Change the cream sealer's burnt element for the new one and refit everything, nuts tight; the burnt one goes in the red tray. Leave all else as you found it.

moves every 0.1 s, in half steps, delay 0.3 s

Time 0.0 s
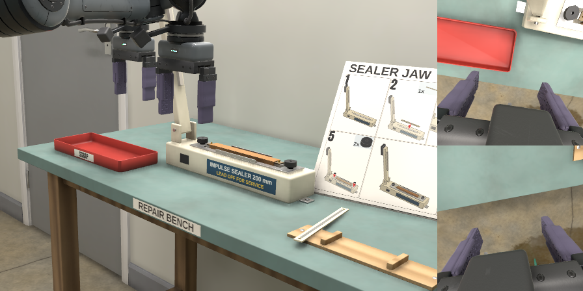C515 R488556503500600500571500429094e441504435 L455559577500600500571500429094e367509558

hold
B501496500
B502486500
B503472500
B505459499
B507450499
B508444500
B508441500
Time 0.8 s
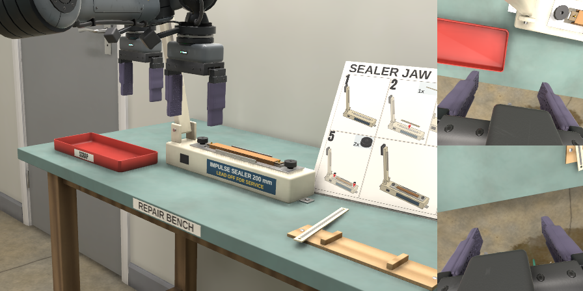C515 R494556499500600500571500429094e446504431 L461559572500600500571500429094e372509554

B508441499
B507446499
B506454500
B505465500
B503478500
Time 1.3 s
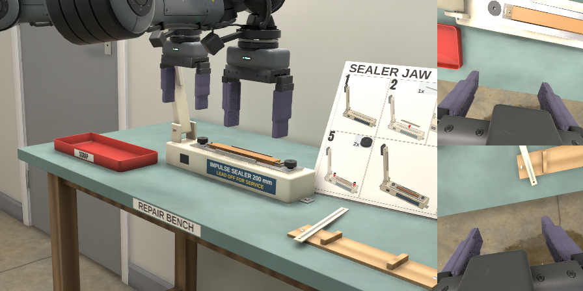C515 R521556478500600500571500429094e470504412 L488559552500600500571500429094e397509536

B501491500
hold
hold
hold
hold
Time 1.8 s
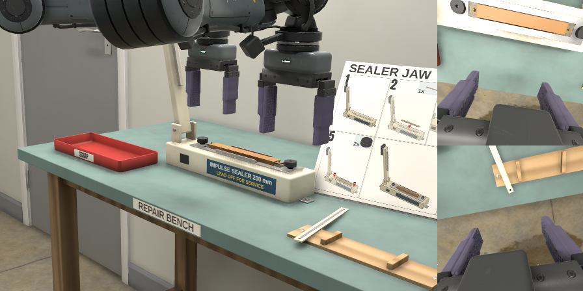C515 R532555470500600500571500429094e484504402 L499559544500600500571500429094e410509525

hold
hold
R500500500500500500460 L497508520500502500460
R500500500500500500460 L495516542500506500460
R500500502500500500460 L492524564500508500460
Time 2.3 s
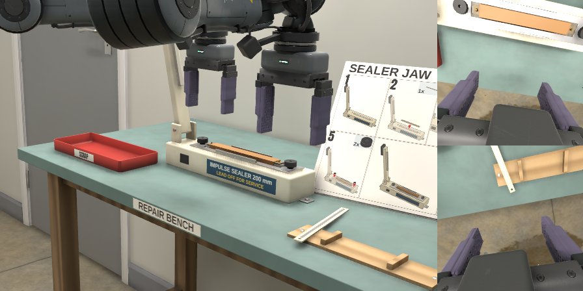C515 R531556470500600500571500429094e484504402 L498559544500600500571500429094e410509526

R500500500500500500460 L490530578500510500500
R500500500500500500460 L489532584500510500500
R500500500500500500471 L489530586500510500460
L488530581502510498461
L489528573502510498500
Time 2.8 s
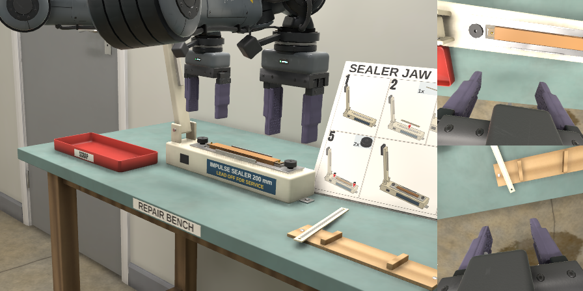C515 R531556470500600500571500429054e484504402 L496565559500600500565500424078e411509527

L491522557500508500500
L495514540500506500500
L497506520
L499502506
hold
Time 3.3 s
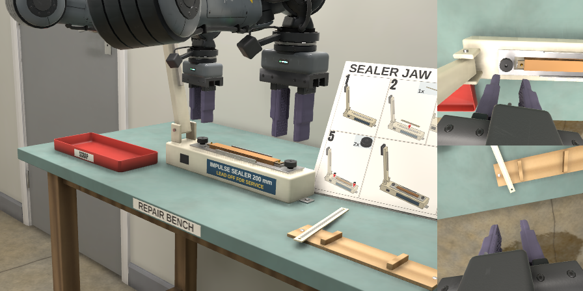C515 R531556470500600500571500429032e484504402 L494573579500600499559499419032e416507533

hold
hold
R503504507
R510512521498504500500e503508521
R519520541496508499500e507514541
R528528566497510497500e512520562
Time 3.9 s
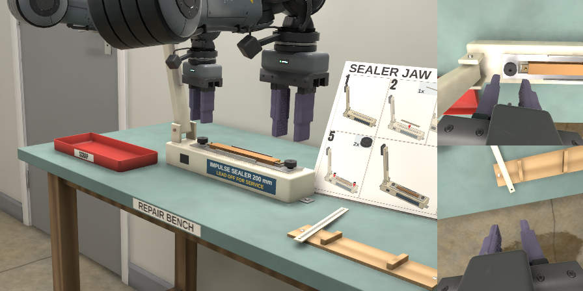C515 R531556470500600500571500429032e484504402 L494573580500600500558500419032e416507534

R531534587497512497500e516522582
R531534608498512500500e518520599
R527530625500512500500e522514610
R520524636502510498500e524506612
R510514638504508499500e521498607
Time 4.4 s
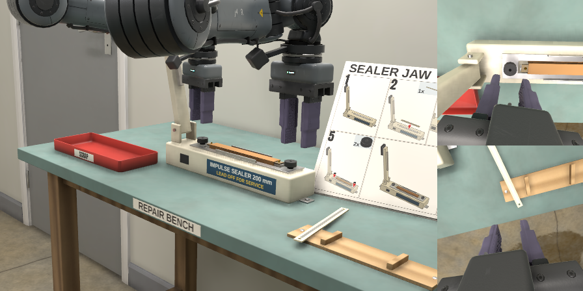C515 R537562484501600497565497424032e487508416 L493573580500600500558500419032e416507534

R501504631e518492599
R494498616506502501500
R492496590
R491494559504500501500
R495496530
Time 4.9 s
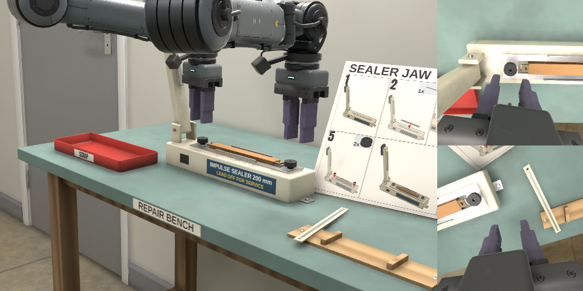C515 R541568520501600497559497419032e494509445 L493573580500600500558500419032e416507534

R500500508502500500500
R500500500
hold
hold
hold
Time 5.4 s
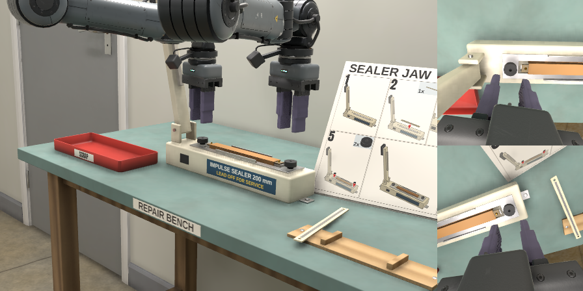C515 R540567535500600500558500419032e495506456 L494573580500600500558500419032e416507534

R502524500 L503526503
R503548503 L507550506
R503562505 L505550505
R503564505 L502540502
R502554500 L500528500
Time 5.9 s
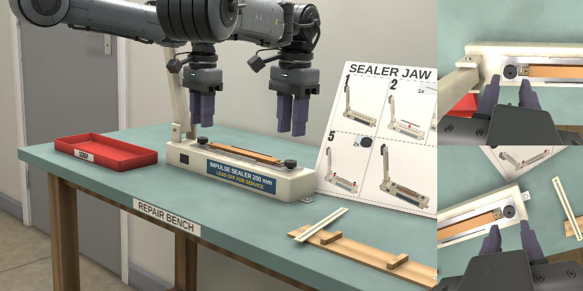C515 R540571535500600500558500419032e495506457 L494577581500600500558500419032e417507534

R502536500 L500516498500500500468
R502522500
R500512500
Re503502495
hold
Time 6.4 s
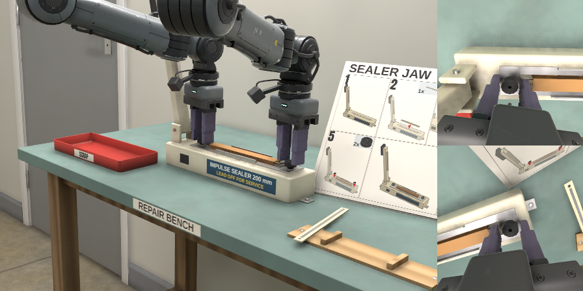C515 R540584535500600500558500419032e495505461 L495585581500600500558500419032e420506536

hold
R500500500500500500468
hold
hold
hold
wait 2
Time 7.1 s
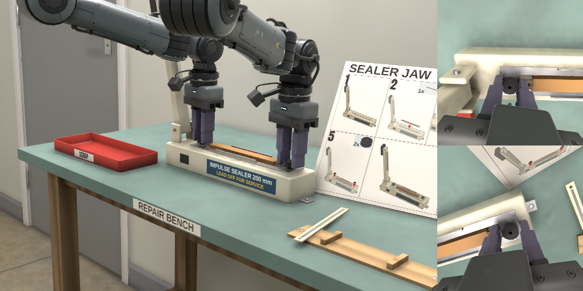C515 R541585535500600500558500419032e496505461 L495585581500600500558500419024e420506536

hold
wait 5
R500500500500454500500 L500500500500454500500
R500500500500408500500 L500500500500406500500
R500500500500392500500 L500500500500392500500
R500500500500390500500 L500500500500392500500
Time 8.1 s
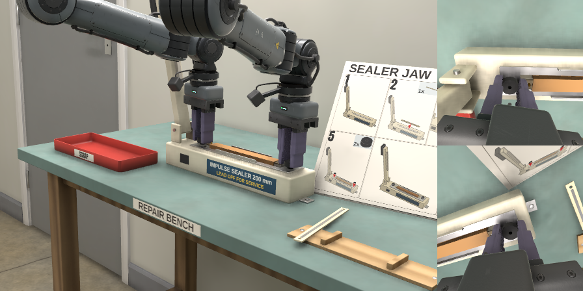C515 R541585535500600500562500422024e496505461 L495585581500600500562500421024e420506536

R500500500500390500500 L500500500500390500500
R500500500500390500500 L500500500500390500500
R500500500500390500500 L500500500500390500500e521492490
R500500500500390500500 L500502500500390500500e507498497
R500500500500390500500 L500502500500390500500e500500500
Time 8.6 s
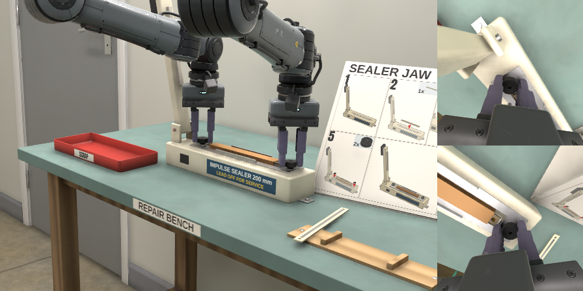C515 R541585535500600500599500512024e502505458 L495585581500600500599500512024e425505531

R500500500500390500500 L500502500500390500500e500500500
R500500500500390500500 L500502500500392500500e500500500
R500500500500390500500 L500502500500392500500e500500500
R500500500500392500500 L500502500500390500500e500500500
R500500500500392500500 L500502500500390500500e500500500
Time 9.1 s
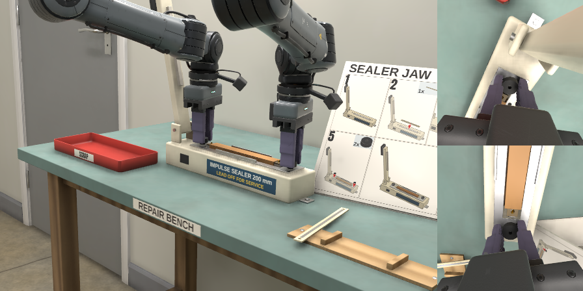C515 R540585535500600500539500592024e513501459 L494585581500600500538500592024e428504530

R500500500500390498500 L500502500500392500500e498500500
R500500500500398500500 L500502500500398500500e498500500
R500500500500438500500 L500502500500438500500
L500502500500478500500
hold
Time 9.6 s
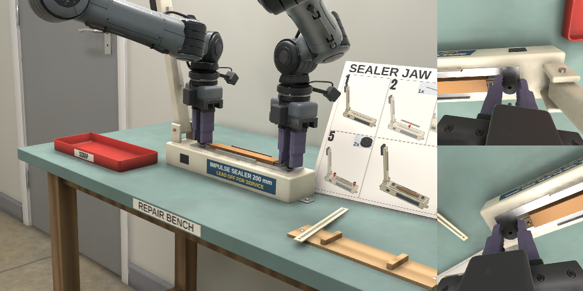C515 R540585535500600500440500580024e525494462 L494585581500600500440500580024e428504530

R500500500500500500500
hold
R500500500500500500510 L500502500500502500510
R500500500500500500507 L500502500500502500507
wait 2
R500500500500504500500 L500500500500504500500
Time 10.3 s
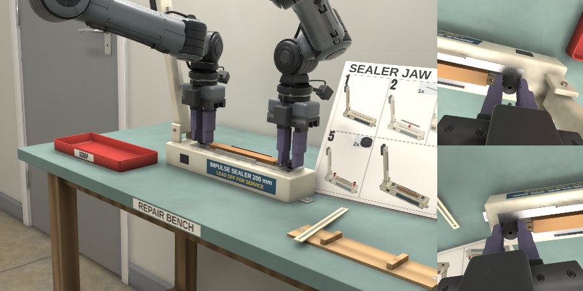C515 R540585535500600500427500568024e527492463 L494585581500600500426500567024e428504530

R500496500500516500500 L500496500500516500500
R500492500500534500500 L500492500500536500500
R500494500500564500500 L500494500500564500500
R498498500500588500500 L502498500500588498500
R498500500500596500500 L498500500500596500500
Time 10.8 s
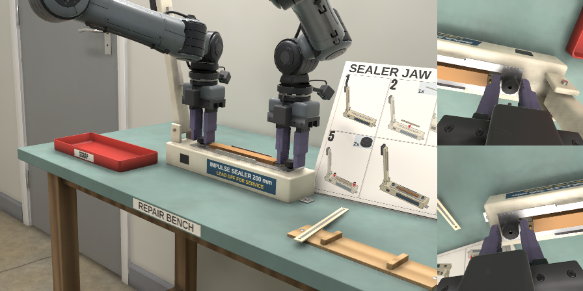C515 R541585535500600500430500572031e527492463 L495585581500600500430500571031e427504530

R500502500500598500500 L498500500500598500500
R502500500500600500500 L502500500500598500500
R500500500500598500500 L500500500498598500500
R500500500500598498500e453524489 L500500502498598500500
R500502500498598498500 L500500502500598500500
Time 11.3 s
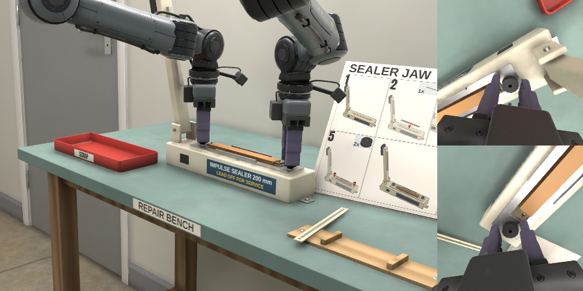C515 R540584536500600500502500600031e520498460 L495584581500600500502500600031e422506533

R498502500500598500500 L500500500500598500500
R500500500500598500500 L500500500498598500500
R502500500500598500500 L500500500498598500500
R500500502500598498500 L500500500498598500500e500490535
R500500500500598498500 L500500500498598500500
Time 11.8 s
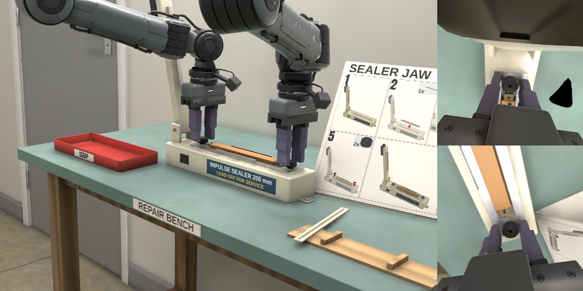C515 R540584535500600500583500556031e508503458 L495584581500600501583500556031e418505539

R500500500500598500500 L500500502500598500500
R500500500500598500500 L500500500500598500500
R500500500500592500500 L502500500498592500500
R500504500498570500500 L502504502498570500500
R500508502498546500500 L501506504500546500500
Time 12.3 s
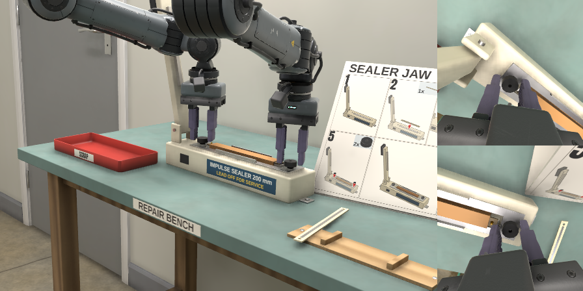C515 R541584535500600500593500464031e500505458 L494584581500600501593500464031e418503548

R504494511502492500500 L503498507500500500500
R503492505502474500500
hold
hold
hold
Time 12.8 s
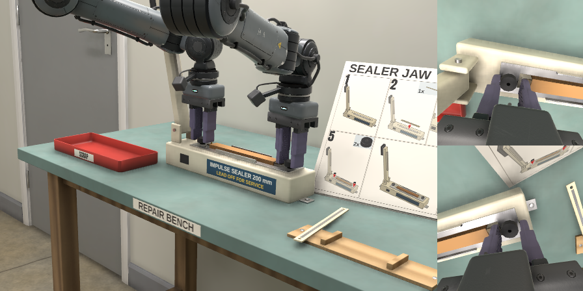C515 R540585535499600500566501424031e496505460 L494585580500600500570500429031e419501553

L503498505500500500500
Le497506485
Le494512472
Le495512468
Le495512470
Le496510472
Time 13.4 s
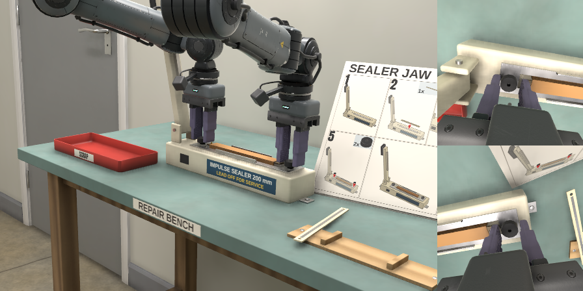C515 R541584535499600501569501428031e497505460 L495584581500600500570501428031e419501552

hold
hold
hold
hold
L500498500e497506493
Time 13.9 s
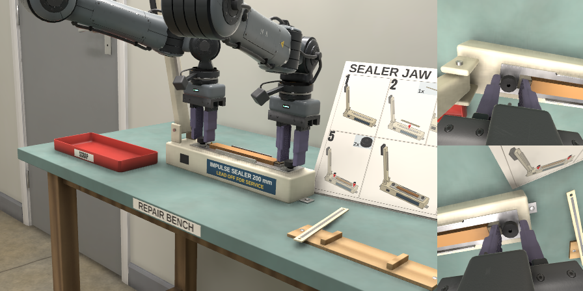C515 R541584535499600501569501428031e497505460 L495584581500600500570500428031e418504544

R500498500e499514496 Le496516491
Re497524493 Le496526491
Re495532493 Le498532489
Re497536493 Le499536487
Re497538493 Le499540487
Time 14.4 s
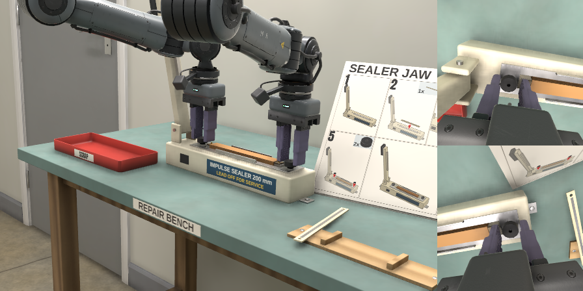C515 R541584535499600501569501428031e497507459 L495584581500600500570500428031e418506543

R500500500e497538495 Le501538488
Re499534496 L500500500e503534488
R500500502e500528498 Le503528488
R500502500e500520500 L500502500e502522492
Re500512500 Le500512498
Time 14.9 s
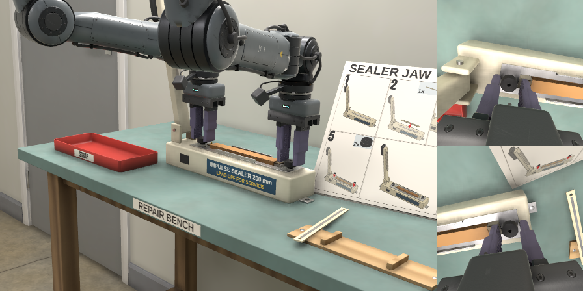C515 R540584535499600501569501428031e496516457 L495584581500600500570500428031e418516540

hold
hold
R502504500 L502506502
R502508500498498498500 L499510504
hold
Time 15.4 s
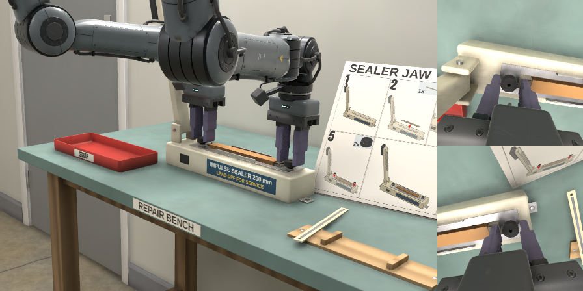C515 R540584535499600501569501428031e496521457 L495584581500600500570500428031e418521538

hold
hold
R500500500500500500469 L500502500500500500469
hold
hold
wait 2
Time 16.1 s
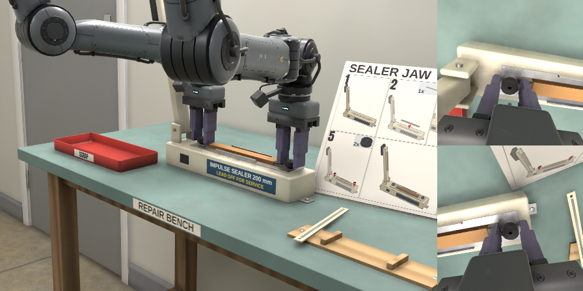C515 R541585535500600500570500428031e496521457 L495585581500600500570500428031e418520539

hold
R500500500500474500500 L500502500500476500500
R500500500500430500500 L500502500500432500500
R500500500500402500500 L502502500500400500500
R500500498500394500500 L502502500500390500500
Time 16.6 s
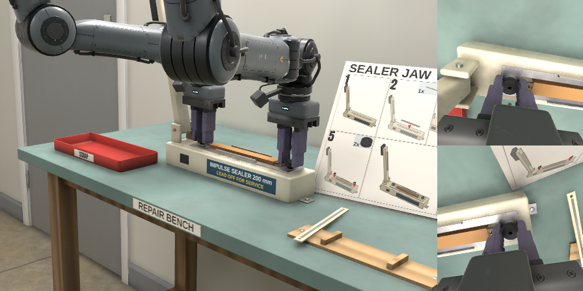C515 R541585535500600500572500430024e496521457 L495585581500600500571500430024e418520539

R500500498500392500500 L502502500500390500500
R500500498498392500500 L502502500500390498500
R502500498498392500500 L502502500500390498500
R502500498500392500500 L502502500500390500500
R502502498500392500500 L502502500500390500500
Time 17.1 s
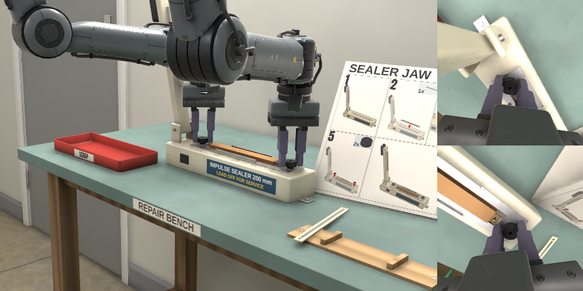C515 R540585536500600500598500517024e499521457 L494585581500600500599500516024e417521535

R502502500498390500500 L502502500500388500500
R502502500498392500500 L502502500500388500500
R502502500500392500500 L502502500500390500500
R502502500500392498500 L502502500500390498500e517496496
R502502500500392498500 L502502500502390498500
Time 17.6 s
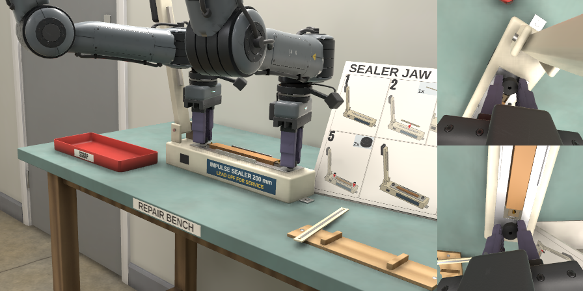C515 R540585535500600500534500594024e505518459 L494585581500600500535500594024e420521533

R502502500500392500500e548478505 L502502500500390500500
R502502500500392500500 L502502500500390500500
R502502500500418500500 L502502500500416500500
R502502500500462500500 L502502500500460500500
L502502500500488500500
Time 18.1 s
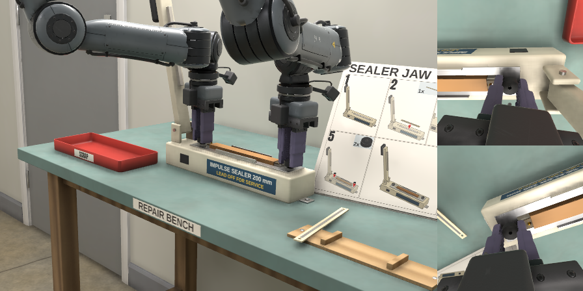C515 R540585535500600500436500576024e517513462 L494585581500600500436500577024e425519532

hold
hold
R502502500500502500510 L502502500500500500510
R502502500500502500508 L502502500500500500508
hold
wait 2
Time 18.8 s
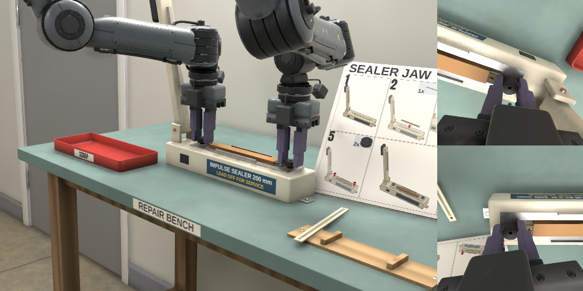C515 R540585535500600500417500556024e522511462 L494585581500600500417500556024e430518531

hold
R500496500500510500500 L500498500500508500500
R500492500500524498500 L500494500500524500500
R499492504500548498500e461520499 L500492502500550500500
R497496503502576500500e431532497 L498496502500576500500
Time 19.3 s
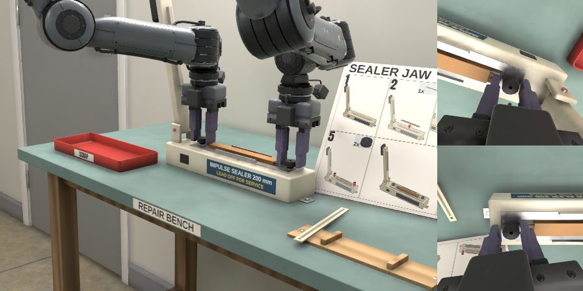C515 R541585535500600500417500556032e522511462 L495585581500600500417500556032e430518531

R496502499500594500500 L498500500500594500500
R499502496498600500500 L498502498500598498500
R502500498500600500500 L502500500500598498500
R502500500500600498500 L500500500500598500500
R500500500500600498500 L500500500500598500500
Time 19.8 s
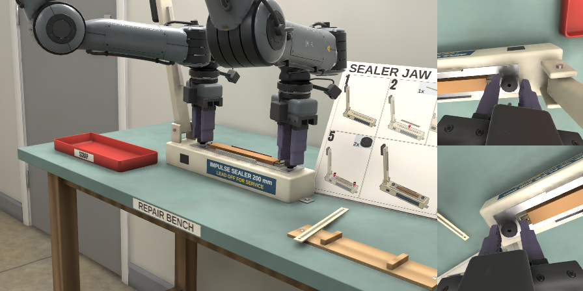C515 R540584536500600500459500591032e511516461 L494584581499600500460500592032e424520533

R500500500500598498500 L500500500500598500500
R500500500500598500500 L500500500500598500500
R500500500500598500500 L500500500498598500500
R500500500500598498500 L500500500498598500500
R500502500500598498500 L500500500500598500500
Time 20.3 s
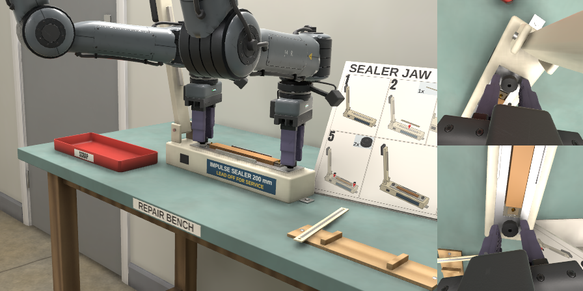C515 R541584535500600500552500585032e503519459 L495584581500600501552500585032e419521534

R500500500500596500500 L500500500500598500500
R500500500500596500500 L500500502498598500500
R500500500500598500500 L500500502498598500500
R500500500500598498500 L500500500500598500500
R500502500500584498500 L500502500500584500500e504496517
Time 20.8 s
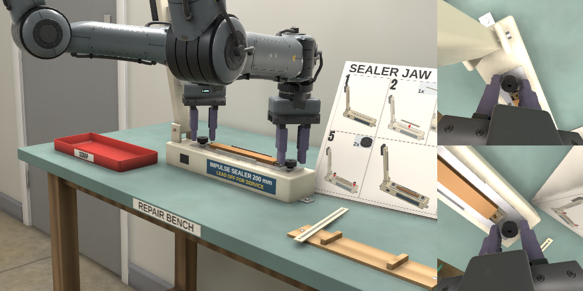C515 R541584535500600500600500507032e498521457 L495584581500600501600500507032e417521535

R500508500500560500500 L502508500500558500500
R500508500500534500500 L502508500498534500500
R500504500500512500500
L500502498500502500500
hold
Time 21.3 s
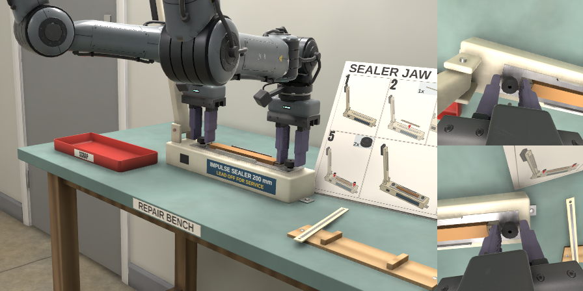C515 R541585535500600500574500432032e496521457 L495585582500600501574501432032e418521538

R500498500500500500468 L498500500500498500468
hold
R500500500 L500502500500500500500
hold
hold
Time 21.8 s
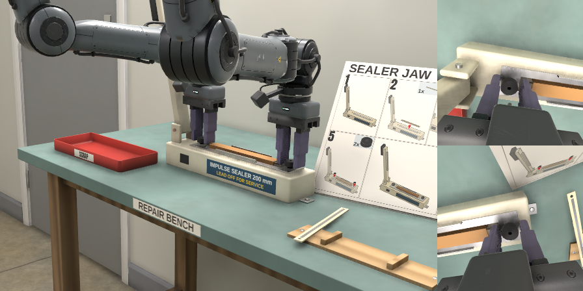C515 R541585535500600500569500428032e496521457 L495585581500600500570500428032e418521538

hold
hold
hold
R500500500500474500500 L500502500500474500500
R500500500500430500500 L500502500500430500500
R500500500500402500500 L500502500500400500500
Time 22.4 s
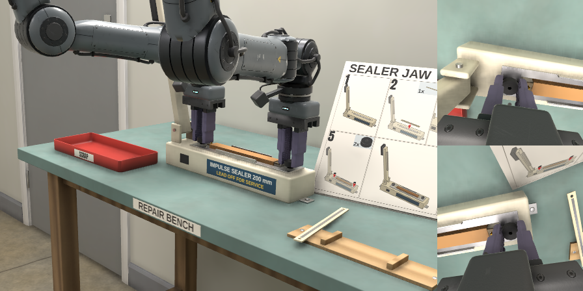C515 R541585535500600500569500428023e496521457 L495585581500600500570500428023e418521538

R500500500500392500500 L500502498500392500500
R500500498500390500500 L500502498500390500500
R502500498500392500500 L502502498500390500500
R502500500500392500500 L502502498500388500500
R502500500500392500500 L502502498500388500500
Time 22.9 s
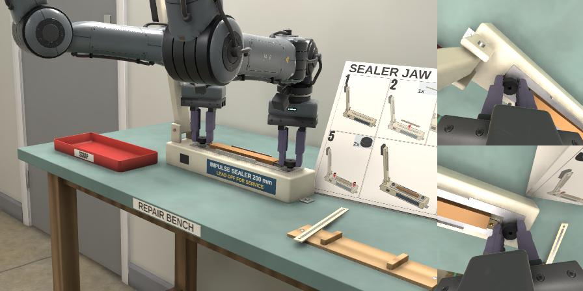C515 R541585535500600500599500486023e497521457 L495585581500600500599500485023e417521536

R502500500500392500500 L502502498500390500500
R502500500500392500500 L502502498500390500500
R502500500500392500500e525490508 L502502498500390500500
R502500500500392500500 L502502500500390500500e515496495
R502500500500392500500 L504502501500390500500
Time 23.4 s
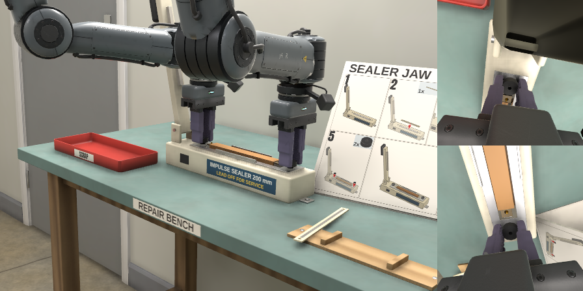C515 R540585535500600500561500579023e502520458 L494585581500600500562500578023e419521533

R502500500500392498500 L504502501500388500500
R502500500500392498500 L504502501500388498500
R502500500500392500500 L504502501500390498500
R502502500500416500500 L504502501500416500500
R502502500500462500500 L502502500500460500500
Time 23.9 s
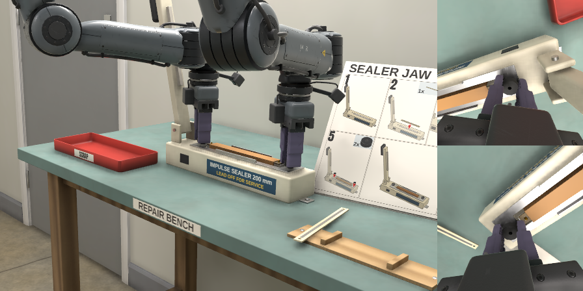C515 R540585535500600500462500593023e511516461 L494585581500600500463500593023e424520533

hold
hold
R502502500500502500510 L502502502500498498510
R502502500500502500508 L502502502500498498508
hold
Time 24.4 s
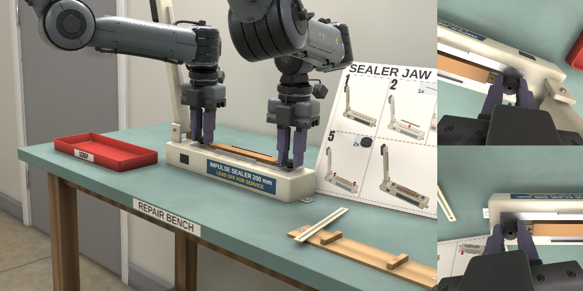C515 R540585535500600500417500556023e520512462 L494585581500600500418500557023e430518531

hold
hold
hold
R500498500500502498500 L502500500502504500500
R500494500500516498500e482510500 L502496500502516500500
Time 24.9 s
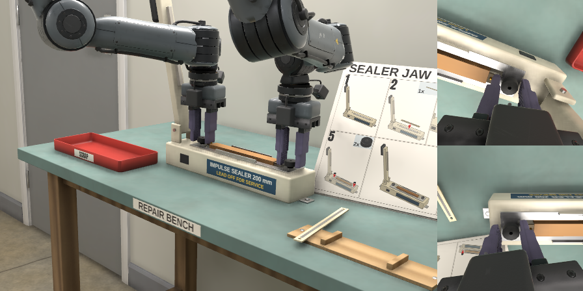C515 R541585535500600500417500556031e520512462 L494585581500600500417500556031e430518531

R500492500500536500500e461516501 L502492500500534500500
R498494502500564500500e453520499 L498494500500562500500
R498498502500588500500 L500498500500588500500
R500500498500596500500 L500500500500598500500
R500500498500598500500 L500500500500598500500
R500500500500598498500 L500500500500598500500
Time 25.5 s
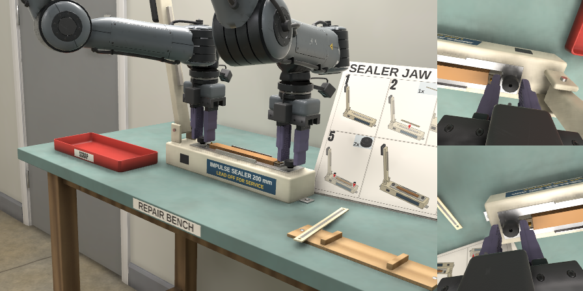C515 R541584536500600500436500577031e513515462 L495584581500600500436500577031e427519532

R500500502500598498500 L500500500498598500500
R500500500500598498500 L498500500498598500500
R500500500500598500500 L500500500500598498500
R500502500500598500500 L500500500500598498500
R500500500500598498500 L500500500498598500500
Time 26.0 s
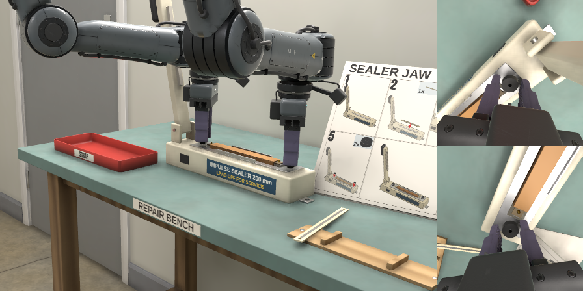C515 R541584535500600500525500597031e504519459 L495584581499600500525500597031e421521534

R500500500500598498500 L502500500500598500500
R500500500500598500500 L500500500500598500500
R500500500500598500500 L500500500500598500500
R500500500500598500500 L500500502500598500500
R500500500500598500500 L500500502500598500500
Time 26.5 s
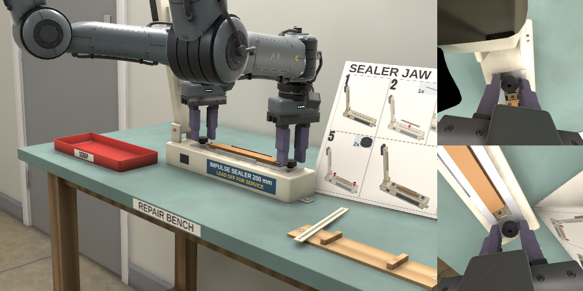C515 R541584535500600500594500535031e498521457 L495584581500600500594500535031e418522534

R502500502500594500500 L500502500498594500500e507494516
R500504502500572498500 L500506500498572500500
R500508502500546498500 L500506500500546500500
R500508498498522500500 L500506498500522500500
hold
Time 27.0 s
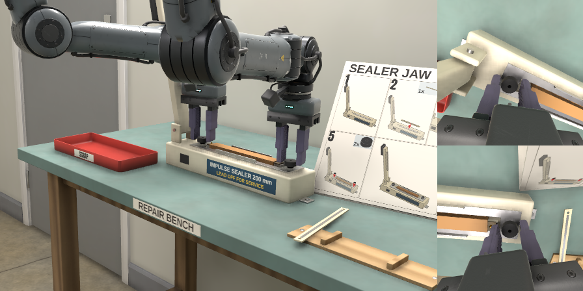C515 R541584535500600500583500445031e496521457 L495584581500600500584500445031e417521537

hold
R500500500500498500469 L500502500500500500469
hold
hold
hold
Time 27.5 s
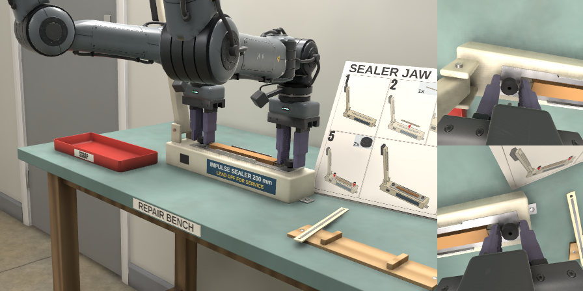C515 R541585535500600500570499428031e496521457 L495585581501600500569500428031e418521538

hold
hold
R500500500500494500500 L500500500500492500500
R500500500500454500500 L500500500500452500500
R500500500500412500500 L500502500500412500500
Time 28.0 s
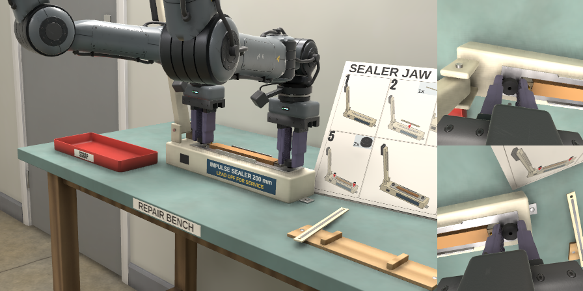C515 R541585536500600500570499428024e496521457 L495585581501600500569500428024e418521538

R500500498500394500500 L500502498500394500500
R500500498500390500500 L500502498500390500500
R500500498500392502500 L500502498500390500500
R500500498500392502500 L502502498500392500500
R502500498500390500500 L502502498498392500500
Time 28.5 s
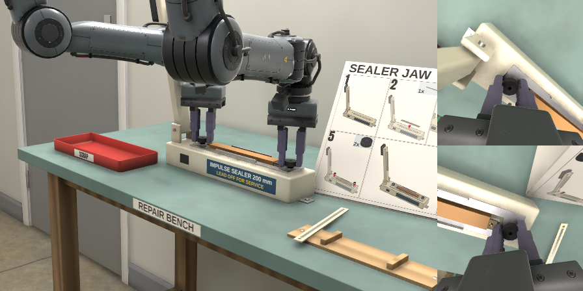C515 R541585536501600500599499486024e497521456 L495585581500600500599500486024e417521536

R502500498500390500500 L502502498498390500500
R502500498500392500500 L502502498500390500500
R502500498500390500500e523492507 L502502498500390500500
R502500498498390500500 L502502498500390500500
R502500500498392498500 L504502501500392500500e519496496
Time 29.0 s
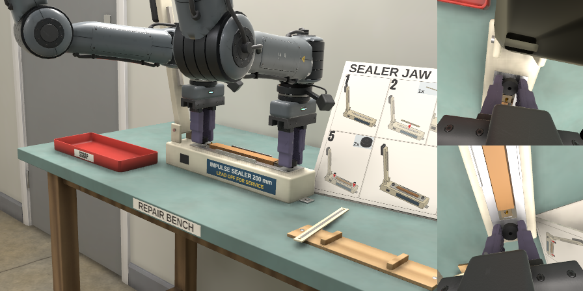C515 R540585535500600500562500579024e501520458 L494585581500600500562500578024e419521533

R502500500500392500500 L504502501500390500500
R502500500500390500500 L504502501500390498500
R502500500500390500500 L504502501500390498500
R502500500500398500500e546478504 L504502501500398500500
R502500500500436500500 L504502501500436500500
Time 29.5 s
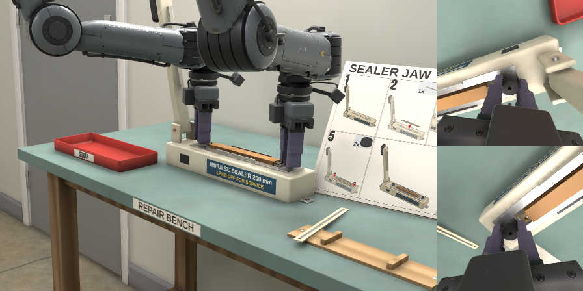C515 R540585535500600500463500593024e509517460 L494585581500600500463500593024e423520533

hold
hold
R502500500500500498510 L502502502500500498510
R502500500500500498507 L502502502500500498507
hold
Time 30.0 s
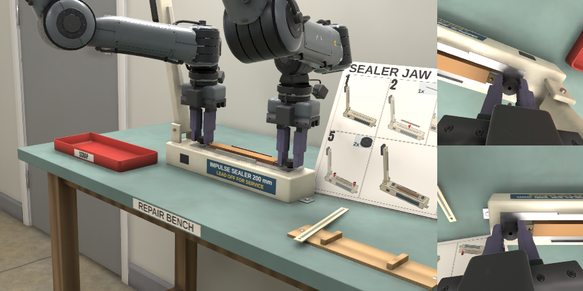C515 R540585535500600500417500556024e518513462 L494585581500600500417500556024e430517531

hold
R502500500500502500500 L502500500500504500500
R500496500500516500500e485506503 L502496500500516500500
R500492502500536500500e465516502 L502492500500534500500
R498494502500564500500e455520498 L498494500500564500500
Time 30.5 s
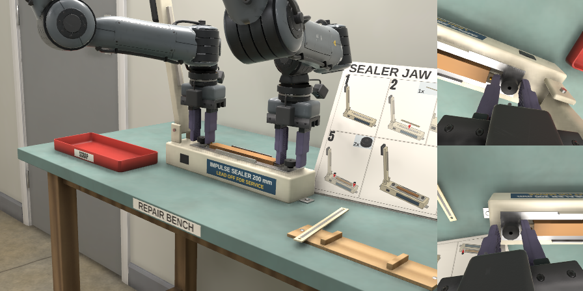C515 R541585535500600500417500556031e518513461 L494585581500600500417500556031e430517531

R498498500500586500500 L498498500500588500500
R500500498500596500500 L500500500500596500500
R500500498500600498500 L502500500500598498500
R500500500500598498500 L500500500500598498500
R498502500500598500500 L498500500500598500500
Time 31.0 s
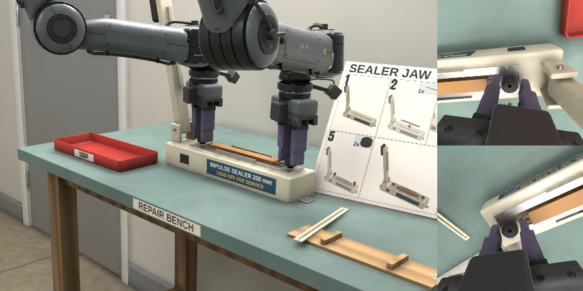C515 R541584535500600500460500592031e510516461 L495584581500600500460500592031e426519533

R500500500500598500500 L500500500500598500500
R500500500500598498500 L502500500500598500500
R500500502500598498500 L500500500498598500500
R500500500500598500500 L500500500498598500500
R500500500500596500500 L500500500500598500500
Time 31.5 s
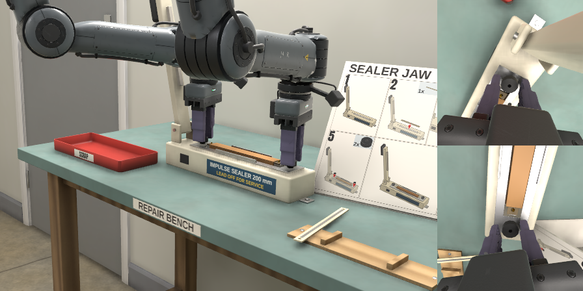C515 R541584535500600500552500585031e502520458 L495584581500600501552500586031e420521533

R500500500500596500500 L500500500500598500500
R500500500500598500500 L500500500500598500500
R500500500500598500500 L500500500498598500500
R500500500500598498500 L500500502498598500500
R502500500500594498500 L500502500500594500500
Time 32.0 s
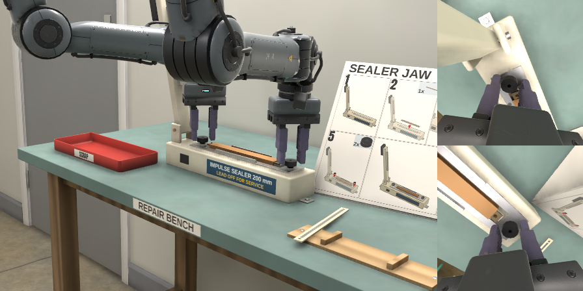C515 R541584535500600500600500508031e497521457 L495584581500600500600500507031e417522534

R500506500500572500500 L500506500500572500500
R500508500500546500500 L500508500500546500500e505496515
R500506500498522500500 L500504500500522500500
hold
R500500500500500500500
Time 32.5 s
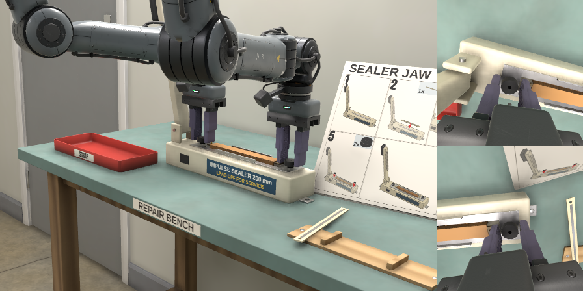C515 R541585535500600500574500433031e496521457 L495585581500600500574500432031e417521537

R500500500500500500469 L500502498498500500469
hold
hold
hold
hold
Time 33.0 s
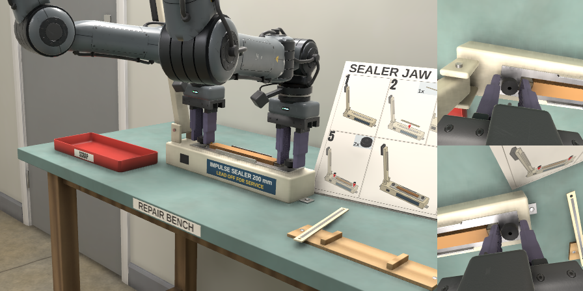C515 R541585535500600500569499428031e496521458 L495585581500600500569500428031e418521538

hold
R500500500500492500500 L500500500500492500500
R500500500500454500500 L500500500500452500500
R500500500500412500500 L500502500500412500500
R500500498500394500500 L500502500500394500500
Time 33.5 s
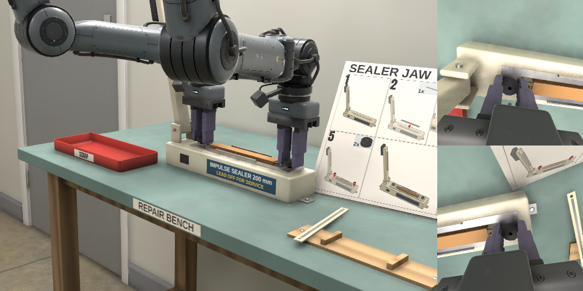C515 R541585535500600500570499429025e496521458 L495585581500600500570500428025e418521538

R500500498500392500500 L500502500500390500500
R500500498500392500500 L502502500500390500500
R502500498500390502500 L502502500500390500500
R502500498500390502500 L502502500500390500500
R502500498500392500500 L502502500500392500500
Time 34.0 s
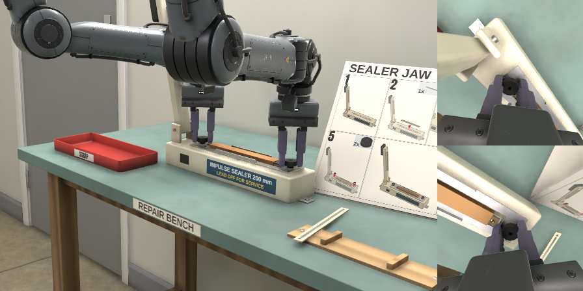C515 R541585536501600500600499507025e497521456 L494585581500600500600500507025e417522535

R502500498498392500500 L502502500500390500500
R502500498498392500500 L502502500500390500500
R502500500500392500500 L502502500500392500500
R502500500500392500500e529490509 L502502500500390500500
R502500500500392500500 L502502500498390500500e524492495
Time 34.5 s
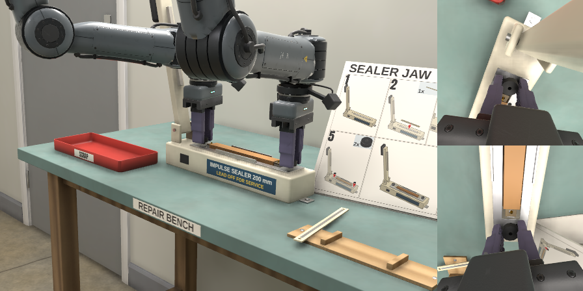C515 R540585535500600500543500590025e502520458 L494585581500600500544500590025e419521533

R502500500500392498500 L502502500498390500500
R502500500500392498500 L502502500500390500500
R502500500500400500500 L502502500500398500500
R502500500500438500500 L502502500500436500500e520494494
R502500500500478500500
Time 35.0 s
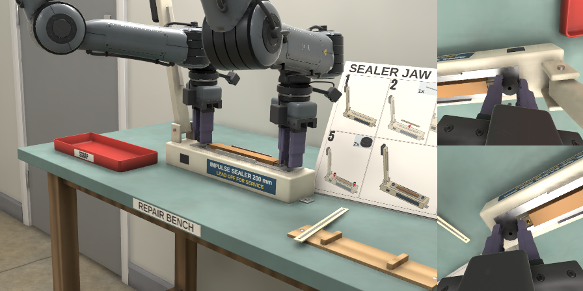C515 R540585535500600500444500583025e511516460 L494585581500600500445500583025e425519532

hold
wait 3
R504500501
hold
hold
R503500503500500500510 L502502500500500500510
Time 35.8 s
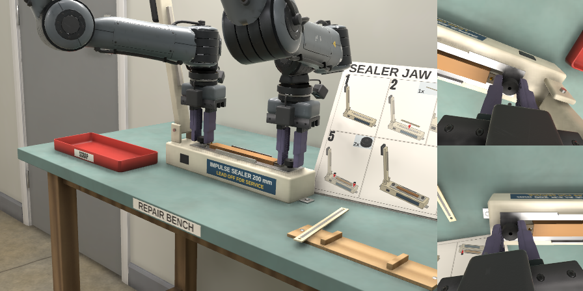C515 R540585535500600500417500556025e518513462 L494585581500600500417500556025e430518532

R503500503500500500507 L502502500500500500507
hold
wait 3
R498498498500510500500 L500498502500508500500
R500494498500526500500e480510499 L500494502500524500500
R500492500500548500500 L500492500500548500500
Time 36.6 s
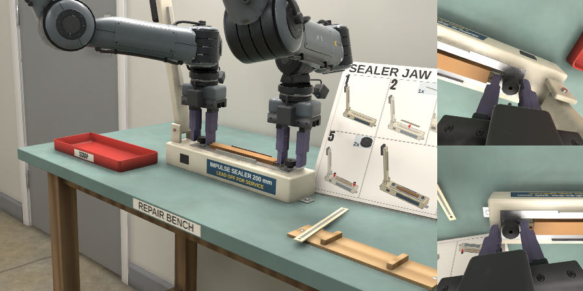C515 R541585536500600500417500556032e518513462 L495585581500600500417500556032e430518531

R498496500500574500500 L500496500500576500500
R500500500500592498500 L500500500500592498500
R500502500498598498500 L498500500500596498500
R498500500500598500500 L498500500500598500500
R500500500500596500500 L502500502500598500500
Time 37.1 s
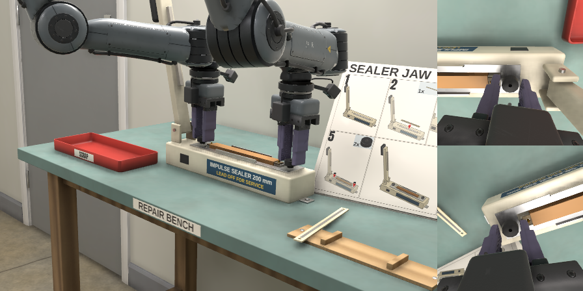C515 R541584536500600500451500587032e512515462 L495584581500600500451500587032e426519533

R502500500500596498500 L500500500498596500500
R500500500500596498500 L500500500498596500500
R498500500500596500500 L500500500500596500500
R500500500500596500500 L500500500500596498500
R500500500500596498500 L500500500500596498500
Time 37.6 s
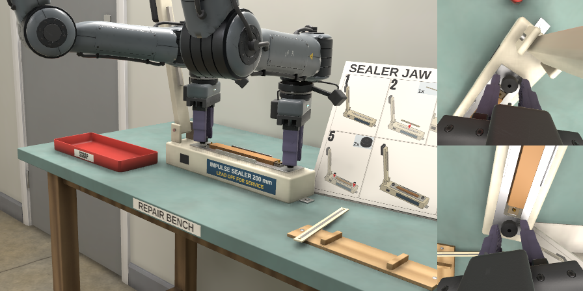C515 R541584536500600500542500591032e503519459 L495584581500600500542500591032e420521533

R500500500500596498500 L500500500500596500500
R500500500500596500500 L500500500500596500500
R500500500500596500500 L502500500500598500500
R500502500500582500500 L500504500500584500500
R500508500500560500500 L500508500498558500500
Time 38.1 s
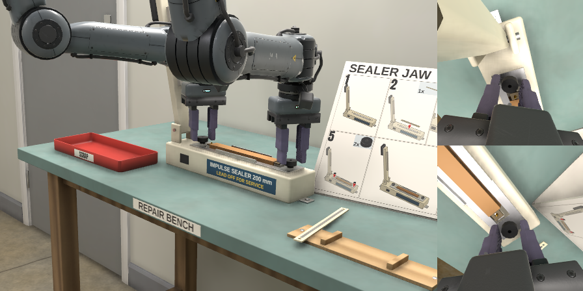C515 R541584536500600500598500520032e498521457 L495584581500600501598500520032e417522534

R502508500500534500500 L500508500498532500500
R500504500500512498500 L498506498500512502500
L497504495500502502500
L497504495
R500500498500500500468 L497504495500500500468
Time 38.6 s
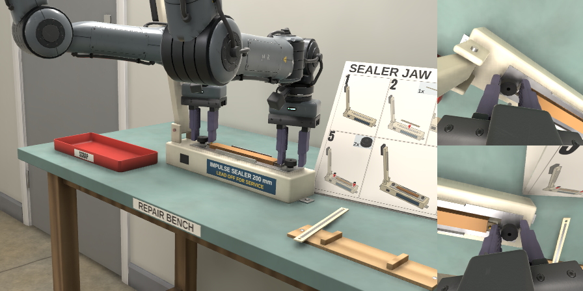C515 R541585536500600500593500463032e497521457 L495585582501600500593499463032e417521535

hold
hold
hold
hold
hold
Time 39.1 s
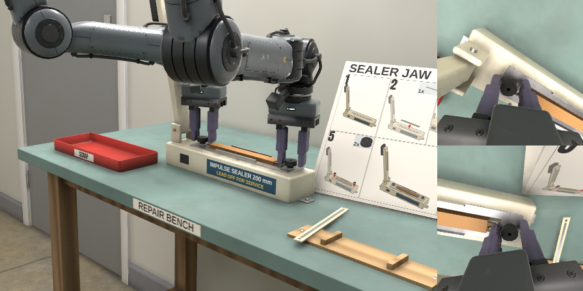C515 R541585536501600500593500463032e497521456 L495585582501600501593499462032e417522536

hold
hold
R500502498498474500500 L499502496500474502500
R500502498498430500500 L499502496500430502500
R502502498500402500500 L501502496498400502500
R503502497500392500500 L501502496498390500500
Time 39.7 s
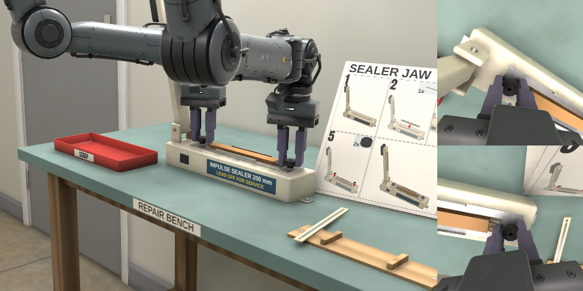C515 R541585536501600500594500465024e497521457 L495585582501600501594499465024e417522536

R503502497500390500500 L501502496500388500500
R503502497498390500500 L503502497500388500500
R505502497498390500500 L503502497500388500500e507498495
R504502499500390500500 L505502497500390500500
R506502499500390500500e525492506 L505502497500390500500
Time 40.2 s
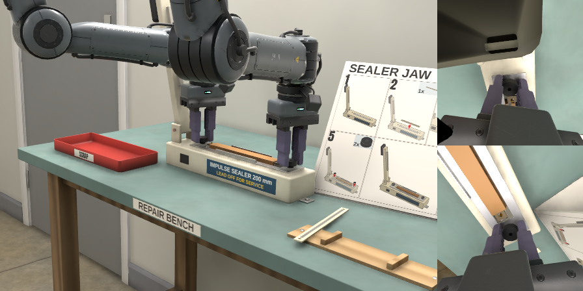C515 R540585536500600500583500556024e499521457 L494585582500600500583500555024e418522534

R506502499500390500500 L506502499500388498500
R506502501500392500500 L506502499500388498500
R506502501500390498500 L506502499500390498500
R506502501500390498500 L506502501500390498500
R506502501500390500500 L506502501500388498500e535488492
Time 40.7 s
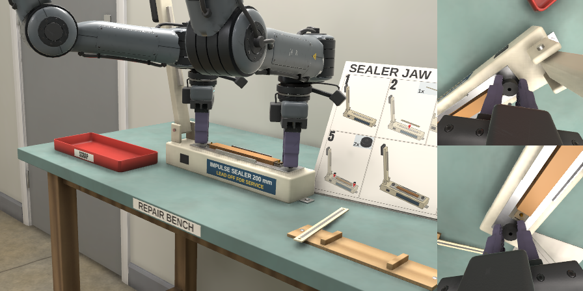C515 R540585535500600500494500600023e506518460 L494585581499600500494500600024e422521533

R504500501500416500500 L506500501500414500500
R503496503500460500500e510496500 L503496503500458500500
R503492503 L503494503
hold
hold
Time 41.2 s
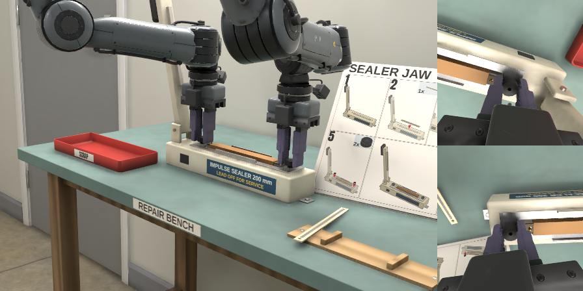C515 R540585535500600499418500558023e518513462 L494585581500600500419500558024e429518532

hold
L503502503
L503506503500498498510
L503504503500498498507
hold
L503502503502500500500
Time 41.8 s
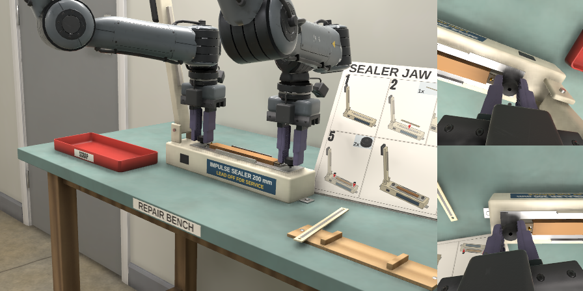C515 R540584535500600499417500556023e517513463 L494585581500600499418500557024e430518532

R503498503502500498500 L502500502502502500500
L502496502500516500500
L502492502500536500500
L502492502500566500500
L502498500500594500500
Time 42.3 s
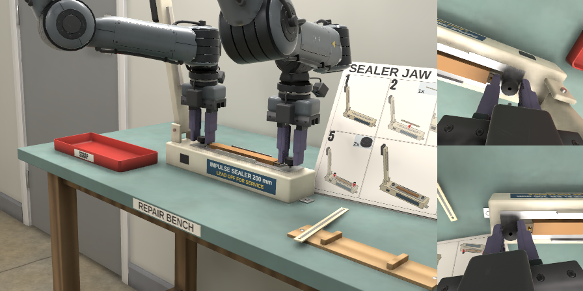C515 R540584535500600500417500556023e517513462 L494585581500600500419500558031e430518531

L502500500500606498500
L502500500500606498500
L500500502500606500500
L502498502498608500500
L502500500498606500500
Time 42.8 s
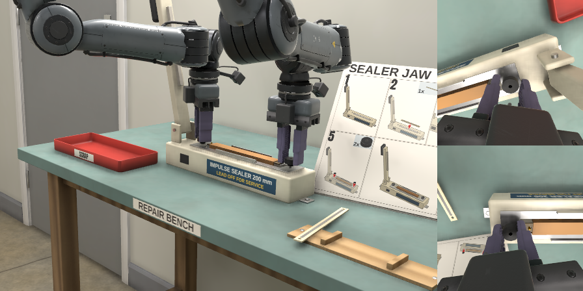C515 R540584535500600500417500556023e517513462 L495584581500600500484500599031e424520533

L502500500500602498500
L502504502500578498500
L502508502500548500500
L502506500500522500500
hold
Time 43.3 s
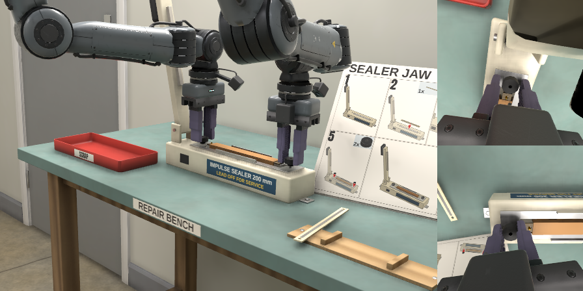C515 R540584535500600500417500556023e517513462 L494584581500600500574500568031e419521534

hold
L502500500500500500469
hold
hold
hold
hold
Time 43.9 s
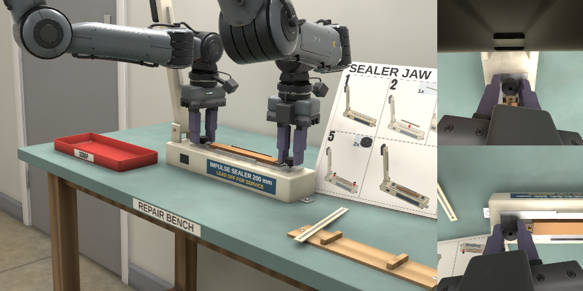C515 R540584535500600500417500556023e517513462 L494586581500600500583500555031e418521534

hold
L502498502500492500500
L502498502500456500500
L502500500500418500500
L502500500500402500500
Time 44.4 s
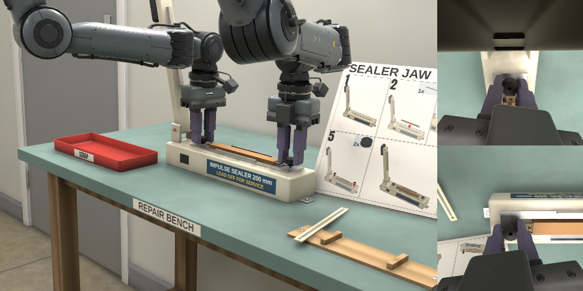C515 R540584535500600500417500556023e517513462 L494586581500600500583500556024e418521534

L502500500500400500500e511496498
L502498502500400500500
L500498502500398500500
L502500500500398500500
L502502500502400500500
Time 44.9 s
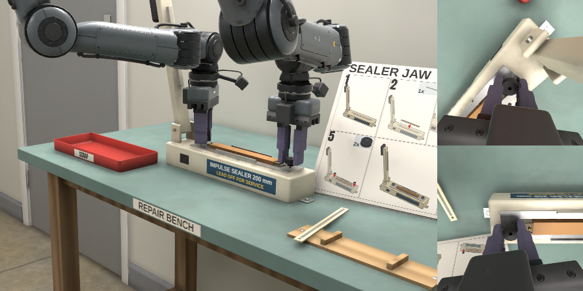C515 R540584535500600500417500556023e517513462 L495586581500600500517500599024e421521533

L502500502502400502500
L502500500500406502500e527490498
L502496500500442500500
L502492500500482500500
hold
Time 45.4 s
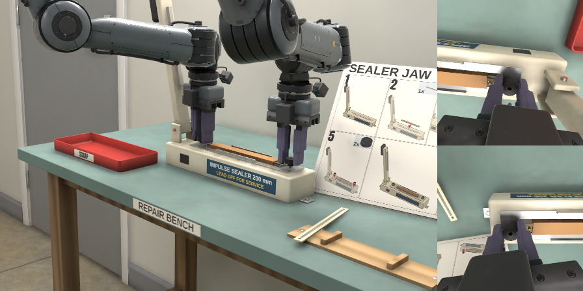C515 R540584535500600500417500556023e517513462 L495585581500600500428500569024e428518531

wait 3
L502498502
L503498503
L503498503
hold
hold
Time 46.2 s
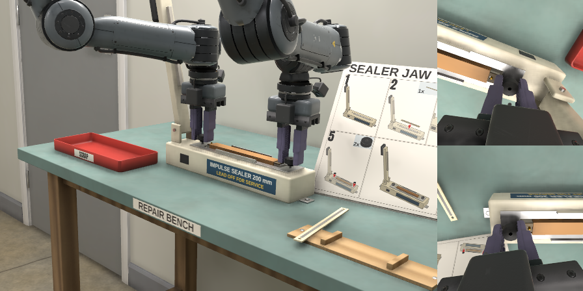C515 R540584535500600500417500556023e517513462 L494585581500600500417500556024e430518532

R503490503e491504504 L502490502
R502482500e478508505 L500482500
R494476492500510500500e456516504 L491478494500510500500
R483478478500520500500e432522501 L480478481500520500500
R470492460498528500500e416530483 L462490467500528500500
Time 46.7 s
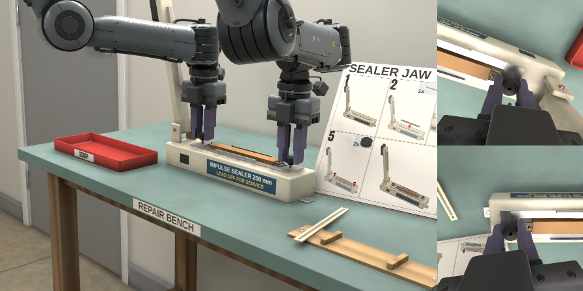C515 R541583535500600500417500556023e516514462 L495583581500600500417500556024e429518533

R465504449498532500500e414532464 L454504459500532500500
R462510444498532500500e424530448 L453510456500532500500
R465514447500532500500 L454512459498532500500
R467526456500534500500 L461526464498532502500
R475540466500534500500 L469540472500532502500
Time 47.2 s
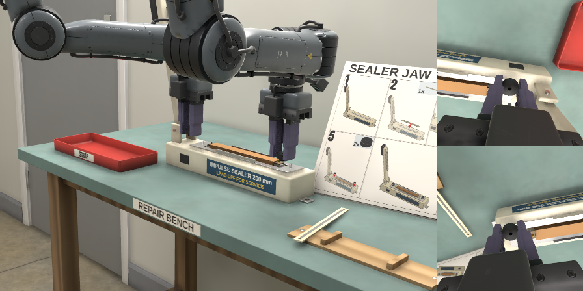C515 R534580526500600500432500574023e498520459 L486580574500600501433500574024e417522534

R488552479500532500500 L485552484500534500500
R495558493500532500500 L495560495500532498500
R500558500500530500500 L500558500502530498500
R500552500502524500500 L498550500502526500500
R500536500502514500500 L498536500500514500500
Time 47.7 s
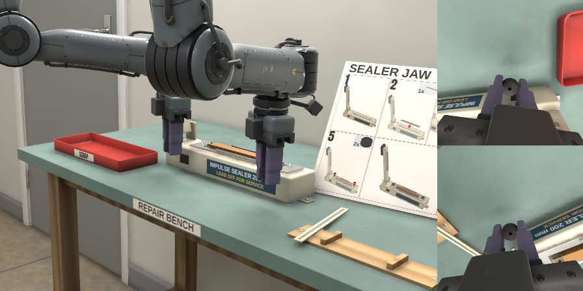C515 R528590517500600499459501591023e493524443 L478591566500600499459501591024e407524524

R500520498500506498517 L500520500500504498516
R500508500 L502508500
L500502500
hold
hold
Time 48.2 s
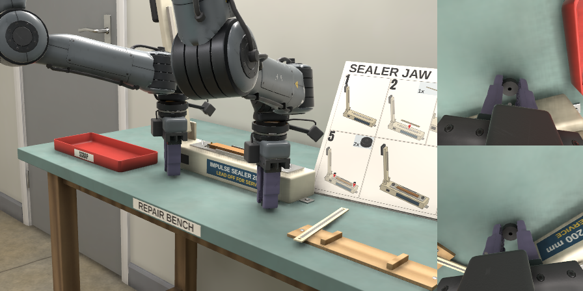C515 R528600517501600500474501596023e502523439 L478601566500600500473500596024e412523516

hold
hold
hold
R500500500
hold
R498500500
L498500500
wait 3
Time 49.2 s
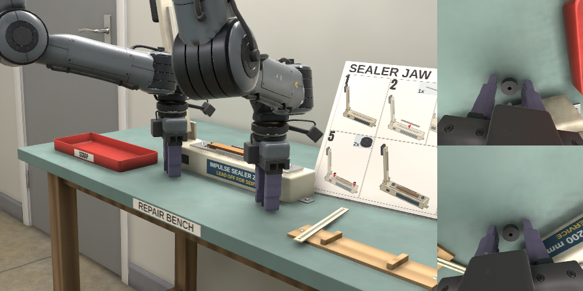C515 R528601517501600500474501596040e502523439 L478601566501600500473500596040e412523515

R500474502502502502500 L502480500500504502500
R500448502502508502500 L500462500500510502500
R500438502500520500500 L495458503500518500500
R500436502498530500528 L491462502500528500500
R497438514498536500500 L483466502500534500500
R493446529500538500500 L476470507498534500500
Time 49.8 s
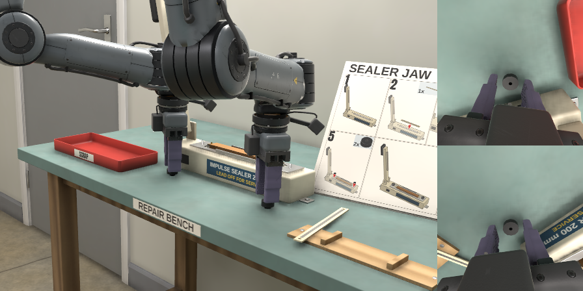C515 R528595517500600501476499597040e497524440 L478597566500600500477500597040e409524518

R491464547500538500500 L470476507498534500500
R491480559498536500500 L467482509500532500500
R489488565498536500500 L465488510500532500500
R489492567500536500500 L463490510500534500500
R487494567502536500500 L461492510500534502500
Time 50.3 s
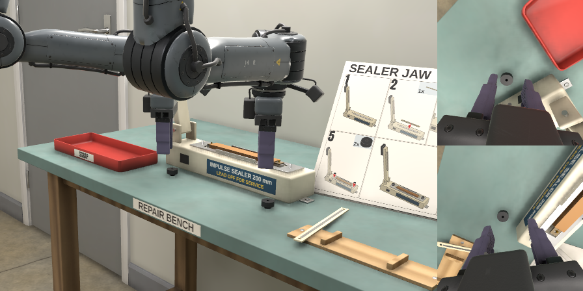C515 R526580523500600501509500600061e486524448 L473587568500600500507500600040e399525522

R487494567502536500500 L463490510500532500500
R487492567500536498500 L463490510500532500500
R489494565500536498500 L461490508500534500500
R489510559500536500500 L463490510500534500500
R491526549500534500500 L463492508500532500500
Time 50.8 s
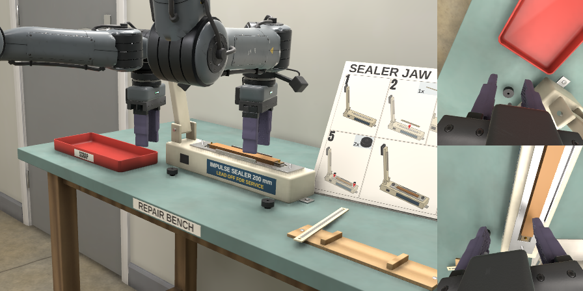C515 R523578541499600500543500590068e492521459 L462584570500600500538500592040e390525520

R495540530502524500500 L463492508500530500500
R498544508502514500500 L468492507500528500500
R500534498 L481496502500516502500
R500518498 L496498501
R502506502 L502500502500500500500
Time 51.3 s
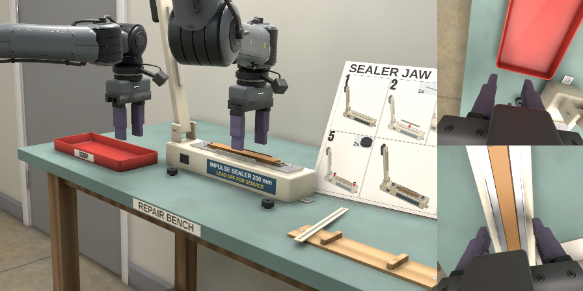C515 R520583556500600500569500573068e498516470 L452582573500600500565499576040e384524515

hold
hold
R498500500500500500460
R500500500500500500460
R500500500500500500460
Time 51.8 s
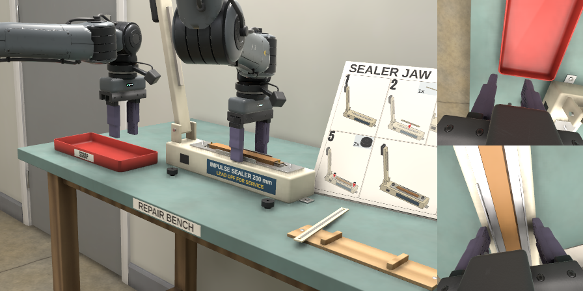C515 R520588556500600500570500571068e499516470 L450581573500600500570500571040e383523514

hold
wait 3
R500500500500500500460
R500500500500500500490
R500500500500500500490
R500500500500500500490
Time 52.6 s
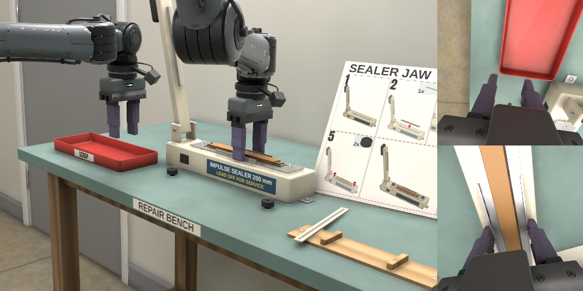C515 R520588556500600500570500571054e499516470 L450581573500600500570500571040e383523514

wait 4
R500490500
R500480500
R500474500
R497474497
R484478480
R467484457
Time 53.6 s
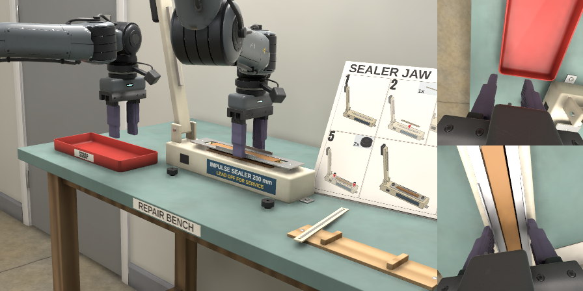C515 R520585556500600500570500571053e498516470 L450581573500600500570500571040e383523514

R450502433
R440516421
R435522415
R435524417
R441538425
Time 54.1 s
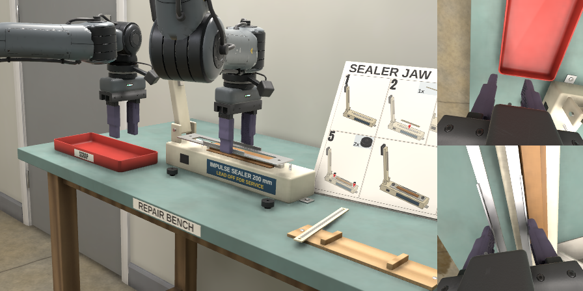C515 R512582545500600501570500571053e492521460 L450581573500600500570500571040e383523514

R451554435
R472564463
R491564488
R500546500
R500528500500500500515
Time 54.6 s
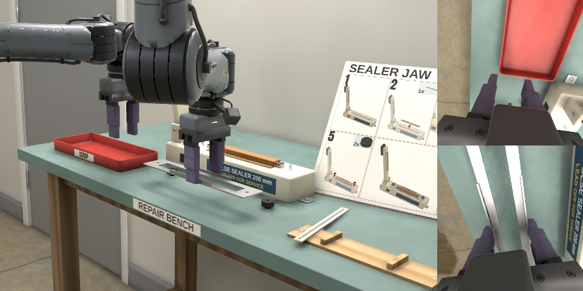C515 R496593524500600500570500571053e486525437 L450581573500600500570500571040e383523514

R500512498
hold
hold
R500500500
hold
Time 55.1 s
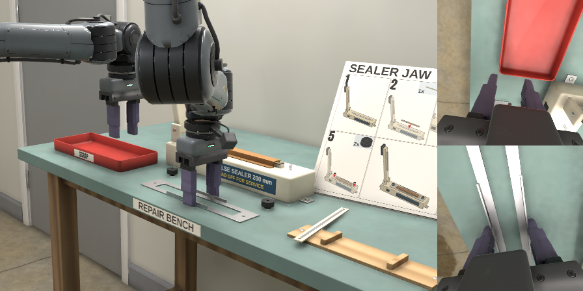C515 R496602524500600500570500571053e489525437 L450581573500600500570500571040e383523514

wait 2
R502474502
R505444505500500500468
R518430521
R539428538
R558442559
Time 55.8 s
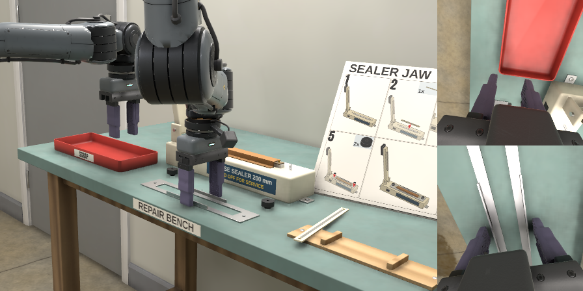C515 R496600524500600500570500571068e489525437 L450581573500600500570500571040e383523514

R570462569
R574470572
R574474572
R567490567
R559508557
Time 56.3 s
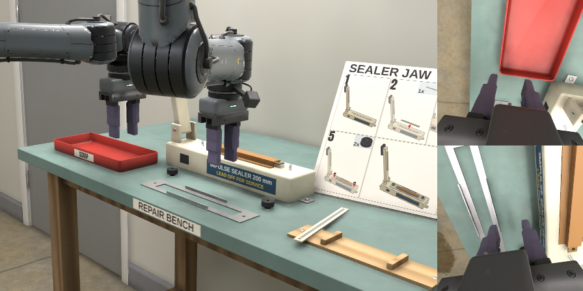C515 R508583536500600500570500571036e487524449 L450581573500600500570500571040e383523514

R536526533
R512536511
R500532498
R500516498 L498500500
R502506500
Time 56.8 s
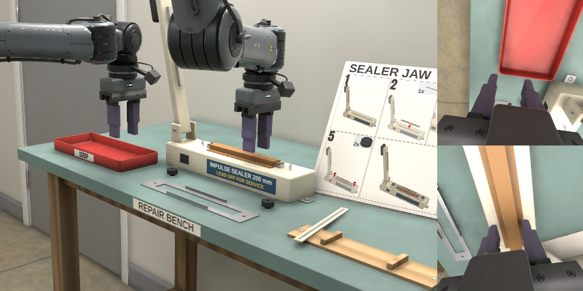C515 R524583552500600500570500571036e498517467 L450581574500600500570500571040e383523514

hold
R498500500
R498500500500500500464
hold
hold
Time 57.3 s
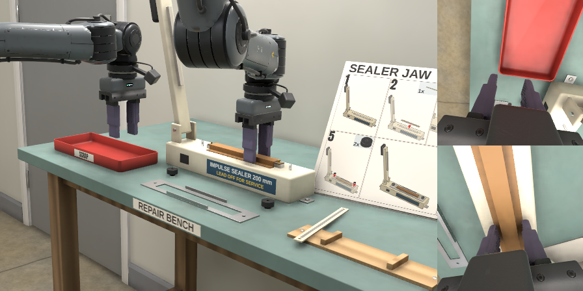C515 R524587552500600500570500571036e500517467 L450581573500600500570500571040e383523514

hold
hold
hold
hold
hold
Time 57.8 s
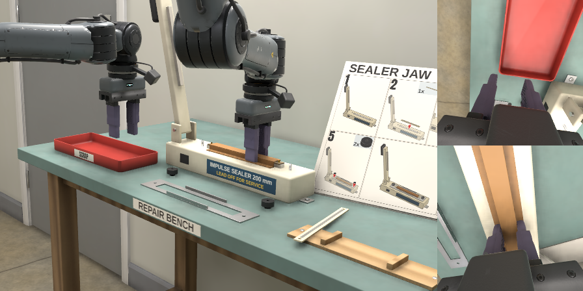C515 R524588552500600500570500571022e500517467 L450581573500600500570500571040e383523514

R500490500
R500480500
R500474498
R495472493
R476480472
R457492447
R445508428
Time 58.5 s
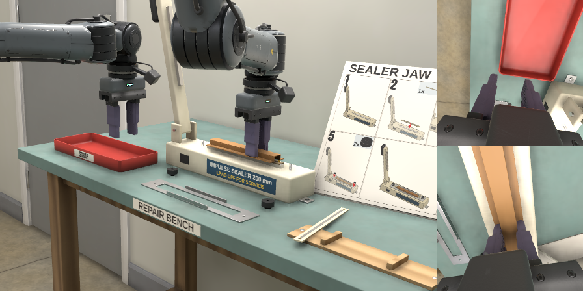C515 R524584552500600500570500571022e499517467 L449581573500600500570500571040e383523514

R445522428
R460550450
R479574475
R494574490
R498560498e512500501
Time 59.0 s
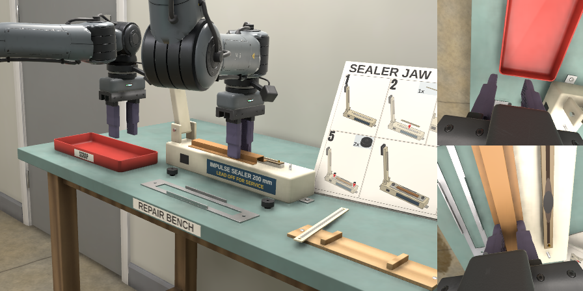C515 R513583537500600500570500571022e489523452 L449581573500600500570500571040e383523514

R500540500
R498522502502500500514
hold
hold
hold
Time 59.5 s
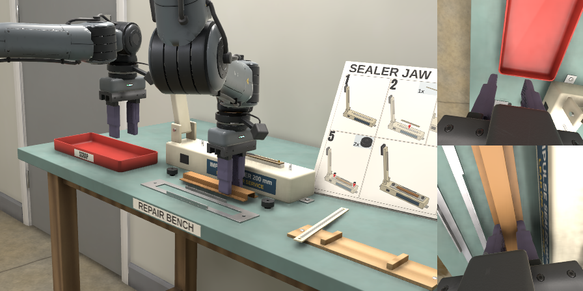C515 R510600534500600500570500571022e493523449 L449581573500600500570500571040e383524514

hold
hold
hold
hold
R500478498500506500500
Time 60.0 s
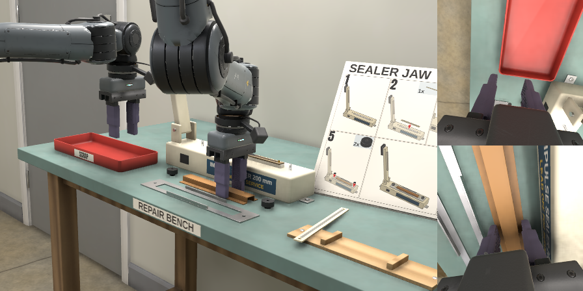C515 R510601534500600500570500571036e493523449 L449581573500600500570500571040e383524514

R503456497498512500494 L505500497
R509452488498522500500 L522496486
R516458475500530500500 L543494475500500500490
R525470461500534500500 L566492462
R531484454500536500500 L583490453e528504529
R532492452500536500500 L591488453e540504530
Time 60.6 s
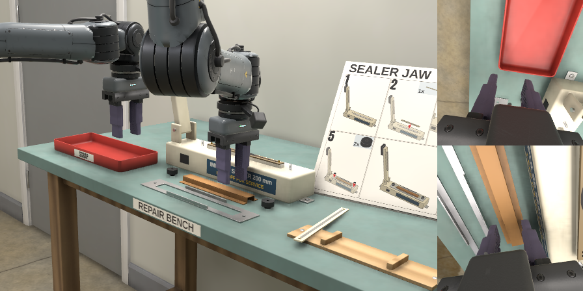C515 R512593532500600500579500561035e490524447 L453580571500600500570500571040e383524515

R532496452500534500500 L592488457
R532498450498534500500 L595488469
R534498450498534500500 L601490482
R534498452500534500500 L603490499
R532498452500534500500 L602492513
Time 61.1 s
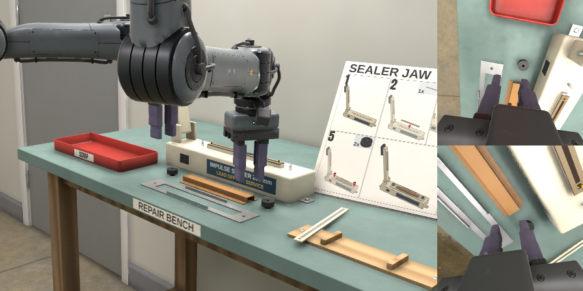C515 R520589519500600500595500532030e485525437 L476578560499600500570500571030e392525524

R530498451500536500500 L596492520
R532498452500534500500 L588492520
R532498452498534500500 L568494516
R532496452498534498500 L547496511
R530498449500534498500 L523498505
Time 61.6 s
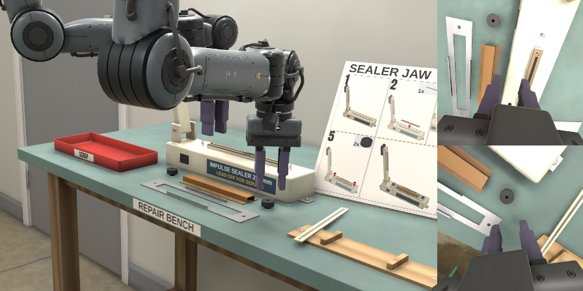C515 R529588505500600500600500498030e480525430 L504576561499600500570500571030e417522531

R530498449500536500500 L506500501
R530498449500534500500
R532498452500534500500
R528498457500532500500
R523498464498526500500
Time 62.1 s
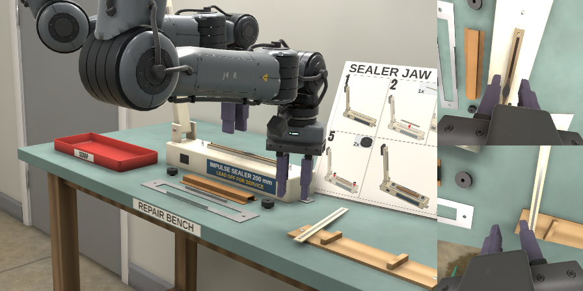C515 R538587491500600500594500465030e476524426 L512575563500600500570500571030e428518533

R513500478498514500500
R506500493
hold
hold
R506524508498500502500 L502522500500502500500
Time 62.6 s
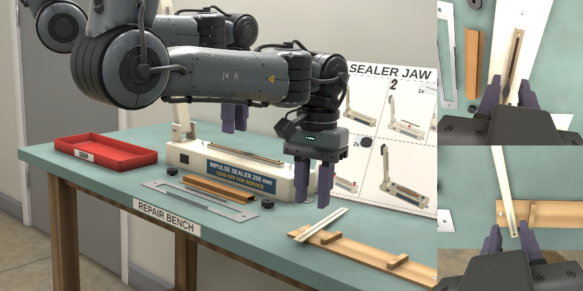C515 R544587482500600500584500446030e473524426 L512575563500600500570500571030e428518533

R511550515495500503500 L502544500
R509554512495500503500 L500548500
R503548505 L500540500
R500534502498500502500 L498526498
R498518500 L500514500
hold
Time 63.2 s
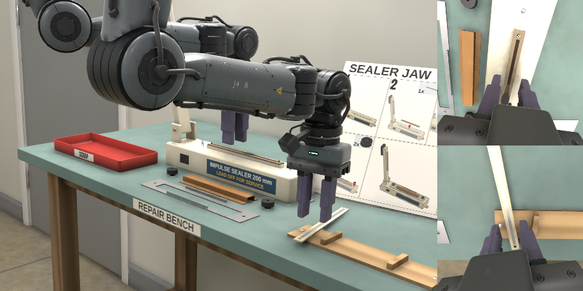C515 R545595485498600497584500446030e478525428 L513582564500600500571500570030e430518531

hold
hold
R500500500500500500470 L500500500500500500470
hold
hold
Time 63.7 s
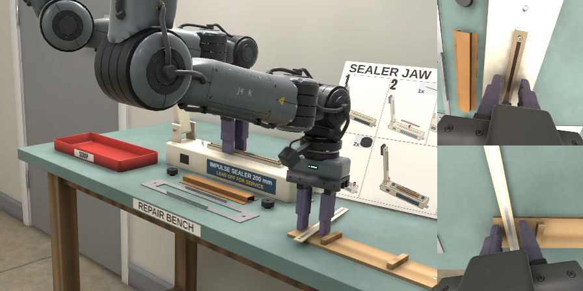C515 R545600485498600496584500446030e480525429 L513586564500600500571500570030e430518530

hold
hold
L500500500
hold
hold
R500476500500496500500 L500492500
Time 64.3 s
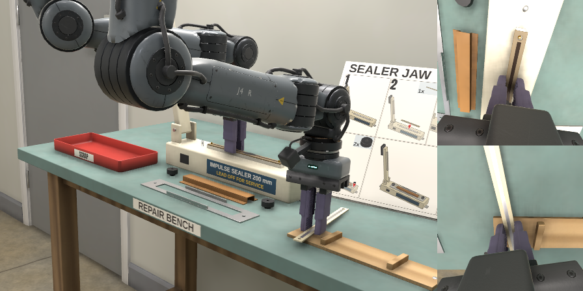C515 R545600485498600496584500446015e480525429 L513586564500600500571500571015e430518530

R500452500500490500500 L498482500
R500438502502480500500 L492470498
R498436508502472500500 L481464494
R493440523500466500500 L448476484
R489450540500466500500 L415492476
R482470553500466500500 L397500474
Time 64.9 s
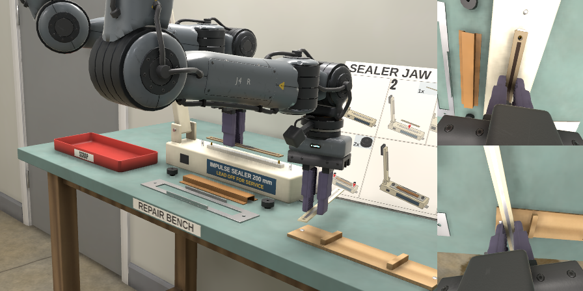C515 R545589485498600497590500456015e478525428 L511581563500600500571500570015e429518531

R479486563502466500500 L394502478
R480494567502466500500 L397504495
R480496569502466500500 L398506516
R480498569502464500500 L406510542500498500500
R480498567502464500500 L417512559
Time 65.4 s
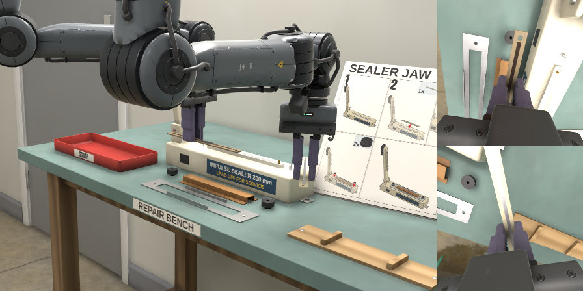C515 R541580498500600497599500487015e481525432 L487579557500600500571500570015e406524527

R480498567502466500500 L422512570500498502500
R480498567502466500500 L427512576500498502500
R480498569502466500500 L432514575500496500500
R480498567502466500500 L435512569
R480498567502466500500 L449510554
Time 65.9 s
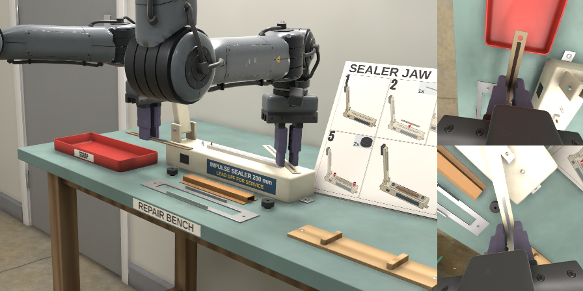C515 R535580517500600498598500521015e487525441 L463582572500600499570500571015e390525520

R480498567502466500500 L462508539
R480498567502466500500 L481504520
R479498565502466500500 L496500507502498500500
R479502563502468500500
R483506556502472500500
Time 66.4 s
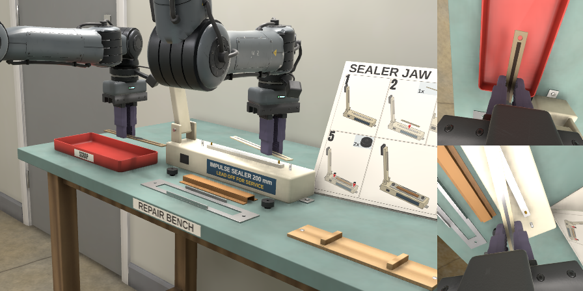C515 R530579536500600499585500552015e493522453 L448585587500600499569500572015e392525517

R490510535502482500500
R497516512 L500500498
R500516500
R500510500500500500500
hold
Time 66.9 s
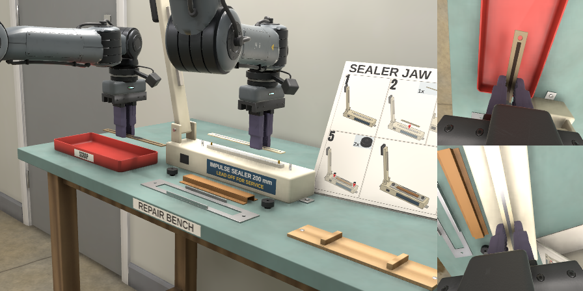C515 R526581550500600500571500571015e497518465 L448585587500600500568500573015e392525518

hold
hold
hold
R500502502 L481504520
R499504504 L460512540
L441518558500502500500
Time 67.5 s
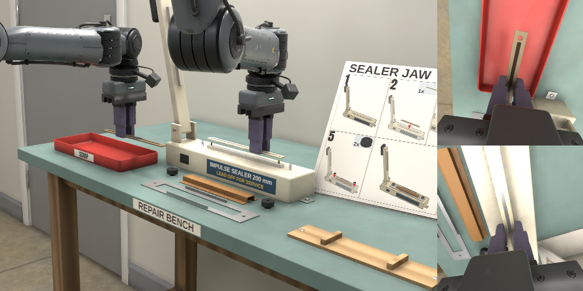C515 R526583550500600500571500571015e498518465 L448585587500600500568500573015e392525517

R498502502 L431522568
L431528568
R500502500 L439536560
L463546537
L487550513
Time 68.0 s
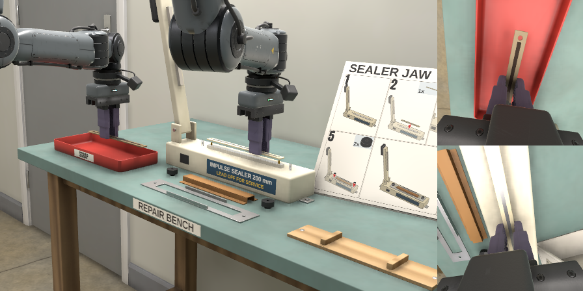C515 R525583550500600500571500571015e498518466 L435589601500600500569500572015e396525519

R500500498 L500538500500502500500
L500518498
L500506500
hold
hold
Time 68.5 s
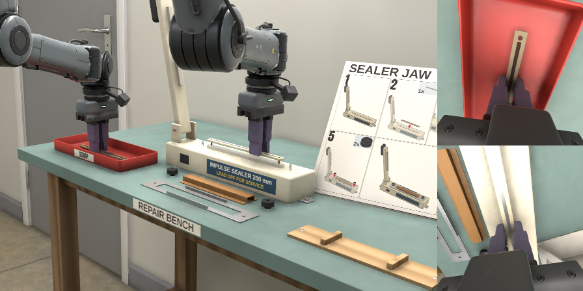C515 R525584550500600500571500571015e498518466 L428600607500600500570500572015e401525524

hold
R500504500
R500506500
R500508500
R500508500
R500508500
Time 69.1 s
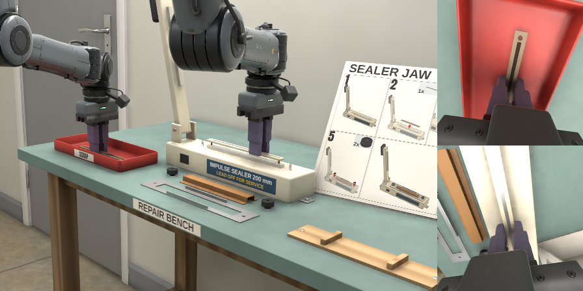C515 R525584550500600500571500571015e498518466 L428601607500600500570500572015e401525524

R500508500
hold
R500502500
hold
hold
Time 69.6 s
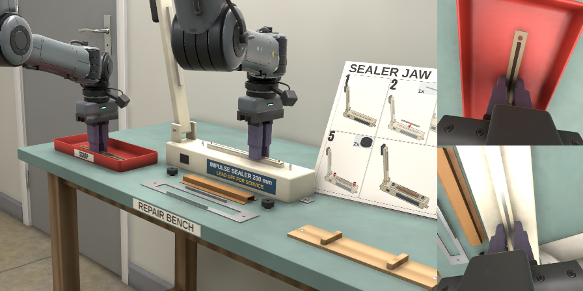C515 R525586550500600500571500571015e499517466 L428601607500600500570500572015e401525524

R498502500500500502515 L500500500500500500515
hold
hold
hold
hold
hold
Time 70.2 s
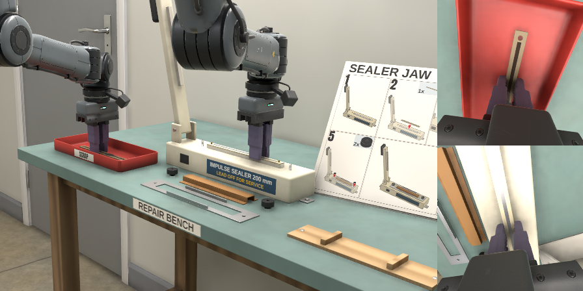C515 R525586550500600500571500571016e499517466 L428601607500600500570500572015e401525524

R500492500 L500492500
R500478500 L500480500
R491478486500500500506 L500464500
R476488460 L500448502
R463506436 L498446500
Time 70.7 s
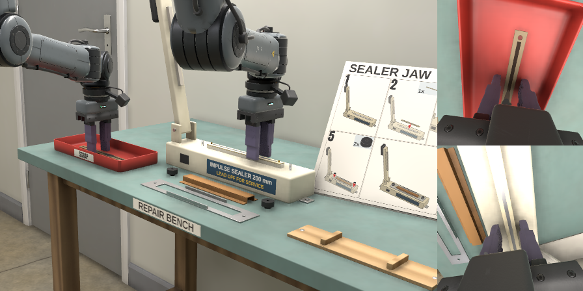C515 R525585550500600500571500571030e499517466 L428600607500600500570500572030e401525524

R457524427 L498454498
R460528431 L500470500
R469522448 L500486500
R480514469
hold
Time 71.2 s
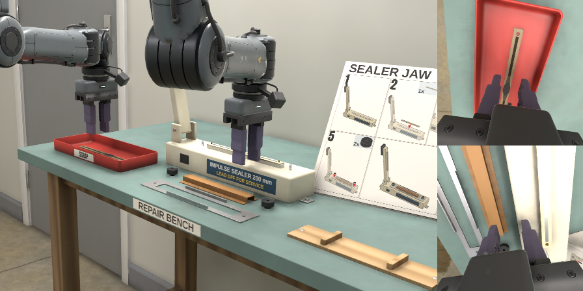C515 R517586536500600500571500571036e491522454 L428587607500600500570500572030e397525523

hold
L502500502
hold
R497508503
R490522510
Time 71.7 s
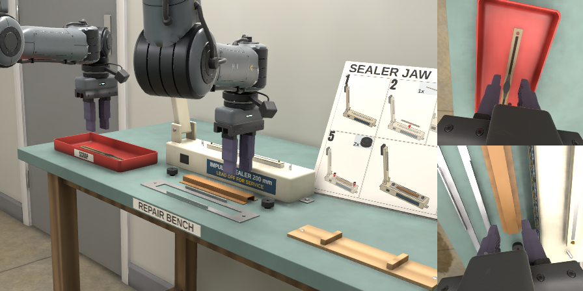C515 R514588531500600500571500571036e489524446 L428586607500600500570500572030e397525523

R484536515
R484544515
R490542510
R497532505
R500522502
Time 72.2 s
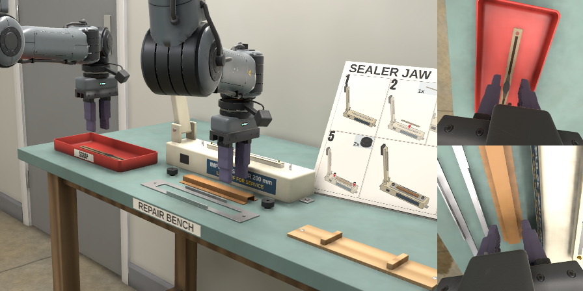C515 R511594533500600500571500571036e491524447 L428586607500600500570500572030e397525523

R500512500
R500506500
R500502500
hold
R500500500500500500464
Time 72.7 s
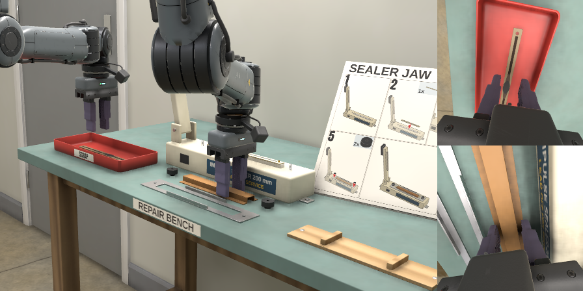C515 R510601534500600500571500571036e493523449 L428586607500600500570500572030e397525523

hold
hold
hold
hold
hold
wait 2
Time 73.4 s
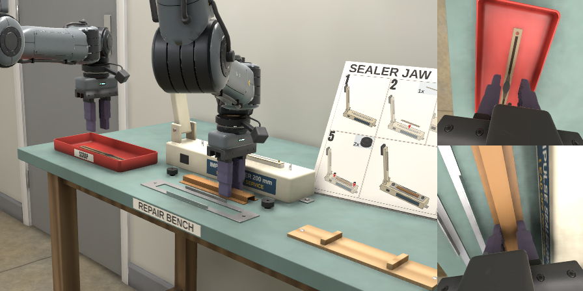C515 R510601534500600500571500571022e494523449 L428586607500600500570500572030e397525523

R500478500
R500452500
R500430502
R505418507
R522430528
R541452553
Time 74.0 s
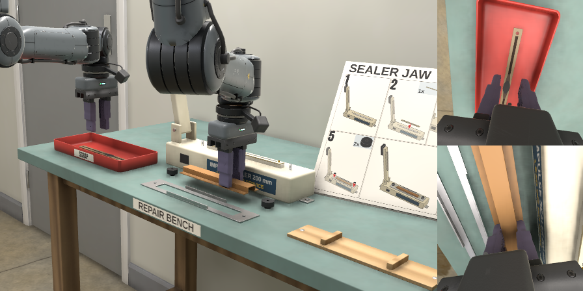C515 R510594534500600500571500571022e492523448 L428586607500600500570500572030e397525523

R553474565
R551490565
R538502548
R526510531
R511514515
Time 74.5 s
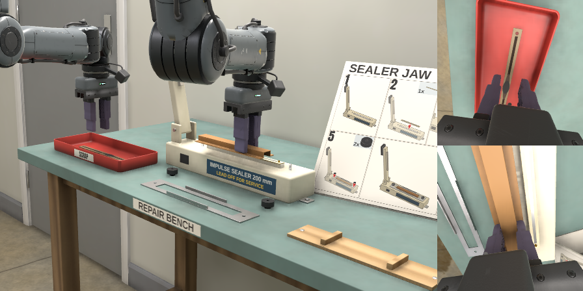C515 R520580546500600499571501571022e492521459 L428586608500600500570500572030e397525523

R503510505
R500506500
hold
hold
hold
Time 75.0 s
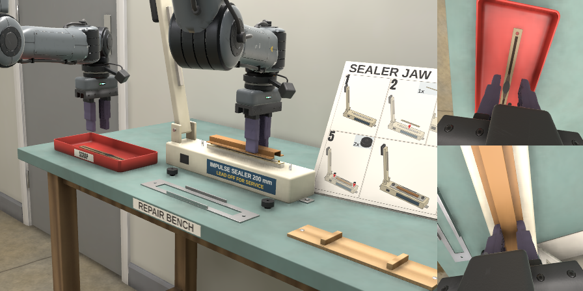C515 R524583552500600500571500571022e498517467 L428586607500600500570500572030e397525523

R500506500
R500512500
R500514500
R500514500500502498500
R502514500
R502514498500500500500
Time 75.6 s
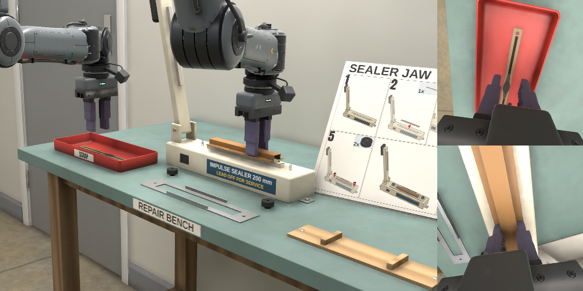C515 R524585552500600500571500571022e499517467 L428586607500600500570500572030e397525523

R500508500
hold
hold
R498502500500500500514
hold
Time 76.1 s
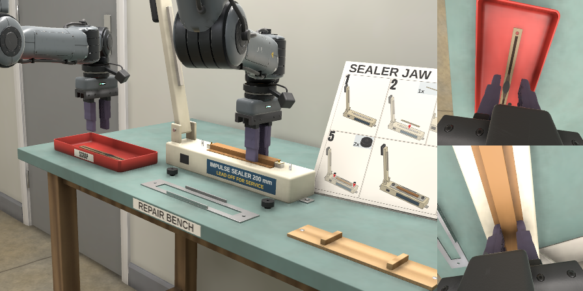C515 R524587552500600500571500570022e500517467 L428586607500600500570500572030e397525523

hold
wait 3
R502498500
R502488500
R498474498500500500532
R488468481
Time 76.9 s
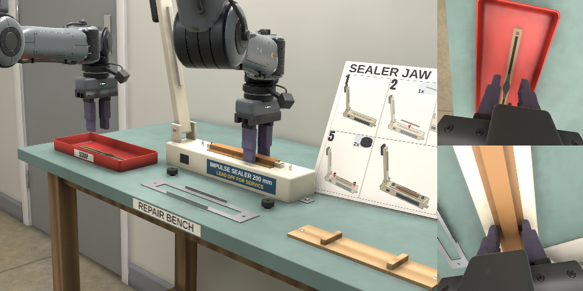C515 R524588552500600500571500570036e500517467 L428586607500600500570500572030e397525523

R478470462
R463492438
R454512424
R449522417
R449522417
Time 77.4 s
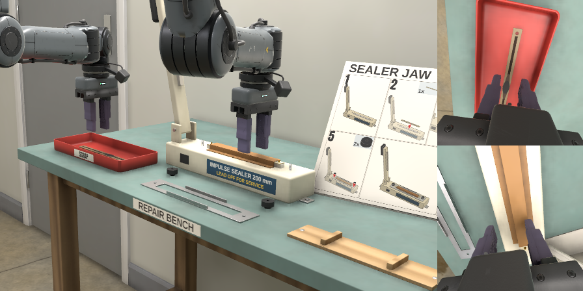C515 R521581546500600500571500570053e495519463 L428586607500600500570500572030e397525523

R452522421
R457520429
R466516443500498500500
R474510459
R486506478
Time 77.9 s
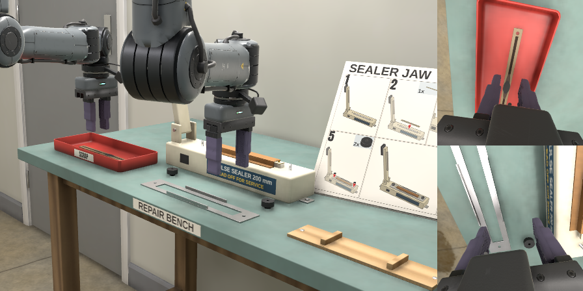C515 R508586524500600500571500570068e485525440 L428586607500600500570500572030e397525523

hold
hold
hold
R489512512
R476526525
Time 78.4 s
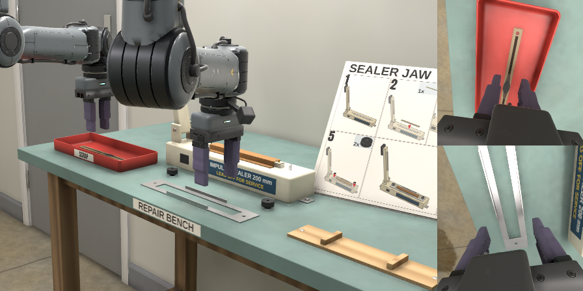C515 R503588516500600500570499571068e483525430 L428586607500600500570500572030e397525523

R470538534
R470544532
R479540520
R492534508
R498522502e499500504
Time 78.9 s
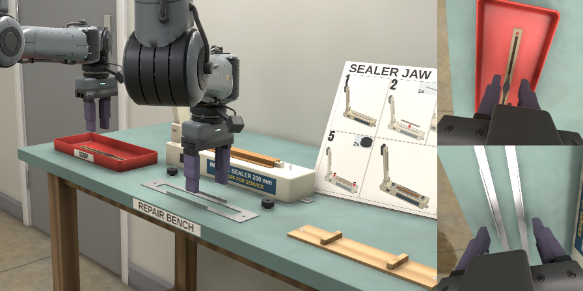C515 R498595522500600500570500571068e486525434 L428586607500600500570500572030e397525523

R500512500
hold
hold
hold
R500500500500500500460
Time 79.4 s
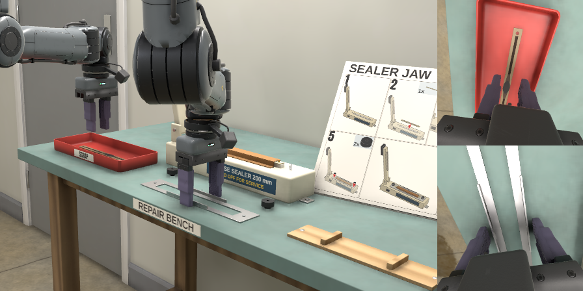C515 R495602524500600500570500571068e489525437 L428586607500600500570500572030e397525523

R500500500498500500460
R500500500500500500460
R500500500500500500460
R500500498500500500460
R500502498500500500490
R500500500500500500490
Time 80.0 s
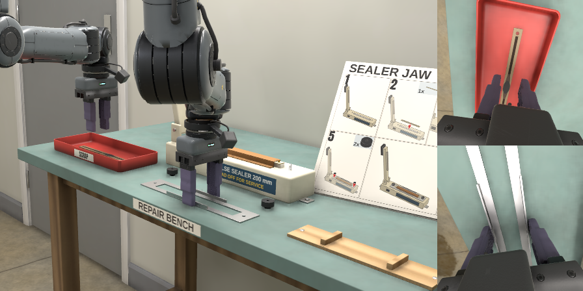C515 R496601524500600500570500571054e489525437 L428586607500600500570500572030e397525523

R500500500500500500490
hold
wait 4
R500474500
R502446502
R506424510
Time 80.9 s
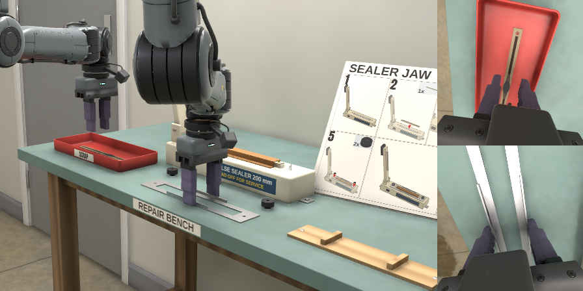C515 R496601524500600500571500571053e489525437 L428586607500600500570500572030e397525523

R515416522
R536434549
R553462572
R563476584
R563482584
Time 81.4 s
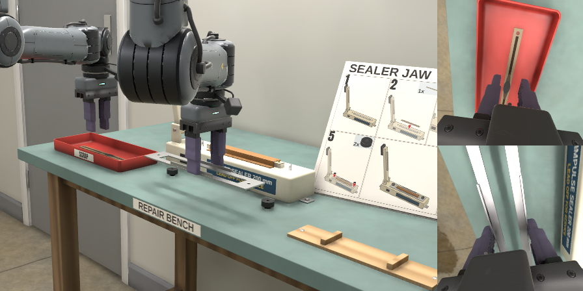C515 R498585527500600500570500571053e484525437 L428586607500600500570500572030e397525523

R560484579
R555488572
R543500553
R527510533
R513514515
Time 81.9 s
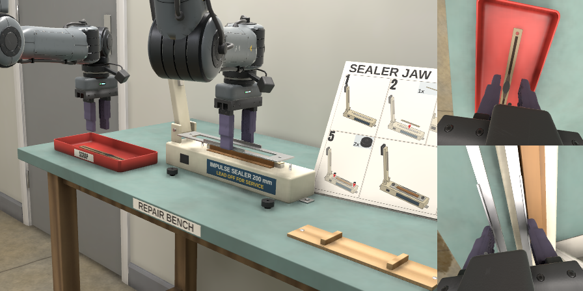C515 R515579549500600500570500571053e491520461 L428586607500600500570500572030e397525523

R503512505
hold
hold
hold
R500506500
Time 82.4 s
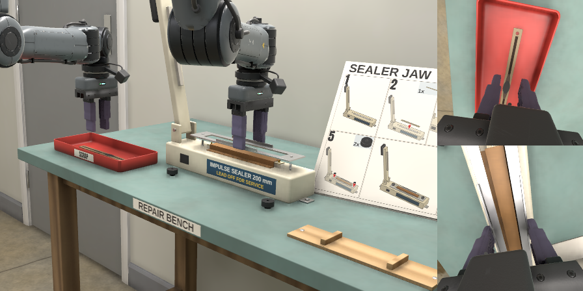C515 R520581556500600500570500571053e497516470 L428586607500600500570500572030e397525523

R500512500
R500514500
R500512500
R500512500
R500512500
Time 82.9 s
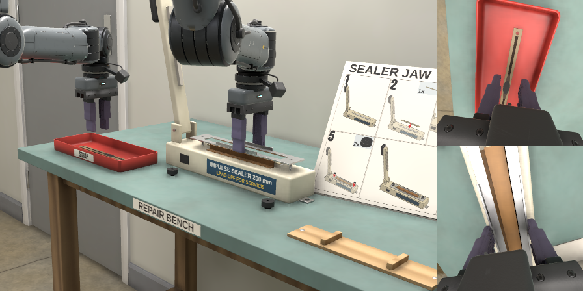C515 R520583556500600500570500571053e498516470 L428586607500600500570500572030e397525523

R500514500
R500512500
R500506500
hold
hold
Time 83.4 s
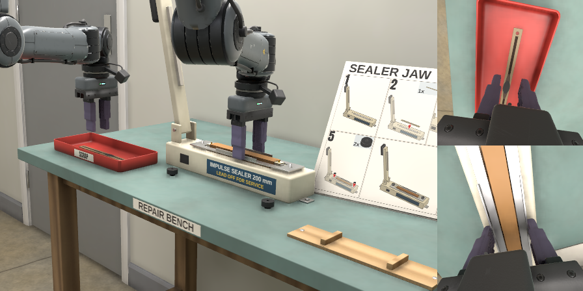C515 R520587556500600500570500571053e499516470 L428586607500600500570500572030e397525523

R500502500500500500515 L515500481500494500500
L529500462500488500510
L539502447500480500500
L542502444500470500500
L544502442500466500500
R500500500 L544502444500466500500
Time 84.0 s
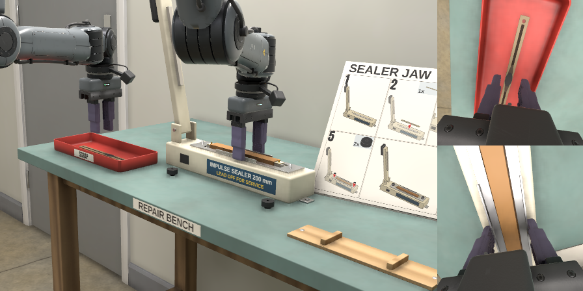C515 R520587556500600500570500571053e499516470 L432586602500600500565500576030e396525521

L544502444500466500500
R500498500 L547500447500468500500
R500486500 L550500450498468500500
R500472498500498500472 L554502453498466500500
R502462490500490500500 L557504458500466500500e506502512
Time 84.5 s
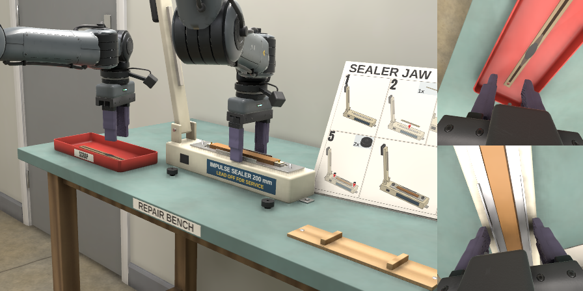C515 R520588556500600500570500571068e499516470 L444586586500600500537500593040e391525516

R503464476500480500500 L560504460500466500500e513502515
R509480461500472500500 L563504465500466500500e527502518
R511498451498466502500 L566502470500468500500e537500519
R512506449498464502500 L567504474500468500500e543500516
R512508449500464500500 L565504476500468500500
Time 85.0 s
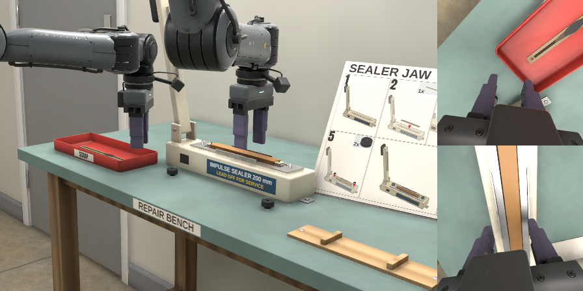C515 R521580552500600500562499578047e497518467 L460587574500600500505500600040e392525519

R512508449500464500500 L556504478498472500500
R512506449500464500500 L543502483498478500500
R511506451500464500500 L522500493500488500500
R510508449500464500500 L506500499
R510508449500464500500
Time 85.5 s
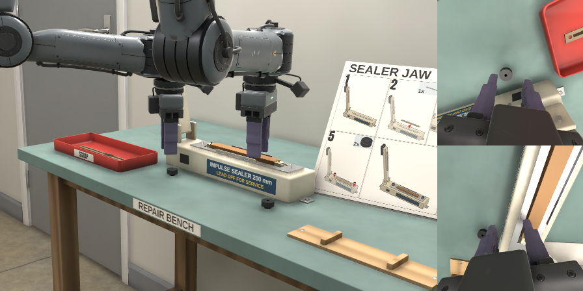C515 R524581538500600500532500595040e494521457 L477588567500600499476500597040e403525524

R510508449498464500500
R511508451498464500500
R511512453500464502500
R508522465500466502500
R504530481500472500500
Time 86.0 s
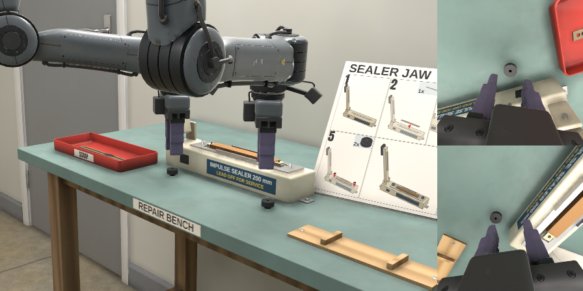C515 R527583524501600500497500600040e490523449 L479588567500600500473500596040e406524524

R504520493500484500500
L500500500
hold
hold
R498526500 L497524497
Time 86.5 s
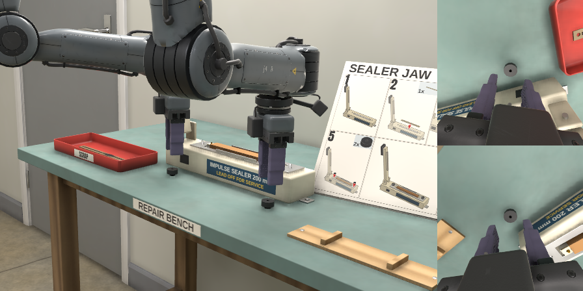C515 R529588517500600500473500596040e493524443 L479588567500600500473500596040e406524524

R496548499 L495548497
R499552496 L497552495
R498544498 L498542500
R500528502 L497528503
R500516500 L498516500
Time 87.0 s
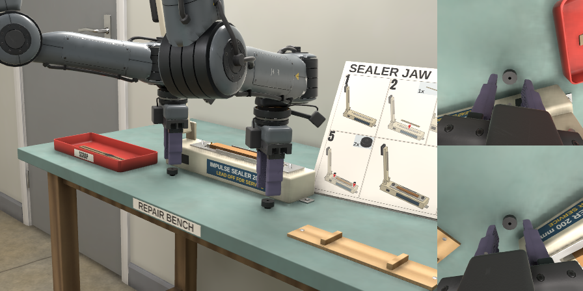C515 R528595517500600499473501596040e498524441 L478595566500600499473501596040e408524520

hold
hold
hold
R498500502500500500460 L500500502500500498460
hold
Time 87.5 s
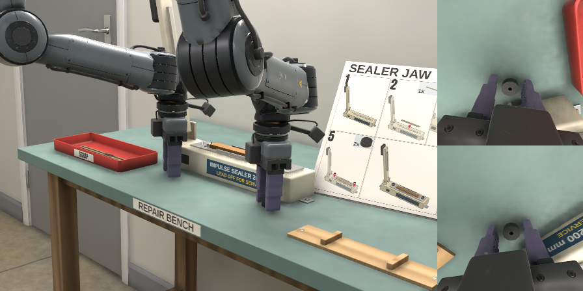C515 R528601517500600500474500596040e503522439 L478601566500600500473500596040e411523516

R500500500 L500500500500500500500
hold
hold
hold
hold
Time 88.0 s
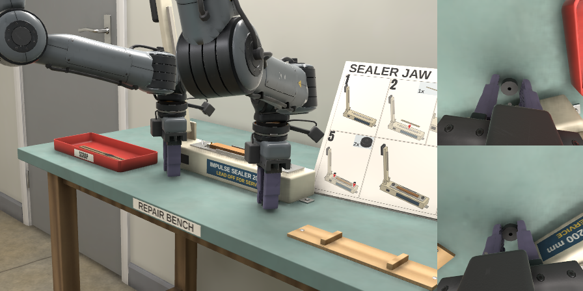C515 R528601517500600500474500596023e503523439 L478601566500600500473500596027e411523516

hold
R500476502500492500500e481504502 L500476500500492500500
R500450502500484500500e465508510 L500452500500484500500
R498438502500476500500 L500440502500476502500
R502436502498468500500 L502436502500468502500
R510438510498464500500 L512436511500466500500
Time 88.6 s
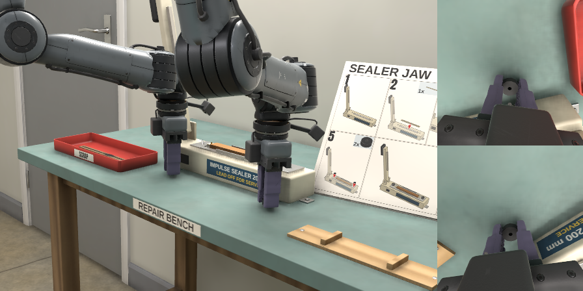C515 R528598517500600500471500596023e501523439 L478599566501600500471500596024e411524516

R515446522498464500500e458494560 L522444519500466500500
R526462539498464500500e490490551 L536460531498464500500
R535476551500466500500e528486547 L544476541498464500500
R541484554500466500500e551482547 L552484543500464500500
R539488554500466500500 L552490543500466500500
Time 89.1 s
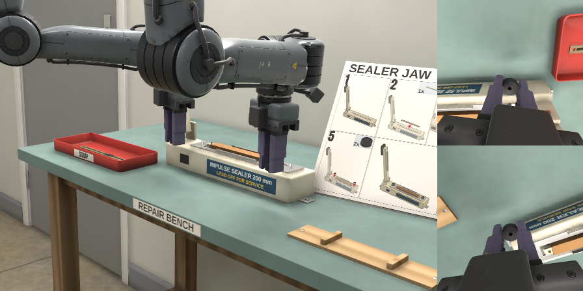C515 R529582519500600500444500583023e489523451 L480582568500600501445500584024e407524531

R529500544500470500500 L541500538500470500500
R521512532502476500500 L529510525500476500500
R511516513502486500500 L514516509
R503514503 L504516501502496500500
R496512499 L496512501
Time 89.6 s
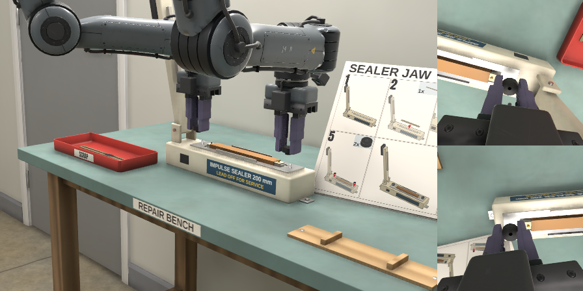C515 R539578534500600499421500561023e501518463 L493578580500600500421501561024e424519537

R498510500500500500500 L498510502
R500506500
hold
hold
hold
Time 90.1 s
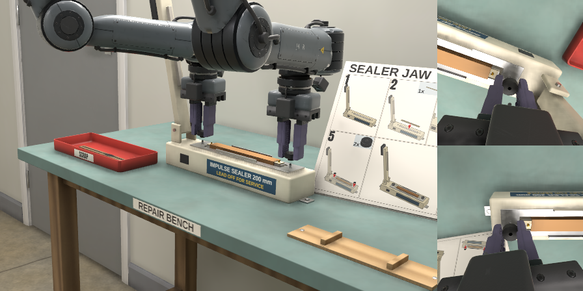C515 R540582535500600500417500556023e508517462 L494582581500600500417500556024e429518533

R498502500 L500502500
R498506500 L498506498
R500510498 L498508498
R500512500 L500512500
R500512500 L502514500
R500512500 L500512500
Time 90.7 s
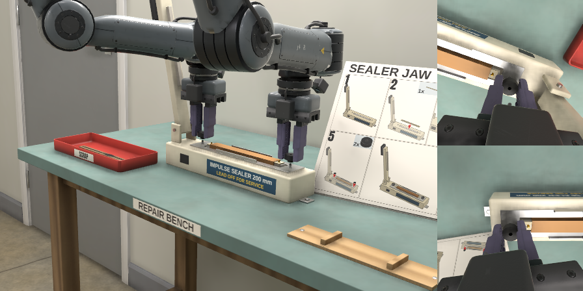C515 R540583535500600500417500556023e508517461 L494583581500600500417500556024e429518533

L498508500
R500504500
hold
hold
R500504500500542500500 L500504500500542500500e479508503
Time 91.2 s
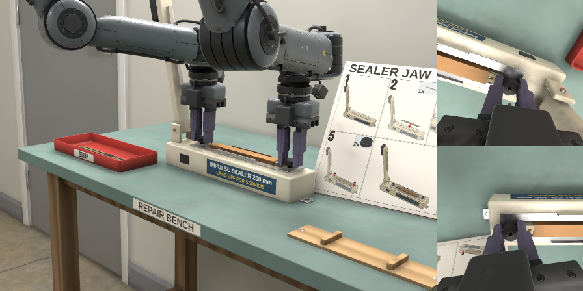C515 R540585535500600500417500556023e510517460 L494585581500600500418500557023e431517531

R500504500500586500500 L500504500500584500500
R500504500500600500500 L500504500500600500500
R500504500500602500500 L500504500500602500500
R500504500500602500500 L500504500500602500500
R500502498500602500500 L500504498500602500500
R500502498500602500500 L500504498500602500500
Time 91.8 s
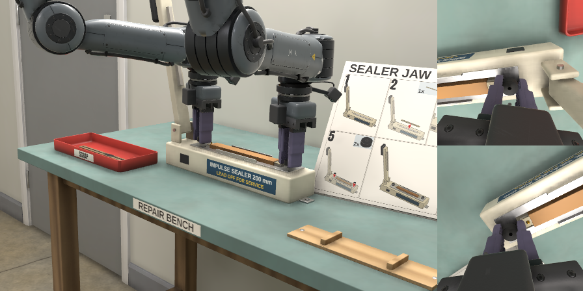C515 R540585535500600500464500593023e505518459 L494585581500600500464500593023e425519532

R500502498500602500500 L500502498500602500500
R500502498500602500500 L500502498500602500500
R501502496500602500500 L500502498500602500500
R501502496500602500500 L500502498500600500500
R501502496500602500500 L500502498500600500500
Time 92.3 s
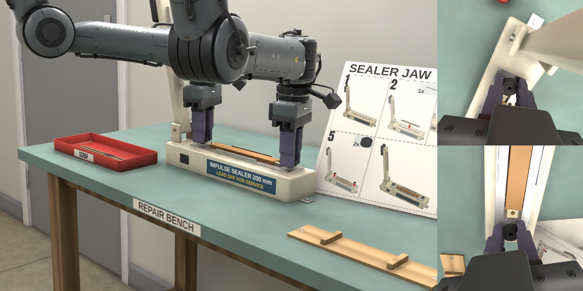C515 R540585536500600500556500583023e499520457 L494585581500600500557500583023e420521533

R499502496500602500500 L498502498500600500500
R499502496500602500500 L498502498500600500500
R499502496500602500500 L498502498500600500500
R499502496500602500500 L498502498500600500500
R497502495500602500500 L498502498500600500500
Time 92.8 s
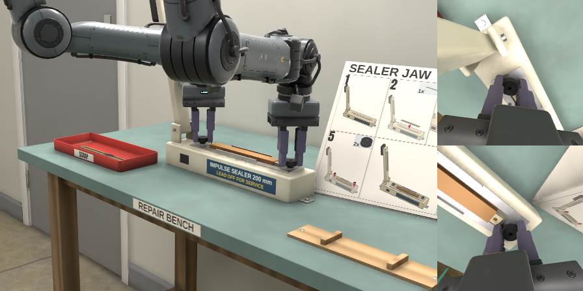C515 R541585536500600500600500501023e496521457 L494585581500600500600500500023e417521534

R497502495500594500500 L498502498500592500500
R497502495500560500500 L498502498500556500500e505496515
L498502498500518500500
hold
hold
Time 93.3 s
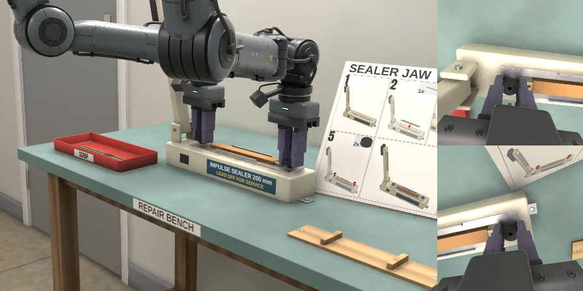C515 R541585536501600500563500422023e495520459 L495585581500600500562500422023e418521537

R497502497500502502510 L498502498500500500510
R497502497500500502508 L498502498500500500508
hold
R497502495500500500500
R497502497
hold
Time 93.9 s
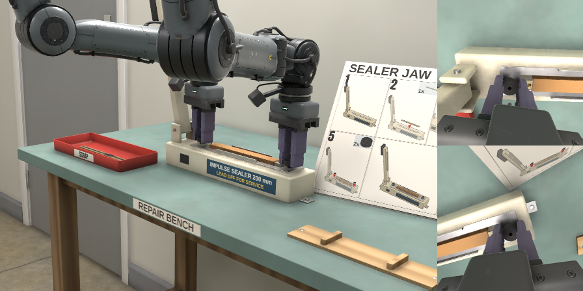C515 R541585536500600500560500420023e495520460 L495585581500600500559500419023e418520539

R500498500500492500500 L500498500500490500500
R500492502500476500500 L500494500500476500500
R502490502498448500500 L502492500500450500500
R502494500500418500500 L502494500500418500500
R502498500500400500500 L502498500500398500500
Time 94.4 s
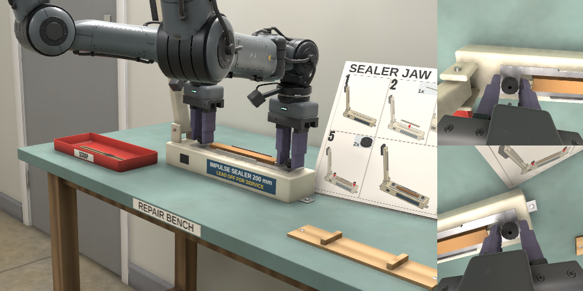C515 R540585535500600500564500423031e494521459 L494585581500600500564500423031e418521538

R500502498500394500500 L500500500500394500500
R500500500500392502500 L500500502500394500500
R500500500500392502500 L500500500502392500500
R502500502500394500500 L500500500502392500500
R500500500500394500500 L500500500500394500500
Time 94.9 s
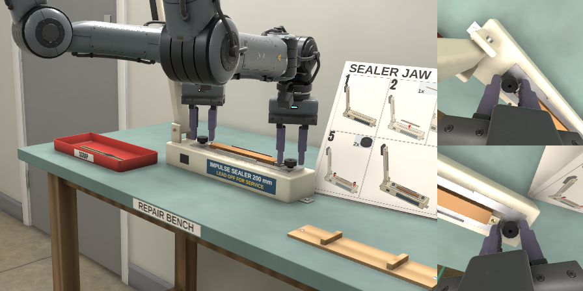C515 R540584535500600500600500498031e496521457 L495584581500600499600500498031e418521535

R500500500500392500500 L500500500500394500500
R500500500500394502500e505498503 L500500500502394500500
R500500500500394502500 L500500500502394500500
R498500502502392502500 L500500500500392500500
R502500500500392500500 L502500500500392502500e518496500
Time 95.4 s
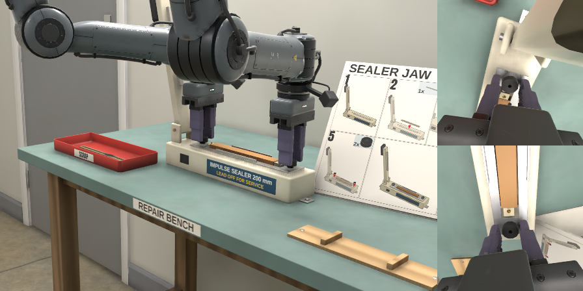C515 R541584535501600500552500585031e499521457 L494584581500600500553500585031e419521533

R502500500500394500500 L502500500500394502500
R500500500500394500500 L498500502500394500500
R500500500500394502500 L500500500500392500500
R500502498500410502500 L502504498500410502500
R500506500500438500500 L502506500500438502500e520492494
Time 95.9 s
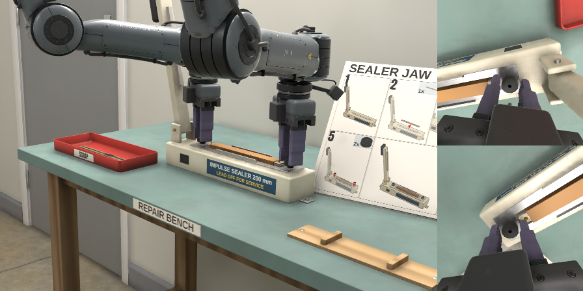C515 R540584536501600500454500589031e503519459 L494584581500600500454501589031e424520533

R498508500500466500500 L498506500500466502500
R498506500500486502500 L496506501502488500500
L502502500502498500500
hold
R500500500500502500469 L500500500500500500469
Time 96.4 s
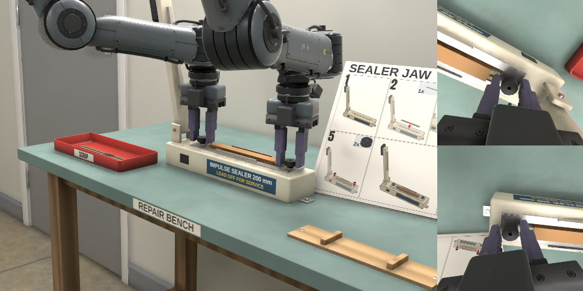C515 R540585535501600500411501545031e511516460 L494585581500600499411500545031e430517531

hold
hold
hold
hold
hold
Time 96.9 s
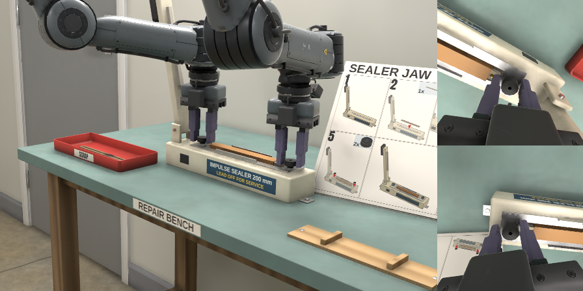C515 R541585535500600500410500545027e511516461 L495585581500600500410500544031e431517531

R500500500500524500500 L500500500500524500500
R500500500500566500500 L500500500500568500500
R500500500500594500500 L500500500500596500500
R500500500500604500500 L500500500500604500500
R500500500500606500500 L500500500500604500500
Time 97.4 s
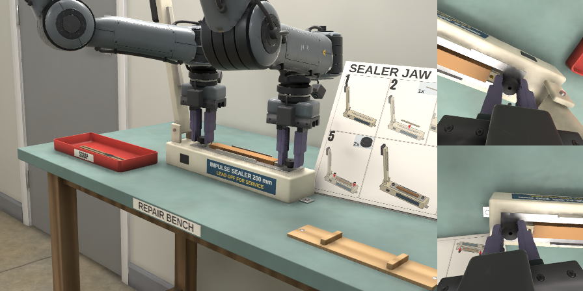C515 R540585535500600500418500557025e510516460 L494585581500600500418500557024e430518531

R500500500500606500500 L500500500500604500500
R500500500500606500500 L500500500500606500500
R500500500500604500500 L500500500500606500500
R500500500500604500500 L500500500500604500500
R500500500500604500500 L500500500500604500500
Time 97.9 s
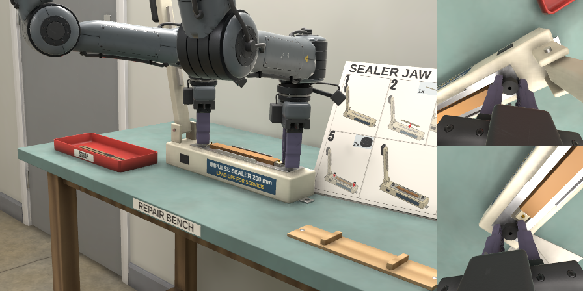C515 R540585535500600500503500600025e502519458 L494585581500600500502500600024e422520533

R500500500500604500500 L500500500500604500500
R500500500500606500500 L500500500500604500500
R500500500500606500500 L500500500500604500500
R500500500500606500500 L500500500500604500500
R500500500500604500500 L500500500500604500500
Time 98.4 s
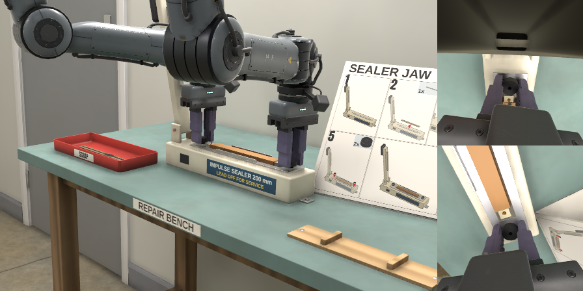C515 R541585535500600500585500552025e498521457 L494585581500600500586500551024e418521534

R500500500498604500500 L500500500500604500500
R500500500498604500500 L500500500500604500500e505496522
R500500500500604500500 L500500500500604500500
R500500500500580498500e496494519 L500500500500580500500
R500500500500538498500 L500500500502538500500
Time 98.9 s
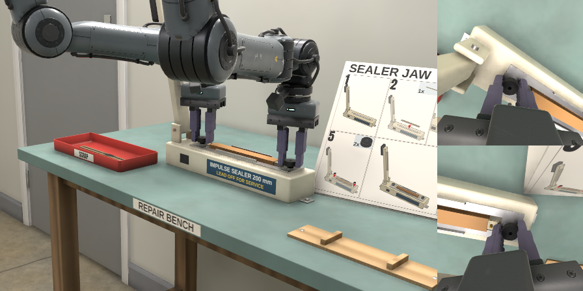C515 R541585535500600500589500455025e495521458 L495585581500600500589500455024e417521536

hold
hold
R500500500500500500510 L500500500500498500510
R500500500500500500507 L500500500500500500507
hold
hold
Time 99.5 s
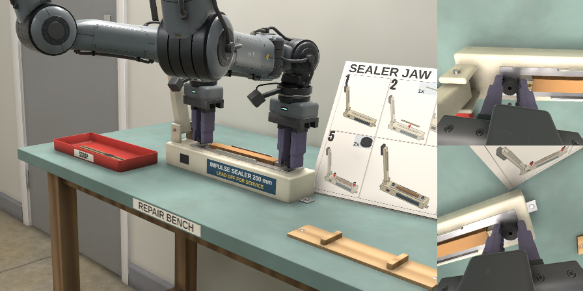C515 R541585535500600500559500420025e494520461 L495585581501600500559499419024e418520539

hold
hold
R500498500500496500500 L500500500500496500500
R500494500500484500500 L500496500500482500500
R500492500500464500500 L500492500500464502500
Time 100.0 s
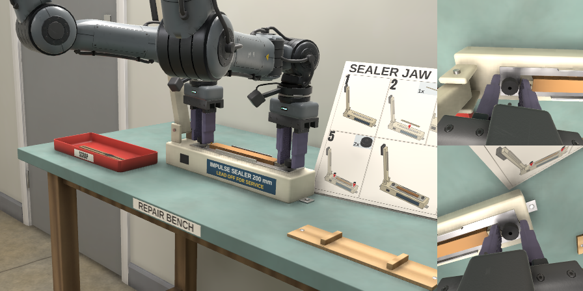C515 R541585535500600500559500420032e494520461 L495585581501600500559499419031e418520539

R500494500500434500500 L500494500500434502500
R500498500500406500500 L500498498500406500500
R498500498500394500500 L500500498502394500500
R500502498500392500500 L500500500502392500500
R502500500500392500500 L500498502500394500500
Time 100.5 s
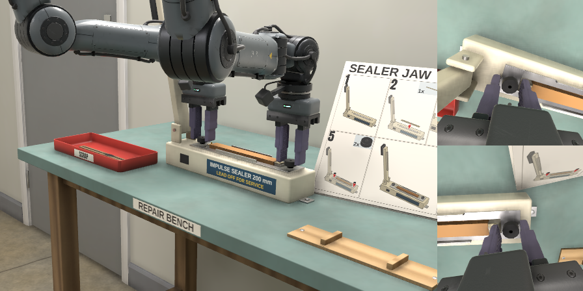C515 R541584536500600500586500448032e495520459 L495584581500600499586500448031e418521537

R500498502500394500500 L500500500500394500500
R500500500500394502500 L500502500500392500500
R500500500500394502500 L500500500500394500500
R500500500500392500500 L500500500502394500500
R502500500500394500500 L500500500502394502500
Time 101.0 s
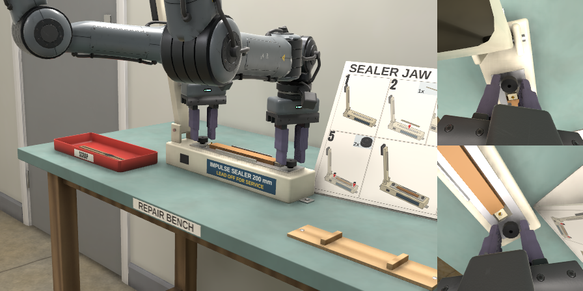C515 R540584535500600500588500548032e496521456 L495584581500600499588500548031e418521534

R500500500500394500500 L500500500500392502500
R500500500500392502500 L502498500500392500500e513496499
R500500500500392502500 L500500500500392500500
R500500502500394502500 L498500500500394500500
R500500500500394500500e524492510 L502500500500394502500
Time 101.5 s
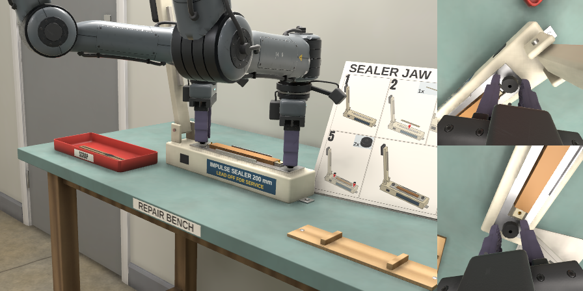C515 R540584535501600500504500600032e500520457 L495584581500600499504501600031e421521533

R502500498500398500500 L502500500502398502500
R500504500500422502500 L500504500502422502500
R500508502500452502500 L498510498500452500500
R498508500500478502500 L500506502500478500500
hold
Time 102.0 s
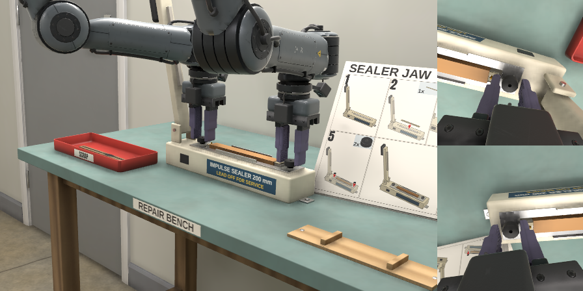C515 R541584535501600500418501558032e508518460 L495584581500600500418500558031e427519532

hold
R500500500500500500468 L500500500500500500468
hold
hold
hold
hold
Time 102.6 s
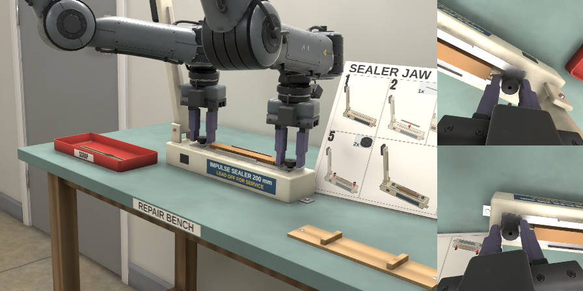C515 R540585535500600499410500544032e511516461 L495585581500600500410500544031e430518531

hold
R500500502500508500500 L500500500500508500500
R500500502500546500500 L500500500500546500500
R500500502502584498500 L500500500500584500500
R500500502500602498500 L500500500500600500500
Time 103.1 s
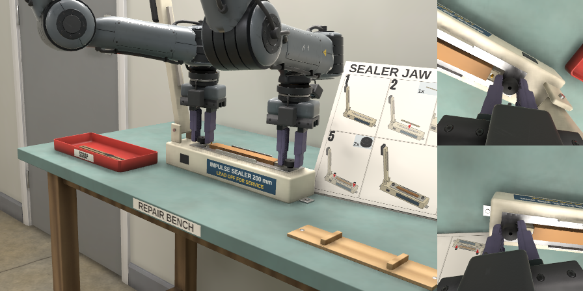C515 R540585535500600499411500545024e511516461 L495585581500600500411500545024e430518531

R500500500500606500500 L500500500500604500500
R500500500500606500500 L500500500500606500500
R500500500500604500500 L500500500500606500500
R500500500500606500500 L500500500500606500500
R500500500500606500500 L500500500500606498500
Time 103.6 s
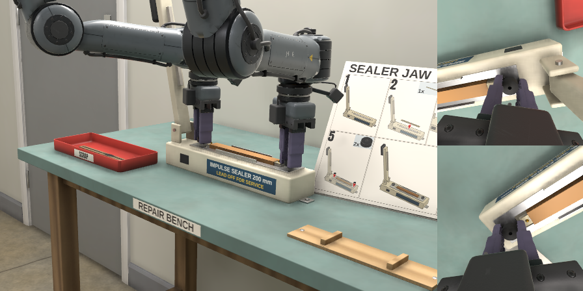C515 R540585535500600500473501596023e504519459 L495585581500600500473500596024e424520533

R500500500500606498500 L500500500500604498500
R500500500500606498500 L500500500500604500500
R500500500500604500500 L500500500500604500500
R500500500500604500500 L500500500500604500500
R500500500500606500500 L500500500500604500500
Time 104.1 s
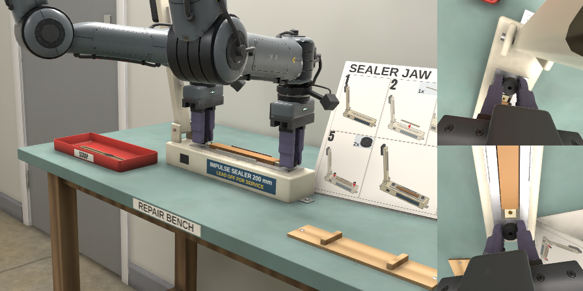C515 R540585535500600500567500575023e499521457 L495585581500600499567500574024e419521533

R500500500500606500500 L500500500500604500500
R500498500500606500500 L500500500500604500500e500496518
R500498500500606498500 L500500500502604500500
R500498500500604498500e492494519 L500500500502604500500
R500498500500598498500 L500500500500596500500
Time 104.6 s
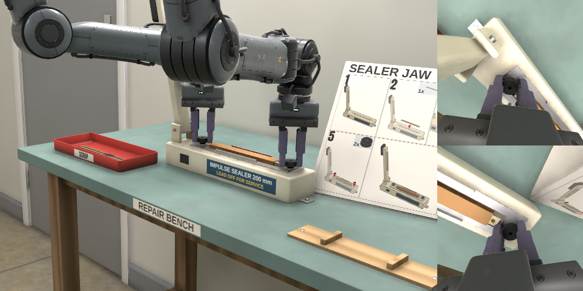C515 R541585535500600500599500484023e496521457 L494585581500600499599500483024e418521535

R500498500500562500500 L500500500500558500500
R500498500500522500500 L500500500502520500500
hold
hold
hold
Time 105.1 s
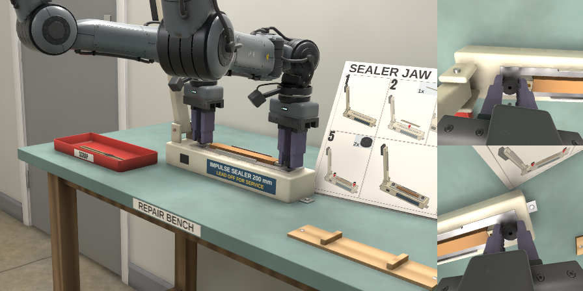C515 R541585535500600500560500420023e494520461 L494585581500600499560499420024e419520539

hold
R498498500500500500510 L500500500500500500510
R498498500500500500508 L500500500500500500507
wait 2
R498502500
hold
R502498500500492500500 L500498500500490500500
R500492500500476500500 L500492500500476500500
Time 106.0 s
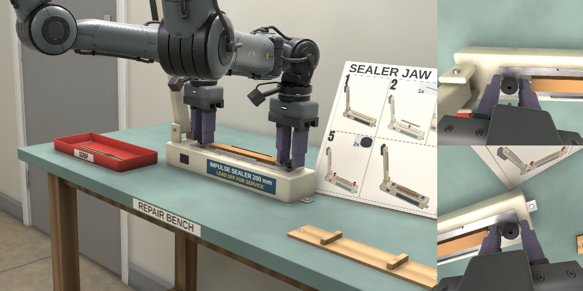C515 R540585535500600500560500420033e494520462 L495585581500600500559500419031e418520540

R500492500500450500500 L500492500500450500500
R500496498500418500500 L500498500500418500500
R500500498500398500500 L500500498500398502500
R500500498500392500500 L500500498500392502500
R500500500500394500500 L502500500500394500500
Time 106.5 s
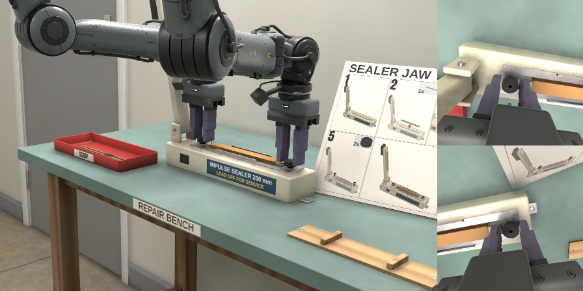C515 R540584536500600500575500434031e495520460 L494584581500600500575500434031e418521538

R500500502500394502500 L500500502502394500500
R500500502500394502500 L498500500502392500500
R502500500502394500500 L500500500500392500500
R500500498502392500500 L500500500500394500500
R500500500500392500500 L502500500502394500500
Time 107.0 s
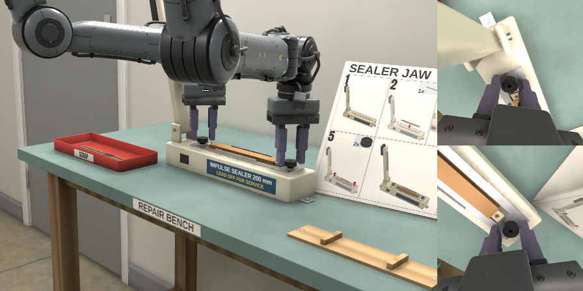C515 R540584535500600499596500528031e496521457 L495584581500600499596500528031e418521534

R500500502500394500500 L500500500502394500500
R500500500500394502500 L500498500500394500500e510498500
R500500500500394502500 L500500500500394502500
R500500500500394500500 L500500502500392502500
R502500500500394500500e521492509 L502498500500392500500
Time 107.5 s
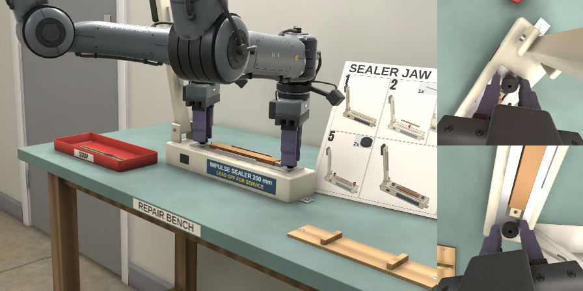C515 R540584536501600500524500597031e500520457 L494584581500600500524500597031e420521533

R500500500500392502500 L500500498500394500500
R498502500500408502500 L500504500502410502500
R502506500500438500500 L500508500502438502500
R502508500500466500500 L500508500500466500500
hold
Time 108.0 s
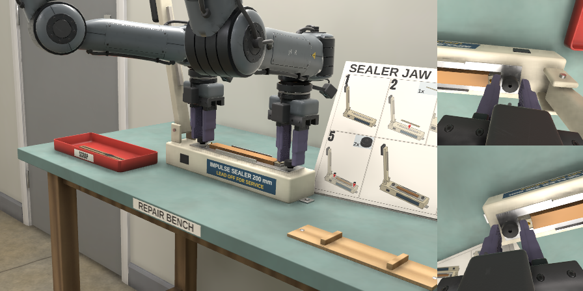C515 R540584535500600500429500570031e506518460 L494584581501600499429501570031e426519532

hold
hold
R498500500500500500469 L500500500500500500469
hold
R500500500
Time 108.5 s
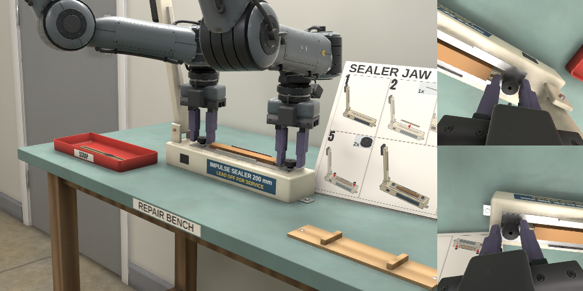C515 R541585535500600500411500545031e510517460 L494585581501600500411501545031e430518531

hold
hold
hold
hold
hold
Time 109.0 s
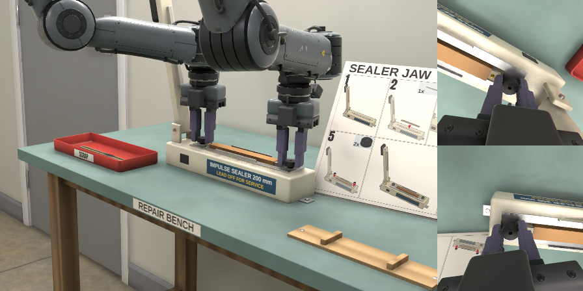C515 R540585535500600500410500545025e510517460 L494585581501600500411501545024e430518531

R500500500500524500500 L500500500500524500500
R500500500500566500500 L500500500500566500500
R500500500500596500500 L500500500500596500500
R500500500500604500500 L500500500502604500500
R500500500500606500500 L500500500502606500500
R500500500500606500500 L500500500500606500500
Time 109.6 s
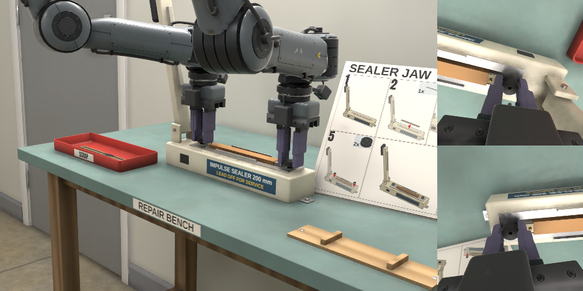C515 R540585535500600500430501571025e508518460 L494585581500600499430501571024e428518532

R500500500500606500500 L500500500500604500500
R500500500500606500500 L500500500500604500500
R500500500500604498500 L500500500500604500500
R500500500500604498500 L500500500500604500500
R500500500500606500500 L500500500500604500500
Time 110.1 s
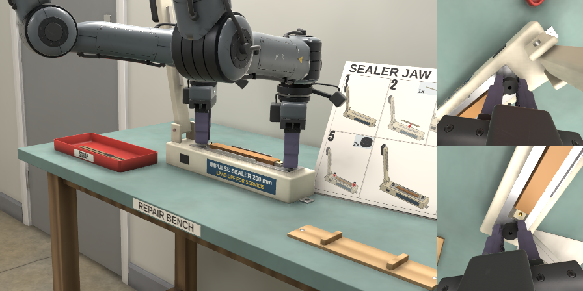C515 R540585535500600500523500597025e500520457 L495585581500600500523500597023e421521533

R500500500500606500500 L500500500500604500500
R500500500500604500500 L500500500500604498500
R500500500500604500500 L500500500500604498500
R500500500500606498500 L500500500500604500500
R500500500500606498500 L500500500500604500500e502496519
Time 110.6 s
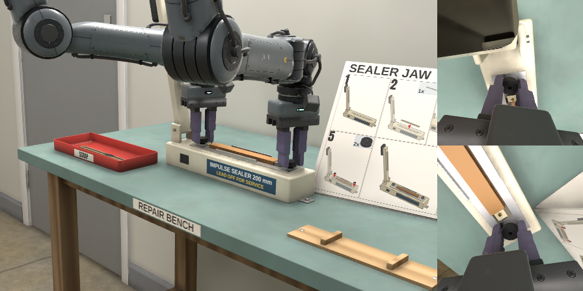C515 R540585535500600499594500533025e497521457 L495585581500600500594500533023e418521534

R500500500500606500500 L500500500500604500500
R500500500500606500500e495494523 L500500500500604500500
R500500500500580500500 L500500500502580500500
R500500500500538500500 L500500500502538500500
hold
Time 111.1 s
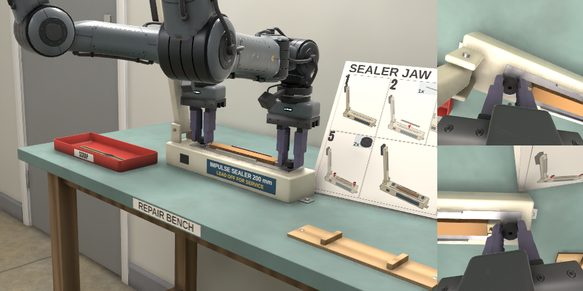C515 R541585535500600500578500438025e495521459 L494585581500600499578499438023e418521537

hold
R500500500500500500510 L500500500500498500510
R500500500500500500507 L500500500500498500508
hold
hold
hold
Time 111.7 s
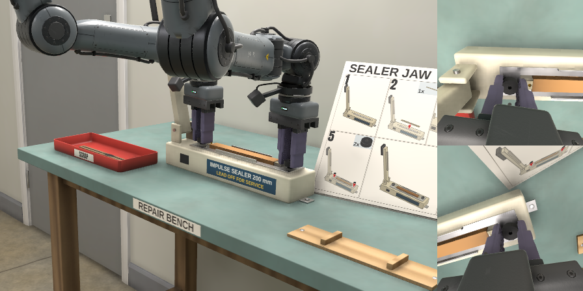C515 R541585535500600500559500419025e494520462 L494585581500600500559499420023e419520539

hold
R500498498500496500500 L500500500500498500500
R500494500500482500500 L500496500500484500500
R500492500500464500500 L500492500500464500500
R500494500500434500500 L500494500500434500500
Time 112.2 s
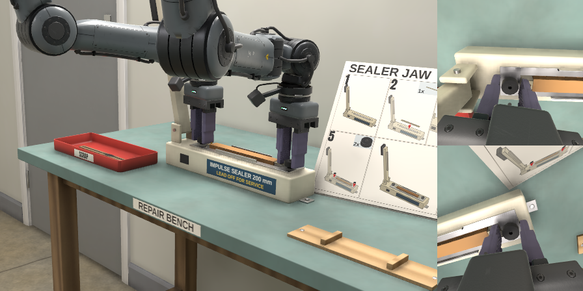C515 R541585535500600500559500419032e494520462 L494585581500600500560500420031e419520539

R498498500500406500500 L500498500500406500500
R498500498500394500500 L500500498500394500500
R500500498500392500500 L500500498500392502500
R502500500500394500500 L500500500500394502500
R502500502500394500500 L500500502502394500500
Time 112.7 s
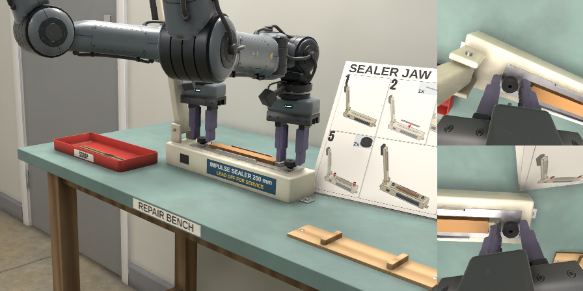C515 R540584536500600500591500457032e495521459 L495584581500600500590499457031e418521536

R500500502500394502500 L500500500502394500500
R500500500500392502500 L500500500500392500500
R502500500502394500500 L500500500500392500500
R500500500502394500500 L500500500502394500500
R498500500500392502500 L500500500502394502500
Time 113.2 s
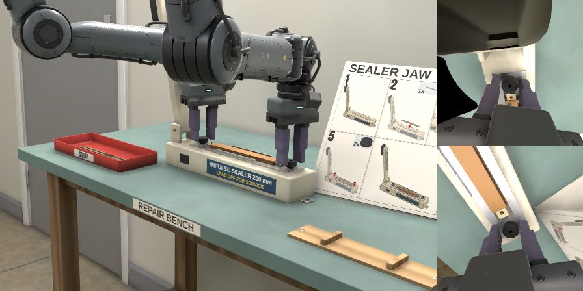C515 R540584535500600499583500556032e497521457 L494584581500600500583500556031e418522534

R500500500500394502500 L500500500500394502500e514496501
R502498500500394500500 L502498502500392500500
R500500500500394500500e519492506 L500500500500394500500
R500500500500392500500 L500500498500394500500
R500502500500398502500 L500500500500398502500
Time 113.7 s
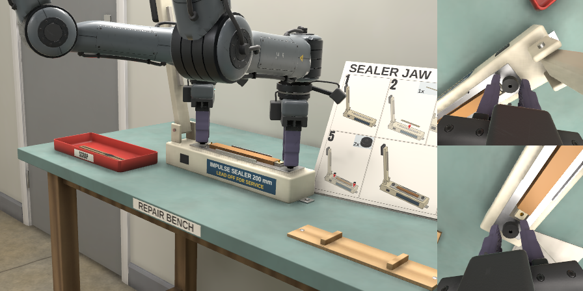C515 R540584536500600500493500600032e501520458 L494584581500600499494501600031e421521533

R500506500500424502500 L502504502502422502500
R500506502500452500500 L502508500502452502500
R498506498500476500500 L498508498500478500500
L498502500500494500500
hold
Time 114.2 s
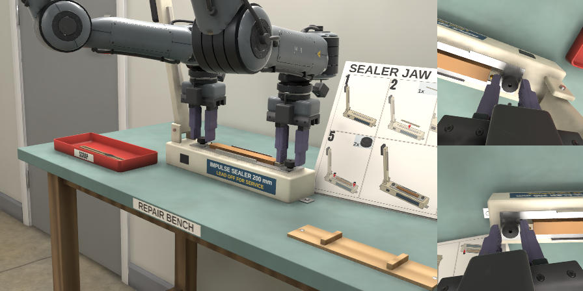C515 R541585536500600500416500554032e508517460 L495585581500600500416500554031e429518532

R500500502500502500468 L500500502500502500469
hold
R500500500 L500500500500500500500
hold
hold
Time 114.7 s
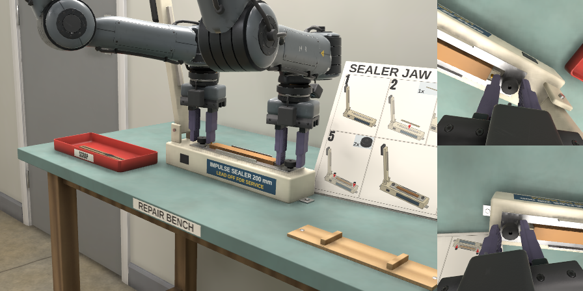C515 R540585535500600500411500545032e510517460 L494585581500600500411500545031e430518531

hold
R500500500500506500500 L500500500500508500500
R500500500500544500500 L500500500500544500500
R500500500500584500500 L500500500500584500500
R500500500500602500500 L500500500500602500500
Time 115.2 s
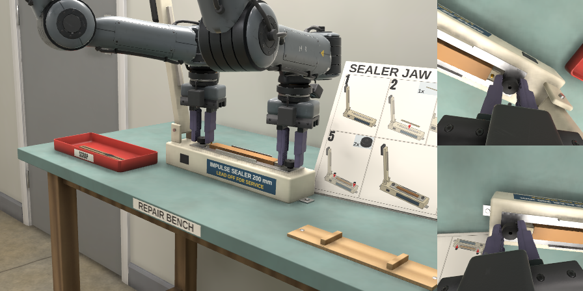C515 R540585535500600500411500545024e510517460 L495585581500600500411500545025e430518531

R500500500500606500500 L500500500500604500500
R500500500500604500500 L500500500500604500500
R500500500500604500500 L500500500500606500500
R500500500500606500500 L500500500500606500500
R500500500500606500500 L500500500500606500500
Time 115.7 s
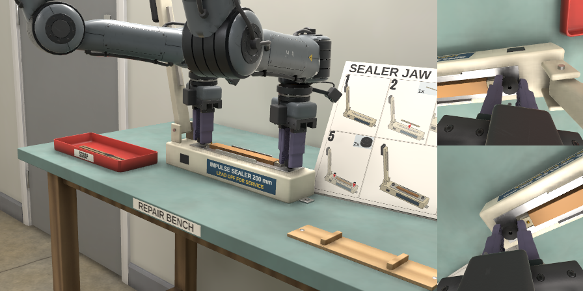C515 R540585535500600500464500593024e503519458 L495585581500600500463500593025e424520532

R500500500500606500500 L500500500500606500500
R500500500500606500500 L500500500500604500500
R500500500500604500500 L500500500500604498500
R500500500500604500500 L500500500500604498500
R500500500500606500500 L500500500500604500500
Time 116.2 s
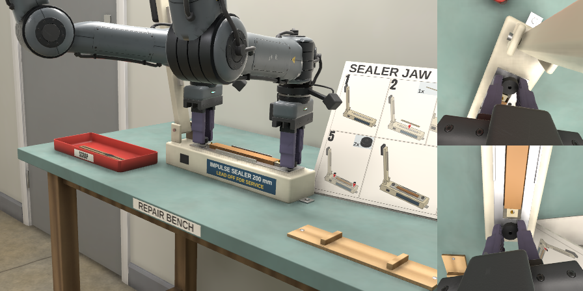C515 R541585535500600500559500581024e498521457 L495585581500600500559500580025e419521533

R500500500500606500500 L500500500500604500500
R500500500500604500500 L500500500500604500500
R500500502500604498500 L500500500500604500500e502496519
R500500502500604498500e495494523 L500500500500604500500
R500500500500596500500 L500500500500596500500
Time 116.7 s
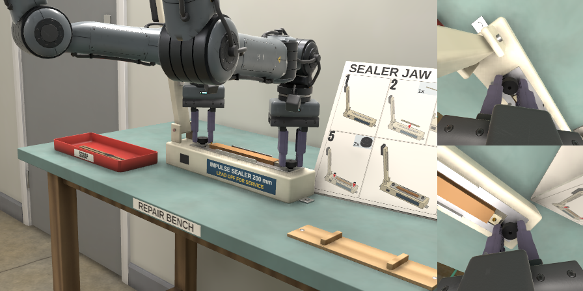C515 R541585535500600500600500493023e496521457 L495585581500600500600500493025e417521535

R500500500500560500500 L500500500500560500500
L500500500502520500500
R500498500500502500500
hold
R500498500500500500510 L500500500500500500510
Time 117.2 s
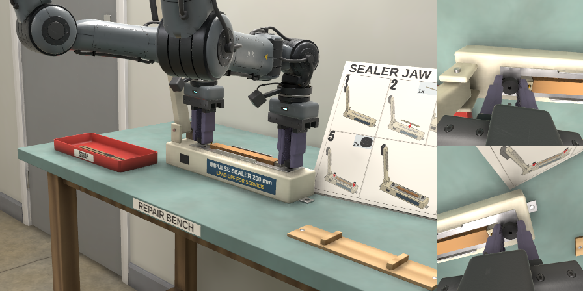C515 R540585535500600500560500420023e494520462 L495585581500600499560499420024e419520539

R500498500500500500508 L500500500500500500507
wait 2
R500500500
hold
R500500500500498500500 L498500500500496500500
R500494500500484500500 L500496500500484500500
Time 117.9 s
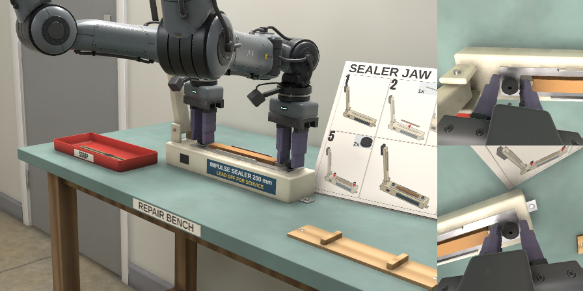C515 R540585535500600500560500420031e494520462 L495585581500600500559499419031e418520539

R500492500500464500500 L500492500500464500500
R500494500500434500500 L500494500500432500500
R500498500500406500500 L500498498500406502500
R500500498500394500500 L500500498500396502500
R500500498500392500500 L500500500502394500500
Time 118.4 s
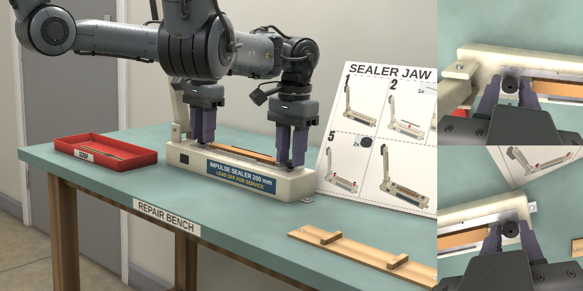C515 R540584535500600500570500429031e495520461 L495584581500600500570499428031e418521538

R500500500500394500500 L500500502502392500500
R500500502500394502500 L500500500500392500500
R502500500500394502500 L500500500500394500500
R502500500502394500500 L500500500502394500500
R500500500502392500500 L500500500502392500500
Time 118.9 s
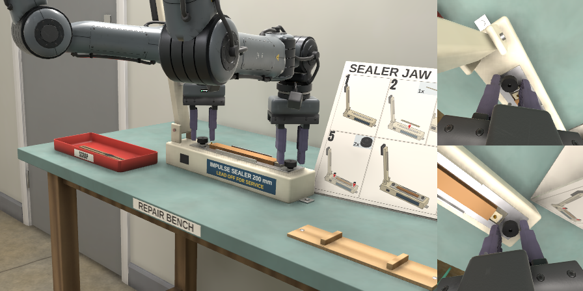C515 R540584535501600500598500518031e496521457 L495584581500600500598500518031e417521535

R498500500500392500500 L500500500500394500500
R500500500500394500500 L502500500500394500500e510498500
R500500500500394502500 L500500500500394502500
R500500500500392502500 L498500502500392502500
R500500502500394500500 L502498500500392500500
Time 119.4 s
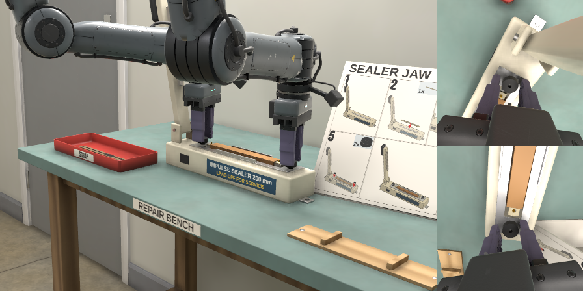C515 R540584535501600500534500594031e499521457 L494584581500600500534500594031e420521533

R500500500500394500500e521492509 L502498498500394500500
R500500500500398502500 L500502498502400502500
R500504500500422502500 L500506502502424502500
R502508500500452500500 L500508500500452500500
R500508500500478500500 L500506500500476500500
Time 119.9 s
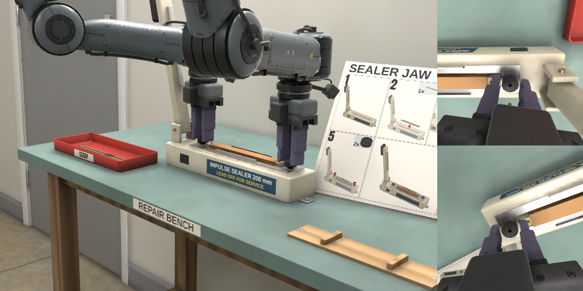C515 R540584535501600500437501577031e504519459 L495584581501600499437501577031e425519532

R498502500
hold
R500500500500500500469 L500500500500502500468
hold
hold
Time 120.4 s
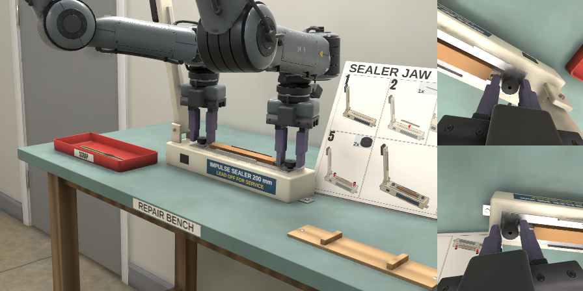C515 R540585535501600500410501545031e509517460 L495585581500600500410501544031e430518531

hold
hold
hold
R500500500500508500500 L500500500500508500500
R500500500500548500500 L500500500500546500500
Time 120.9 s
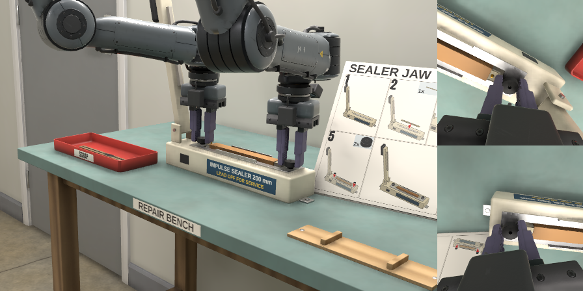C515 R541585535501600500410501544025e509517460 L494585581500600500411500545024e430518531

R500500500500588500500 L500500500500588500500
R500500500500606500500 L500500500500606500500
R500500500500610500500 L500500500500608500500
R500500500500610500500 L500500500500610500500
R500500500500610500500 L500500500500610500500
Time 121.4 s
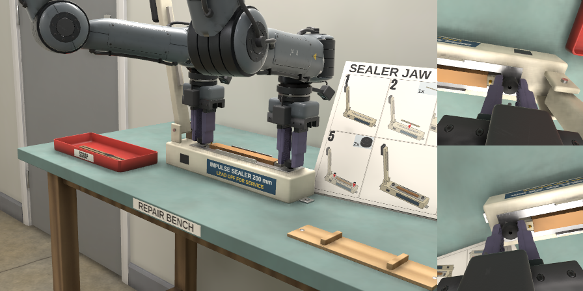C515 R541585535500600500439501579025e506518459 L495585581500600499439501579024e427519532

R500500500500610500500 L500500500500610500500
R500500500500610500500 L500500500500610498500
R500500500500610498500 L500500500500610498500
R500500500500610498500 L500500502500612500500
R500500500500610500500 L500500502500612500500
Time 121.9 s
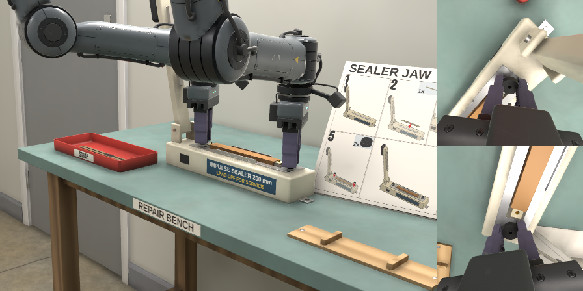C515 R541585535500600499538501593025e499521457 L495585581500600499537501593023e421521533

R500500500502610500500 L500500502500610500500
R500500500500610498500 L500500502500610498500
R500500500500612500500 L500500502500612498500
R500500502500612500500e491494521 L500500502502614500500e501496521
R500500502500602500500 L500500502502606500500
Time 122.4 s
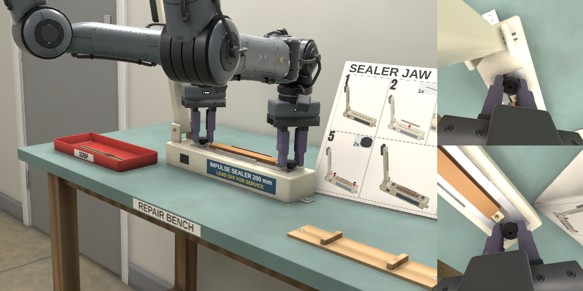C515 R541585535500600500599500514025e496521457 L495585581500600499599500515023e418522534

R500500500500562500500 L500500500500568500500
R500500500500522500500
hold
L500500500
R500500500500506500500 L500500500500506500500
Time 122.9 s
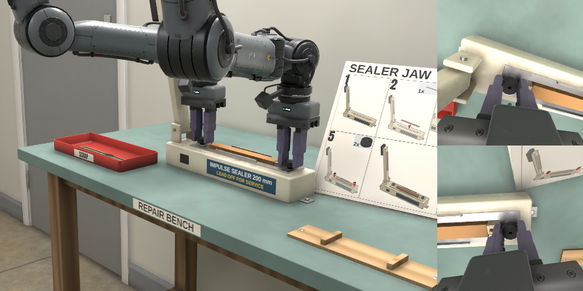C515 R540585535500600500579500439023e494520460 L495585581500600500579500439025e418521538

R500500500500524500500 L500500500500526500500
R500500500500542500500 L500500500500544500500
R500500500500532500500 L500500500500532500500
R500500500500514500500
hold
hold
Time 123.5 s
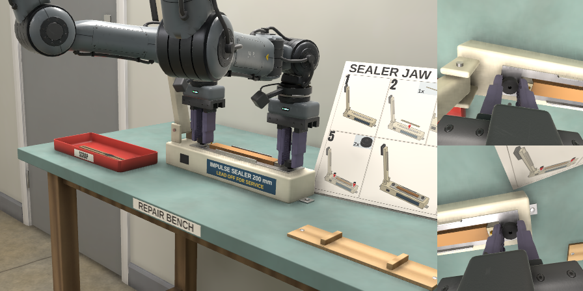C515 R540585535500600500569500427023e494520461 L495585581500600500568500426025e418521539

R500500500500528500500
R500500500500546500500
R500500500500534500500
hold
hold
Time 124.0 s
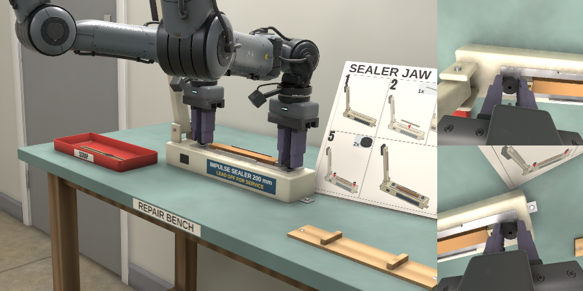C515 R540585535500600500559500420023e494520462 L495585581500600500564500423024e418520539

R500500500500506500510
R500500500500506500508
R500500500500504500500
hold
L500500500500500500500
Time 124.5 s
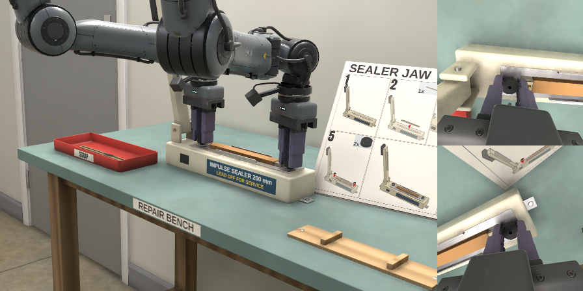C515 R540585535500600500548500412023e494519463 L495585581500600500564500423024e418520539

hold
R500498500500498500500
R500494500500484500500
R500492500500466500500
R500494500500440500500
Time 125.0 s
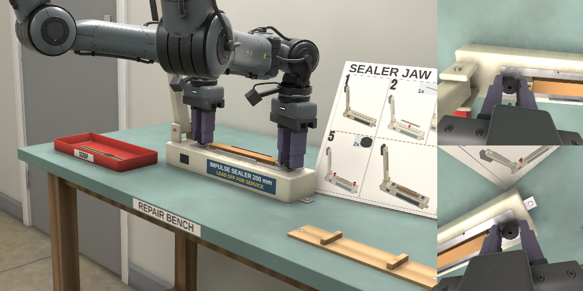C515 R540585535500600500547500412031e494519463 L495585581500600500564500423024e418520539

R500498500500416500500
R500500500500408500500
R500502500500406500500
R500500500500406500500
R500500498500408500500
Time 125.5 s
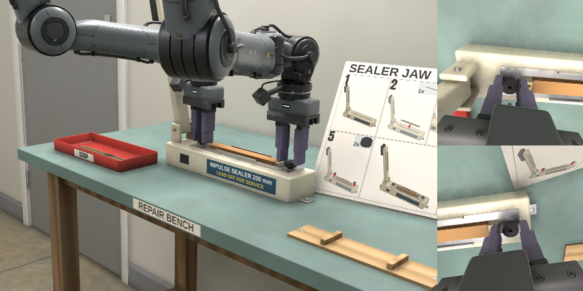C515 R540584535500600500580500441031e495520460 L495585581500600500564500423024e418520539

R500500500500408502500
R500500500500406502500
R502498502500406500500
R500500500500412500500
R500506500502432500500
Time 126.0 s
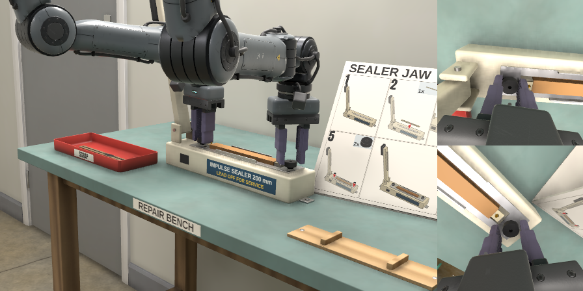C515 R540584535500600499596500527031e496521457 L495585581500600500564500423024e418520539

R500510500502454500500
R500506498500478500500
R500502500500494500500
R500500500
R500500500500500500469
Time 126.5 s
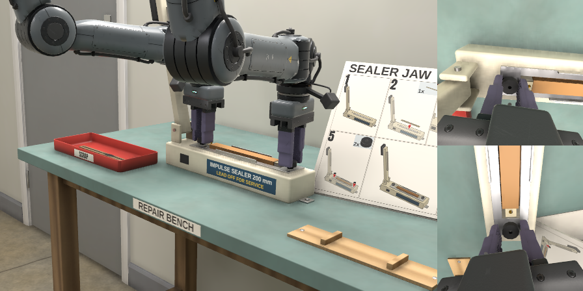C515 R540585535500600500555500584031e498521456 L495585581500600500564500423024e418520539

hold
hold
hold
hold
hold
R500500500500508500500
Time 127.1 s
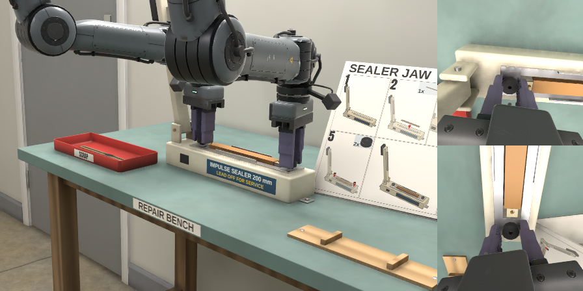C515 R540585535501600500552500585027e498521456 L495585581500600500564500423024e418520539

R500500500500546500500
R500500500500588500500
R500500500500608500500
R500500500500610500500
R500500500500608500500
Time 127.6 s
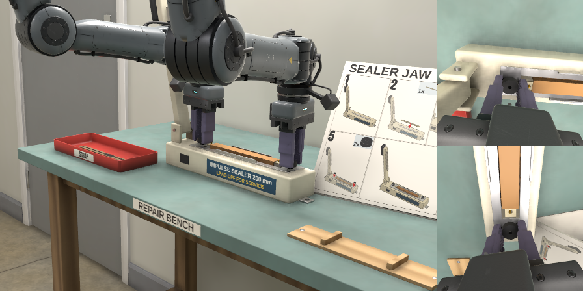C515 R541585535500600500564500577025e498521456 L495585581500600500564500423024e418520539

R500500500500610500500
R500500502500610500500
R500500500500602500500e495494521
R500500500498564500500
R500500500498524500500
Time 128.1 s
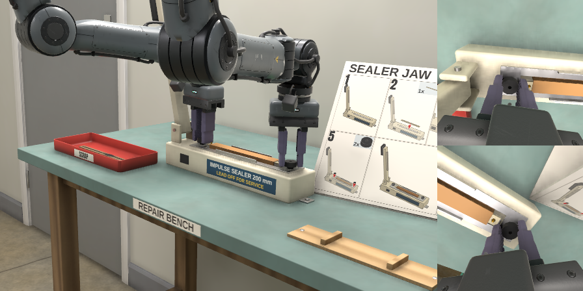C515 R541585535500600500599500486025e495521458 L495585581500600500564500423024e418520539

R500500500500506500500
hold
R500500500500506500500
R500500500500524500500
R500500500500542500500
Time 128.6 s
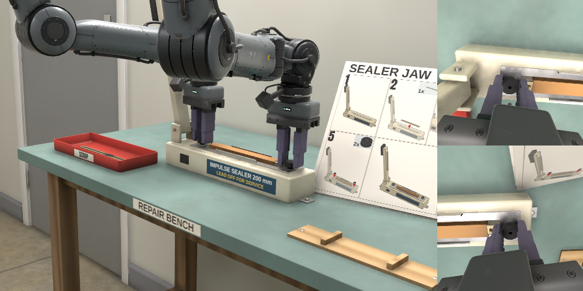C515 R541585535500600500581500441025e495520461 L495585581500600500564500423024e418520539

R500500500500532500500
hold
hold
R500500500500500500510 L500500500500500500510
R500500500500500500507 L500500500500500500507
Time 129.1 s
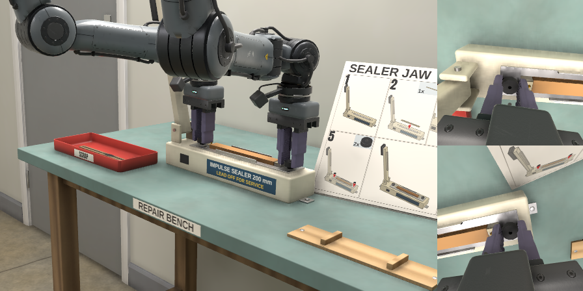C515 R541585535500600500567500426025e494520462 L495585581500600500564500423024e418520539

hold
hold
hold
hold
R500496500 L500498500
R500484500 L500484500
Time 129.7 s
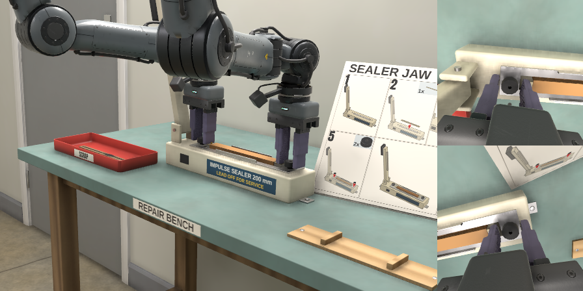C515 R540585535500600500566500425034e494520462 L495585581500600500564500423034e418520539

R498470500 L498468498500498500500
R493448494500492500500 L494448488500492500500
R484436488500486500500 L488436481500486500500
R486458489 L491458486500488500500
Re495504485 L495488495
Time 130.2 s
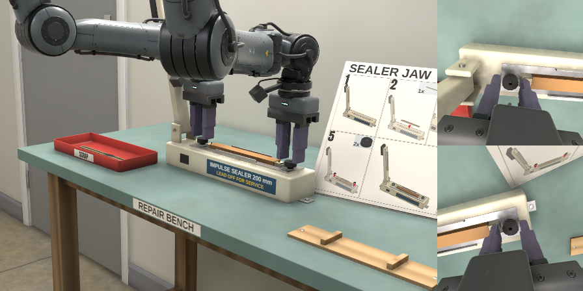C515 R540582535500600500566500425031e496520461 L494582581500600500564500423031e419521537

R498500502500498502500
Re487504493
R502500500500500500500 L500500500
R500500500e488502497
Re486502499
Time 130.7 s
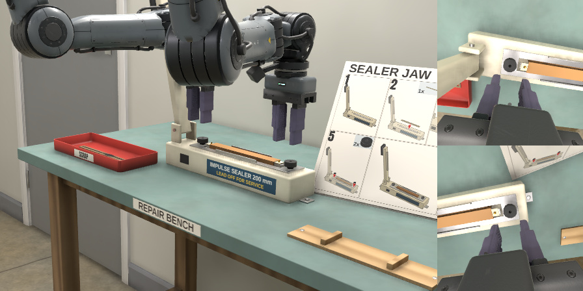C515 R538573534500600500571500430031e498521455 L493573579501600500570500428031e419522531

hold
hold
Re490500506
hold
R498500498500500500540e491498510 L498498498500498500540
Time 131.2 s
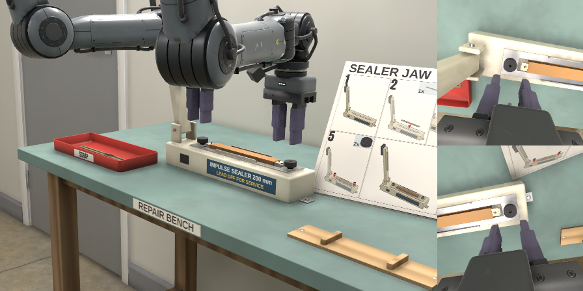C515 R538573534500600500571500430031e495522454 L493573579500600500570500428031e419522531

R473488482500488500540e472504496 L483488476500488500540
R441472460500472500540 L461476446500474500540
R425472444500466502540 L447474426500466502540
R424474446500468502540 L448474424500464502540e454508432
R441478460500474500540 L460476442500470500540e460502444
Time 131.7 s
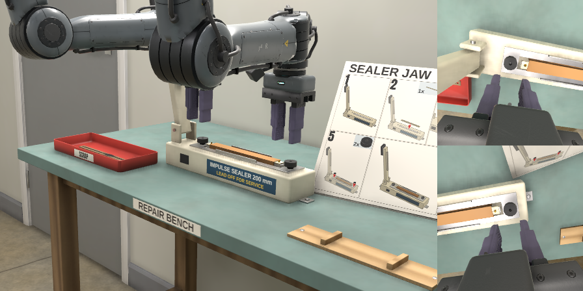C515 R536571533501600500574500432031e491522455 L492571577501600500573500431031e417522528

R457484472498480500531 L471484458500480500540
R475492484498488500500 L481492475500488500540
L494498490500496500540
L502500500500500500533
L502500502
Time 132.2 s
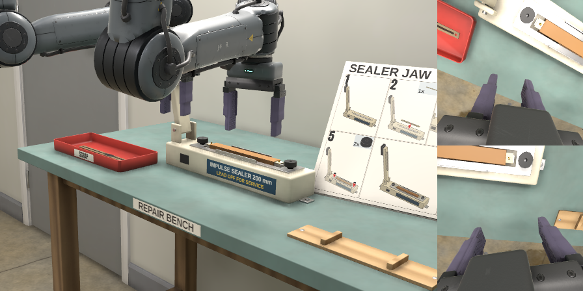C515 R519565520501600500589499454092e476524444 L479565560500600500589500454047e406524513

hold
hold
hold
hold
hold
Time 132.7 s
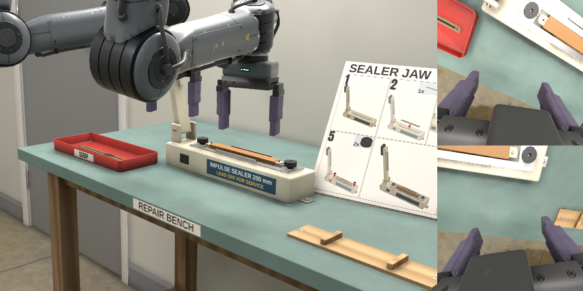C515 R518565519501600500590499456094e475524443 L478565559500600500590500456094e404524512

hold
hold
hold
hold
hold
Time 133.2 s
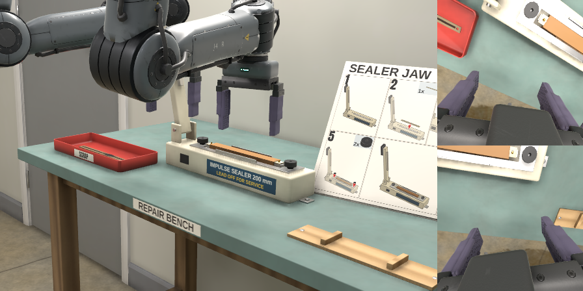C515 R518565519501600500590499456094e475524443 L478565559500600500590500456094e404524512

hold
hold
hold
hold
hold
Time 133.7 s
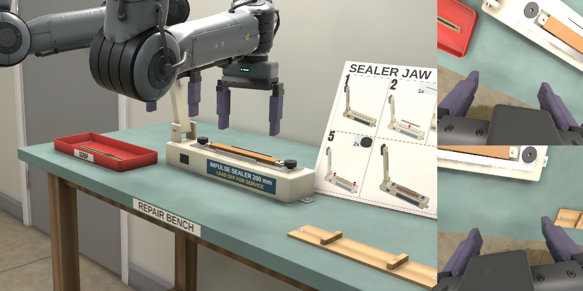C515 R518565519501600500590499456094e475524443 L478565559500600500590500456094e404524512

done
